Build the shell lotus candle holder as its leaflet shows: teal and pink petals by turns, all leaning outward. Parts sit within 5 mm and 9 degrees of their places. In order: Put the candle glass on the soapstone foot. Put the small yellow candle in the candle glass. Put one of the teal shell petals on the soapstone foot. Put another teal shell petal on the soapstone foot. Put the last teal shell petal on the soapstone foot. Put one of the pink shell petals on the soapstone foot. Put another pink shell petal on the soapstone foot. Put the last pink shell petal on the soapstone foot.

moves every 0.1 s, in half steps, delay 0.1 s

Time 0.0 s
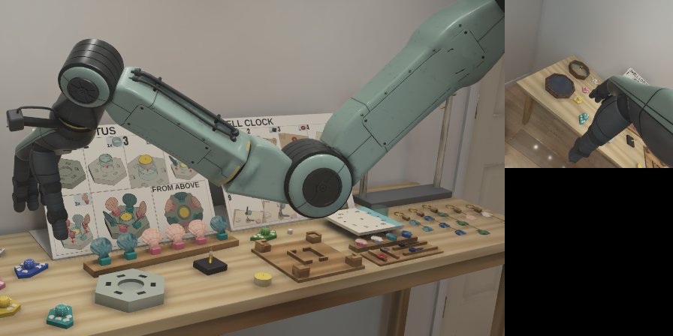C515 R428585487500600500437500578115t519487648i527625649m505626650r484626645e527563484

hold
Rm500498500
Ri497500500m500477498r500488501
Ri495500500m501448482r500451492
Ri493500499m502436455r502430465
Rm502454450r503441438
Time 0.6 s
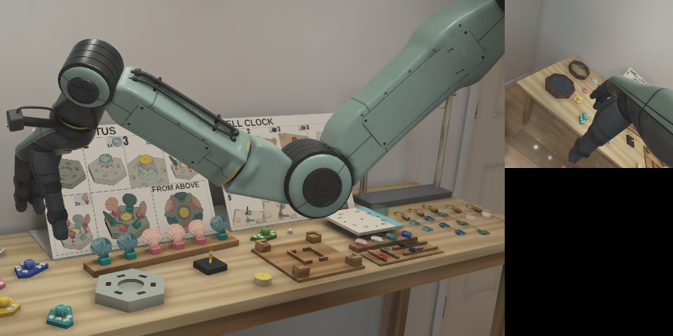C515 R428585487500600500437500578091t519487648i522623649m506572630r483575635e527563484

Rm502481465r504473445
hold
Rm500498492r500500491
Rm500499494
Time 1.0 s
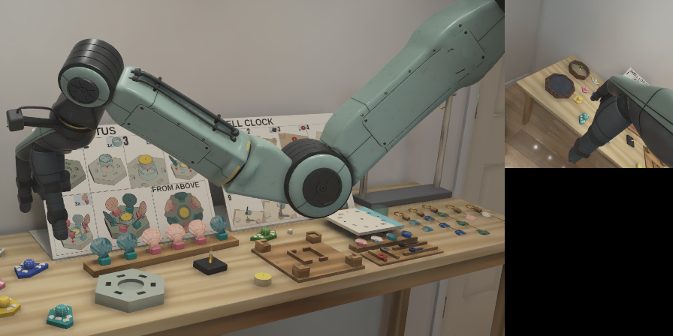C515 R428585487500600500437500578080t520487647i520621650m508553594r487548580e527563484

Rm500500496 B501500497
B504500490
B507500480
R499500504 B510500470
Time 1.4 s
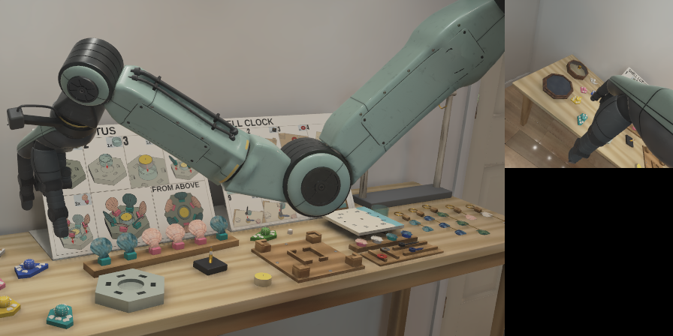C515 R427585494500600500440500580080t520487647i520621650m508553590r487548580e526563488

R499500506 B514500461
B517499453
B519499446
R501500504 B520499442
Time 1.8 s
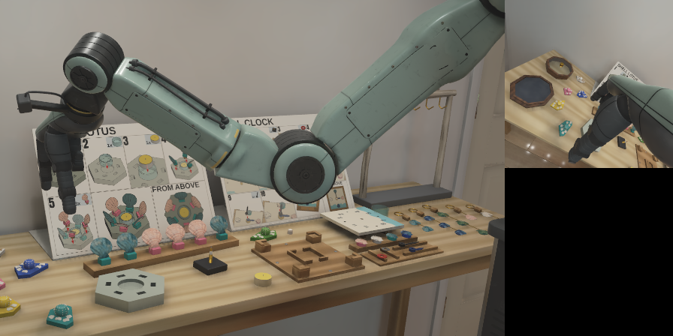C515 R426585525500600500452500587080t520487647i520621650m508553590r487548580e523563505

B521499439
B522499437
B523499437
B522499438
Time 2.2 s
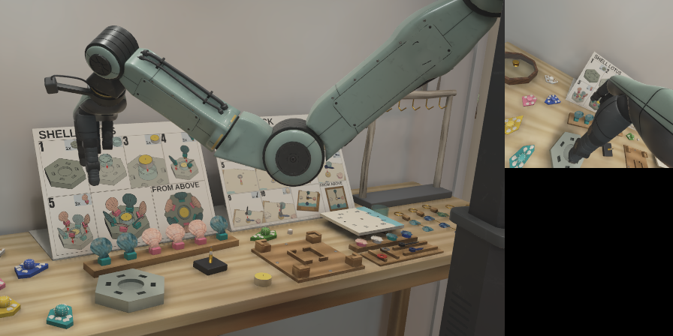C515 R430585561500600500467500594080t520487647i520621650m508553590r487548580e523563523

B521499441
B519499446
B517499453
B514499461
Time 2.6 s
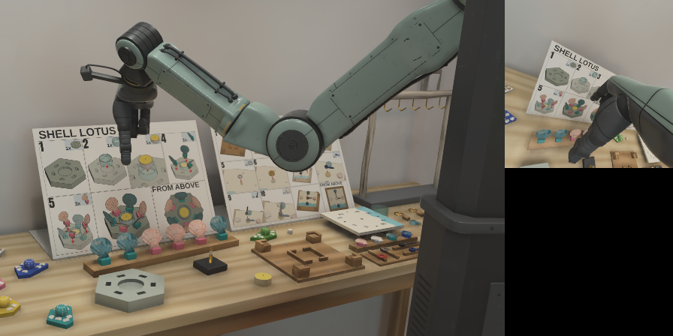C515 R442585598500600500483500599080t520487647i520621650m508553590r487548580e526563545

R499500496 B511499470
B508500479
B504500489
R499498496
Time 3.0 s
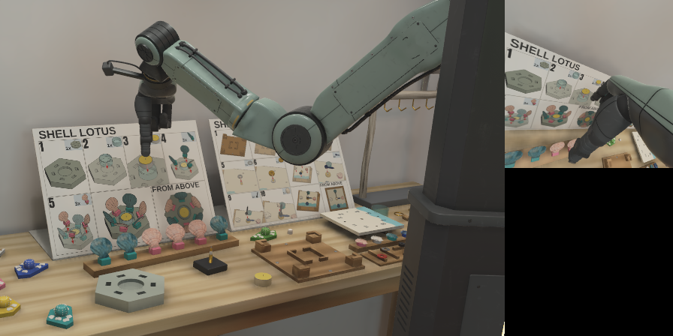C515 R449585616500600500492500600080t520487647i520621650m508553590r487548580e530563557

hold
hold
hold
hold
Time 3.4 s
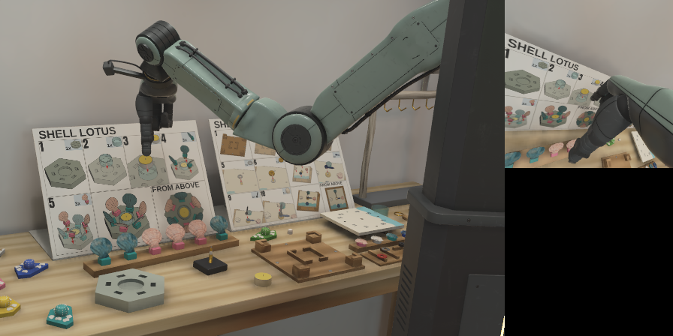C515 R449585615500600500492500600080t520487647i520621650m508553590r487548580e529563557

R510502506t500502500i500499500
R521504509500498500500t500505501i500496500
R537510518500496500500t500508501i500493500
R554514528500494500500t500509501i500494499
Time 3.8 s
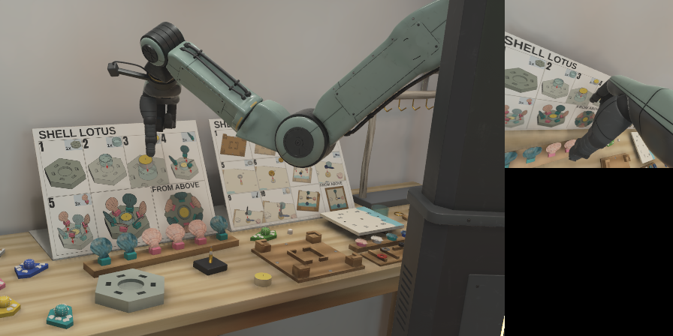C515 R453586617500600500490500600072t520492648i520614652m508553590r487548580e533565557

R571518538500492500500t500510500
R583520546500492500500t500510500i500495499
R595524553500490500500t500511500i500493500
R602526558500488500500t500511500i500491500
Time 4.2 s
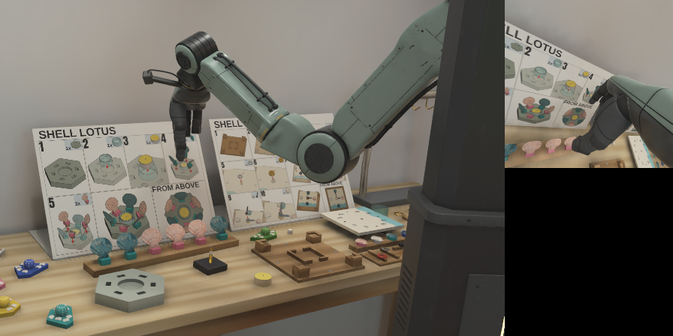C515 R471591627500600500484500599055t520505649i520606650m508553590r487548580e546573560

R607528560500488500500t500506500i500497500
R607528560502490500500t500508500i500491500m500500498r500500499
R607528560502490500500t500499500i499500500m500500499r499500500
R605528561500488500500t500502500i500497500m500500501r500500501
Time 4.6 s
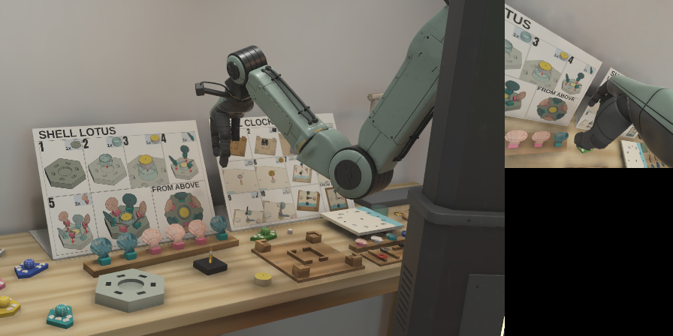C515 R492596639500600501476499597043t520513649i520598650m508553589r487548579e559579561

R605528561500488500500t500504500i500495500m500500501r500500501
R607528560502490501500t501519498i502481498m500500497r500501497
R607528560502490501500t500501500i500500499m500499500r500500499
R607528560502490500500t499497500i499505500m500500501r500500501
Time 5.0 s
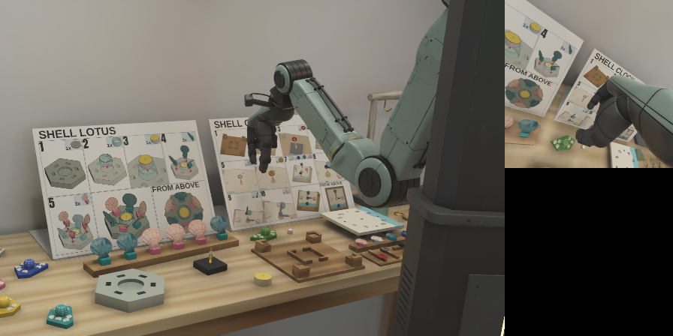C515 R518603654499600501466499594026t520524648i521587649m508552588r486549578e575583562

R607526560502488500500t499492501i499510501
R607528559502488500500r500500501
R605528561502490500500i500501500
R605528561500490500500
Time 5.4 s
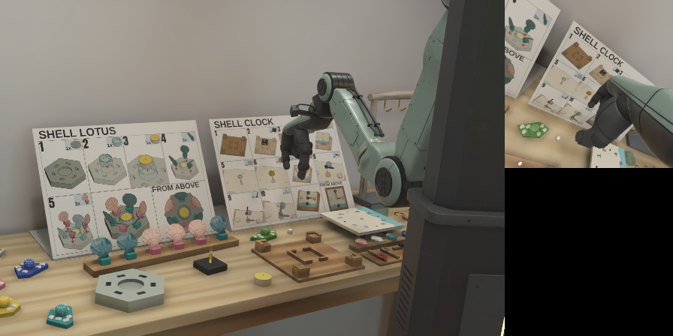C515 R541609668498600502458498591039t519516649i520596650m508553590r486548580e583583565

R607526560500490500500
R605526561502490500500
R603528561502488500500
R601526560502488500500
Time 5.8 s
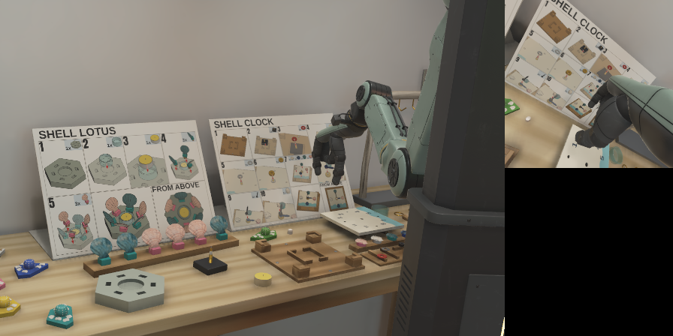C515 R564615682498600501450498586039t519516649i520597650m508553590r486548580e591580574

R592526556501492498500
R581524553501492498500
R569522547502492500500
R557518542502494500500
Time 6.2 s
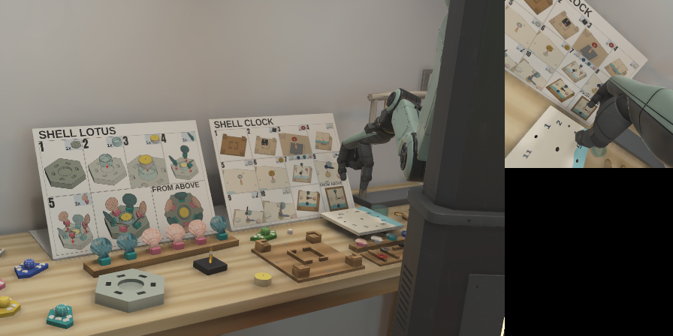C515 R583621694498600501443498582039t519516649i520597650m508553590r486548580e598574585

R545516534500496498500
R535512526500498498500
R525508519502498500500
R515504513502498500500
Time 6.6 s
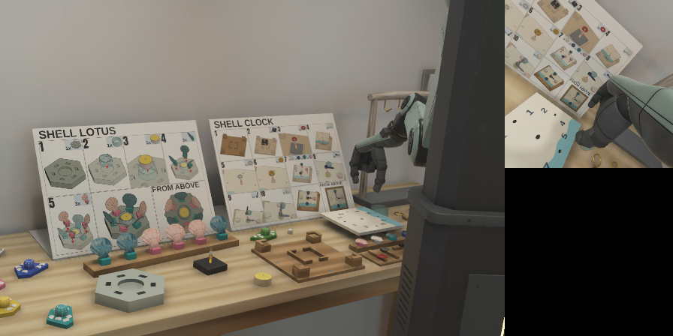C515 R591624700498600501441498581039t519516649i520597650m508553590r486548580e602569592

R507502504
hold
hold
hold
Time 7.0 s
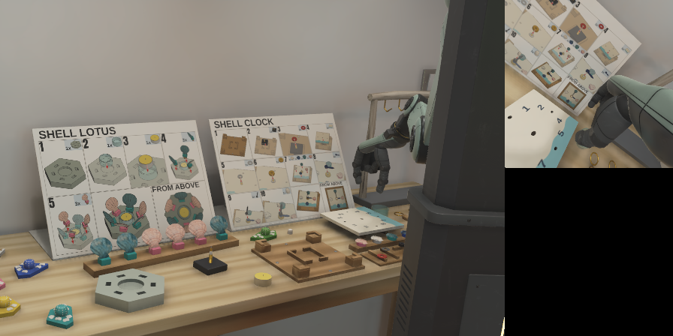C515 R592624701499600502441498581039t519516649i520597650m508553590r486548580e603569593

hold
R508502506
R520504514
R534506521500498500500
R541510525500496500500
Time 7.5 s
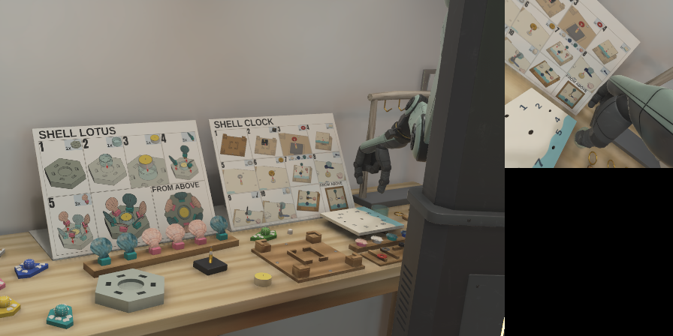C515 R595625703499600502441498580039t519516649i520597650m508553590r486548580e605566596

R541514525500496500500
R532518521
R519518512
R505514503
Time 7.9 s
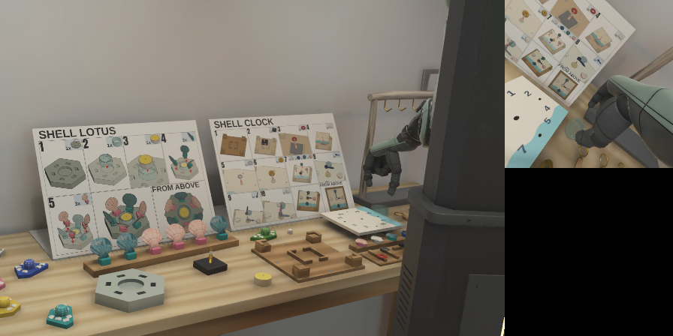C515 R603628708498600501439498579039t519516649i520597650m508553590r486548580e609559603

R500508500
hold
R500500500
hold
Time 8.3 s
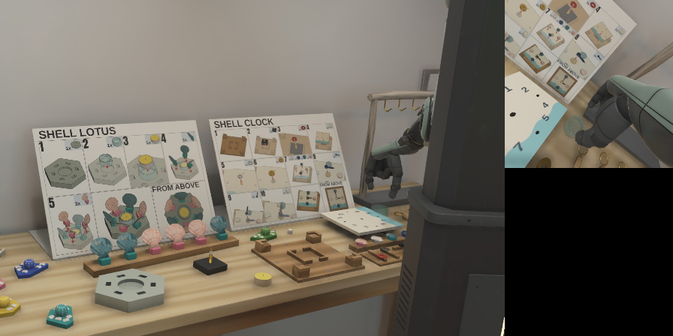C515 R603630708499600501439498579039t519516649i520597650m508553590r486548580e609559603

hold
hold
R500508498t500501500i500499500
R501520498
R502534500
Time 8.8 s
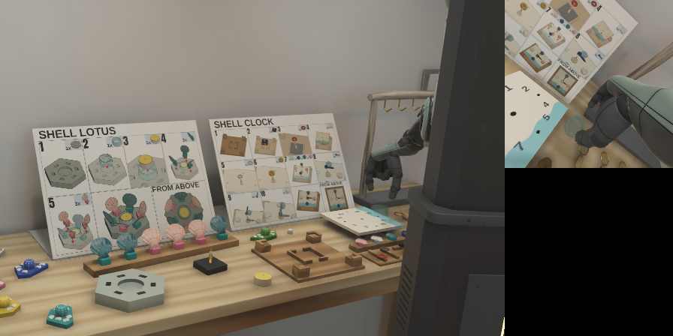C515 R603632707499600501439498579039t519516649i520596650m508553590r486548580e609559603

R504542499
R502542500
R502536500
R500526498
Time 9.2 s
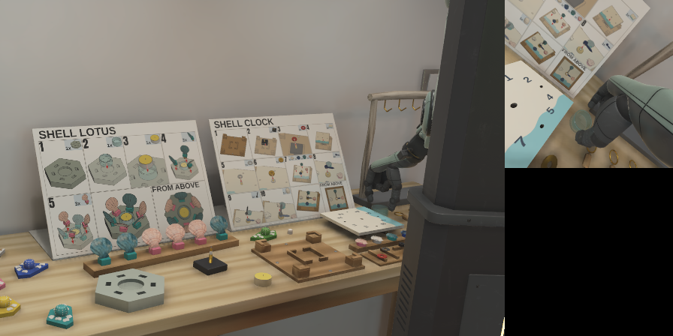C515 R603640707499600501439498579038t519517649i520596650m508553590r486548580e610556606

R500516500
R500508500
R500502500
hold
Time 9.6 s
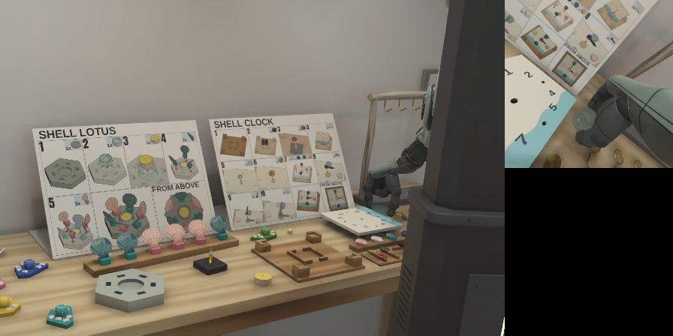C515 R603643707499600501439498579038t519517649i520596650m508553590r486548580e610554608

hold
Rt500503500i500497500
Rt500505500i500495500
Ri500495500
Rt500504500i500495500
Rt500504500i500495500
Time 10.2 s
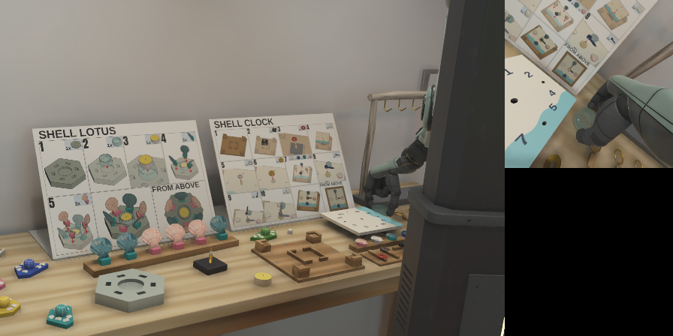C515 R603643707499600501439498579032t519521649i520591650m508553590r486548580e610554608

Rt500504500i500495500
Rt500500499i500498500
Rt500504499i500495499m500500499r500500499
Rt501509498i501491498m500500496r500500496
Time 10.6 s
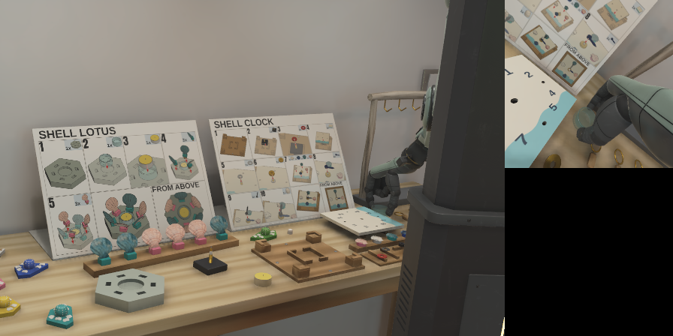C515 R603643707499600501439498579029t519522649i520588650m508553590r486548580e610554608

Rt501514498i501487498
R500494500m500500496r500500496
R500484500m500500496r500500497
R500468500t501513498m500500496r500500497
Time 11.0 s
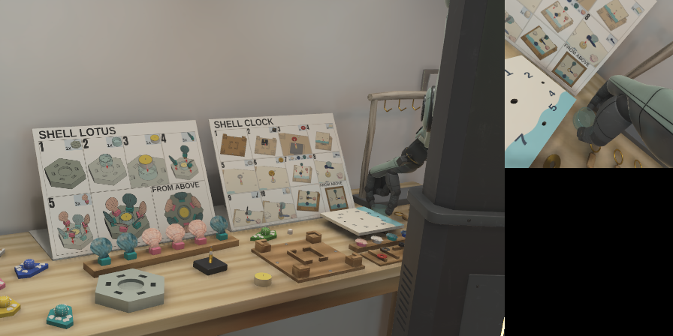C515 R603642707499600501439498579027t519524649i519587650m508553584r486549575e610555607

R498450499m500500496r500501497
R490440492
R481444482500502500500i502487497m500500496r500501497
R473448474500504500500
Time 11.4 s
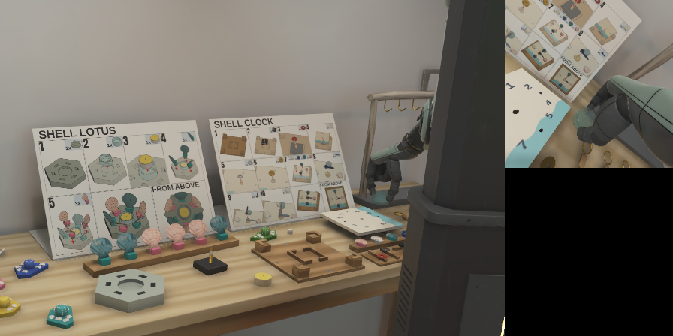C515 R601630706499600502439498580027t520524649i519587650m508553580r486550571e607563600

R465456465498504500500m500500497r500501497
R454466454498504500500i502488498m500501498
R444472448498504500500
R431480436498506500500m500501499r500501498
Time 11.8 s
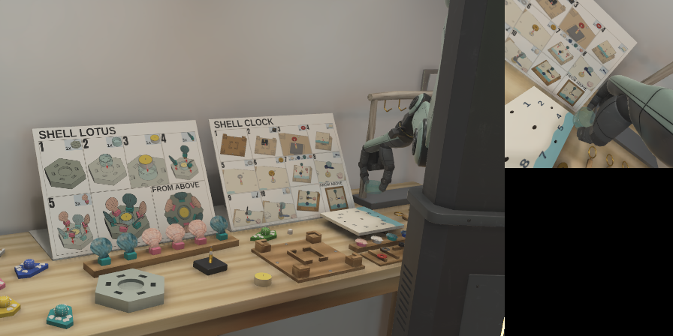C515 R592621696499600502442498582027t520524649i520587650m508554576r486551569e602572588

R420486423498506500500
R411494412498508500500
R409498413498510500500
R409502413498510500500
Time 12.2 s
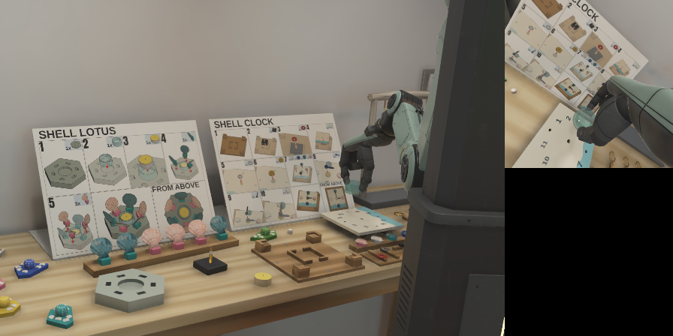C515 R574619678499600502448498585027t520524649i520587650m508554576r486551567e594582570

R409502413498508500500
R409502413498508500500
R409502413498510500500
R411502412498512500500
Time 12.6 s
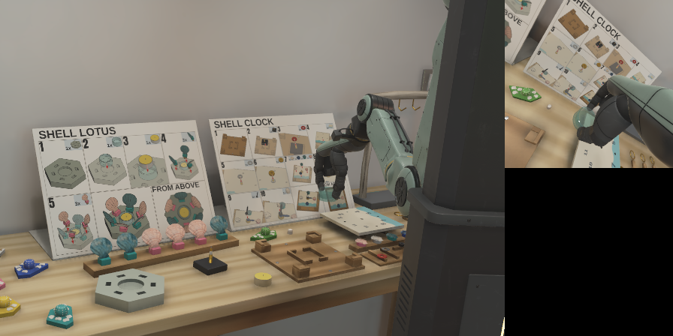C515 R556620661500600502453498588027t520524649i520587650m508554576r486551567e590586556

R411500412500512502500
R411500414500510502500
R411500414498510500500
R412500416498510500500
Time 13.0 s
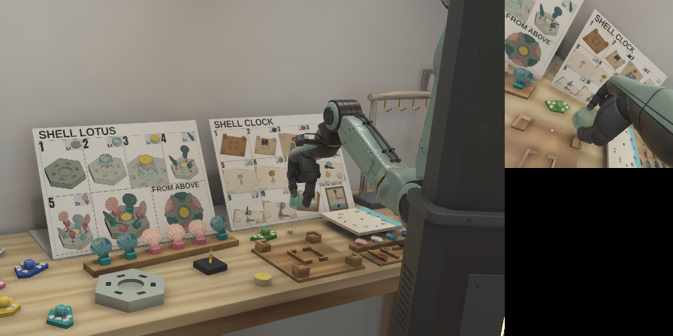C515 R534619639500600502463498593027t520524649i520587650m508554576r486551567e589589540

R412502418498510500500
R414502418498510500500
R416500417499510502500
R416500417499510502500
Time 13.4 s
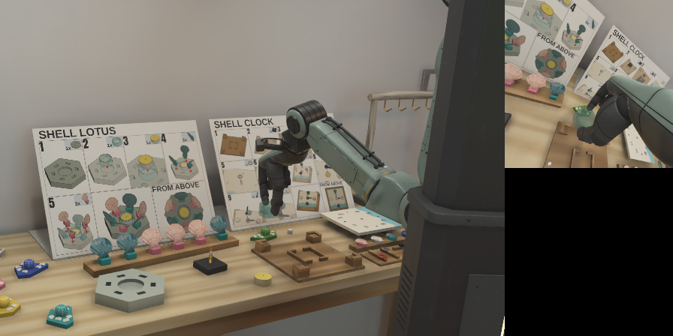C515 R518620623500600502470498595027t520524649i520587650m508554576r486551567e589589537

R416500417498510500500
R414500418498510500500
R412500418498510500500
R412502416496510501500
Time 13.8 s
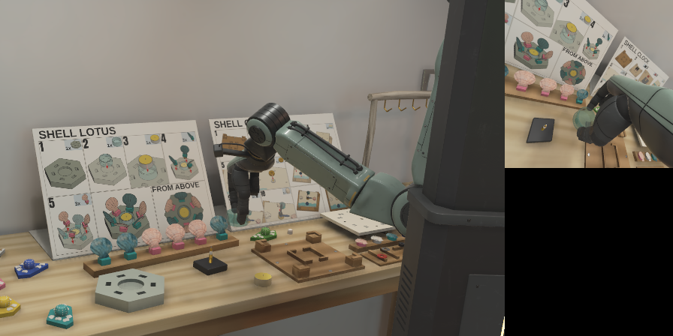C515 R499620605500600503478497597027t520524649i520587650m508554576r486551567e585589537

R409500415496510501500
R409498415498510500500
R409498413498508500500
R411502414498508500500
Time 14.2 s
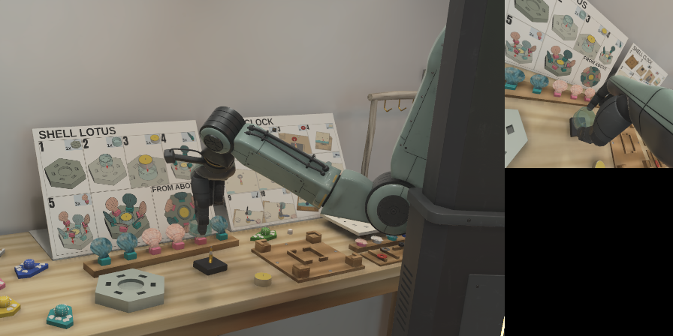C515 R477620583500600502487498599027t520524649i520587650m508554576r486551567e567586537

R414506416498508500500
R417510421498506500500
R425518430498506500500
R438528439498504500500
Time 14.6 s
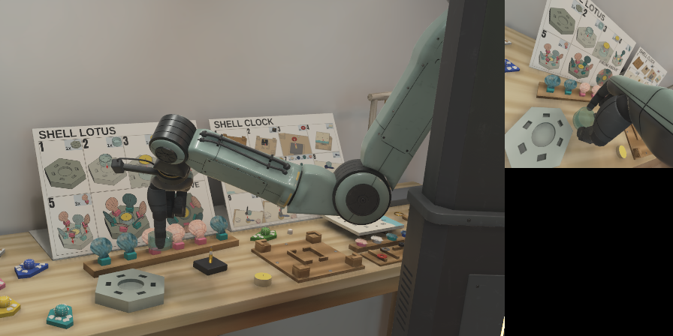C515 R461622567500600502492498600027t520524649i520587650m508554576r486551567e554582534

R452538454498502500500
R466544469499502502500
R481542482499502502500
R494536491
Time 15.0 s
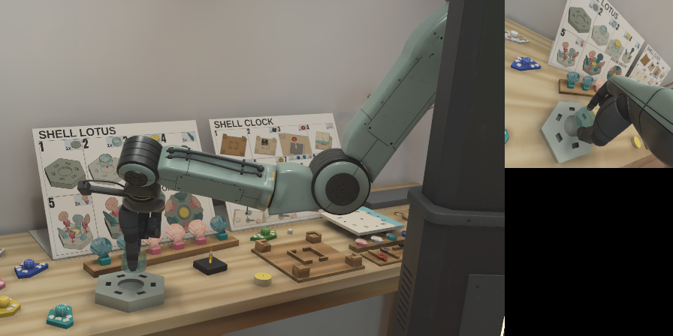C515 R451631558500600502495498600027t520524649i520587650m508554576r486551567e544576530

R498528499
R500518500
R500508500
hold
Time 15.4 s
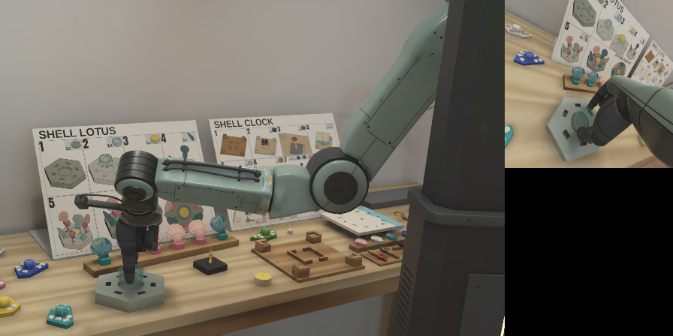C515 R451636557500600502495498600027t520524649i520587650m508554576r486551567e543576530

hold
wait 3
R500502498499500502500
R500504498499500504500
R500506500
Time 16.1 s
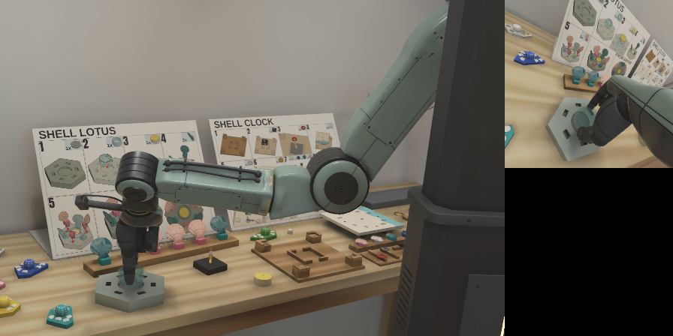C515 R451637557499600501495499600027t520524649i520587650m508554576r486551567e544576530

R500506500
R500508500
R500508500
R502508500
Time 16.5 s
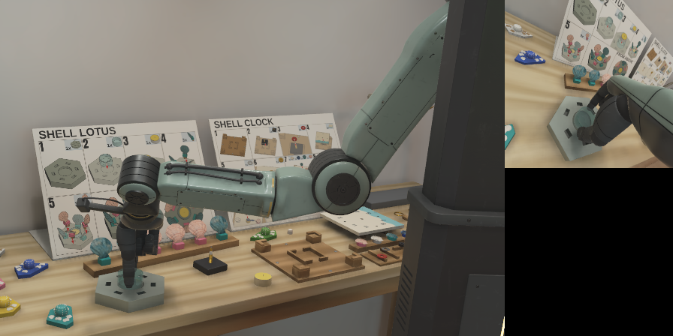C515 R451638557498600501495499600027t520524649i520587650m508554576r486551567e544576530

R502506500
hold
hold
Rt500511498i501489498
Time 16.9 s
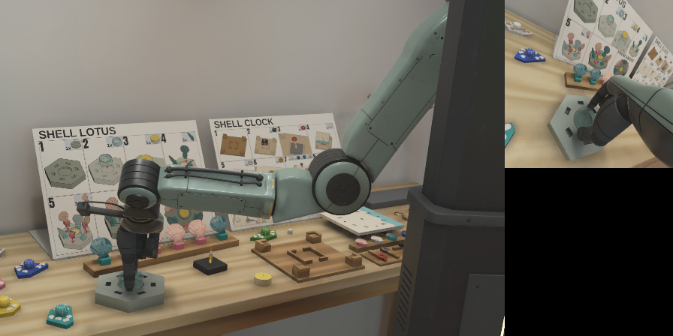C515 R451639557498600501495499600028t519523649i520587650m508554576r486551567e544576530

Rt500504499i500495499
Rt500499500i500501500
R500500500
hold
Rt500499500i500501500
Rt500498500i500502500
Rt500495500i500507500m500499503r500499502
Ri500505500m500499507r500498506
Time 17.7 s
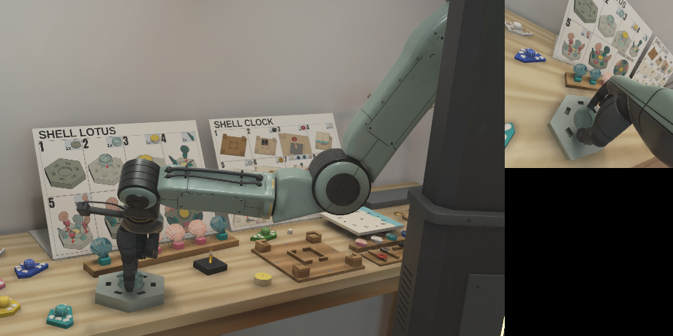C515 R451639557498600501495499600032t519521649i520590650m508554576r486551567e544576530

Rm500500507
Rm500500507r500499507
R500490500t501500500m500500506r500499507
R500480500m500499505r500499506
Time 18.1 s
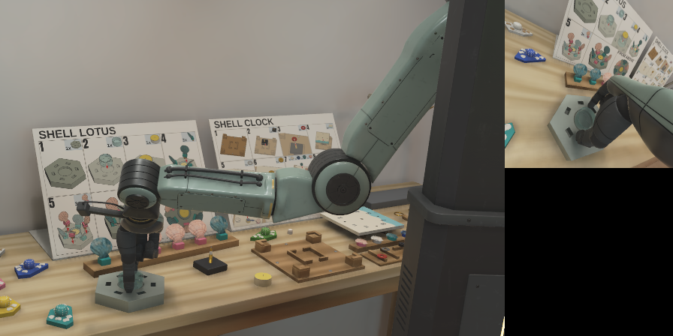C515 R451639557498600501495499600037t519517649i520594650m508553585r486549575e544576530

R507466502500502500500t500501500m500500503
R515452504m500500502
R538448513500504498500
R565454523500506498500
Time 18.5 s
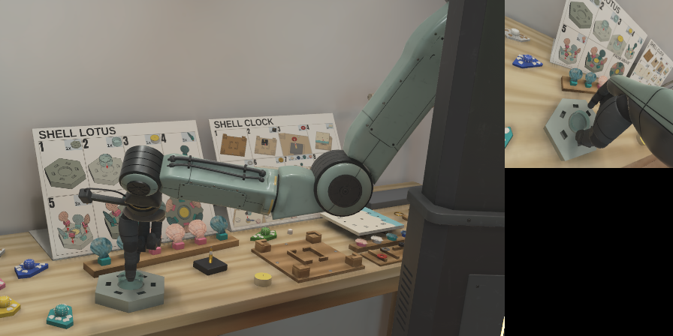C515 R452632557497600501495499600037t520518649i520594650m508553589r486548579e545577530

R590466532501506498500
R606478538501508498500
R615490542501510498500
R616496544501510498500
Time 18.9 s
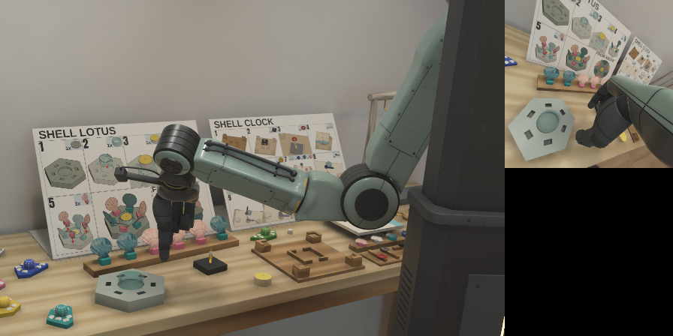C515 R473623565498600501501499600036t520518649i520594650m508553590r486548579e565585533

R615500542500510498500
R613504541499510496500
R604508537501508496500
R592510533501508498500
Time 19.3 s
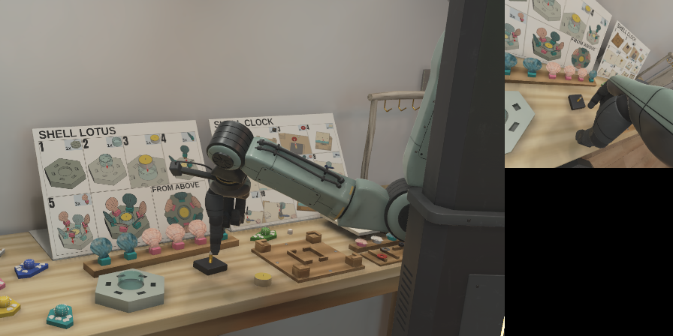C515 R495623573499600501507499600036t520518649i520594650m508553590r486548579e580589533

R579514528501506498500
R567518523501504498500
R549524517501504498500
R534530512
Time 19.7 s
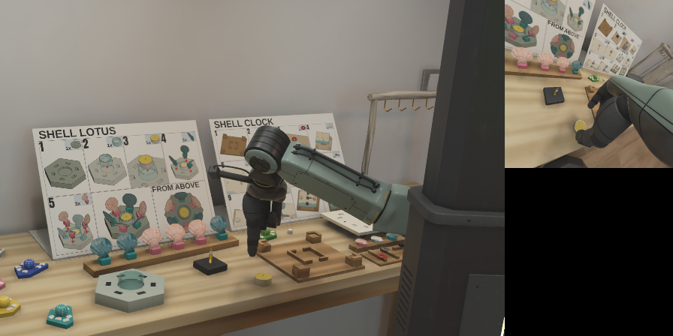C515 R514627580500600501512499599036t519518649i520594650m508553590r486548579e598589531

R518528506
R507520502
R502510500
R500504500
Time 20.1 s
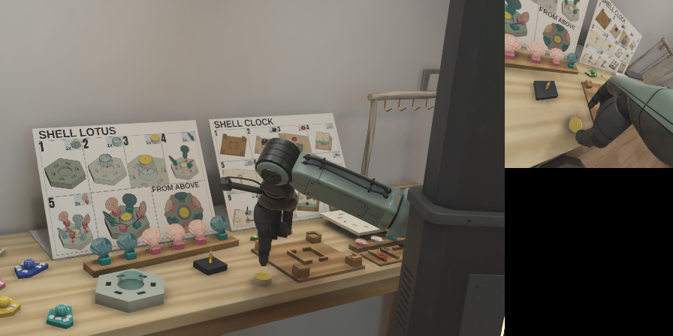C515 R518632581501600501512499599036t519518649i520594650m508553590r486548579e601589531

hold
hold
hold
R500514500t500503500i500497500
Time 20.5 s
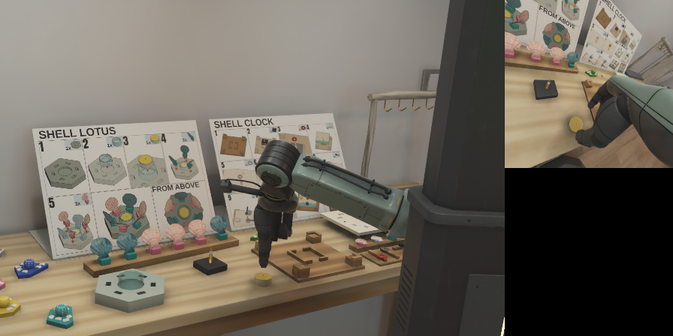C515 R518632581500600502512498599036t519518649i520594650m508553590r486548579e601589531

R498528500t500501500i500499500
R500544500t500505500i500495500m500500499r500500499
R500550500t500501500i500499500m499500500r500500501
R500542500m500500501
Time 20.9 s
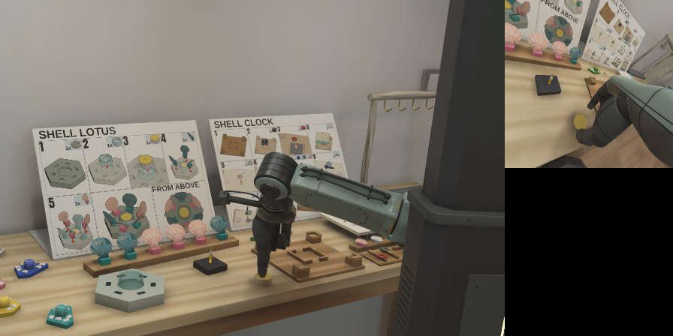C515 R517640581501600502512498599032t520521649i520591650m508553589r486548579e601589530

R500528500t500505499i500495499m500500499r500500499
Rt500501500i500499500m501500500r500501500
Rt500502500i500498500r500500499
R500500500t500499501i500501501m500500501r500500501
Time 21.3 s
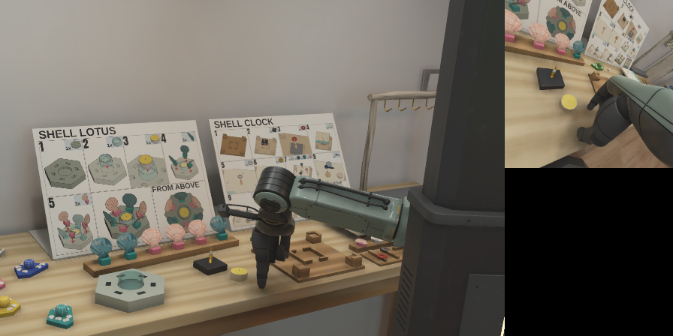C515 R517645581501600502512498599028t520523648i520589650m508552589r486549579e601589530

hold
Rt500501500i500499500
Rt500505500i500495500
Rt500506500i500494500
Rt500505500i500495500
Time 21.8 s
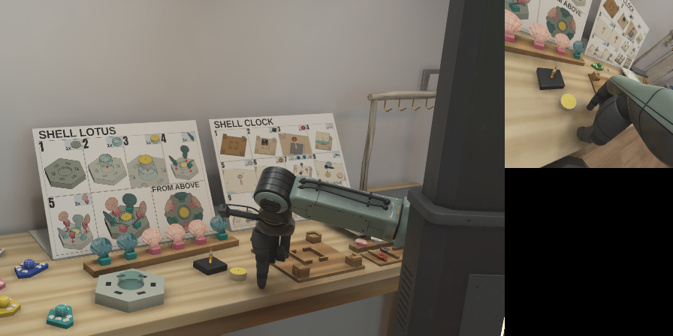C515 R517645581501600502512498599025t520525649i520587650m508552590r487548580e602589530

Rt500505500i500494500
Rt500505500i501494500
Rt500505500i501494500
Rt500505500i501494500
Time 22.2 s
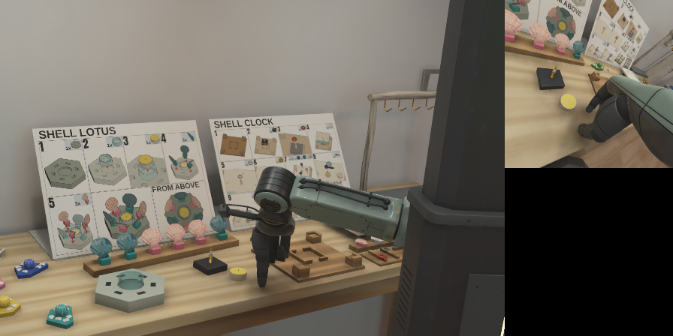C515 R517645581501600502512498599015t520532649i521580650m508552590r487548580e602589530

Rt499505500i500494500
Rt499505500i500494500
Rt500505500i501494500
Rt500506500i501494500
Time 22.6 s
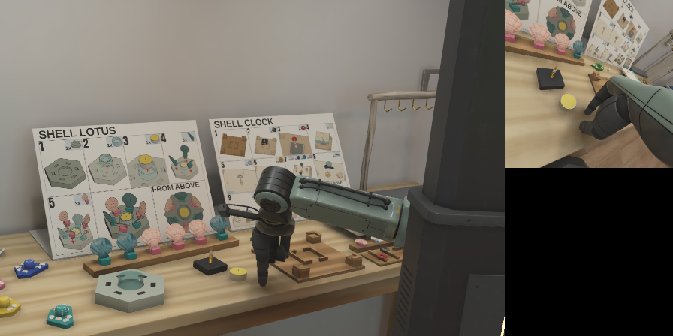C515 R517645581500600502512498599004t519538649i521571651m508552590r487548580e602589530

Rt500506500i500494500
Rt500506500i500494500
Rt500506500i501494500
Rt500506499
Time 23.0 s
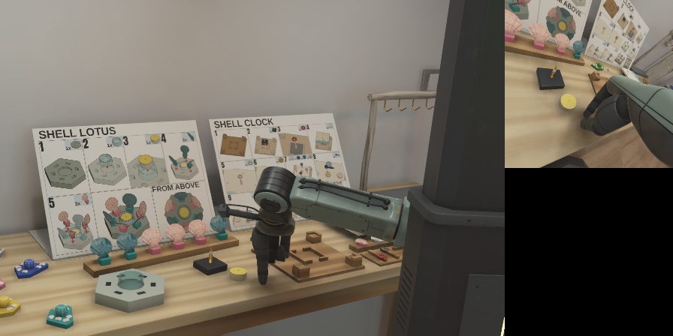C515 R517645581500600502512498599000t519546649i522565651m508552590r487548580e602589530

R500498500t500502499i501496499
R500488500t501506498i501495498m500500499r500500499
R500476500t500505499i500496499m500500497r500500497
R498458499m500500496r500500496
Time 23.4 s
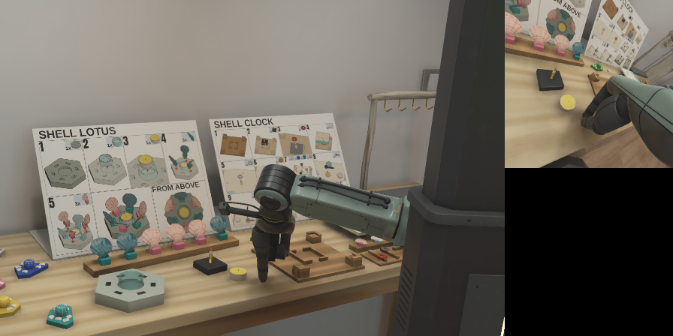C515 R517643581500600502512498599000t520546649i523561650m508553589r487549579e602589530

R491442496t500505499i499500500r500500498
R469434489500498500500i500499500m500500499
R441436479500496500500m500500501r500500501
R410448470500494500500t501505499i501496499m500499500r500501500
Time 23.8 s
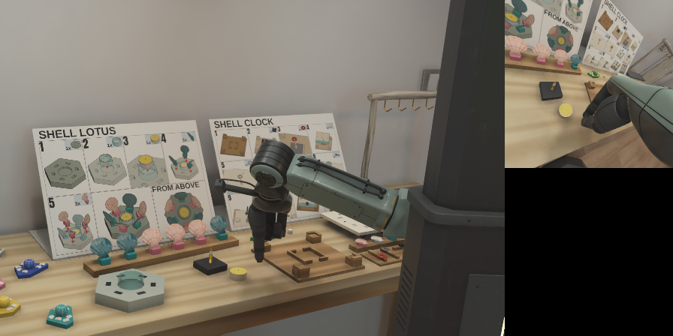C515 R511629579500600502511498599000t519547649i522563651m508553586r487549577e594589532

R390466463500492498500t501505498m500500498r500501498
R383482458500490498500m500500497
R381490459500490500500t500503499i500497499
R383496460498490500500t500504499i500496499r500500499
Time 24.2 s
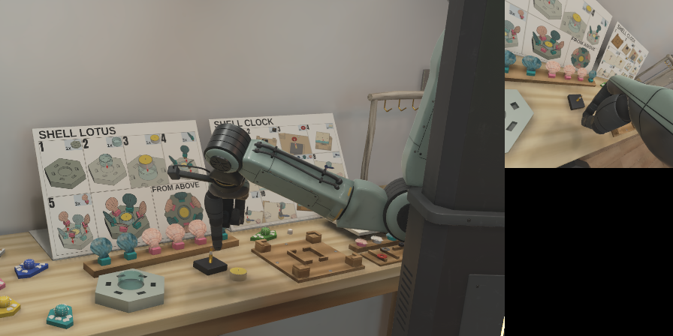C515 R489624571501600503505497600000t519548649i523563651m508552584r486550575e578588533

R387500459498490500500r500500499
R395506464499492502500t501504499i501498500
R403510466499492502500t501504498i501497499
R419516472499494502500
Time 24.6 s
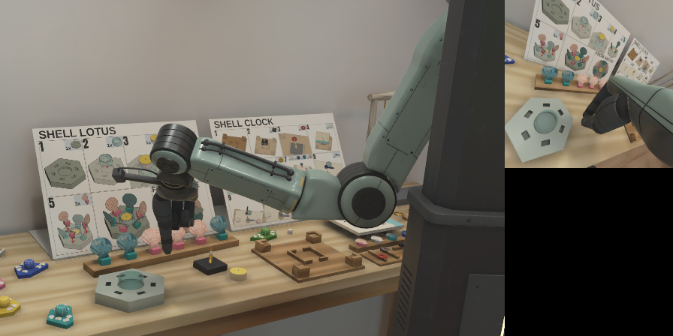C515 R462625562501600502498498600000t519547649i523562650m508552584r487550574e552580531

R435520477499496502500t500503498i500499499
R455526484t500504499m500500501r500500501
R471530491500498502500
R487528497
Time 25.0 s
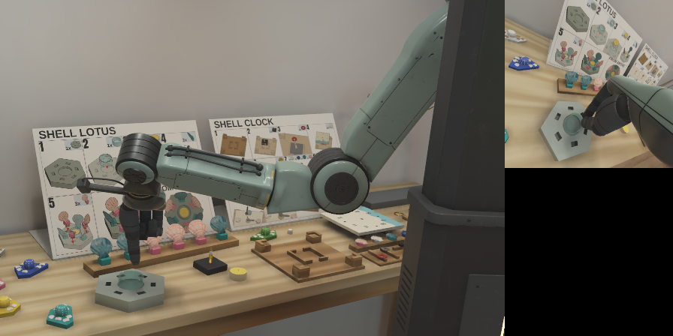C515 R451630557501600502496498600000t519545649i523560650m508552584r487549575e542575530

R498520499t500504499i500502501
R502512500m500500501r500499501
Rm500500502
Rt500505498i500499499m500500501
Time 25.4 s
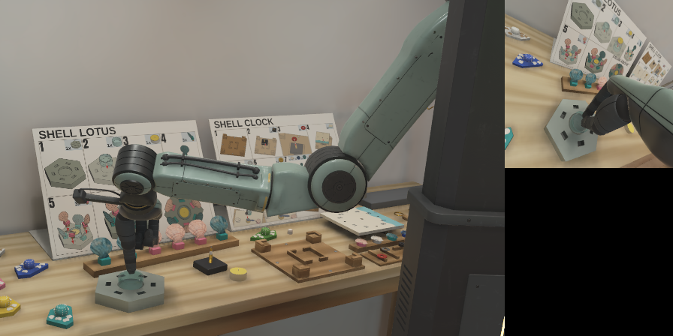C515 R451633557501600502496498600000t519546649i523562650m508552585r487549575e542575530

Rm500500498r500501499
Rr500501498
Rt500503499i500501500
Rt501504499
hold
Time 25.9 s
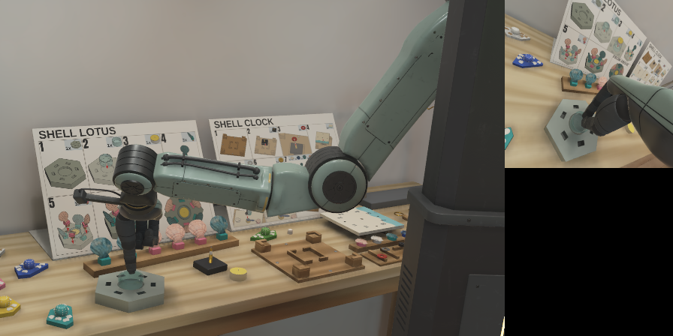C515 R451633557500600502496498600000t519545648i523560650m508552584r486550575e542575530

Rr500500501
Rt500504499
Ri500502500
hold
hold
Rt500503498i500502500m500500501
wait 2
R500490500t500504499i500502500m500500499r500500499
R502478501t500498500i499508502m500501500r500499500
R514468509t500485501i498523503m500500503r500499503
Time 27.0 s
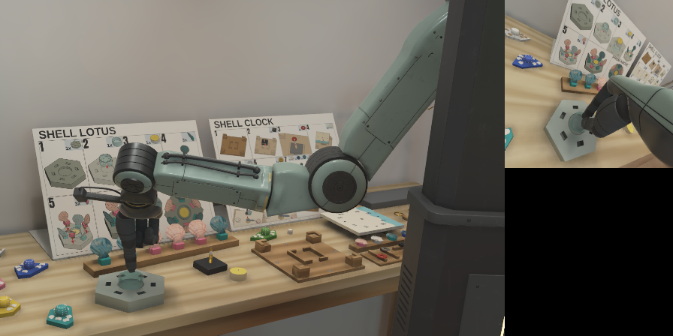C515 R451631557500600502496498600000t519545648i524560650m508552584r486550574e542575530

R533464517500502500500t500473500i497534501m500500506r500499505
R557470530500504500500t500475500
R576480541500506500500t500486500i498517497
R592488550500510500500i499506498r500500501
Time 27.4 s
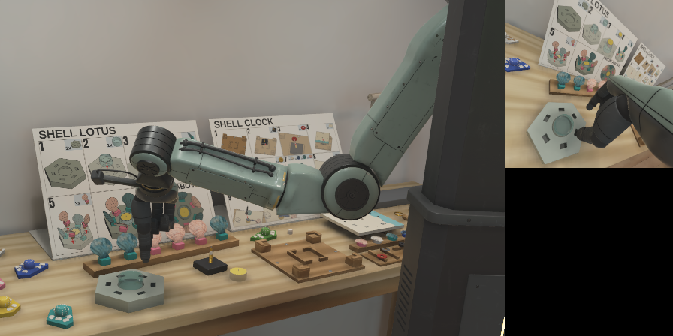C515 R460625562500600502498498600033t518519648i521591651m508552589r487548579e548579531

R601494554500512500500
R606500555500510498500t501501500
R603504553501510498500i500499500
R595506551501510498500
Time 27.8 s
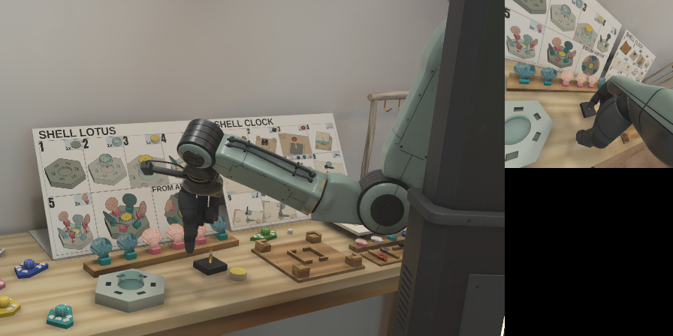C515 R482623574500600501505499600036t519518648i520594650m508552590r487548580e566585534

R583510546501510498500t500501500
R571516536502508500500
R558520529t500501500i499499500
R543524523500504498500
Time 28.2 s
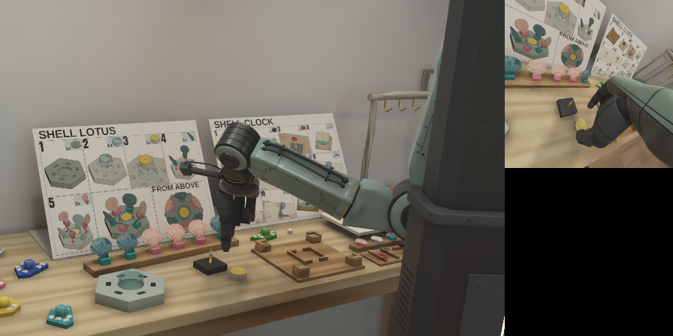C515 R500627584500600502511498599035t519519648i520593650m508552590r487548580e584589534

R526528514
R512526507502502500500
R504520501
R500510500
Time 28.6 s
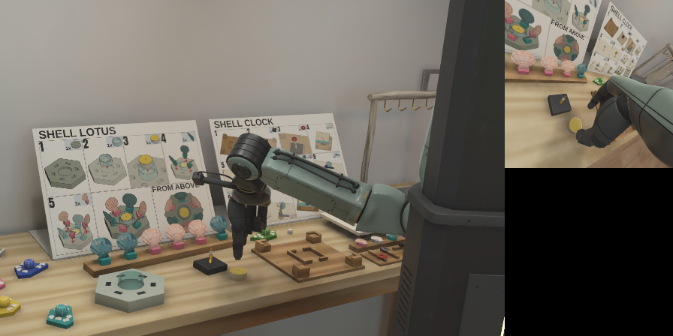C515 R504632586500600502513498599034t519519648i519593650m508552590r487548580e587589534

hold
hold
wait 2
R500514500t500503500i500497500
R500528500i500496499
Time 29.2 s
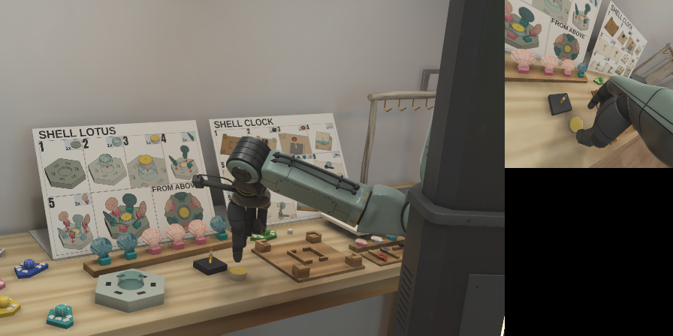C515 R504633586500600502513498599034t519519648i519593650m508552590r487548580e587589534

R500542500t501507500i501492499m500500497r500500498
R500550500t500501500i500499500m499500500r500500501
R502544500t500502500i500498500m500500501r500500501
R502528500t500498500i500503500r500500501
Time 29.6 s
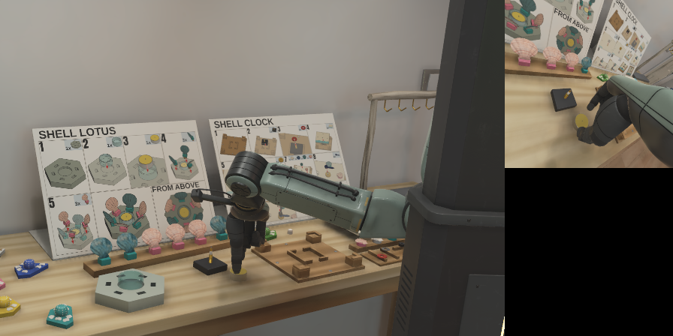C515 R504641586500600502513498599026t520524648i520587650m508552588r487548579e587589534

R502512500t500499500
hold
R500500500
hold
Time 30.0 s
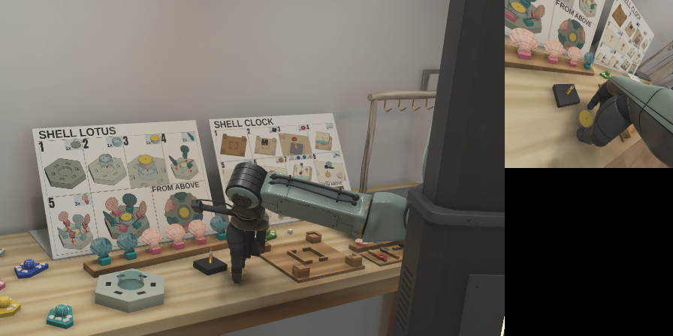C515 R504645586500600502513498599029t519523648i520590650m508552590r487548580e588589533

Rt500502500
Rt500505500i500497500
hold
Rt500504500i500497500
Rt500503500i500497500
Rt500503500i500497500
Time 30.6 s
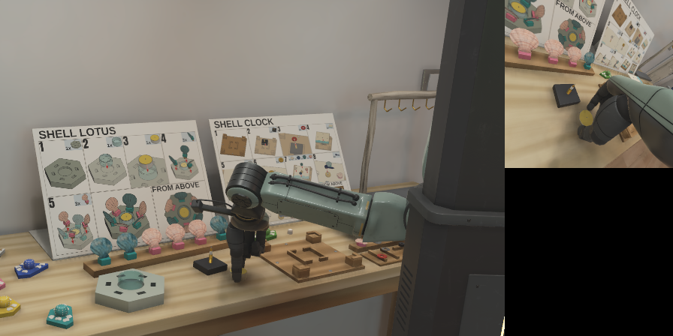C515 R504645586500600502513498599023t520528648i520587650m508552590r487548580e588589533

Rt500503500i500497500
Rt500503500i500497500
Rt499500500i500497500
Rt500502500i500498500m500500499
Rt500506499i500495499m500500497r500500497
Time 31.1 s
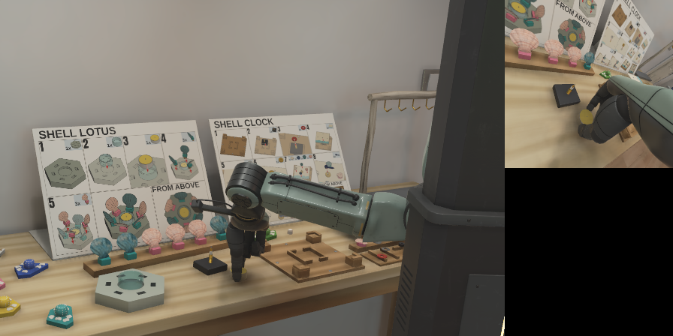C515 R504645586500600502513498599019t519530649i520584650m508552590r487548580e588589534

Rt501511497i501491498m500499496r500500496
R500498500m500500496
R500490500t501511498i501489498m500500496r500500496
R500478500m500500496
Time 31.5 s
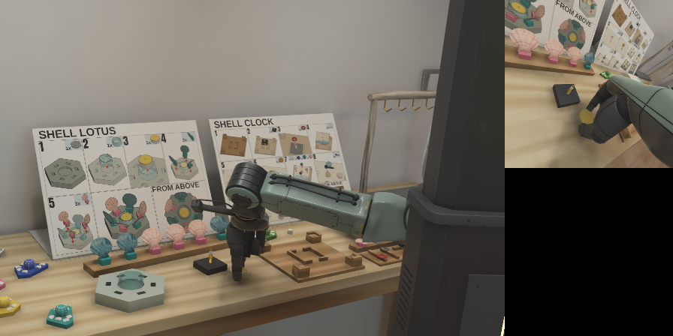C515 R504644586500600502513498599017t520532648i520584650m508552585r487548576e588589533

R498464500m500500496r500500497
R495450497500498500500m500500496r500501497
R479438489500496500500
R460434479500496498500m500500496r500501497
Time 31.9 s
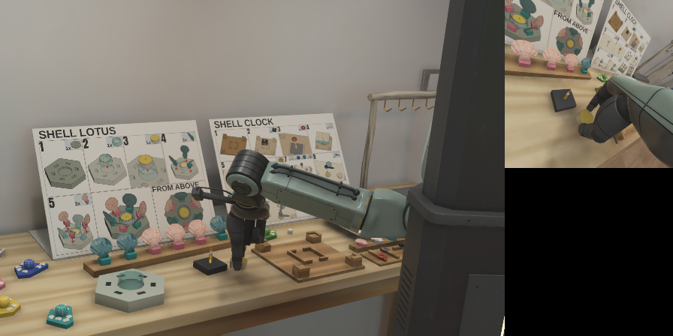C515 R504637586500600502512498599017t520532649i520583650m508552581r487549572e588589534

R434446467500494498500
R413460455500492500500m500501498r500501497
R401476448500490500500
R397488447498490500500m500502499r500502498
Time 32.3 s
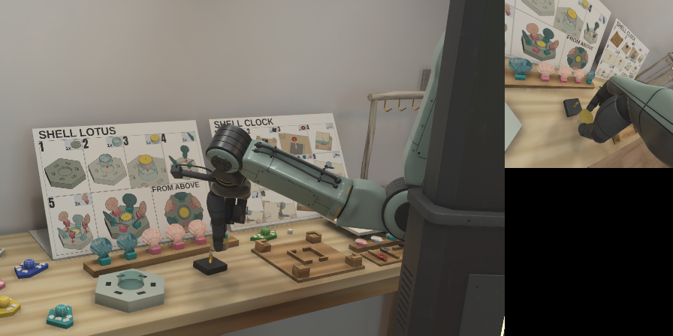C515 R490625579500600503508497600017t520532649i520583650m508553577r486550569e575588535

R399496446498490500500
R405500449498490500500
R414506453498492500500
R424510459499494502500
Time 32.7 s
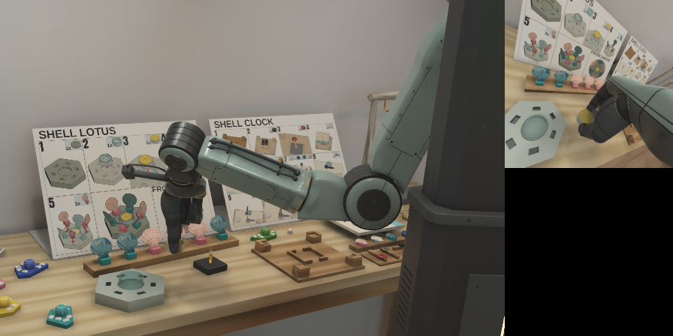C515 R468624567501600502500498600018t520532649i520583650m508554576r486552567e557583533

R434516467500494502500
R448520473
R465526482499496502500
R479530491
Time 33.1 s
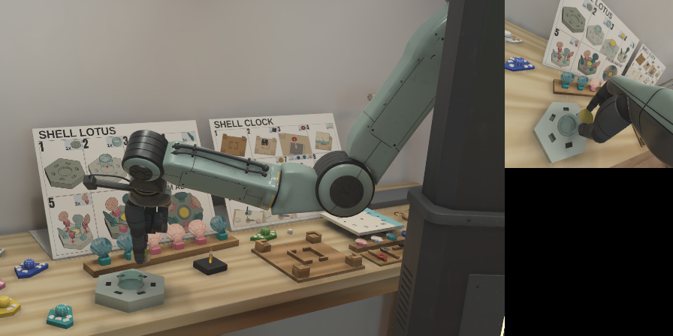C515 R453628558501600503496497600018t520532649i520583650m508554576r486552567e543576530

R493526496
R500516498
R500508500
hold
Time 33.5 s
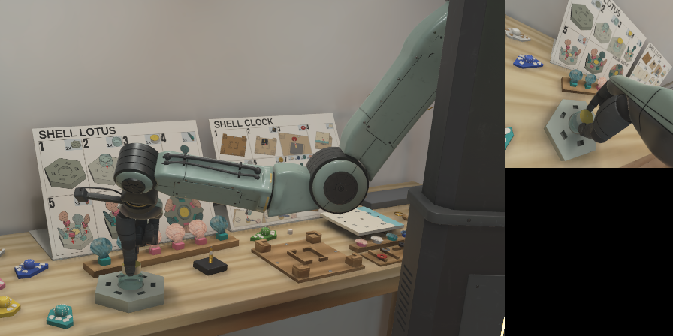C515 R451633557500600502495498600018t520532649i520583650m508554576r486552567e543576530

hold
hold
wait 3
R501500498501500498500
R501502498
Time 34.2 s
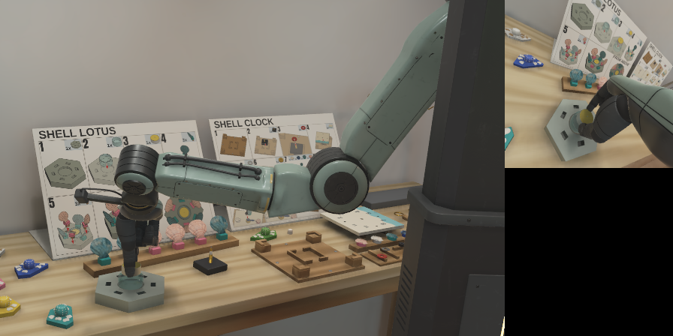C515 R451633557500600502495498600018t520532649i520583650m508554576r486552567e543576530

R501502498
R501502498
R500504498
R500508500
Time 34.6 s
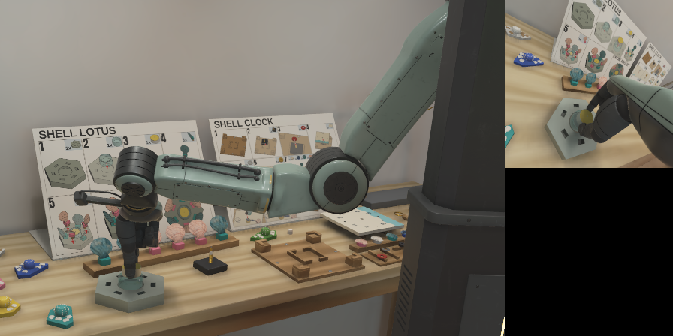C515 R451634556501600503495497600018t520532649i520583650m508554576r486552567e542575529

R500508500500500498500
R500508500
R500508500
R502508500
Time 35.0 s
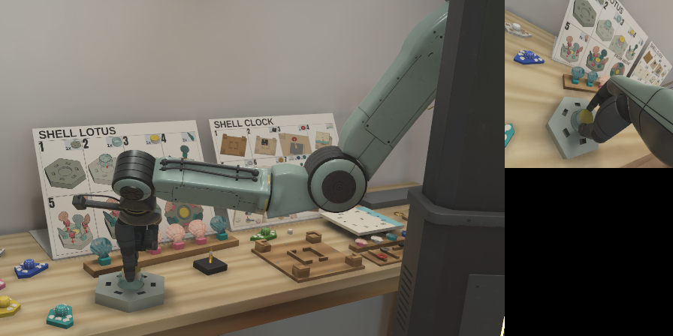C515 R451636556502600502495498600018t520532649i520583650m508554576r486552567e542575529

hold
R500502500
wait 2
Rt500508498i501492498
Rt500503500i500497500
Rt500499500i500501500
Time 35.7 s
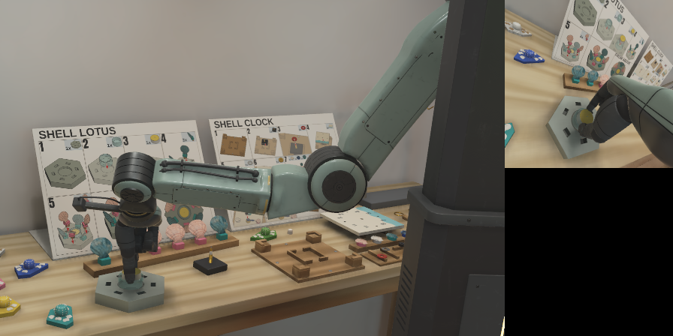C515 R451636556501600502495498600018t520532649i520584650m508554576r486552567e542575529

hold
Rt500499500
Rt500498500i500501500
Rt500496500i500503500
Rt500495500i500503500
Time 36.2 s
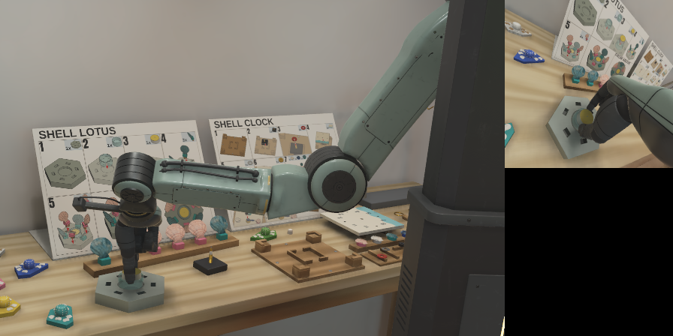C515 R451636556501600502495498600021t519530648i520586650m508554576r486552567e542575529

Rt500495500
Rt501496500i500499500
R500498500t501499500
R500490500t500499500m500499506r500498505
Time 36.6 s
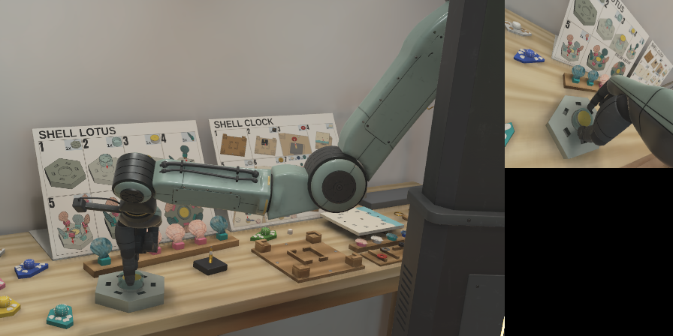C515 R451636556502600502495498600027t520525648i520588650m508554576r486552567e542575529

R503478503m500498509r500497508
R512470514500504502500m500498509r500498509
R523466527501510504500m500500507r500499507
R536472549499516506500m500499504
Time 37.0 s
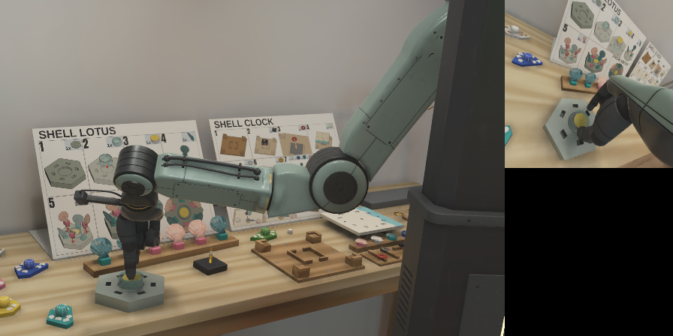C515 R453631558500600503497497600026t520525648i520587650m508552585r487549576e544577530

R551482568500524508500i500501500m500500503r500500503
R563490581501532512500
R568494586503538514500r500500501
R573498587506542515500
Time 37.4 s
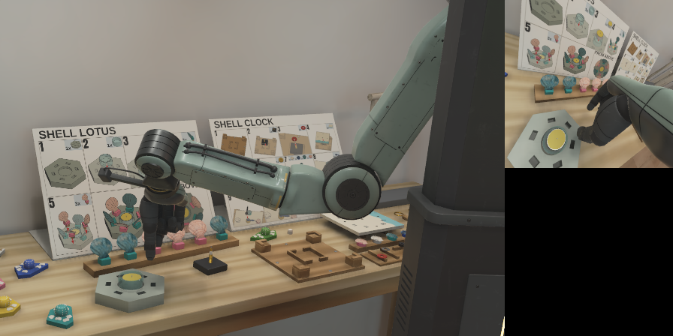C515 R464627574492600503518498598026t520525648i520588650m508552589r487549580e554581536

R570500586506544515500m499500501
R570500586508546515500
R568500586510546514500
R568502584510544514500
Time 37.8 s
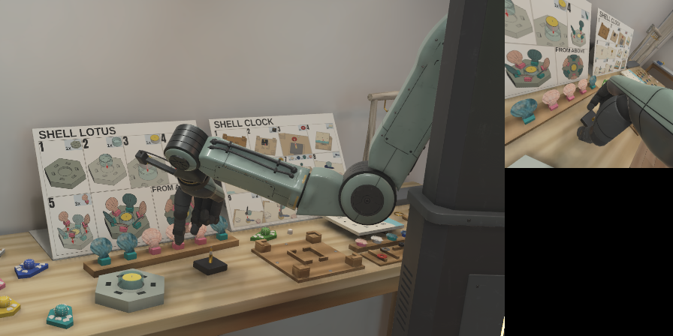C515 R477627591484598510546499589026t520525648i520588650m508552589r487549580e560583539

R565504583511542512500
R558506577511536510500
R550510570508530508500
R540512562507524504500
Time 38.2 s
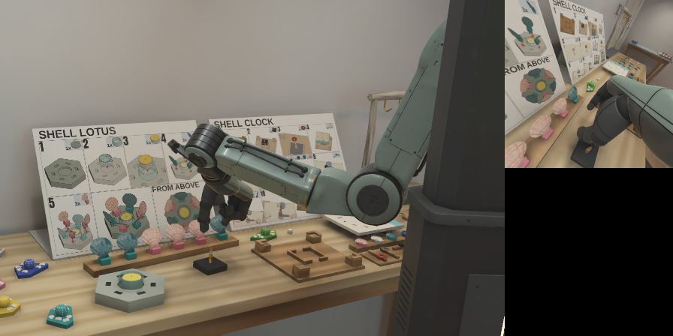C515 R492628612478595523573500569026t520525648i520588650m508552590r487549580e565585544

R530514556507518502500
R519518545507514502500
R510520533505510503500
R501518520
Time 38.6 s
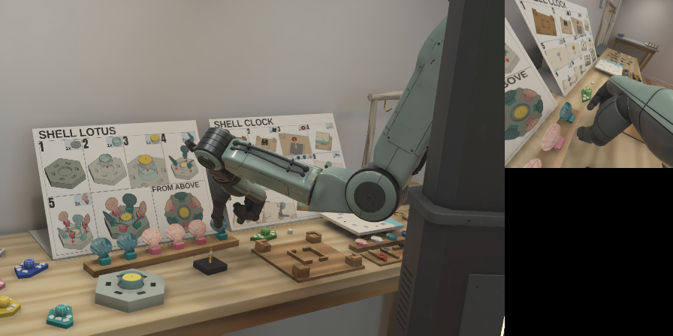C515 R498631623479593529580499559026t520525648i520588650m508552590r487549580e564584546

R497514511
R497508505
hold
hold
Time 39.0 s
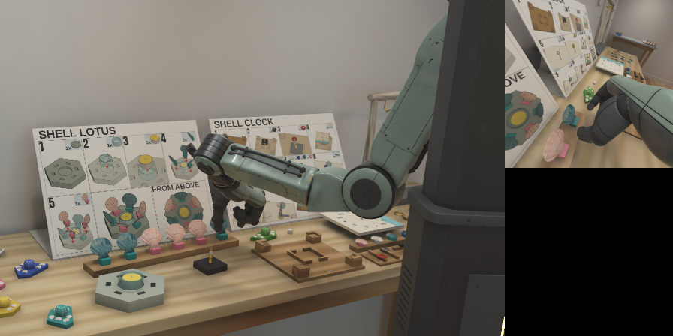C515 R498634626479593531582499558026t520525648i520588650m508552590r487549580e563583548

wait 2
R497508505500502500500t500503500i500497500
R492518510t500504500i500495500
R489526513t500504500
R487528515t500504500i500495500
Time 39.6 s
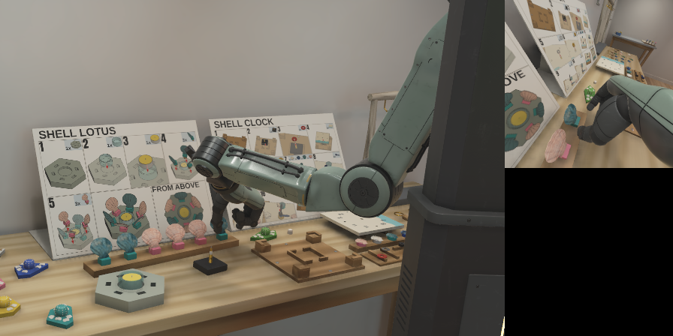C515 R496637627480593531582499557022t520528648i520585650m508552590r487549580e561583549

R489524513t500501500i500498500
R494516508t500504499i500494499m500500498r500500498
R497506505t500501500i500498500m500501500r500499500
Rt500501500i500497500
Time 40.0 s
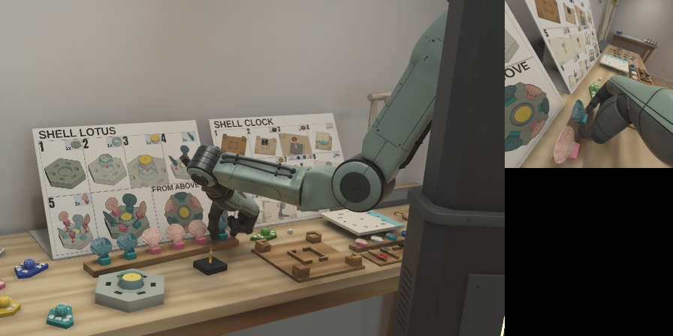C515 R494641630480593531582499557016t520531648i520581650m508552588r487549579e559581551

Rt500505499i501494499m500500498r500500498
Rt500499500i499500500m500500501r500501500
Rt500499500i500500501
Rt499501501i500498501r500500502
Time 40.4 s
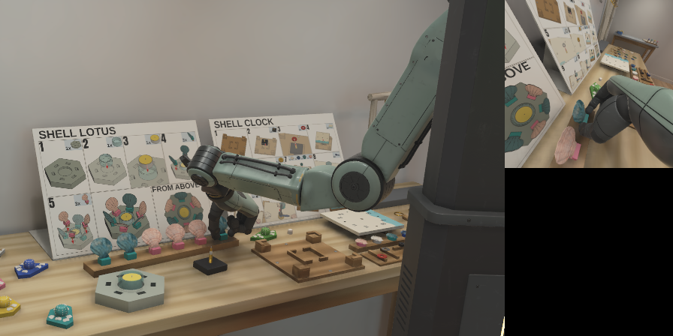C515 R494641630479593531582499557015t520532648i520579650m508552589r487549579e559581551

Ri501495500
Rt500504501i501493500
Rt500505500i500494500
Rt500505500i500494500
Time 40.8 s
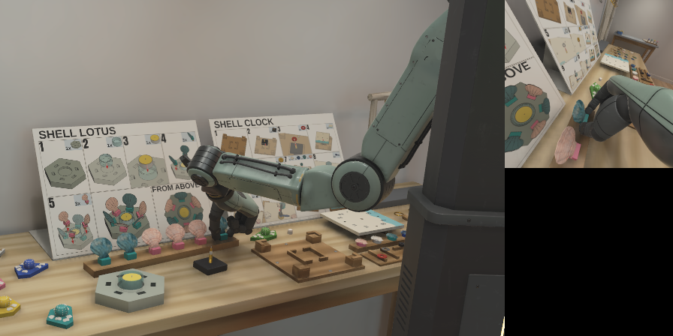C515 R494641630479593531582499557009t519535649i521574651m508552590r487548580e559581551

Rt500503499i500496499
Rt501508498i502491497m500500497r500500497
Rt501513496i502487495m500500496r500500496
Rt501514496
R500498500t501515496i502487496m500500496r500500496
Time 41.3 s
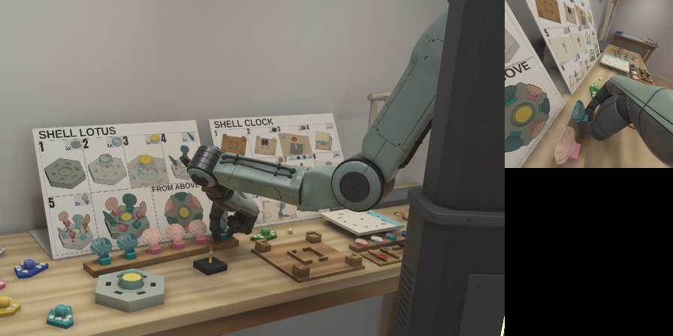C515 R494642630479593531582499557007t519536649i521572650m508553587r487549577e559581551

R500488500m500500496
R500476498500498500500i502486496m500500496r500500497
R497460495500492500500m500500496r500501497
R493446487500486500500
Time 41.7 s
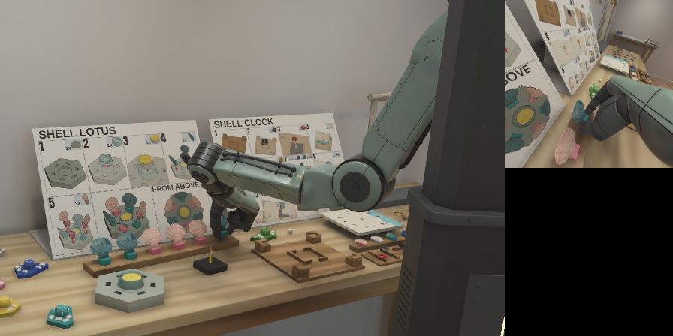C515 R494638629479593530581499558007t519536649i521572651m508553582r487549573e560582550

R482444467500474500500m500500496r500501497
R468450444500462500500
R458462428502450500500m500500497r500501497
R451474417500442500500m500501498
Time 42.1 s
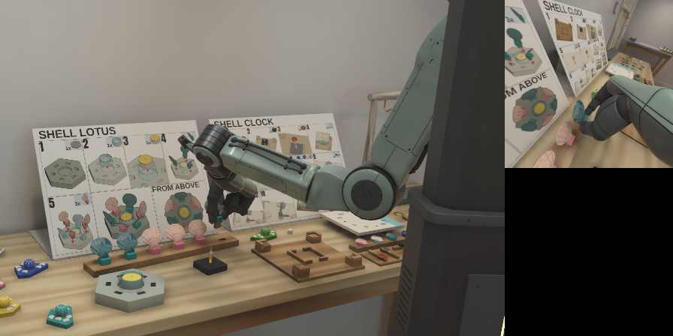C515 R489626620473593525566499575007t519536649i521572651m508553578r487550570e567585544

R450486413500436500500
R451494415500434500500m500501499r500501499
R451500417498432500500
R450500420499430502500
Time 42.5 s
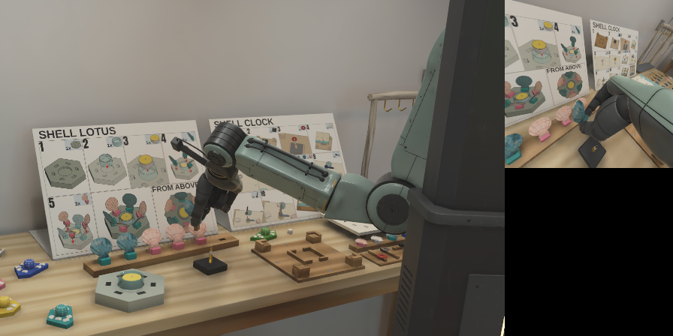C515 R479623603466593512530498595007t519536649i521572651m508554576r487551568e574587539

R450500422499430502500
R450500420499430502500
R449502418499430502500
R447502418499430502500
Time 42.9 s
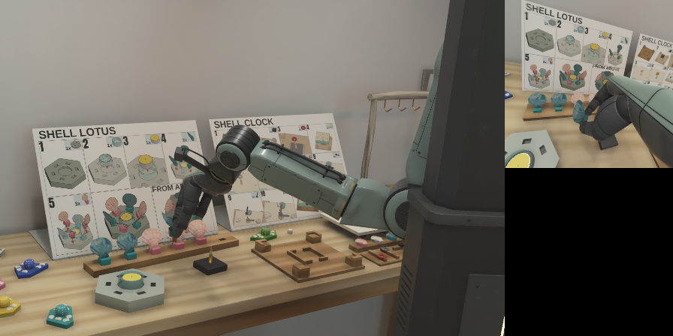C515 R467623583465593491472499596008t519536649i521572651m508554576r487551567e581589536

R445502419499434502500
R445504419499436502500
R448508422498444500500
R453514427496452501500
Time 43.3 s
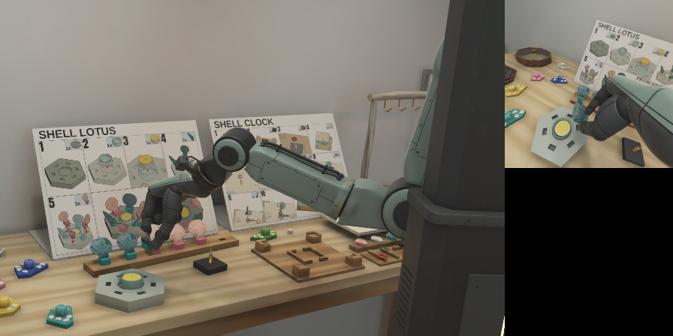C515 R456624564474593476430499571008t519536649i521572651m508554576r487551567e576588537

R459518434496460501500
R466526446499468502500
R475532463499478502500
R487534479498486500500
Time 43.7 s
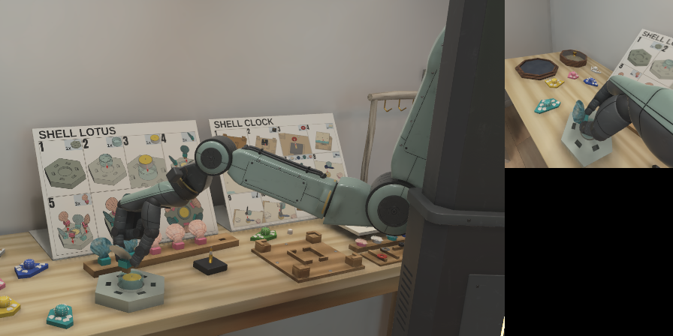C515 R448629550481593469413499549008t519536649i521572651m508554576r487551567e570587538

R493528489498492500500
R499522496
R500512500
hold
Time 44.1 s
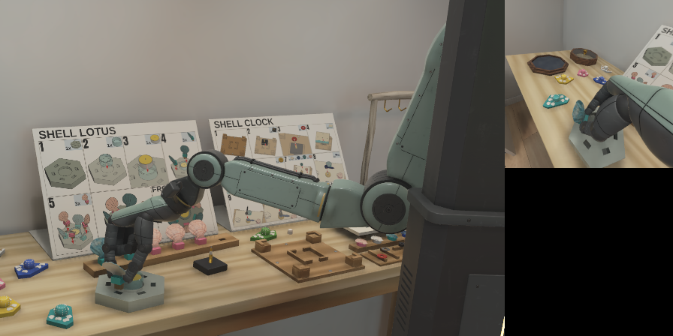C515 R447634548483593467411499545008t519536649i521572651m508554576r487551567e569586538

hold
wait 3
R500504502
R500506502499500502500t502514496
R500508500
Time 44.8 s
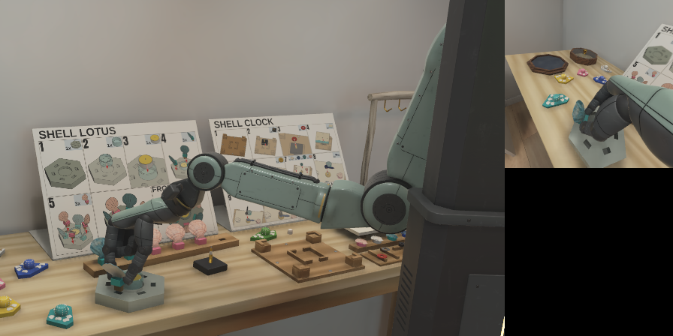C515 R447635549482593467411499545008t519536649i521572651m508554576r487551567e570586538

R500510500
R500508500
R500508500
R500510500
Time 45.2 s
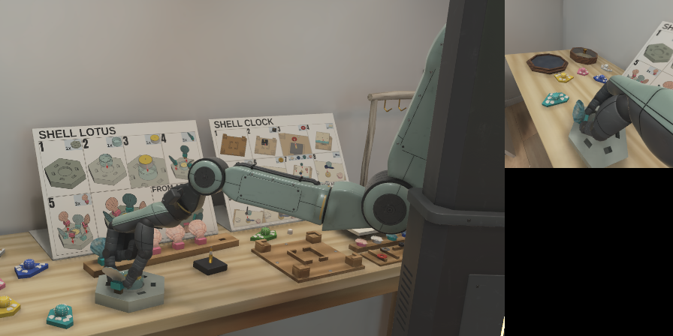C515 R447637549482592467411499545007t519536649i521572651m508554576r487551567e570586538

R500510500
R500510500
hold
R500502500
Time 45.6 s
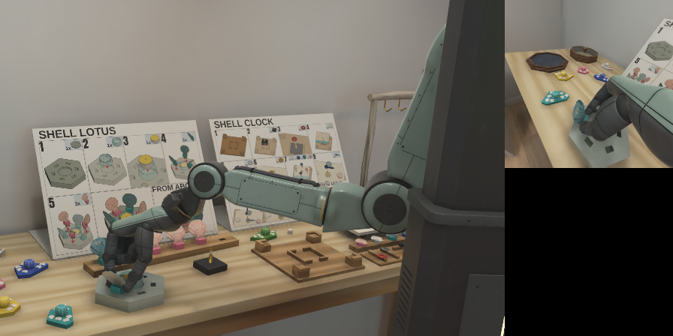C515 R447639549482592467411499545007t519536649i521572651m508554576r487551567e570586538

hold
hold
Rt502510498i502489497
Rt501503499i501496499
Rt500499500i500501500
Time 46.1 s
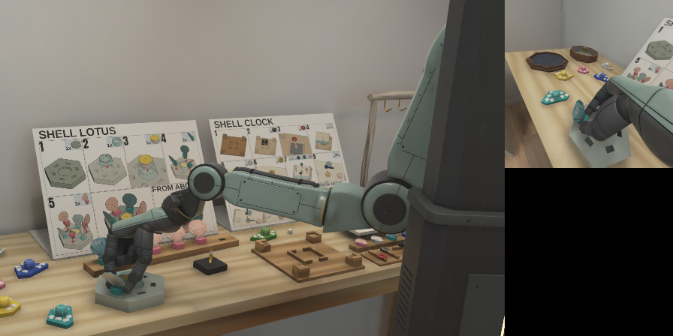C515 R447640549482592467411499545008t519536649i521572651m508554576r487551567e570586538

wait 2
Rt500499500i500501500
Rt500497500i499503500
Rt500493500i499509499m500499503r500499503
Rt500495500i499507499m500499504r500499506
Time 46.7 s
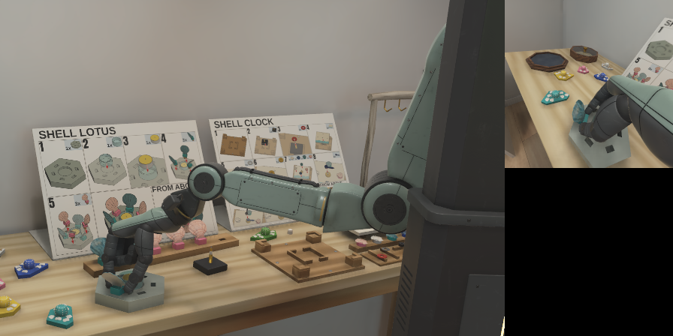C515 R447640549482592467411499545015t519531649i521577651m508554577r487551568e570586538

Rt500498500m500499509r500499507
Rm500499505r500499507
R503492503i500499500m500500503r500499506
R504480507m500500503r500499504
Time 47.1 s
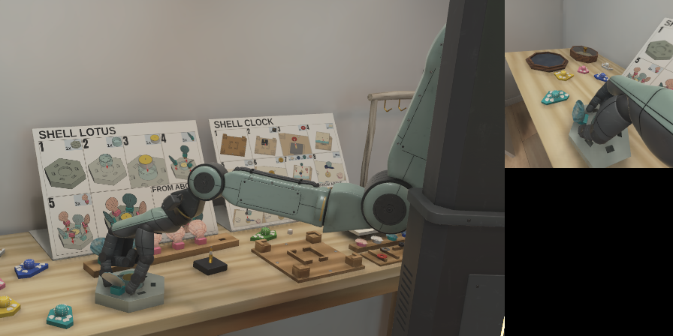C515 R447639549482592467411499545019t519529649i520582650m508552584r487549577e570586538

R506466515503494497500t500501500m500501504r500499503
R505458521509486496500t500502500m500500503
R497458530519472493500m500500503
R490466535529458491500
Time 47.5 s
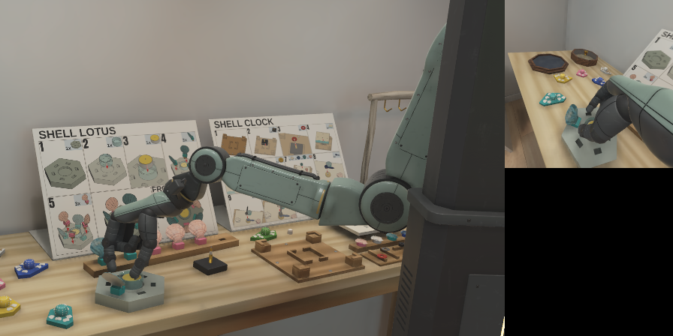C515 R448632553486594470408498538017t519531649i520581650m508553587r487548580e569586539

R481474542535448493500m500500502
R480484544540444494500
R479492540541442500500
R481498540540444505500
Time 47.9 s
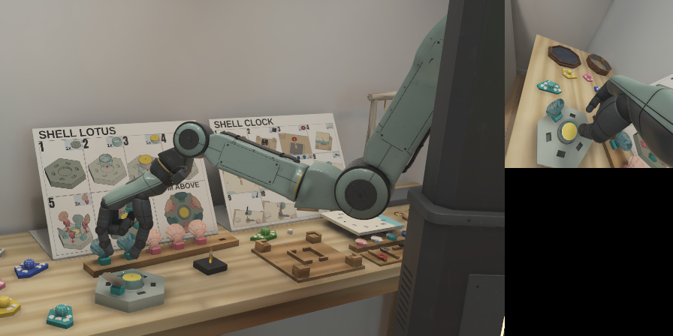C515 R444627564497600498400497493016t519531649i520581650m508552589r487548580e557582545

R483504539537448508500
R484508535533450510500
R485512532528458514500
R487514530524464513500
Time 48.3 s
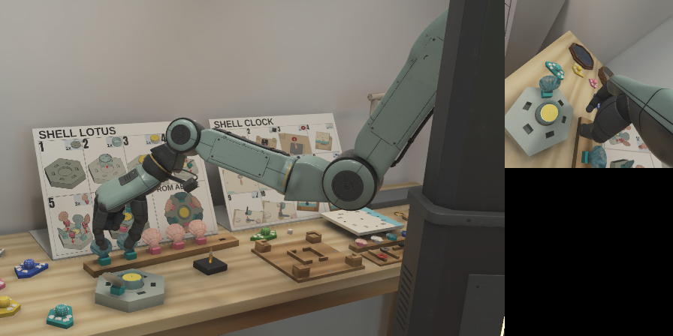C515 R439629573485597521410496456016t519531649i520581650m508552589r487548580e553580548

R488518526519472510500
R489520521513478509500
R493518514508486506500
R494514510
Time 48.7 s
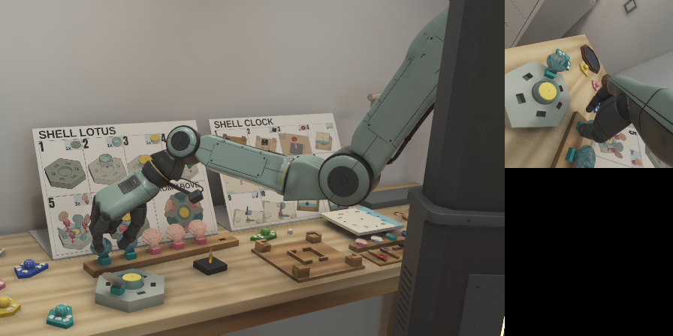C515 R436633578475593527419496441016t519531649i520581650m508552589r487548580e552579550

R497510505
hold
hold
hold
hold
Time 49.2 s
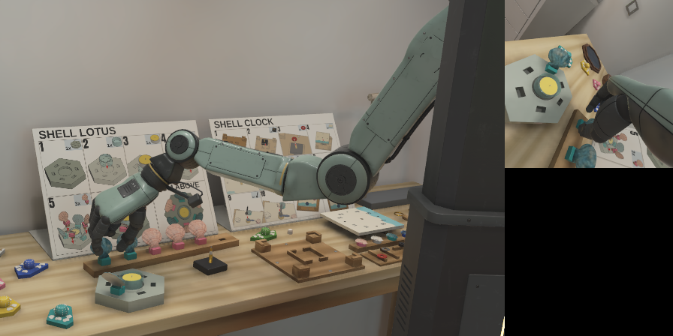C515 R436634578475593528419496441016t519531649i520581650m508552589r487548580e551578550

R497508505
R494516510
R491526513
R487530515
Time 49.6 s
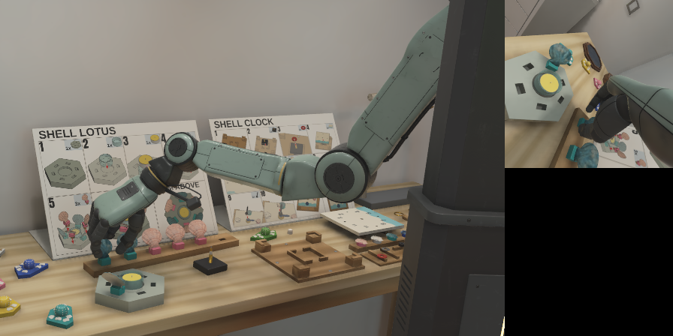C515 R435637579475593527419496441016t519531649i520581650m508552589r487548580e550578551

R489524515
R494514510
R497506503
R500502500
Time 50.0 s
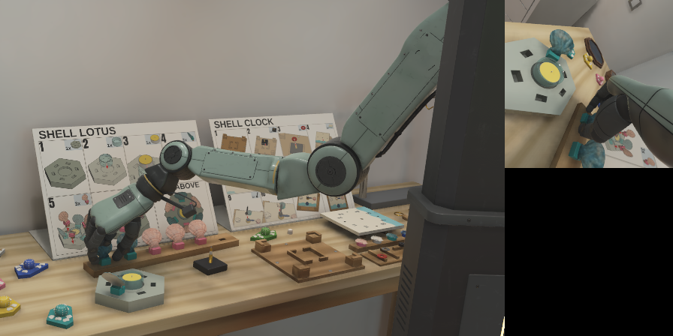C515 R433641582475593527419496441016t519531649i520581650m508552589r487548580e547575553

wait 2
Rt501502500i500499500
Rt500505500i500496500
hold
Rt500505500i500495500
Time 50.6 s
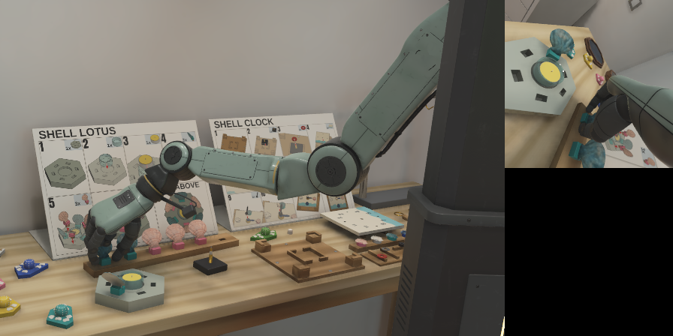C515 R433641582475593528419496441012t519534649i520579650m508552589r487548580e547576553

Rt501505500i501495500
Rt501505500i501495500
Rt500502499i500498499
Rt501506498i501494498m500500498r500500498
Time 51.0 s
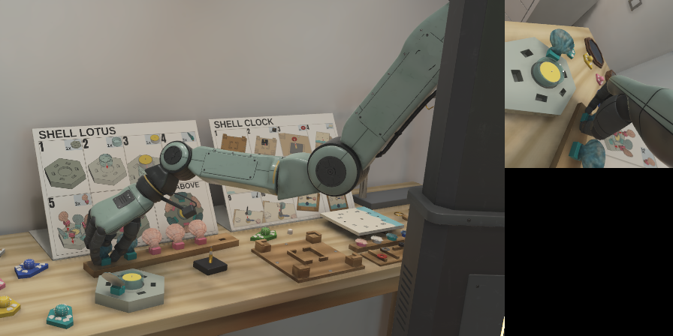C515 R433641582475593528419496441007t519537649i521575651m508552589r487548580e547576553

Rt501511497i501489497m500500496r500500496
Rt502513496i502488496
R500498500i502488497m500500496r500500496
R500490500t502513497m500500496r500500497
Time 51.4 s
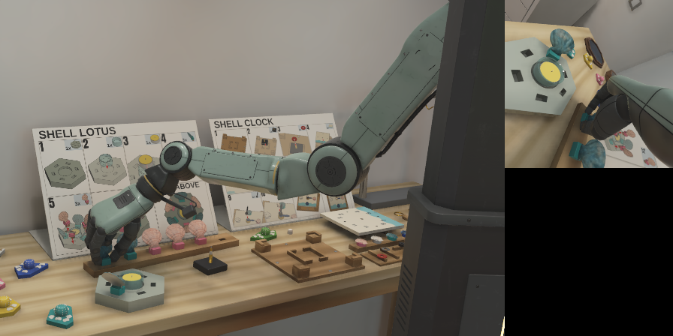C515 R433642582475593528419496441006t519538649i521574650m508553586r487548576e547576553

R500478500t501509498i501492498m500500496r500500497
R502462500t500505499i500495499m500500496r500501497
R503448495t501505499m500500496r500501497
R512436481t501506498i501494498
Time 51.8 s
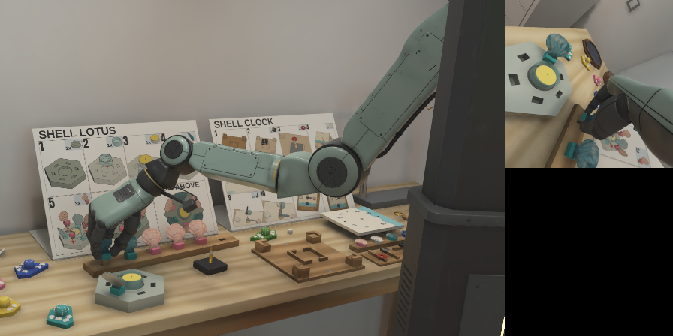C515 R433635582475593528419496441007t519538649i521575650m508553581r487549572e548576553

R522434464500502500500t501508498i501492498m500501497r500501498
R537458448t501509498i501491498r500501498
R544486436500502500500t501510497i501490497m500501498r500501498
R539516441t501511497i502489496r500501498
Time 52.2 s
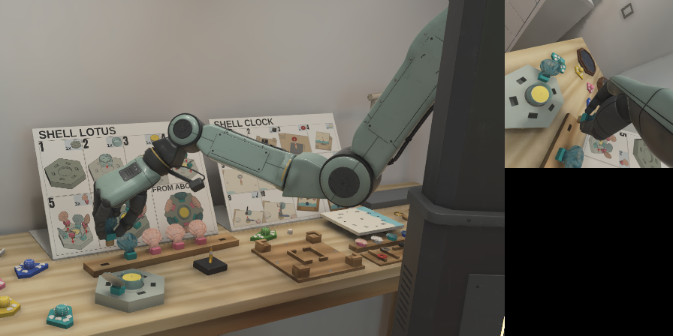C515 R438624575474593528419495442007t519538648i521575650m508554577r487550570e554580548

R529534458500502498500t501513497i502488496
R517542475t501511497i501490497
R506540490t501507498i501494498
R501530498t501505499i501495499r500500501
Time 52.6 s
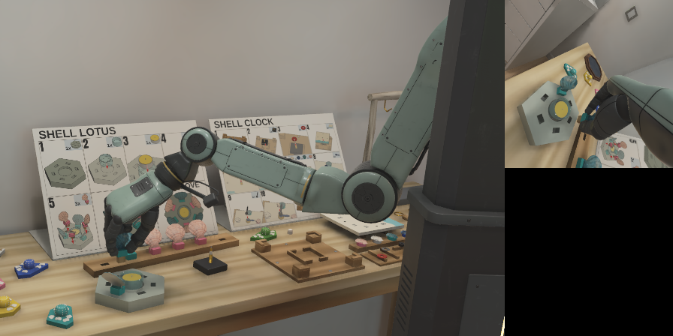C515 R445631565475593528418496443007t519538649i521574650m508554576r487551568e562584543

R502518500m500499501
R502508500m500499502r500500502
hold
hold
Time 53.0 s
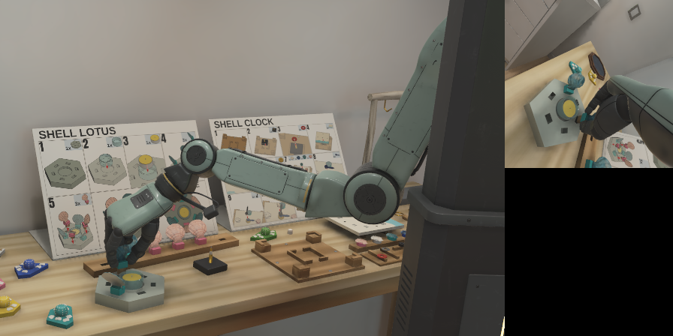C515 R445635565476593528418496443007t519538649i521575650m508553578r487551569e563584543

hold
hold
R500500498500502502500
R500502498503502503500
R500506498504502501500
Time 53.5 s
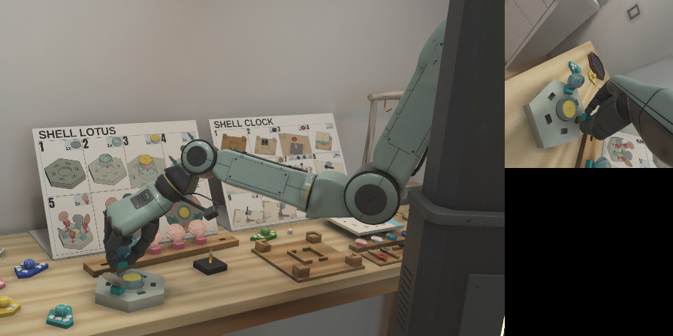C515 R445635565475592529418495443007t519538649i521575650m508553578r487551570e563584542

R500510500
R500510500
R500508500
R500510500
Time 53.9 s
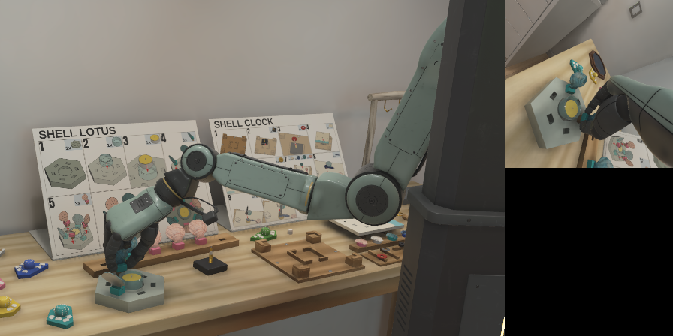C515 R445637565475592530417496444007t519538649i521575650m508553578r487551570e563584542

R502510500
R502510500
R500510500
R500506500
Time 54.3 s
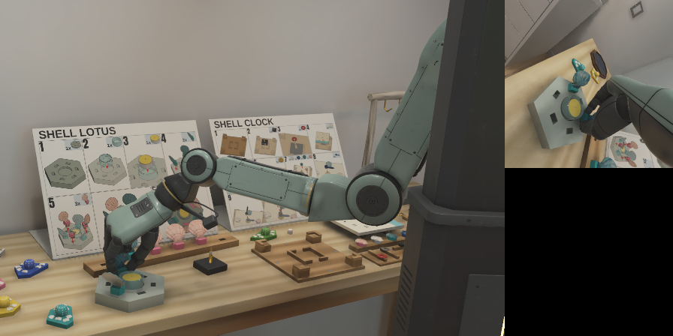C515 R445639565475592530417496444007t519538649i521575650m508553578r487551570e564584542

R500502500
hold
hold
Rt501504499i500496499
Rt500501500i500499500
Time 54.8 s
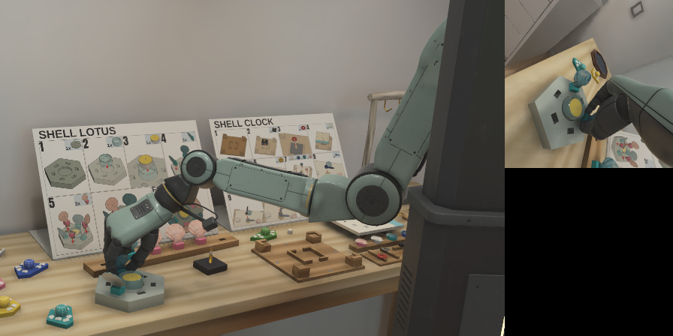C515 R445639565475592530417496444007t519538649i521575650m508553578r487551570e564584542

Rt500499500i500501500
hold
Rt500499500i500501500
Rt500499500i500501500
Rt500497500i499503500
Rt500494500i499505500m500500502r500499503
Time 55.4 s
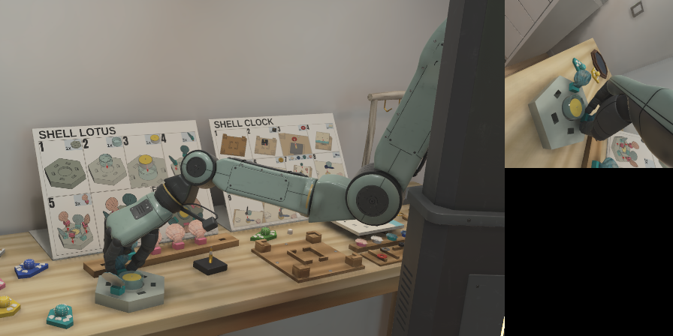C515 R445639565475592530417496444010t519536649i521577650m508553578r487551570e564584542

Rt500494500i499503500m500498505r500498506
Rt501495500i500502500m500497506r500498507
Rm500498505r500499506
Rm500500503r500499504
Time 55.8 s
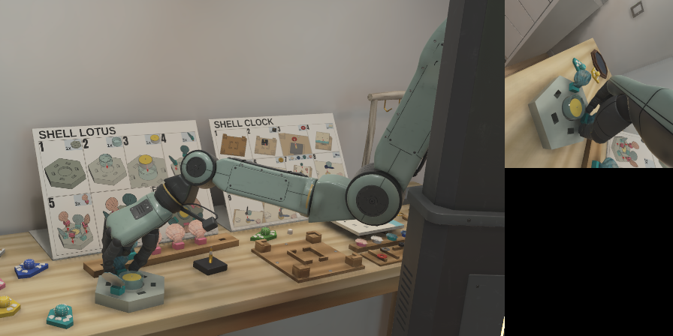C515 R445639565475592530417496444017t519530649i520581650m509550584r487549577e564584542

R500498500m500500503
R503490497
R506478492t501501500m499501502
R511462487t500502500m499501502
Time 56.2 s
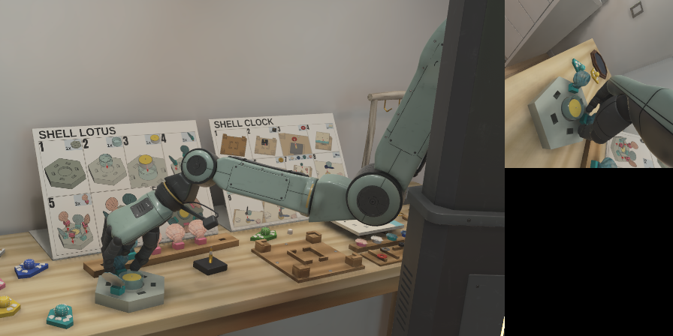C515 R445637564475592530417496444017t520529649i520581650m508550587r487548579e564585541

R516450488
R520442514m500501502
R524444541498498499500
R521468571498496499500m500501501
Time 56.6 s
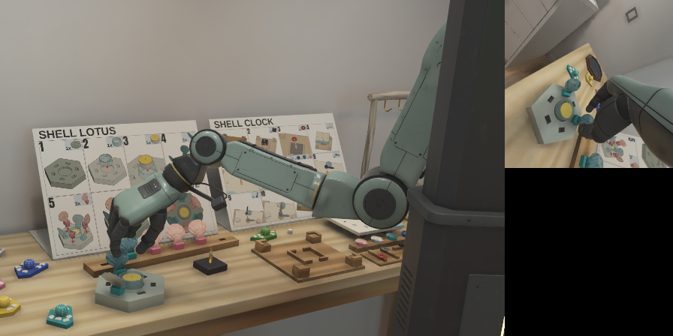C515 R450625566475592530418496443016t520531649i521581650m508552589r487548579e567585542

R511498586498496499500
R501520580
R493530563500498498500
R490534544
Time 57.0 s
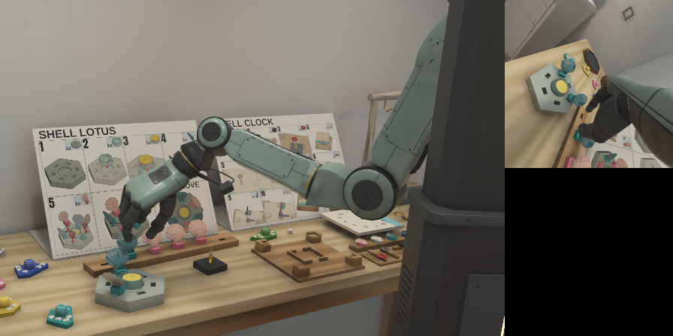C515 R451627581475593528419495442016t520531649i521581650m508552589r487548579e564584547

R489532530
R490524519500500500500
R494516510
R497506505
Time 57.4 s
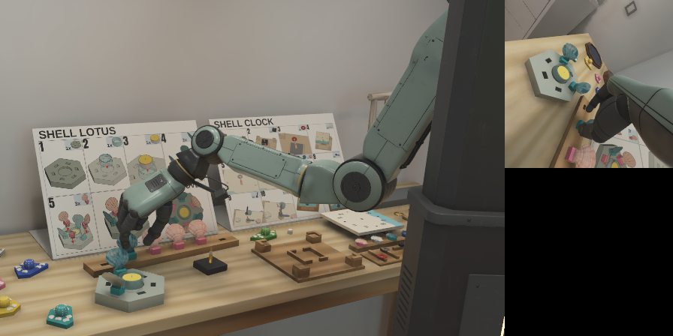C515 R448634588475593527419496441016t520531649i521581650m508552589r487548579e559581552

R500502500
hold
hold
hold
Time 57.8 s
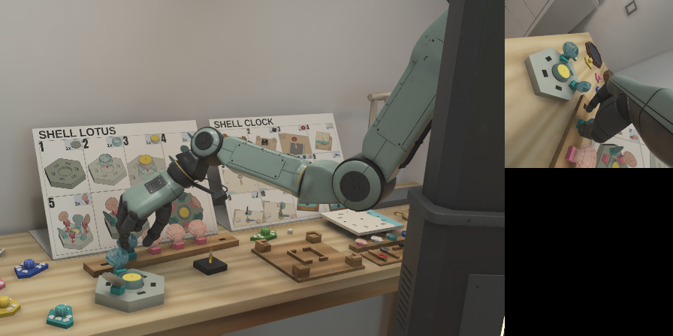C515 R448634588475593527419496441016t520531649i521581650m508552589r487548579e559581552

R497508505
R494518510
R489526513
R487530515500500502500
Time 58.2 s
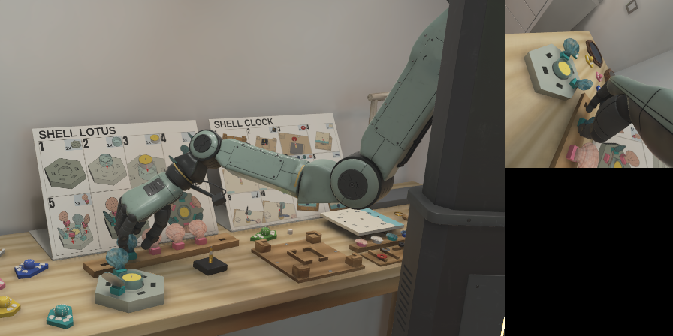C515 R447638589475593527419496441016t520531649i521581650m508552589r487548579e557580553

R491524514
R494514510
R497506505
R500502500
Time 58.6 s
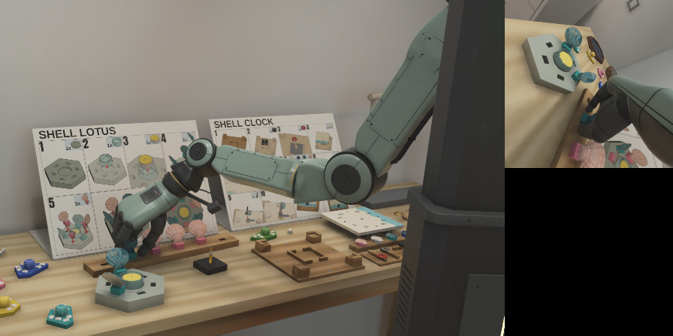C515 R445641592474593527419495441016t520531649i521581650m508552589r487548579e555579555

hold
hold
Rt500502500i500497500
Rt500505500i500494500
Ri500494500
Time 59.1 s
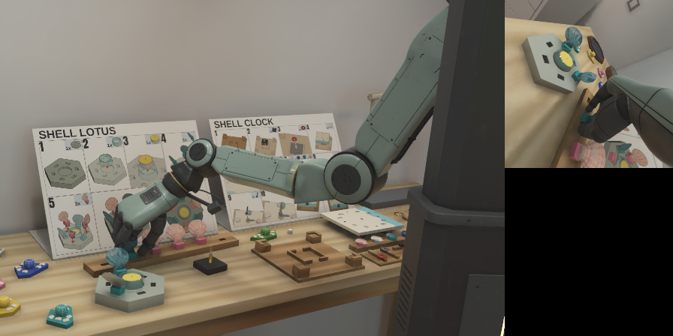C515 R445641592474593528419495441016t519531649i521581650m508552589r487548579e556579554

Rt500505500i500494500
Rt501504500i501494500
Rt500502500i500498500
Rt501504499i501494498m500500499
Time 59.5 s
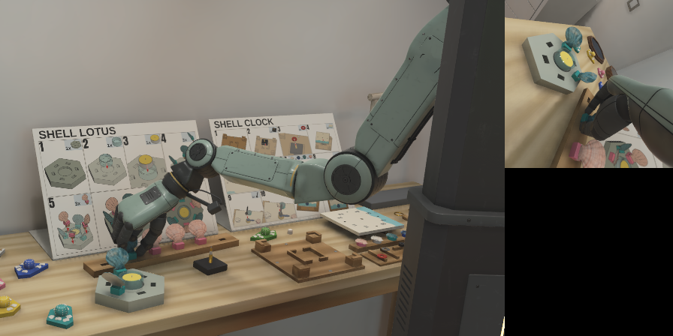C515 R445641592474593528419495441008t519536649i521574651m508552589r487548579e556579554

Rt501509497i501490496m500500496r500500497
Rt501507498i501492498r500500496
R500490500i501495499m500500496
R500476500500502500500t501506499m500500496r500500497
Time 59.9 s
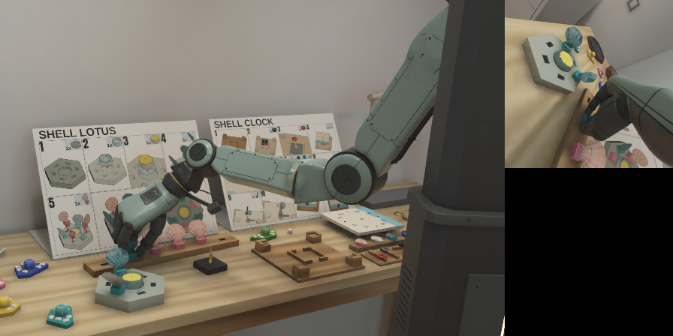C515 R445641591474593528419495441007t519536649i521573650m508552586r487548576e556579554

R500462498500512500500m500500496r500500497
R501454494500526500500m500500496r500500497
R505456486500538500500
R505460480500546500500t501507498i501494498m500501497r500501498
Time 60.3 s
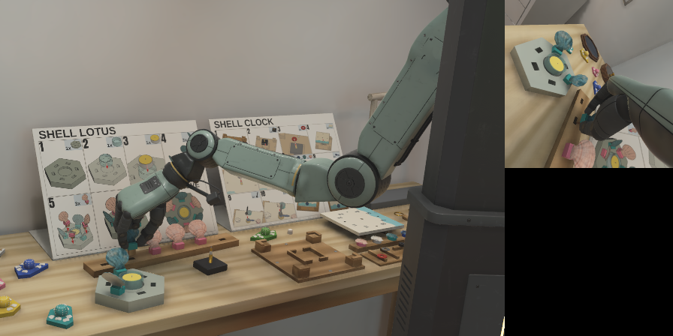C515 R445634591477593530414495449007t519536649i521573650m508552582r487548573e558581552

R506466476500548500500t501509497i501492497m500501497r500501498
R508474473502548500500t501511497i501490497m500501497r500501497
R507482471502548500500t501511497i501489497m500501497
R509486469500548500500t502512497i502488496r500501498
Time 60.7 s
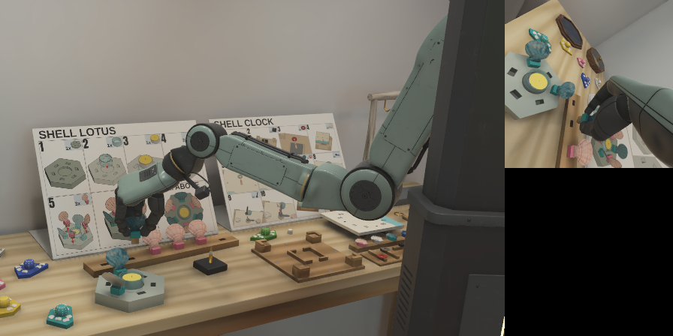C515 R448627587489593536402495483007t519537648i521573650m508554578r487549570e562584545

R509488469500548500500r500502499
R509494471502550500500r500502499
R509496471502552500500
R510496467501556498500
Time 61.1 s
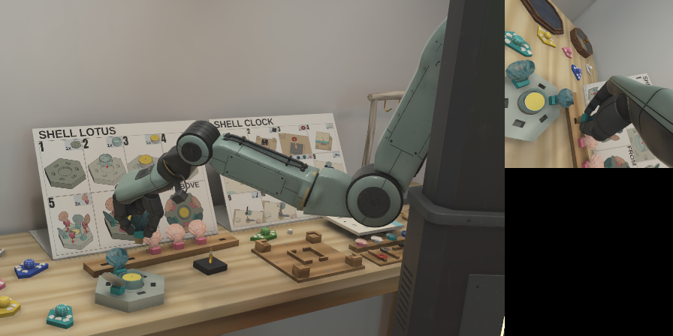C515 R451624579504593537403495525007t519537648i522572650m508554576r487551568e562584538

R512498464500560498500
R511500462500564500500
R515504459501570498500
R516506457501572496500
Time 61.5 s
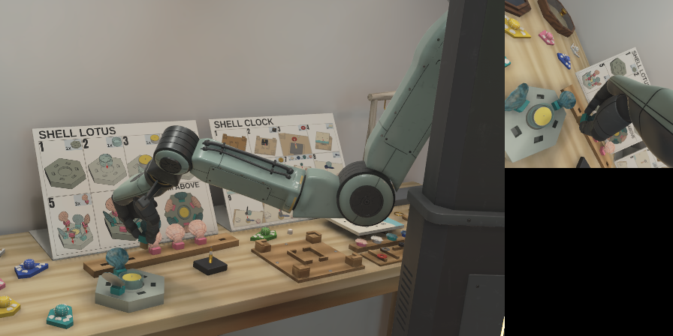C515 R454624571520593531425494566008t520537648i522572650m508554576r487552568e552580533

R517510459500570498500
R517514461500564498500
R514522466499556496500
R512526472499546496500
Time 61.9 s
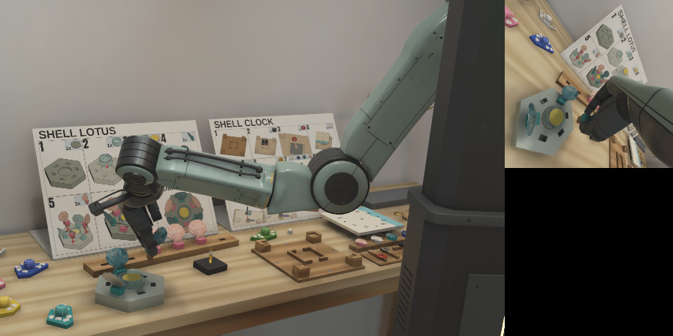C515 R458626563531593519461494592008t520537648i522572650m508554576r487552568e542575530

R508530484500536498500
R506530490498526499500
R503526497498514499500
R500518500
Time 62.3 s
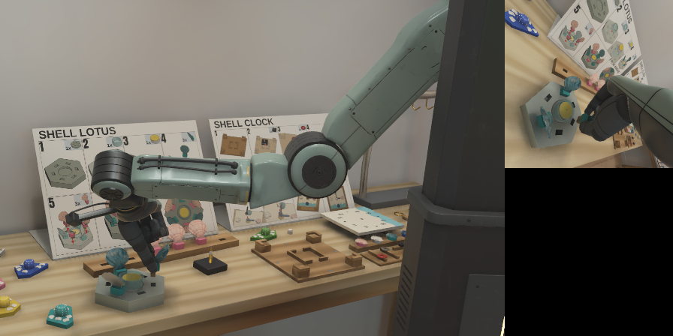C515 R460633558537593509490495599008t520537648i522572650m508554576r487552568e531568528

R500508500t502511497i501491497r500500499
Rt501507499i500495499
R500500500t501506499i500496499m500499501r500500501
Rr500499502
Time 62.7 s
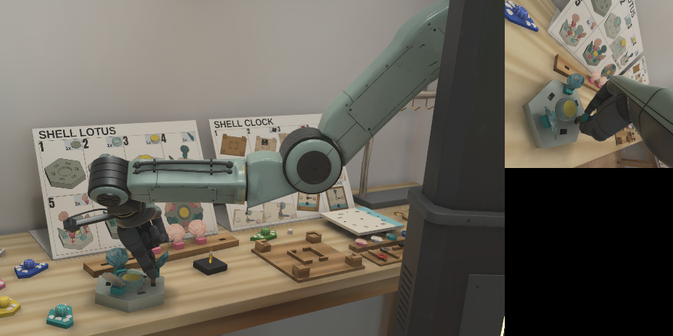C515 R460635558537592508491495599008t520537649i521573650m508554576r487552567e531567528

Rt501505499m500499502
hold
hold
hold
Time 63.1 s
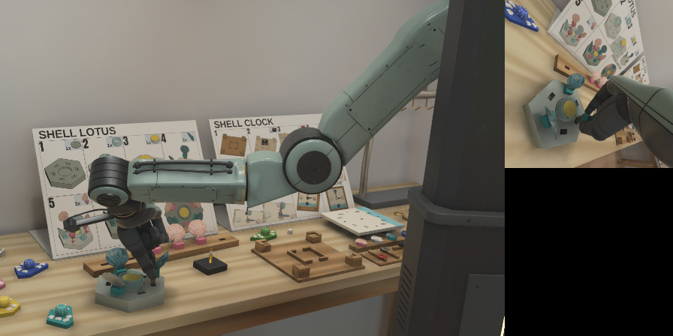C515 R460635558537592508491495599008t520537649i521574650m508553578r487551569e531567528

R500502500498498499500
R500504500495498497500
R500506500
R500508500
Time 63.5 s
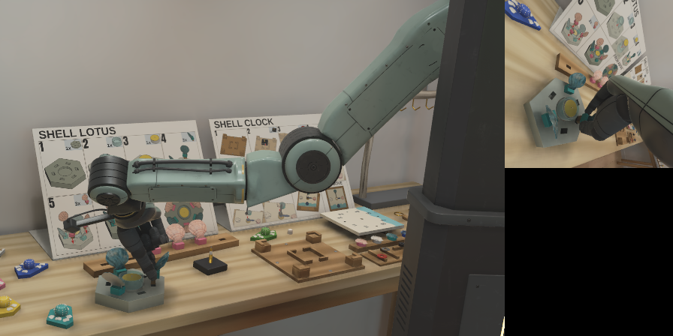C515 R460636558538592506490497599008t520537649i521574650m508553578r487551569e530567529

R502510500
R500510500
R500510500
R500508500
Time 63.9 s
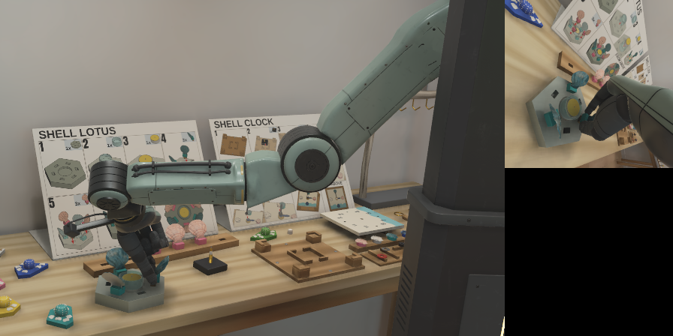C515 R460638558538592506490497599008t520537649i521574650m508553578r487551569e530567529

R500510500
R500508500
hold
R502502500
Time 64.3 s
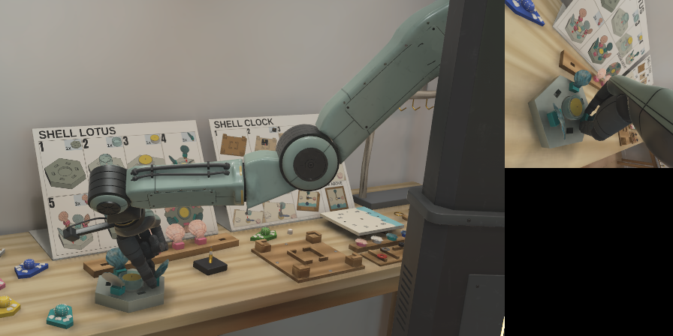C515 R460639558538592506490497599008t520537649i521574650m508553578r487551569e529566529

Rt500505499i501494499m500500501r500500501
R500500500
Rt500504499i501496499
Rt500501500i500499500m500500499r500500499
Rt501500500i500501500r500500499
Rt500499500
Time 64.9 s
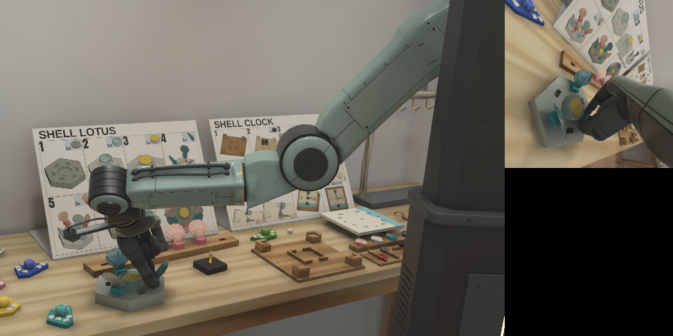C515 R460639558538592507490497599009t520535649i521575651m508553578r487551569e529566529

Rt500499500i499501500
Rt500499500i499501500
Rt500496500i499504500
Rt500494499i499506499m500500502r500499504
Rm500500505r500499506
Rt500497500i500502500r500498507
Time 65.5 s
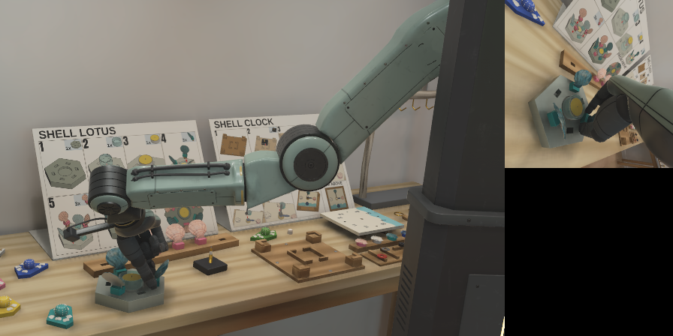C515 R460640558538592506490497599016t520531648i520579650m508553579r487550571e529566529

R500498500t500501500r500499506
R496490499m500498505r500499504
R491480498m500498505r500500503
R485464499500502502500
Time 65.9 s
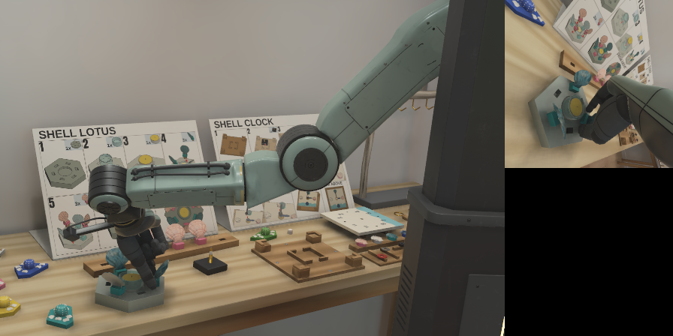C515 R460638558538592507490497599016t520531648i520581650m508551585r487548578e529566529

R485454508499506504500m500501503
R499454531498516511500
R519462555500526518500
R541478575502534524500m500501501
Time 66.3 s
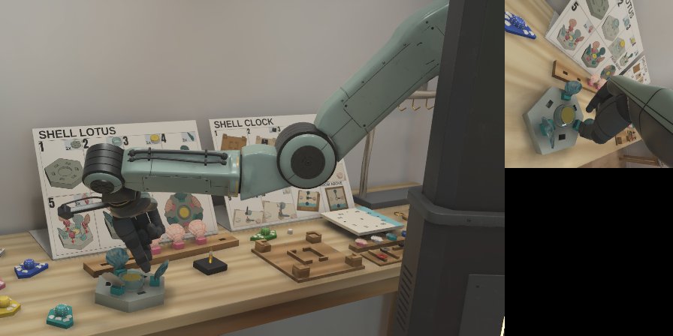C515 R458629562533594503499497600016t520531648i520581650m508552588r487549580e531568532

R553492584503540530500
R559500582506546532500
R559500580510548533500
R556500579514548532500
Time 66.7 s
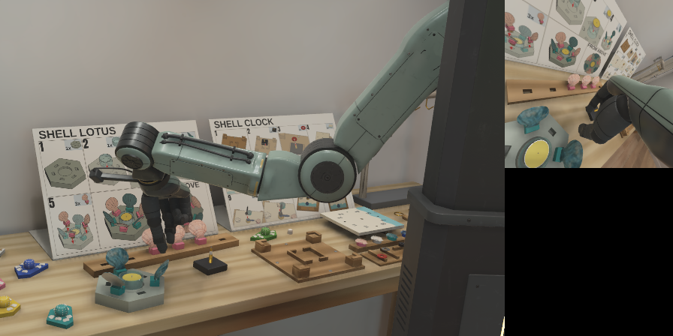C515 R468627580510600499530498595016t520531648i520581650m508552589r487549580e544576539

R553502576516548531500
R553502574519546528500
R550502570520542524500
R545502565519538520500
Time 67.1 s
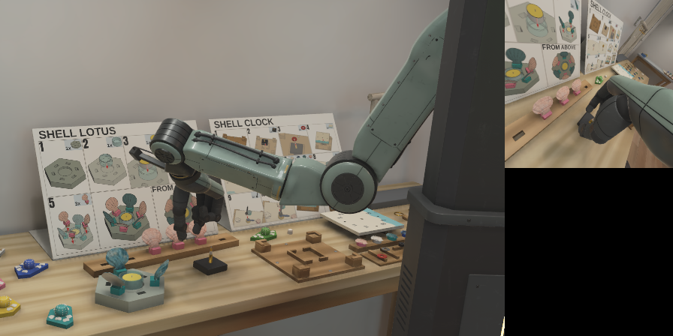C515 R479627597488599511562499578016t520531648i520581650m508552589r487549580e554581543

R537504561516532517500
R529512553515524511500
R520520547512520507500
R508524535510516506500
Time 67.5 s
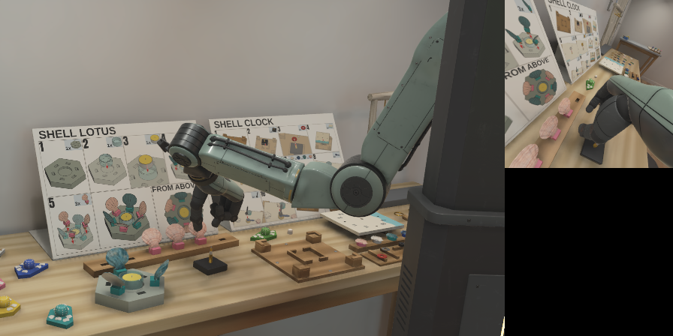C515 R486629611480595526578499563016t520531648i520581650m508552589r487549580e557581545

R498524525507510504500
R496520515
R496512507
R497506503
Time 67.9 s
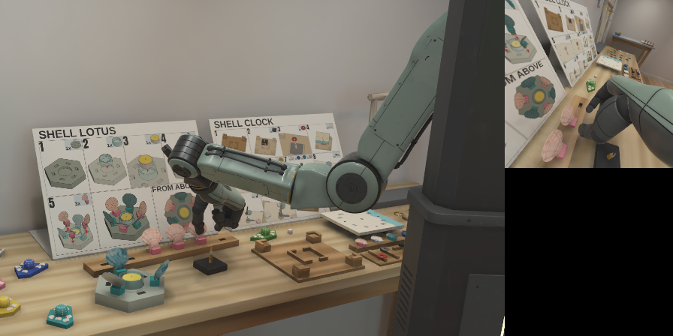C515 R486634616480593531582499557016t520531648i520581650m508552589r487549580e555581547

hold
hold
hold
hold
R497508503i500501500
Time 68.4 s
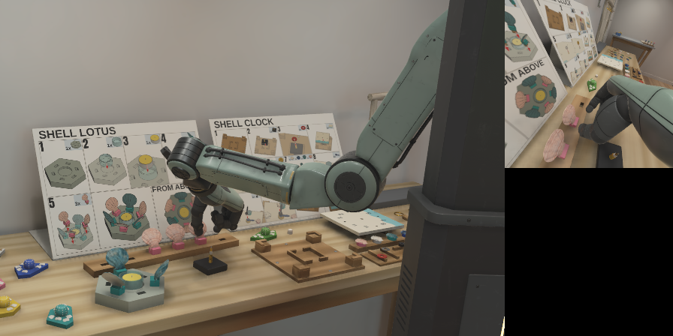C515 R485634616480593531582499557016t520531648i520581650m508552589r487549580e554580547

R494516508
R489524515
R488528517
R491524513
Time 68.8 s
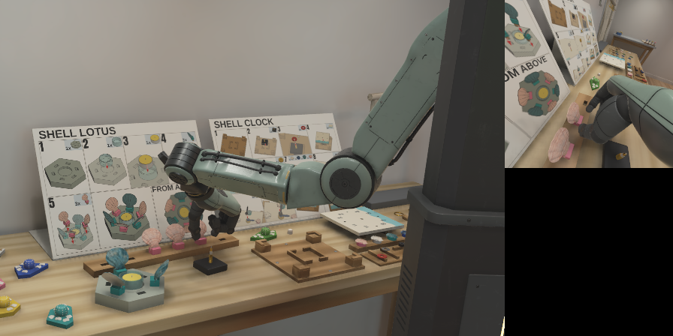C515 R484638619480593531582499557017t520531648i520581650m508552589r487549580e552579548

R494516508500500502500
R499508504
hold
hold
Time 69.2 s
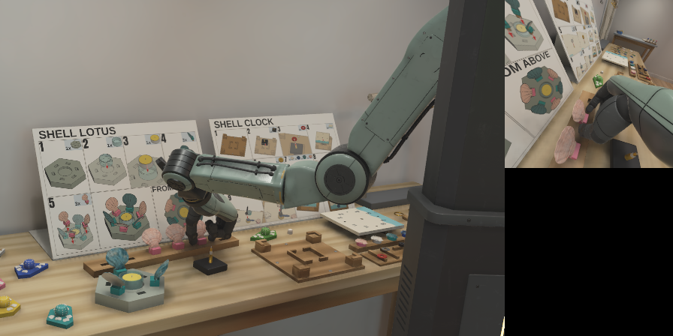C515 R482641620479593531582499557017t520531648i520582650m508552589r487549580e550578550

hold
Ri500497500
Rt500503501i500494500
Ri500493500
Rt500504500i501493499
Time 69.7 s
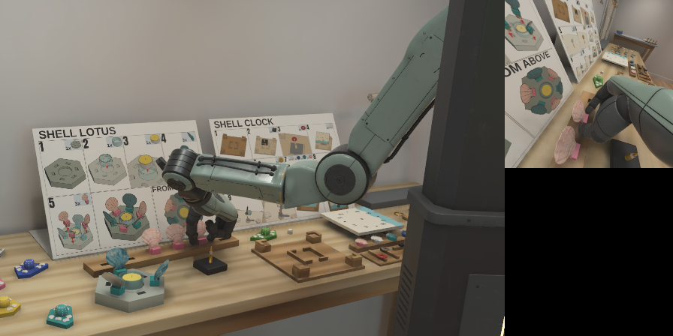C515 R482642620479593531582499557013t520532649i521578651m508552589r487549580e550578550

Rt500505500i501493500
Rt500505500i501494500
Rt500503499i500498499
Rt500507498i501493497m500500498r500500498
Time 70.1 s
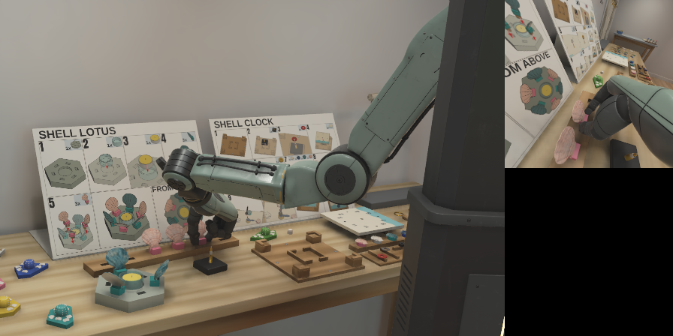C515 R482641620479593531582499557008t520535649i521573651m508552589r487549580e550578550

Rt501512496i502489495m500500496r500500496
Rt501512496i502488496
R500498500t501513496i502488496m500500496r500500496
R500488500t501513497m500500496r500500497
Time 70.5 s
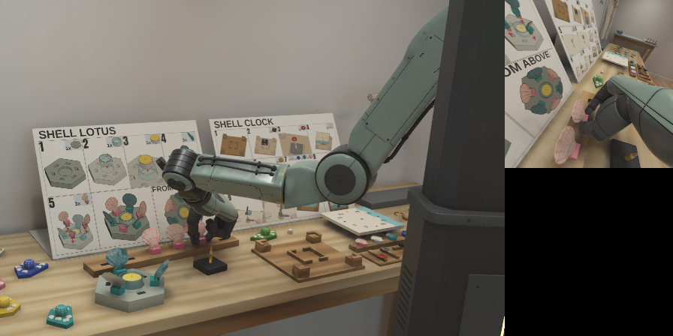C515 R482642620479593531582499557007t520536648i521572650m508553586r487549576e550578550

R500476500500498500500m500500496r500500497
R500462498500490500500m500500496r500501497
R499452494500480500500
R496446483500464500500m500500496r500501497
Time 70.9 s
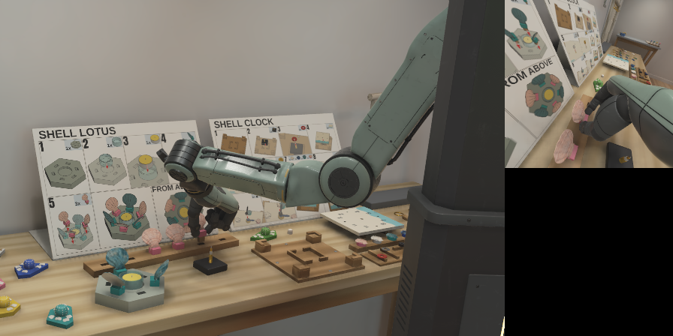C515 R482635620478593530579499562007t519536648i521572650m508553580r487549572e552579549

R491444469500452500500
R485452456500440500500t502513497m500501497r500501497
R481462445500430500500
R479474439500424502500
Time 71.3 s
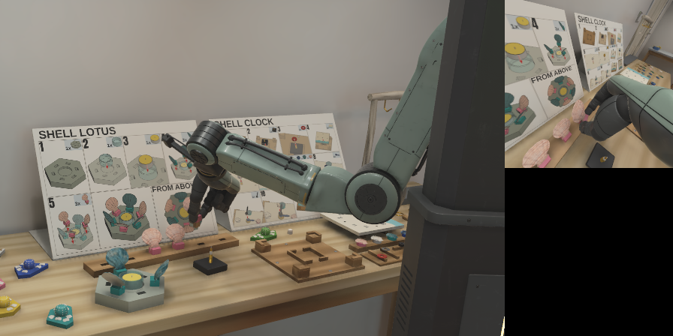C515 R479623610467593516543499590007t520536649i521572650m509554576r487551568e568586542

R477480440500422502500r500501499
R478488444500424502500
R479492446500426502500
R480496449499428502500
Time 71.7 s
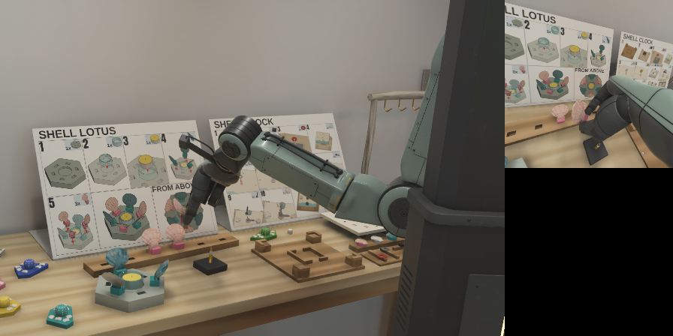C515 R474620596464593496487499599007t520536649i521572650m509554576r487552567e580588538

R479498454499432502500
R479500454499434502500
R479500454499434502500
R479500454499434502500
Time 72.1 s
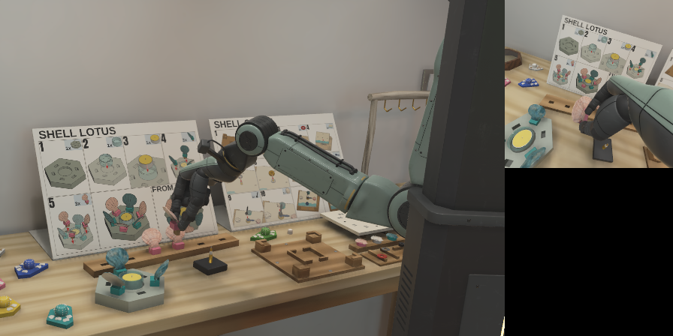C515 R470620587469593481445499584007t520536649i521572650m509554576r487552567e583589537

R479502454498432500500
R476502452498430500500
R473502447498428500500
R471504441498424500500
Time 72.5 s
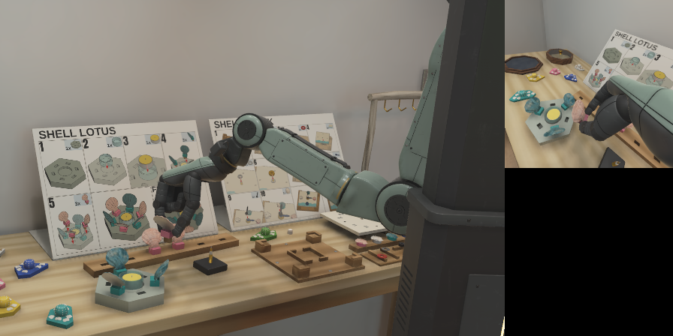C515 R465620574485593467408499539007t520536649i521572650m509554576r487552567e576587543

R470506437496424501500
R470508435496424501500
R470514437498430500500
R473520439498436500500
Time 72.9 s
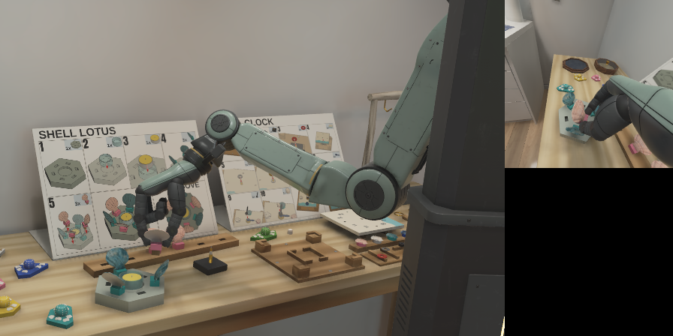C515 R461622561503593464401499490007t520536649i521572650m509554576r487552567e565584548

R477526448498446499500
R481532457498456499500
R486536468498466500500
R492536483500474500500
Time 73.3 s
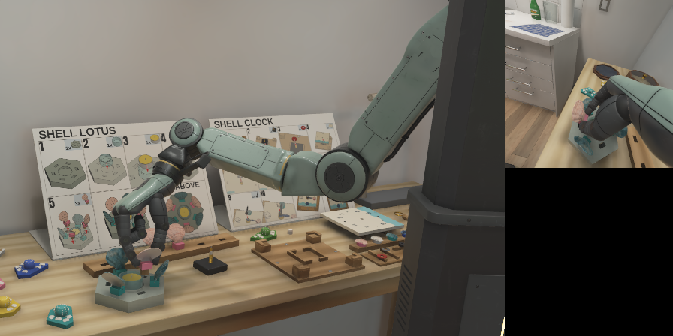C515 R457629550518593467413499451007t520536649i521572650m509554576r487552567e549577553

R496528493500484500500
R499522496
R502514500
hold
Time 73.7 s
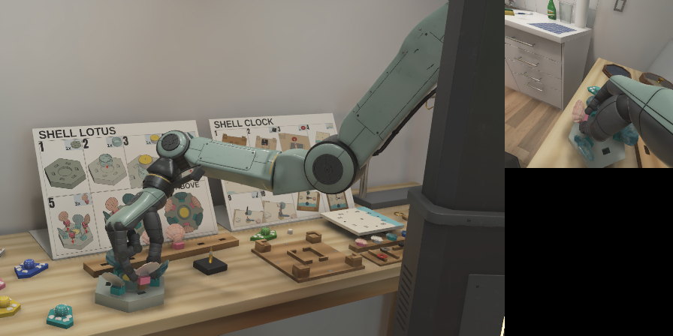C515 R456635549520593469417500445007t520536649i521572650m509554576r487552567e545575554

hold
R500500500
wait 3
R500502498
R498504499
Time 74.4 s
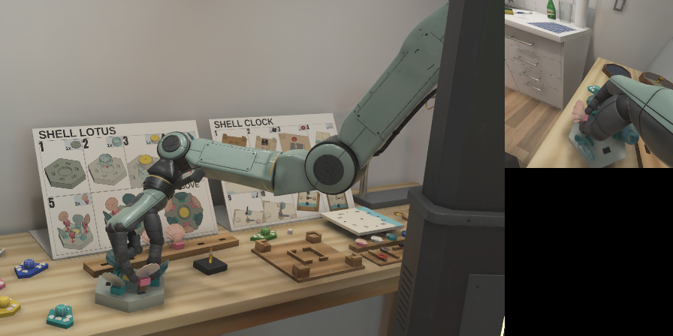C515 R456635549520593469416499445007t520536649i521572650m509554576r487552567e546575554

R498506500
R498508500
R500510500
R500510500
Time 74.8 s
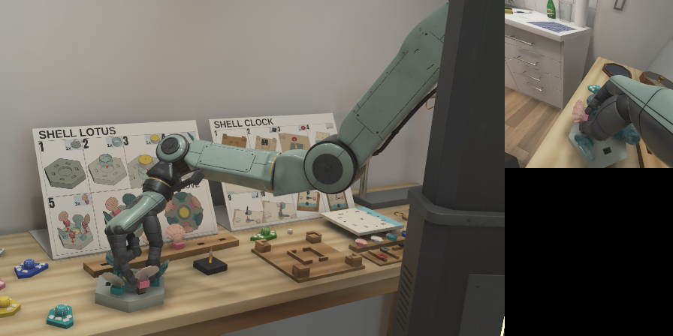C515 R456636549520593468416500445007t520536649i521572650m509554576r487552567e545574554

R500510500
R500510500
R500510500
R500508500
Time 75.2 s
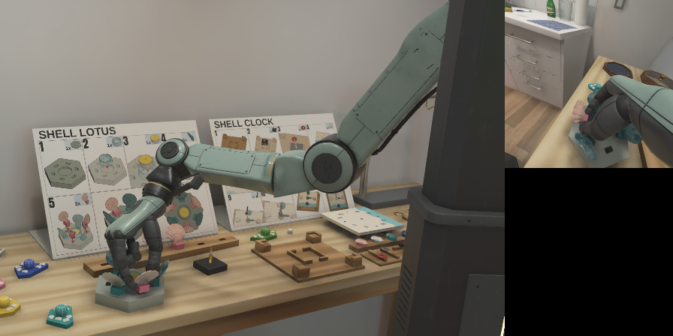C515 R456639549520593468416499445007t520536649i521572650m509554576r487552567e545574554

R500504500
hold
hold
Rt502509498i501492498
Rt500503499i500498499
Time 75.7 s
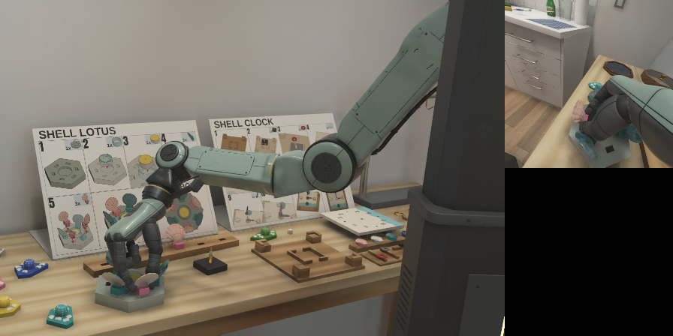C515 R456640549520593469416499445007t520536649i521572650m509554576r487552567e545574554

R500500500500498498500t500499500i500501500
hold
R500500500500500500500t500499500
Rt500499500i500501500
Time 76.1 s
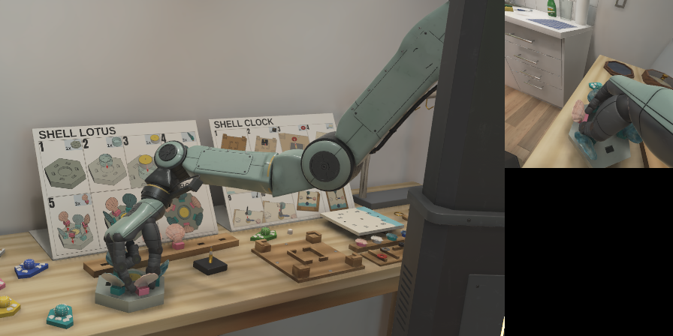C515 R456640549521593469417500444010t520535649i521574650m509554576r487552567e544574554

Rt500498500i500502500
Rt500498500
hold
hold
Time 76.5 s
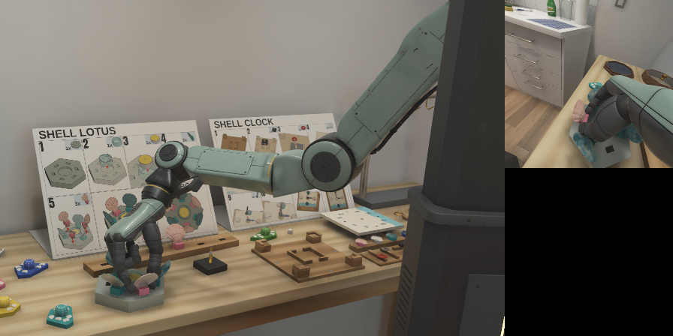C515 R456640549521593469417500445012t520533649i521575650m509554576r487552567e544574554

R500498500
R499492502i499501500
R496482507
R491466514502500501500t500501500i499502500m500500502r500498504
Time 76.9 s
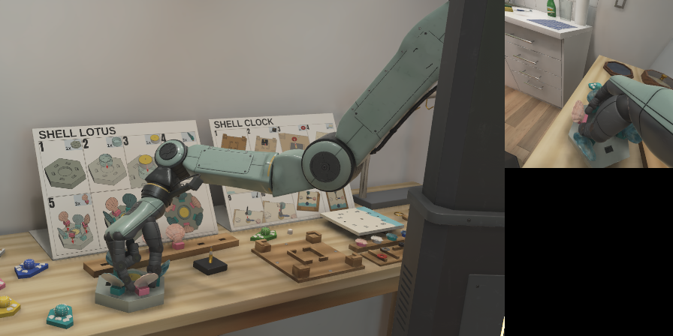C515 R455638550521593469417500445013t520532649i521576650m509554576r487552567e544574554

R492458525507500504500i500502500m500500505r500497507
R498458542514500509500i500502500m500499505r500497508
R508464560520498516500m499499508r500499507
R518474576530498524500m499500505r500500505
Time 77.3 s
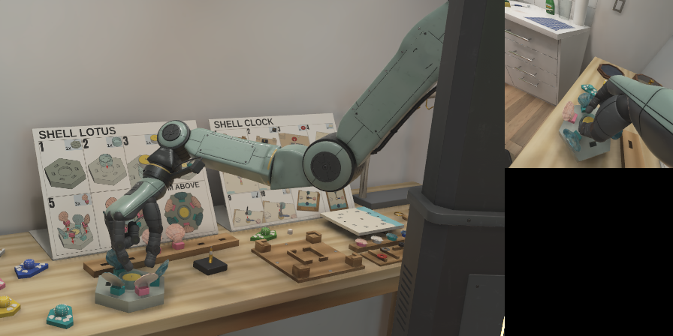C515 R454630557515596476417500444013t520533649i521578650m509553581r487548575e545574555

R524486583538498528500m500501504
R528494582538498528500m500500503r500500502
R527500578538498528500m500500503
R524506572535498525500
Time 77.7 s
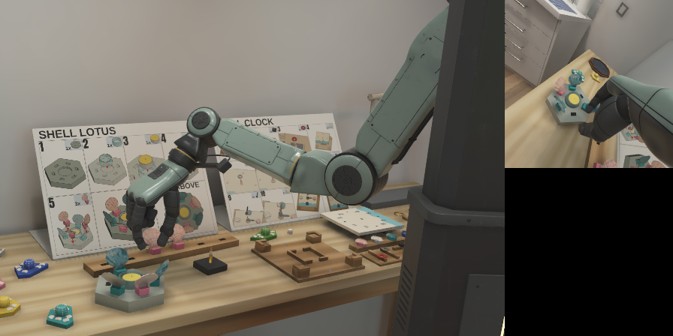C515 R459627579492599506418497443013t520533649i521578650m508553587r487548579e559581553

R520510567530498522500m500500502
R512514559523498517500
R508518551518500514500
R501520539513500511500
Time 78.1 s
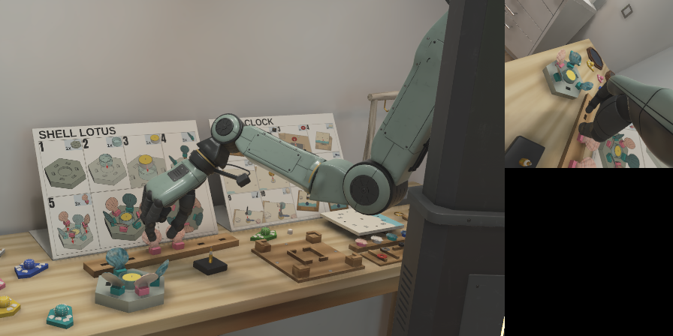C515 R461630593478595523419495441013t520533649i521578650m508553589r487548580e566583552

R498522525510500506500
R496518517507500502500
R496514509
hold
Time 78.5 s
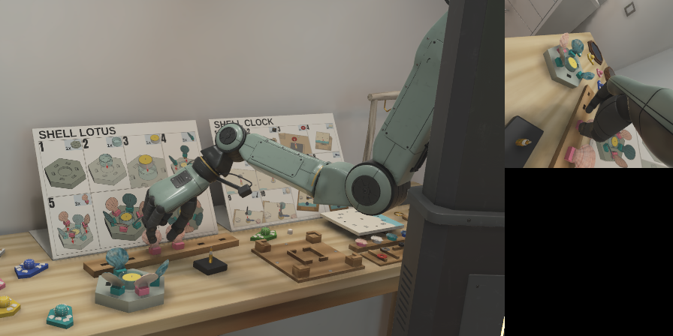C515 R460634597475593527420496441013t520533649i521578650m508553589r487548580e566583553

hold
hold
R500500500
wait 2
Ri500501500
R497508505t499498500i499503500
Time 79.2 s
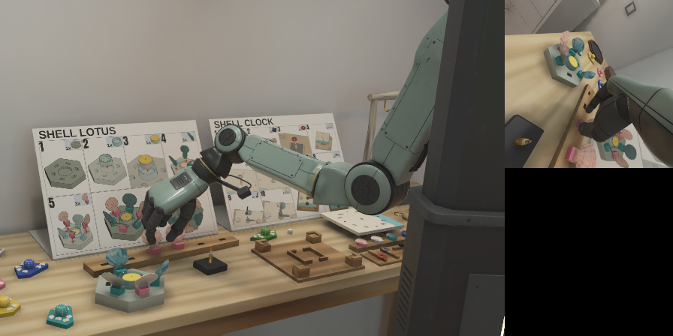C515 R460634597475593528419496441013t520533649i521578650m508553589r487548580e566583553

R494516510
R489526515t500498500
R488530517
R489524513
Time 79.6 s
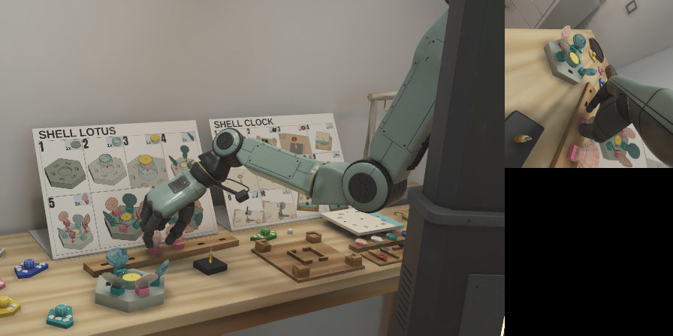C515 R459639600475593528419496441016t519531649i520581650m508553589r487548580e563582555

R494516508
R497506505
hold
hold
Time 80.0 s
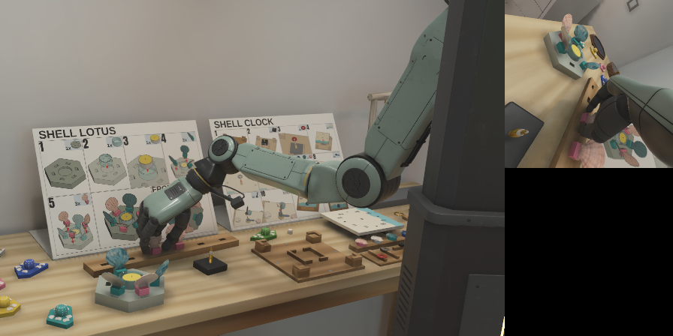C515 R457641601475593528419496441016t520531649i520581650m508553589r487548580e562581556

Rt500502500i500499500
Rt500505500i501496500
hold
Rt500505500i500496500
Rt500504500i500496500
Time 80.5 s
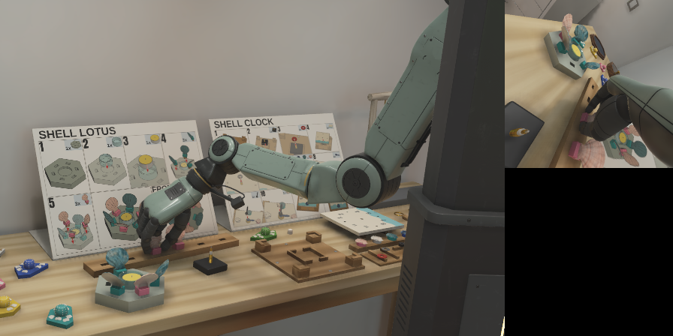C515 R457641601475593528419496441010t519536649i521578650m508553589r487548580e562581556

Rt500504500i500496500
Rt500501500i500499500
Rt501505498i501495498m500500499r500500499
Rt501510497i501490497m500500496r500500496
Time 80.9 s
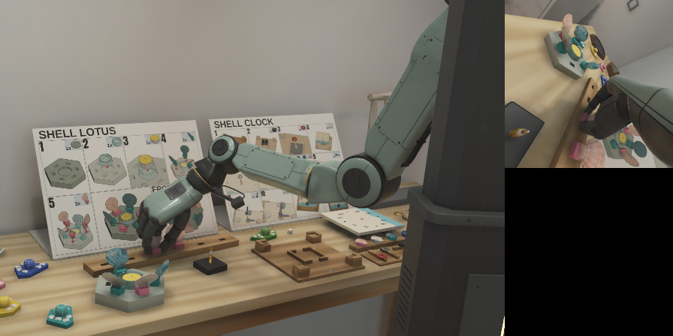C515 R457641601475593528419496441008t519537649i521576650m508553589r487548579e562581556

Rt501513496i502488496
R500498500m500500496r500500496
R500490500i502489497m500500496r500500497
R500478500500502500500m500500496r500500497
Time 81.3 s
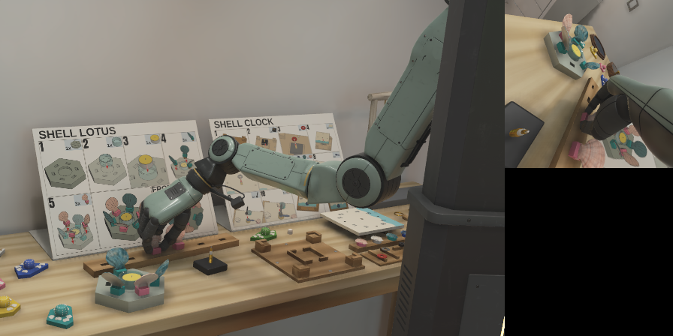C515 R457641601475593528419496441006t519538648i521574649m508553585r487548575e562581556

R500464498500508500500m500500496r500501497
R498452492500514500500
R497444478500526500500m500500496r500501497
R495444462500538500500
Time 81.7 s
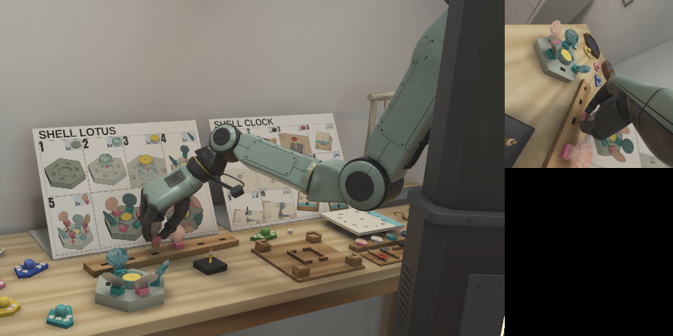C515 R457632600477593530415496448006t519539648i521575650m508553580r487549571e563582554

R494458450500544500500t502511497m500500497r500501497
R493476444500546500500m500501497
R493486444500546500500
R493492444500544500500r500502499
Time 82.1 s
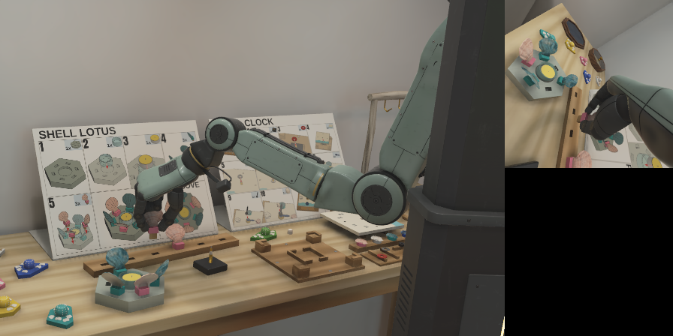C515 R456624588490593535402496483006t520539648i521575650m508554576r487550568e569586543

R493498444500544500500
R490500443500544500500
R492506440500544500500
R492514442502542500500
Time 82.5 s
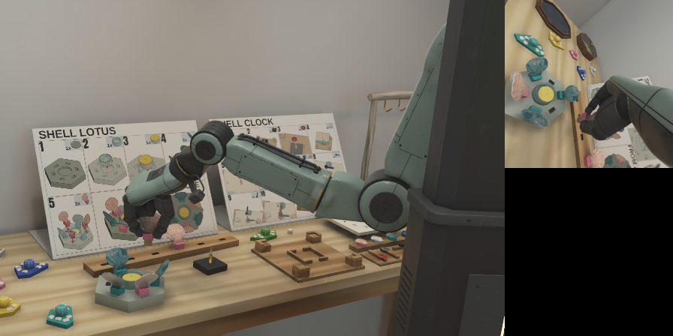C515 R455625575502593536401496517006t520539648i521575650m508554575r487552567e568586537

R494524450502538500500
R494530460500530500500
R496534476500522500500
R497532488500514500500
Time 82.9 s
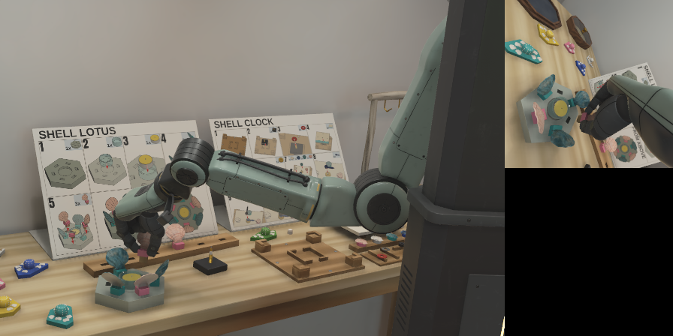C515 R455631567511593536408496539006t520539648i521575650m508554575r487552567e563585534

R499524496
R501516498
R502508500
hold
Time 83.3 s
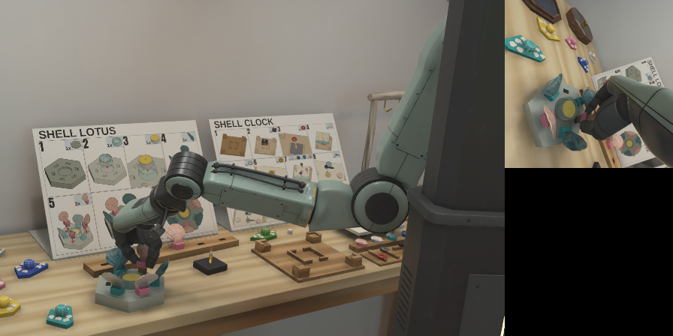C515 R455635566512593535409496542006t520539648i521575650m508554575r487552567e563585533

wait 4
R502502500
R502504500502502501500
R502508500
R500510500500500500500
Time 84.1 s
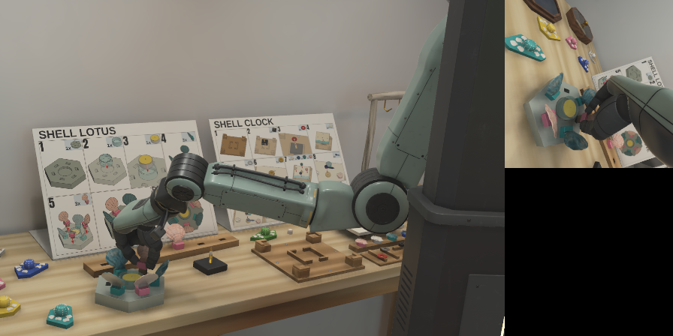C515 R455635566512593536409495542006t520539648i521575650m508554575r487552567e563585533

R500510500
R500508500
R500508500
R500508500
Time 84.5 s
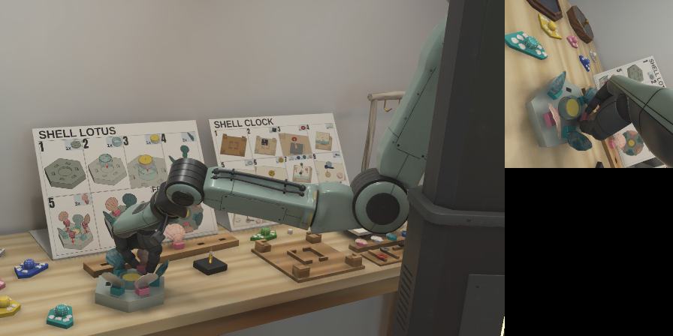C515 R455637566512593536409495542006t520539648i521575650m508554575r487552567e563585533

R500508500
R500508500
hold
hold
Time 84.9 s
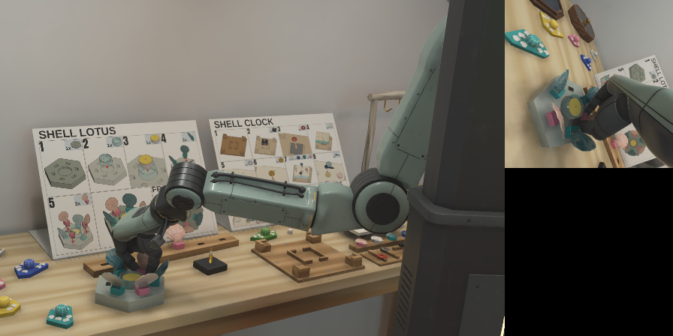C515 R455639566512593536409495542006t520539648i521575650m508554575r487552567e563585533

R502500500
Rt501507498i500493498
R500500500t500502500i500498500
Rt500499500i500501500
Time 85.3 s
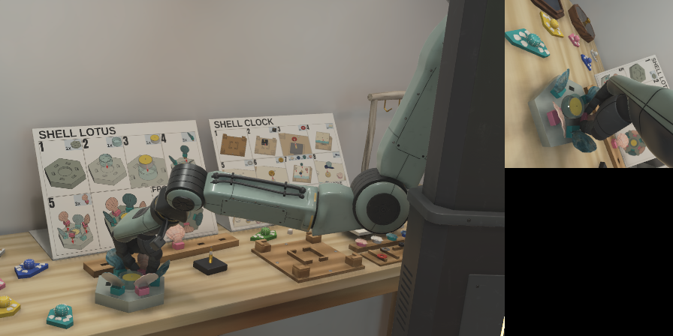C515 R455639566512593536409495542007t520538648i521575650m508554575r487552567e563585533

hold
Rt500499500i500501500
Ri500501500
R500496498t500499500
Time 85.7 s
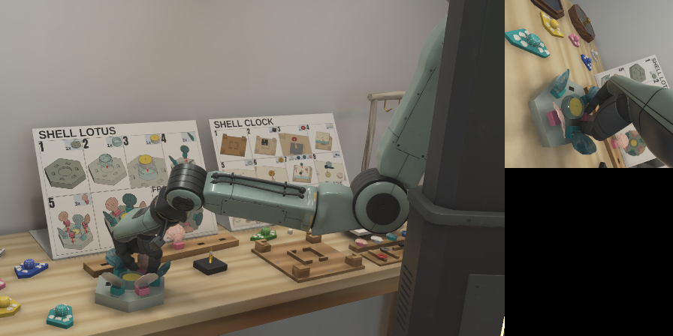C515 R455639566512593536409495542010t519537649i521577650m508554575r487552567e563585533

R499488494
R496476491500498500500
R495458487500494500500t500498500m500499506r500498505
R501446494500486500500m500499507r500499506
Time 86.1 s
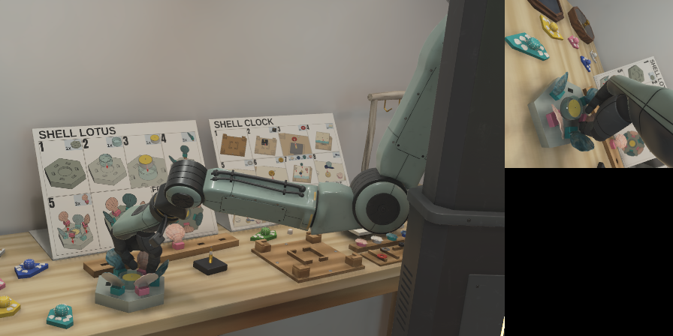C515 R454637565511593536409495542011t519536649i521577650m508554575r487552567e563585533

R519446520500472500500i499501500r500499506
R536454547500462498500m500497505r500499506
R541472558498458499500m500498505r500498505
R539488560498458500500r500498505
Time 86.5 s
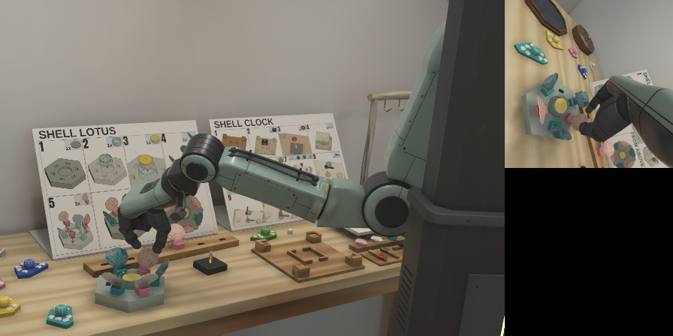C515 R458625570503593538402496519011t519534649i520578650m508551584r487550576e572587536

R537496559500460500500m500500503
R534498556500460500500m500501502
R534502556500460500500
R534504558500460500500m499501502
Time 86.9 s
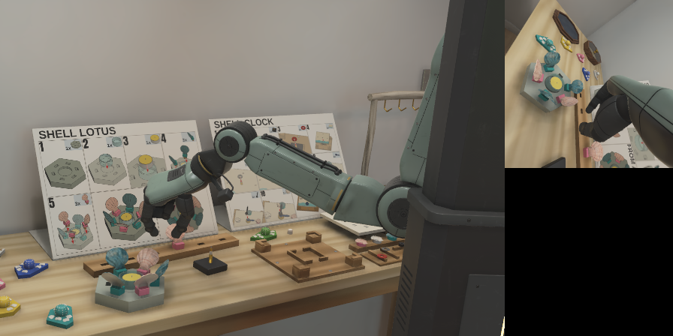C515 R466624583491593536401495488011t519534648i520578650m508551588r487548580e579588539

R533508562500458500500m499501502
R532512564500458500500
R526518564500462500500m500501501
R518524559500466498500
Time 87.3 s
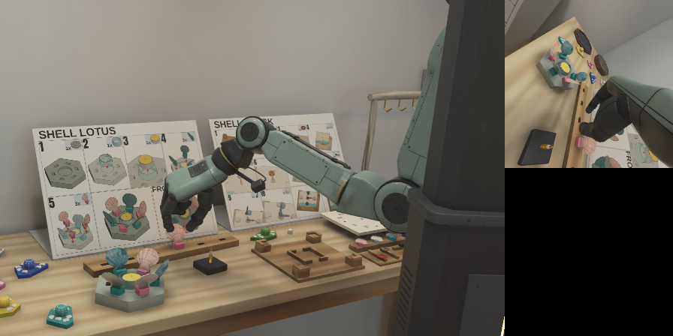C515 R472625594481593532408495461012t519534648i520579650m508552589r487548580e578588543

R508528550500474498500
R498530535500482500500
R495526522500490500500
R495518514501496498500
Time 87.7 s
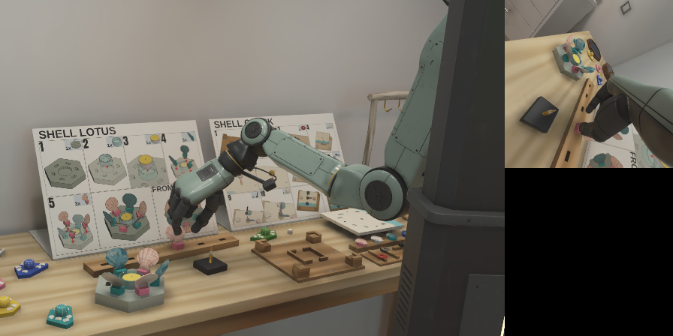C515 R473632606474593527419495442012t519534648i520578650m508552590r487548580e572585553

R496508507
R498504500
hold
hold
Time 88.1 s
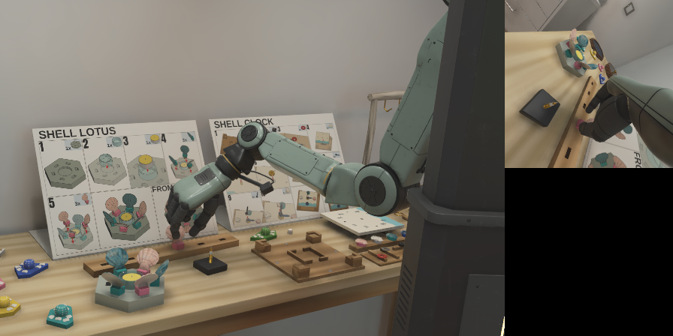C515 R473634607475593527419496441012t519534648i520578650m508552590r487548580e571584554

hold
R497508505t500497500i500503500
R494518510
R491526514
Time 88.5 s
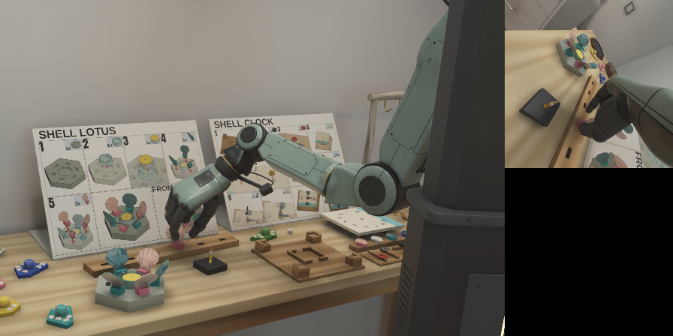C515 R472636608475593527419496441015t519532649i521580650m508553590r487548580e570584555

R487530515500500502500
R489524513
R494516508
R497506505
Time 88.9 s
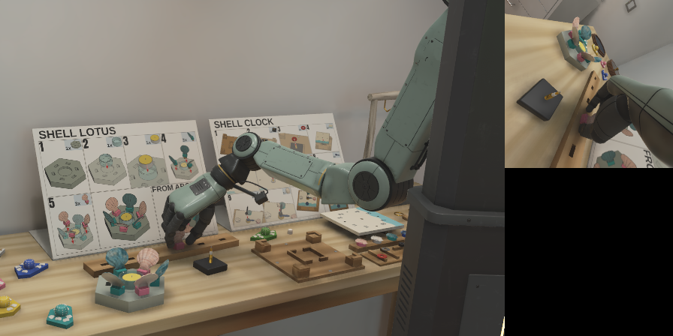C515 R470641611475593527419495441016t519531649i521581650m508553590r487548580e568583557

R500502502
hold
hold
Rt501503500i500497500
Rt500505500i500495500
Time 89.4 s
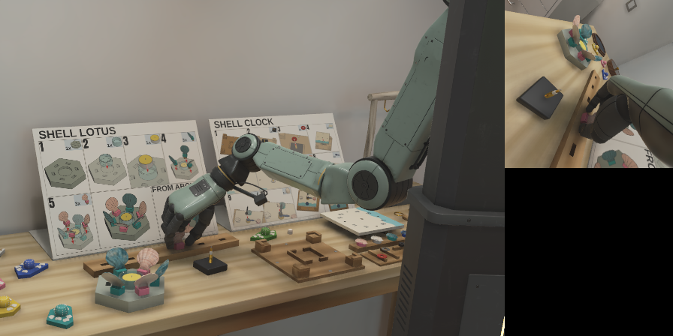C515 R470641611475593528419495441016t519532648i521581650m508553590r487548580e568583557

hold
Rt500504500i500495500
Rt501503500i501495500
Rt501504500i501495500
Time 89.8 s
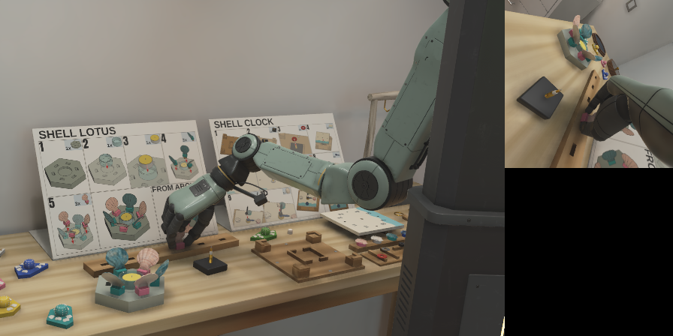C515 R470642611475593528419495441009t519536649i521576650m508553590r487548580e568583557

Rt501502499i500497499
Rt501507498i501493498m500500497r500500498
Rt502511497i502489496m500499496r500500496
Rt502512497i502488496m500500496
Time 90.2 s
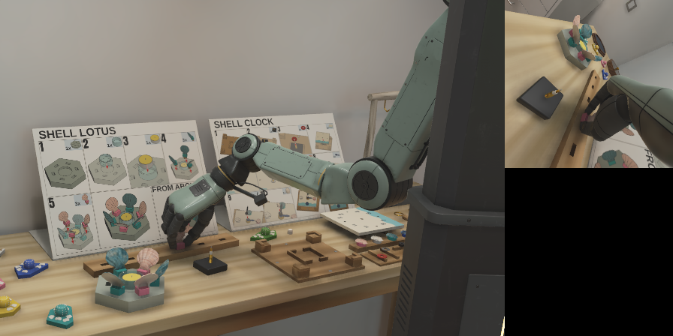C515 R470642611475593528419495441007t519537648i521574650m508553587r487548578e568583557

R500494500t502513497m500500496r500500496
R500484500m500500496r500500497
R500466498500496500500t501511497i501491497m500500496r500500497
R499450494500492500500t501506499i501494499m500500496r500501497
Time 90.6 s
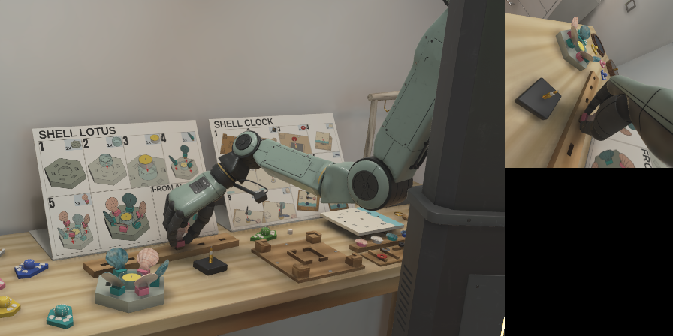C515 R470638611474593527420495440006t519538648i521573650m508553582r487548573e568583557

R490438484500484500500i501495499m500500496r500501497
R478432462498476499500t501507498i501493498m500500496r500501497
R467438438498466499500t501508498i501491498r500501497
R457454418500456500500t501510497i501490497m500501498
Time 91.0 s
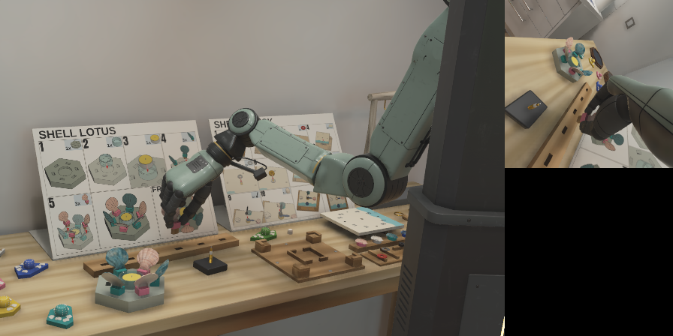C515 R465624603470593522432495427007t519537648i521574650m508553578r487550569e564581559

R451472407500450500500t501511497i501489497m500501498r500501498
R448486404498446499500t501512497i501488496r500502499
R447496402498446500500i502488496
R448504404498446500500
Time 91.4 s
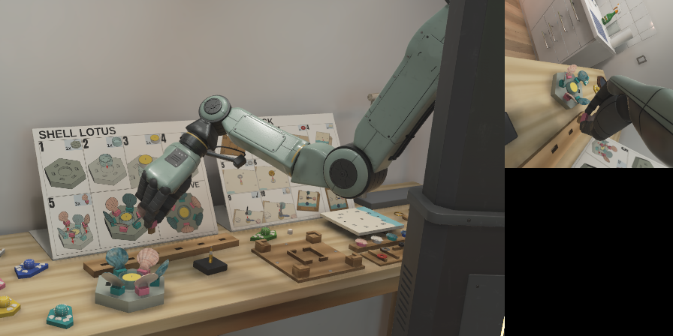C515 R456620584464593511460496408007t519538648i521573650m508554576r487551568e556578559

R451510407498450500500
R455516414498458500500
R462526427498466500500
R470534444500472500500
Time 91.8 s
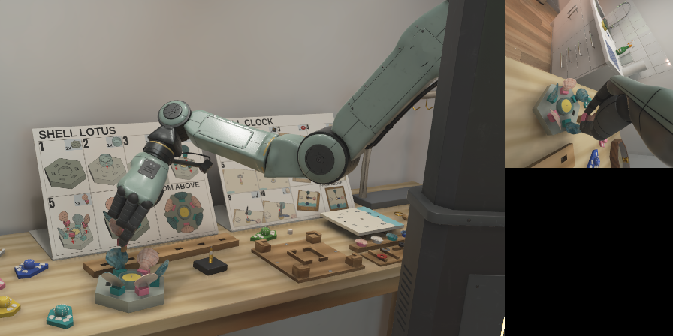C515 R445623564462593498494495400007t519537648i521573650m508554576r487552568e543572558

R480540460500480500500
R489542478498486500500
R496536491498492500500
R499524496
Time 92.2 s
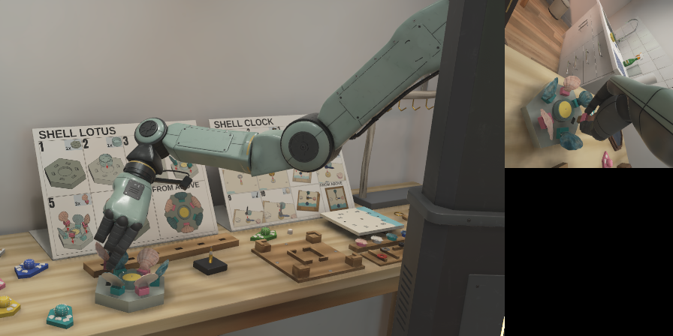C515 R441633556463593492508495400007t519537648i521573650m508554576r487552568e533565558

R500514500t501511497i501491497
R500506500t501509498i501492498
R500500500t501505499i500496499
Rm500500501r500499501
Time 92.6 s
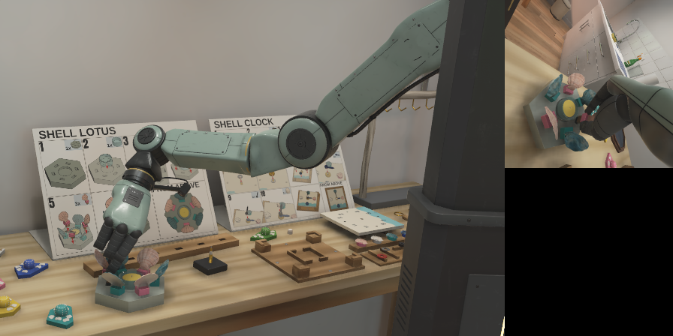C515 R441635556463593492508495400007t519537649i521574650m508554576r487552568e532565558

Rm500500502
Rr500499502
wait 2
R500500500502498500500
R500502500504498501500
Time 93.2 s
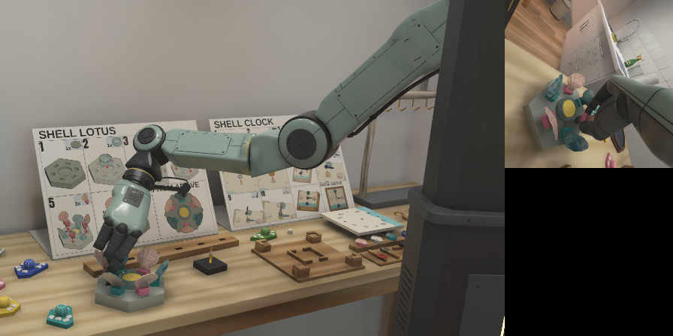C515 R441635556463593492508495400008t519537649i521574650m508554578r487551570e532565558

R498506500504498501500
R500508500
R500508500
R500510500
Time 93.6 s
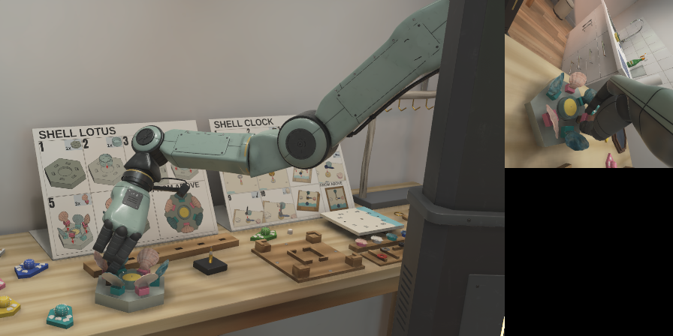C515 R441636556463593494510497401008t519537649i521574650m508554578r487551570e532565558

R500510500
R500508500
R502510500
R500510500
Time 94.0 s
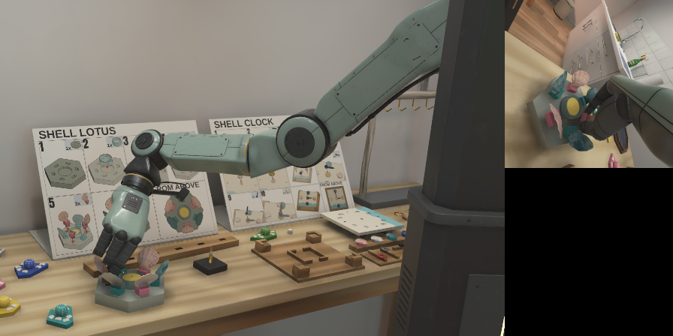C515 R441638556463593494510497401008t519537649i521574650m508554578r487551570e531564558

hold
R500502500
hold
R502500500
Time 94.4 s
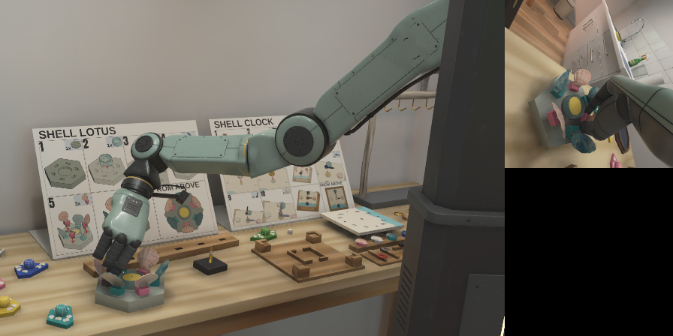C515 R441640556463593494510497401008t519537649i521574650m508554578r487551570e531564558

hold
hold
Rt500504499i501496499m500500501
Rt500501500i500499500
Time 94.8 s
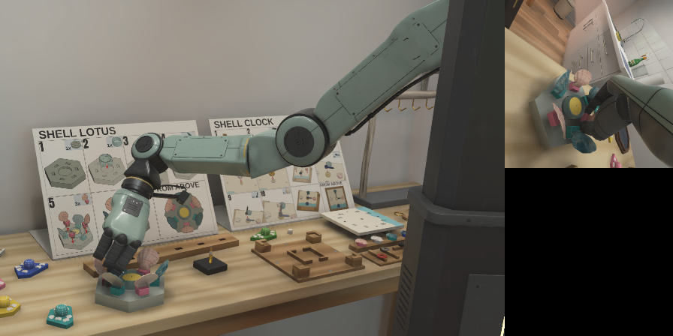C515 R441639556463593494510497401008t519537649i521574650m508554578r487551570e531564558

Rt500499500i500501500m500500499
Rm500500499
Rt500499500i500501500
Rt500499500
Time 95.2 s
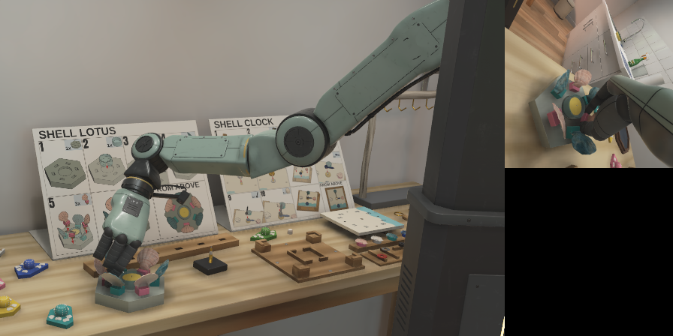C515 R441639556463593494510497401010t519536649i521576650m508554577r487551570e531564558

Rt500497500i499502500
hold
Rt500498500
Ri500501500
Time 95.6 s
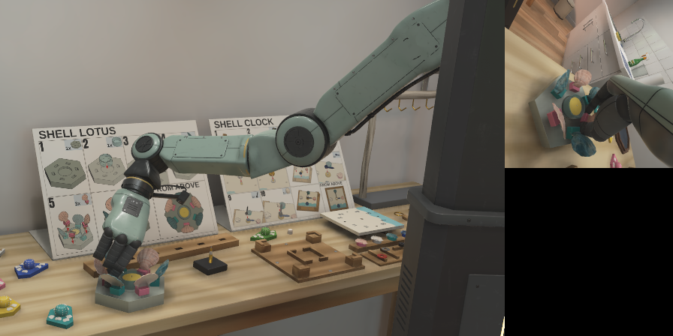C515 R441639556463593494510497401012t519534649i520577650m508554577r487551570e531564558

R500498502
R504490501t501499500
R509480502t501498500
R515462503t501500500m500500502r500499502
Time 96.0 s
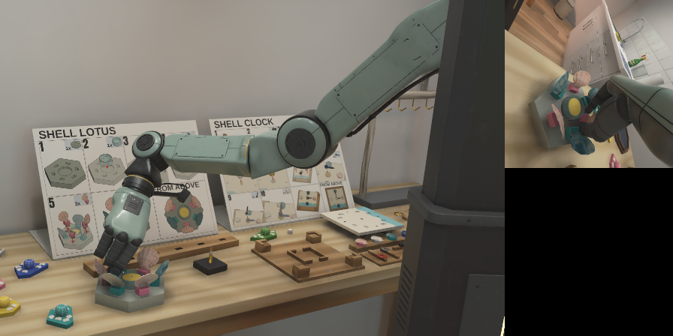C515 R442637556463593494510497401013t520533649i521578650m508554577r487551570e533565557

R519448502m500499506r500498506
R515450501t500501500m500499505r500499506
R504460501m500497506r500499506
R500478500m500498505r500499504
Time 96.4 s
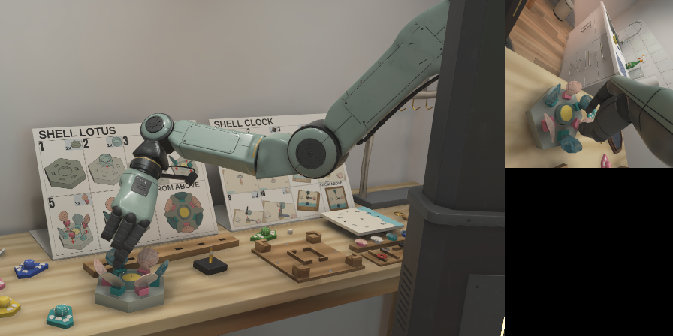C515 R445628556463593494510498401013t520534649i521578650m508552582r487549576e537569556

Rr500499503
hold
Rm500501502
R500498500t500499500i500501500
R500490500501500498500t499495500i499505499
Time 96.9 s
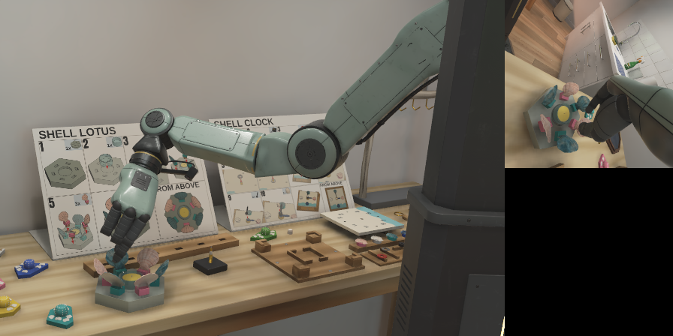C515 R445626556463593494510497401012t520534649i521578650m508551587r487548579e537569556

R498480500501500494500t500492500i499508499m500501502
R498466499502500489500t500490500i499510500
R498452499503500487500t500489500i499511500
R496444499503500485500t500489500i500511500
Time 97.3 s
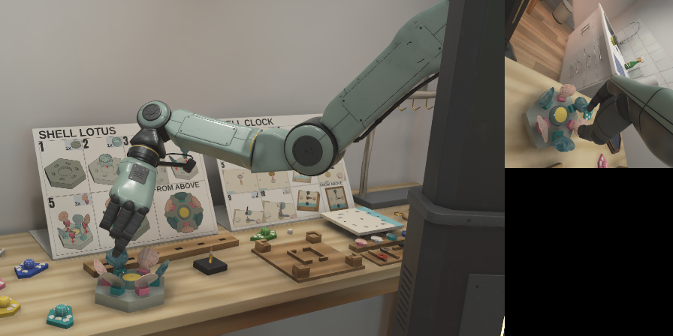C515 R445622556467594495510498400024t520526649i520586650m508552589r487548579e535567557

R498444500503498485500t500489500i500511500
R498452500501498487500t500492500
R498462500502500489500
R498472500500500492500
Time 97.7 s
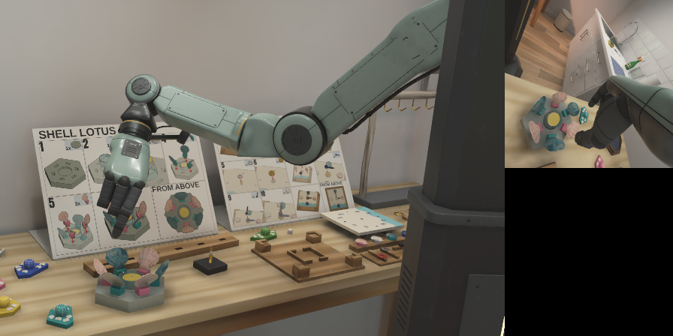C515 R444609556478597496510499401044t519513649i519600650m508552590r487548579e528561558

R500482498501500494500
hold
R500498500
hold
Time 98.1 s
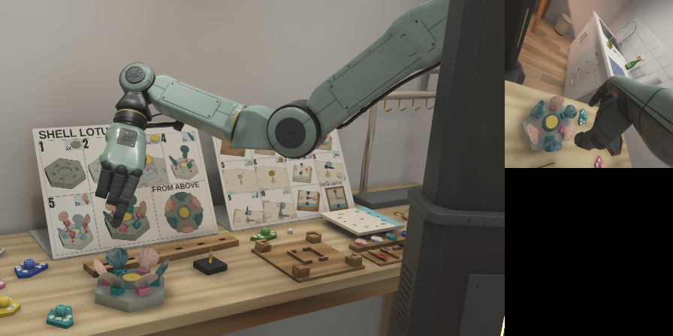C515 R444606556481598497510499401045t519512649i519600650m508552590r487548579e527560558

hold
hold
hold
hold
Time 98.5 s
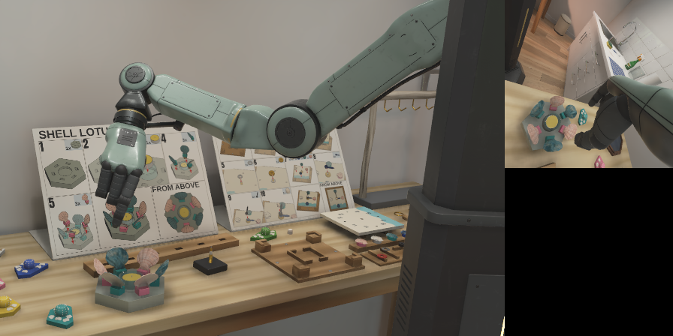C515 R444606556481598497510499401045t519512649i519600650m508552590r487548579e527560558

hold
hold
hold
hold
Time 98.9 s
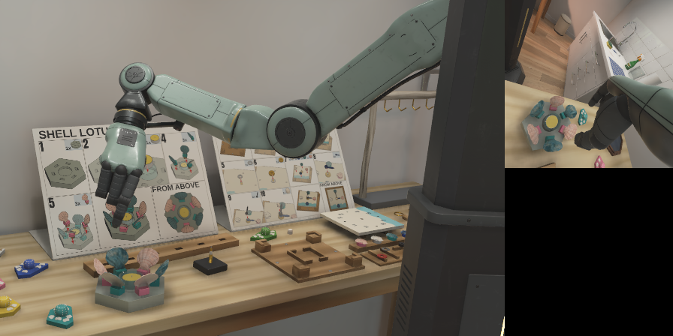C515 R444606556481598497510499401045t519512649i519600650m508552590r487548579e527560558

done
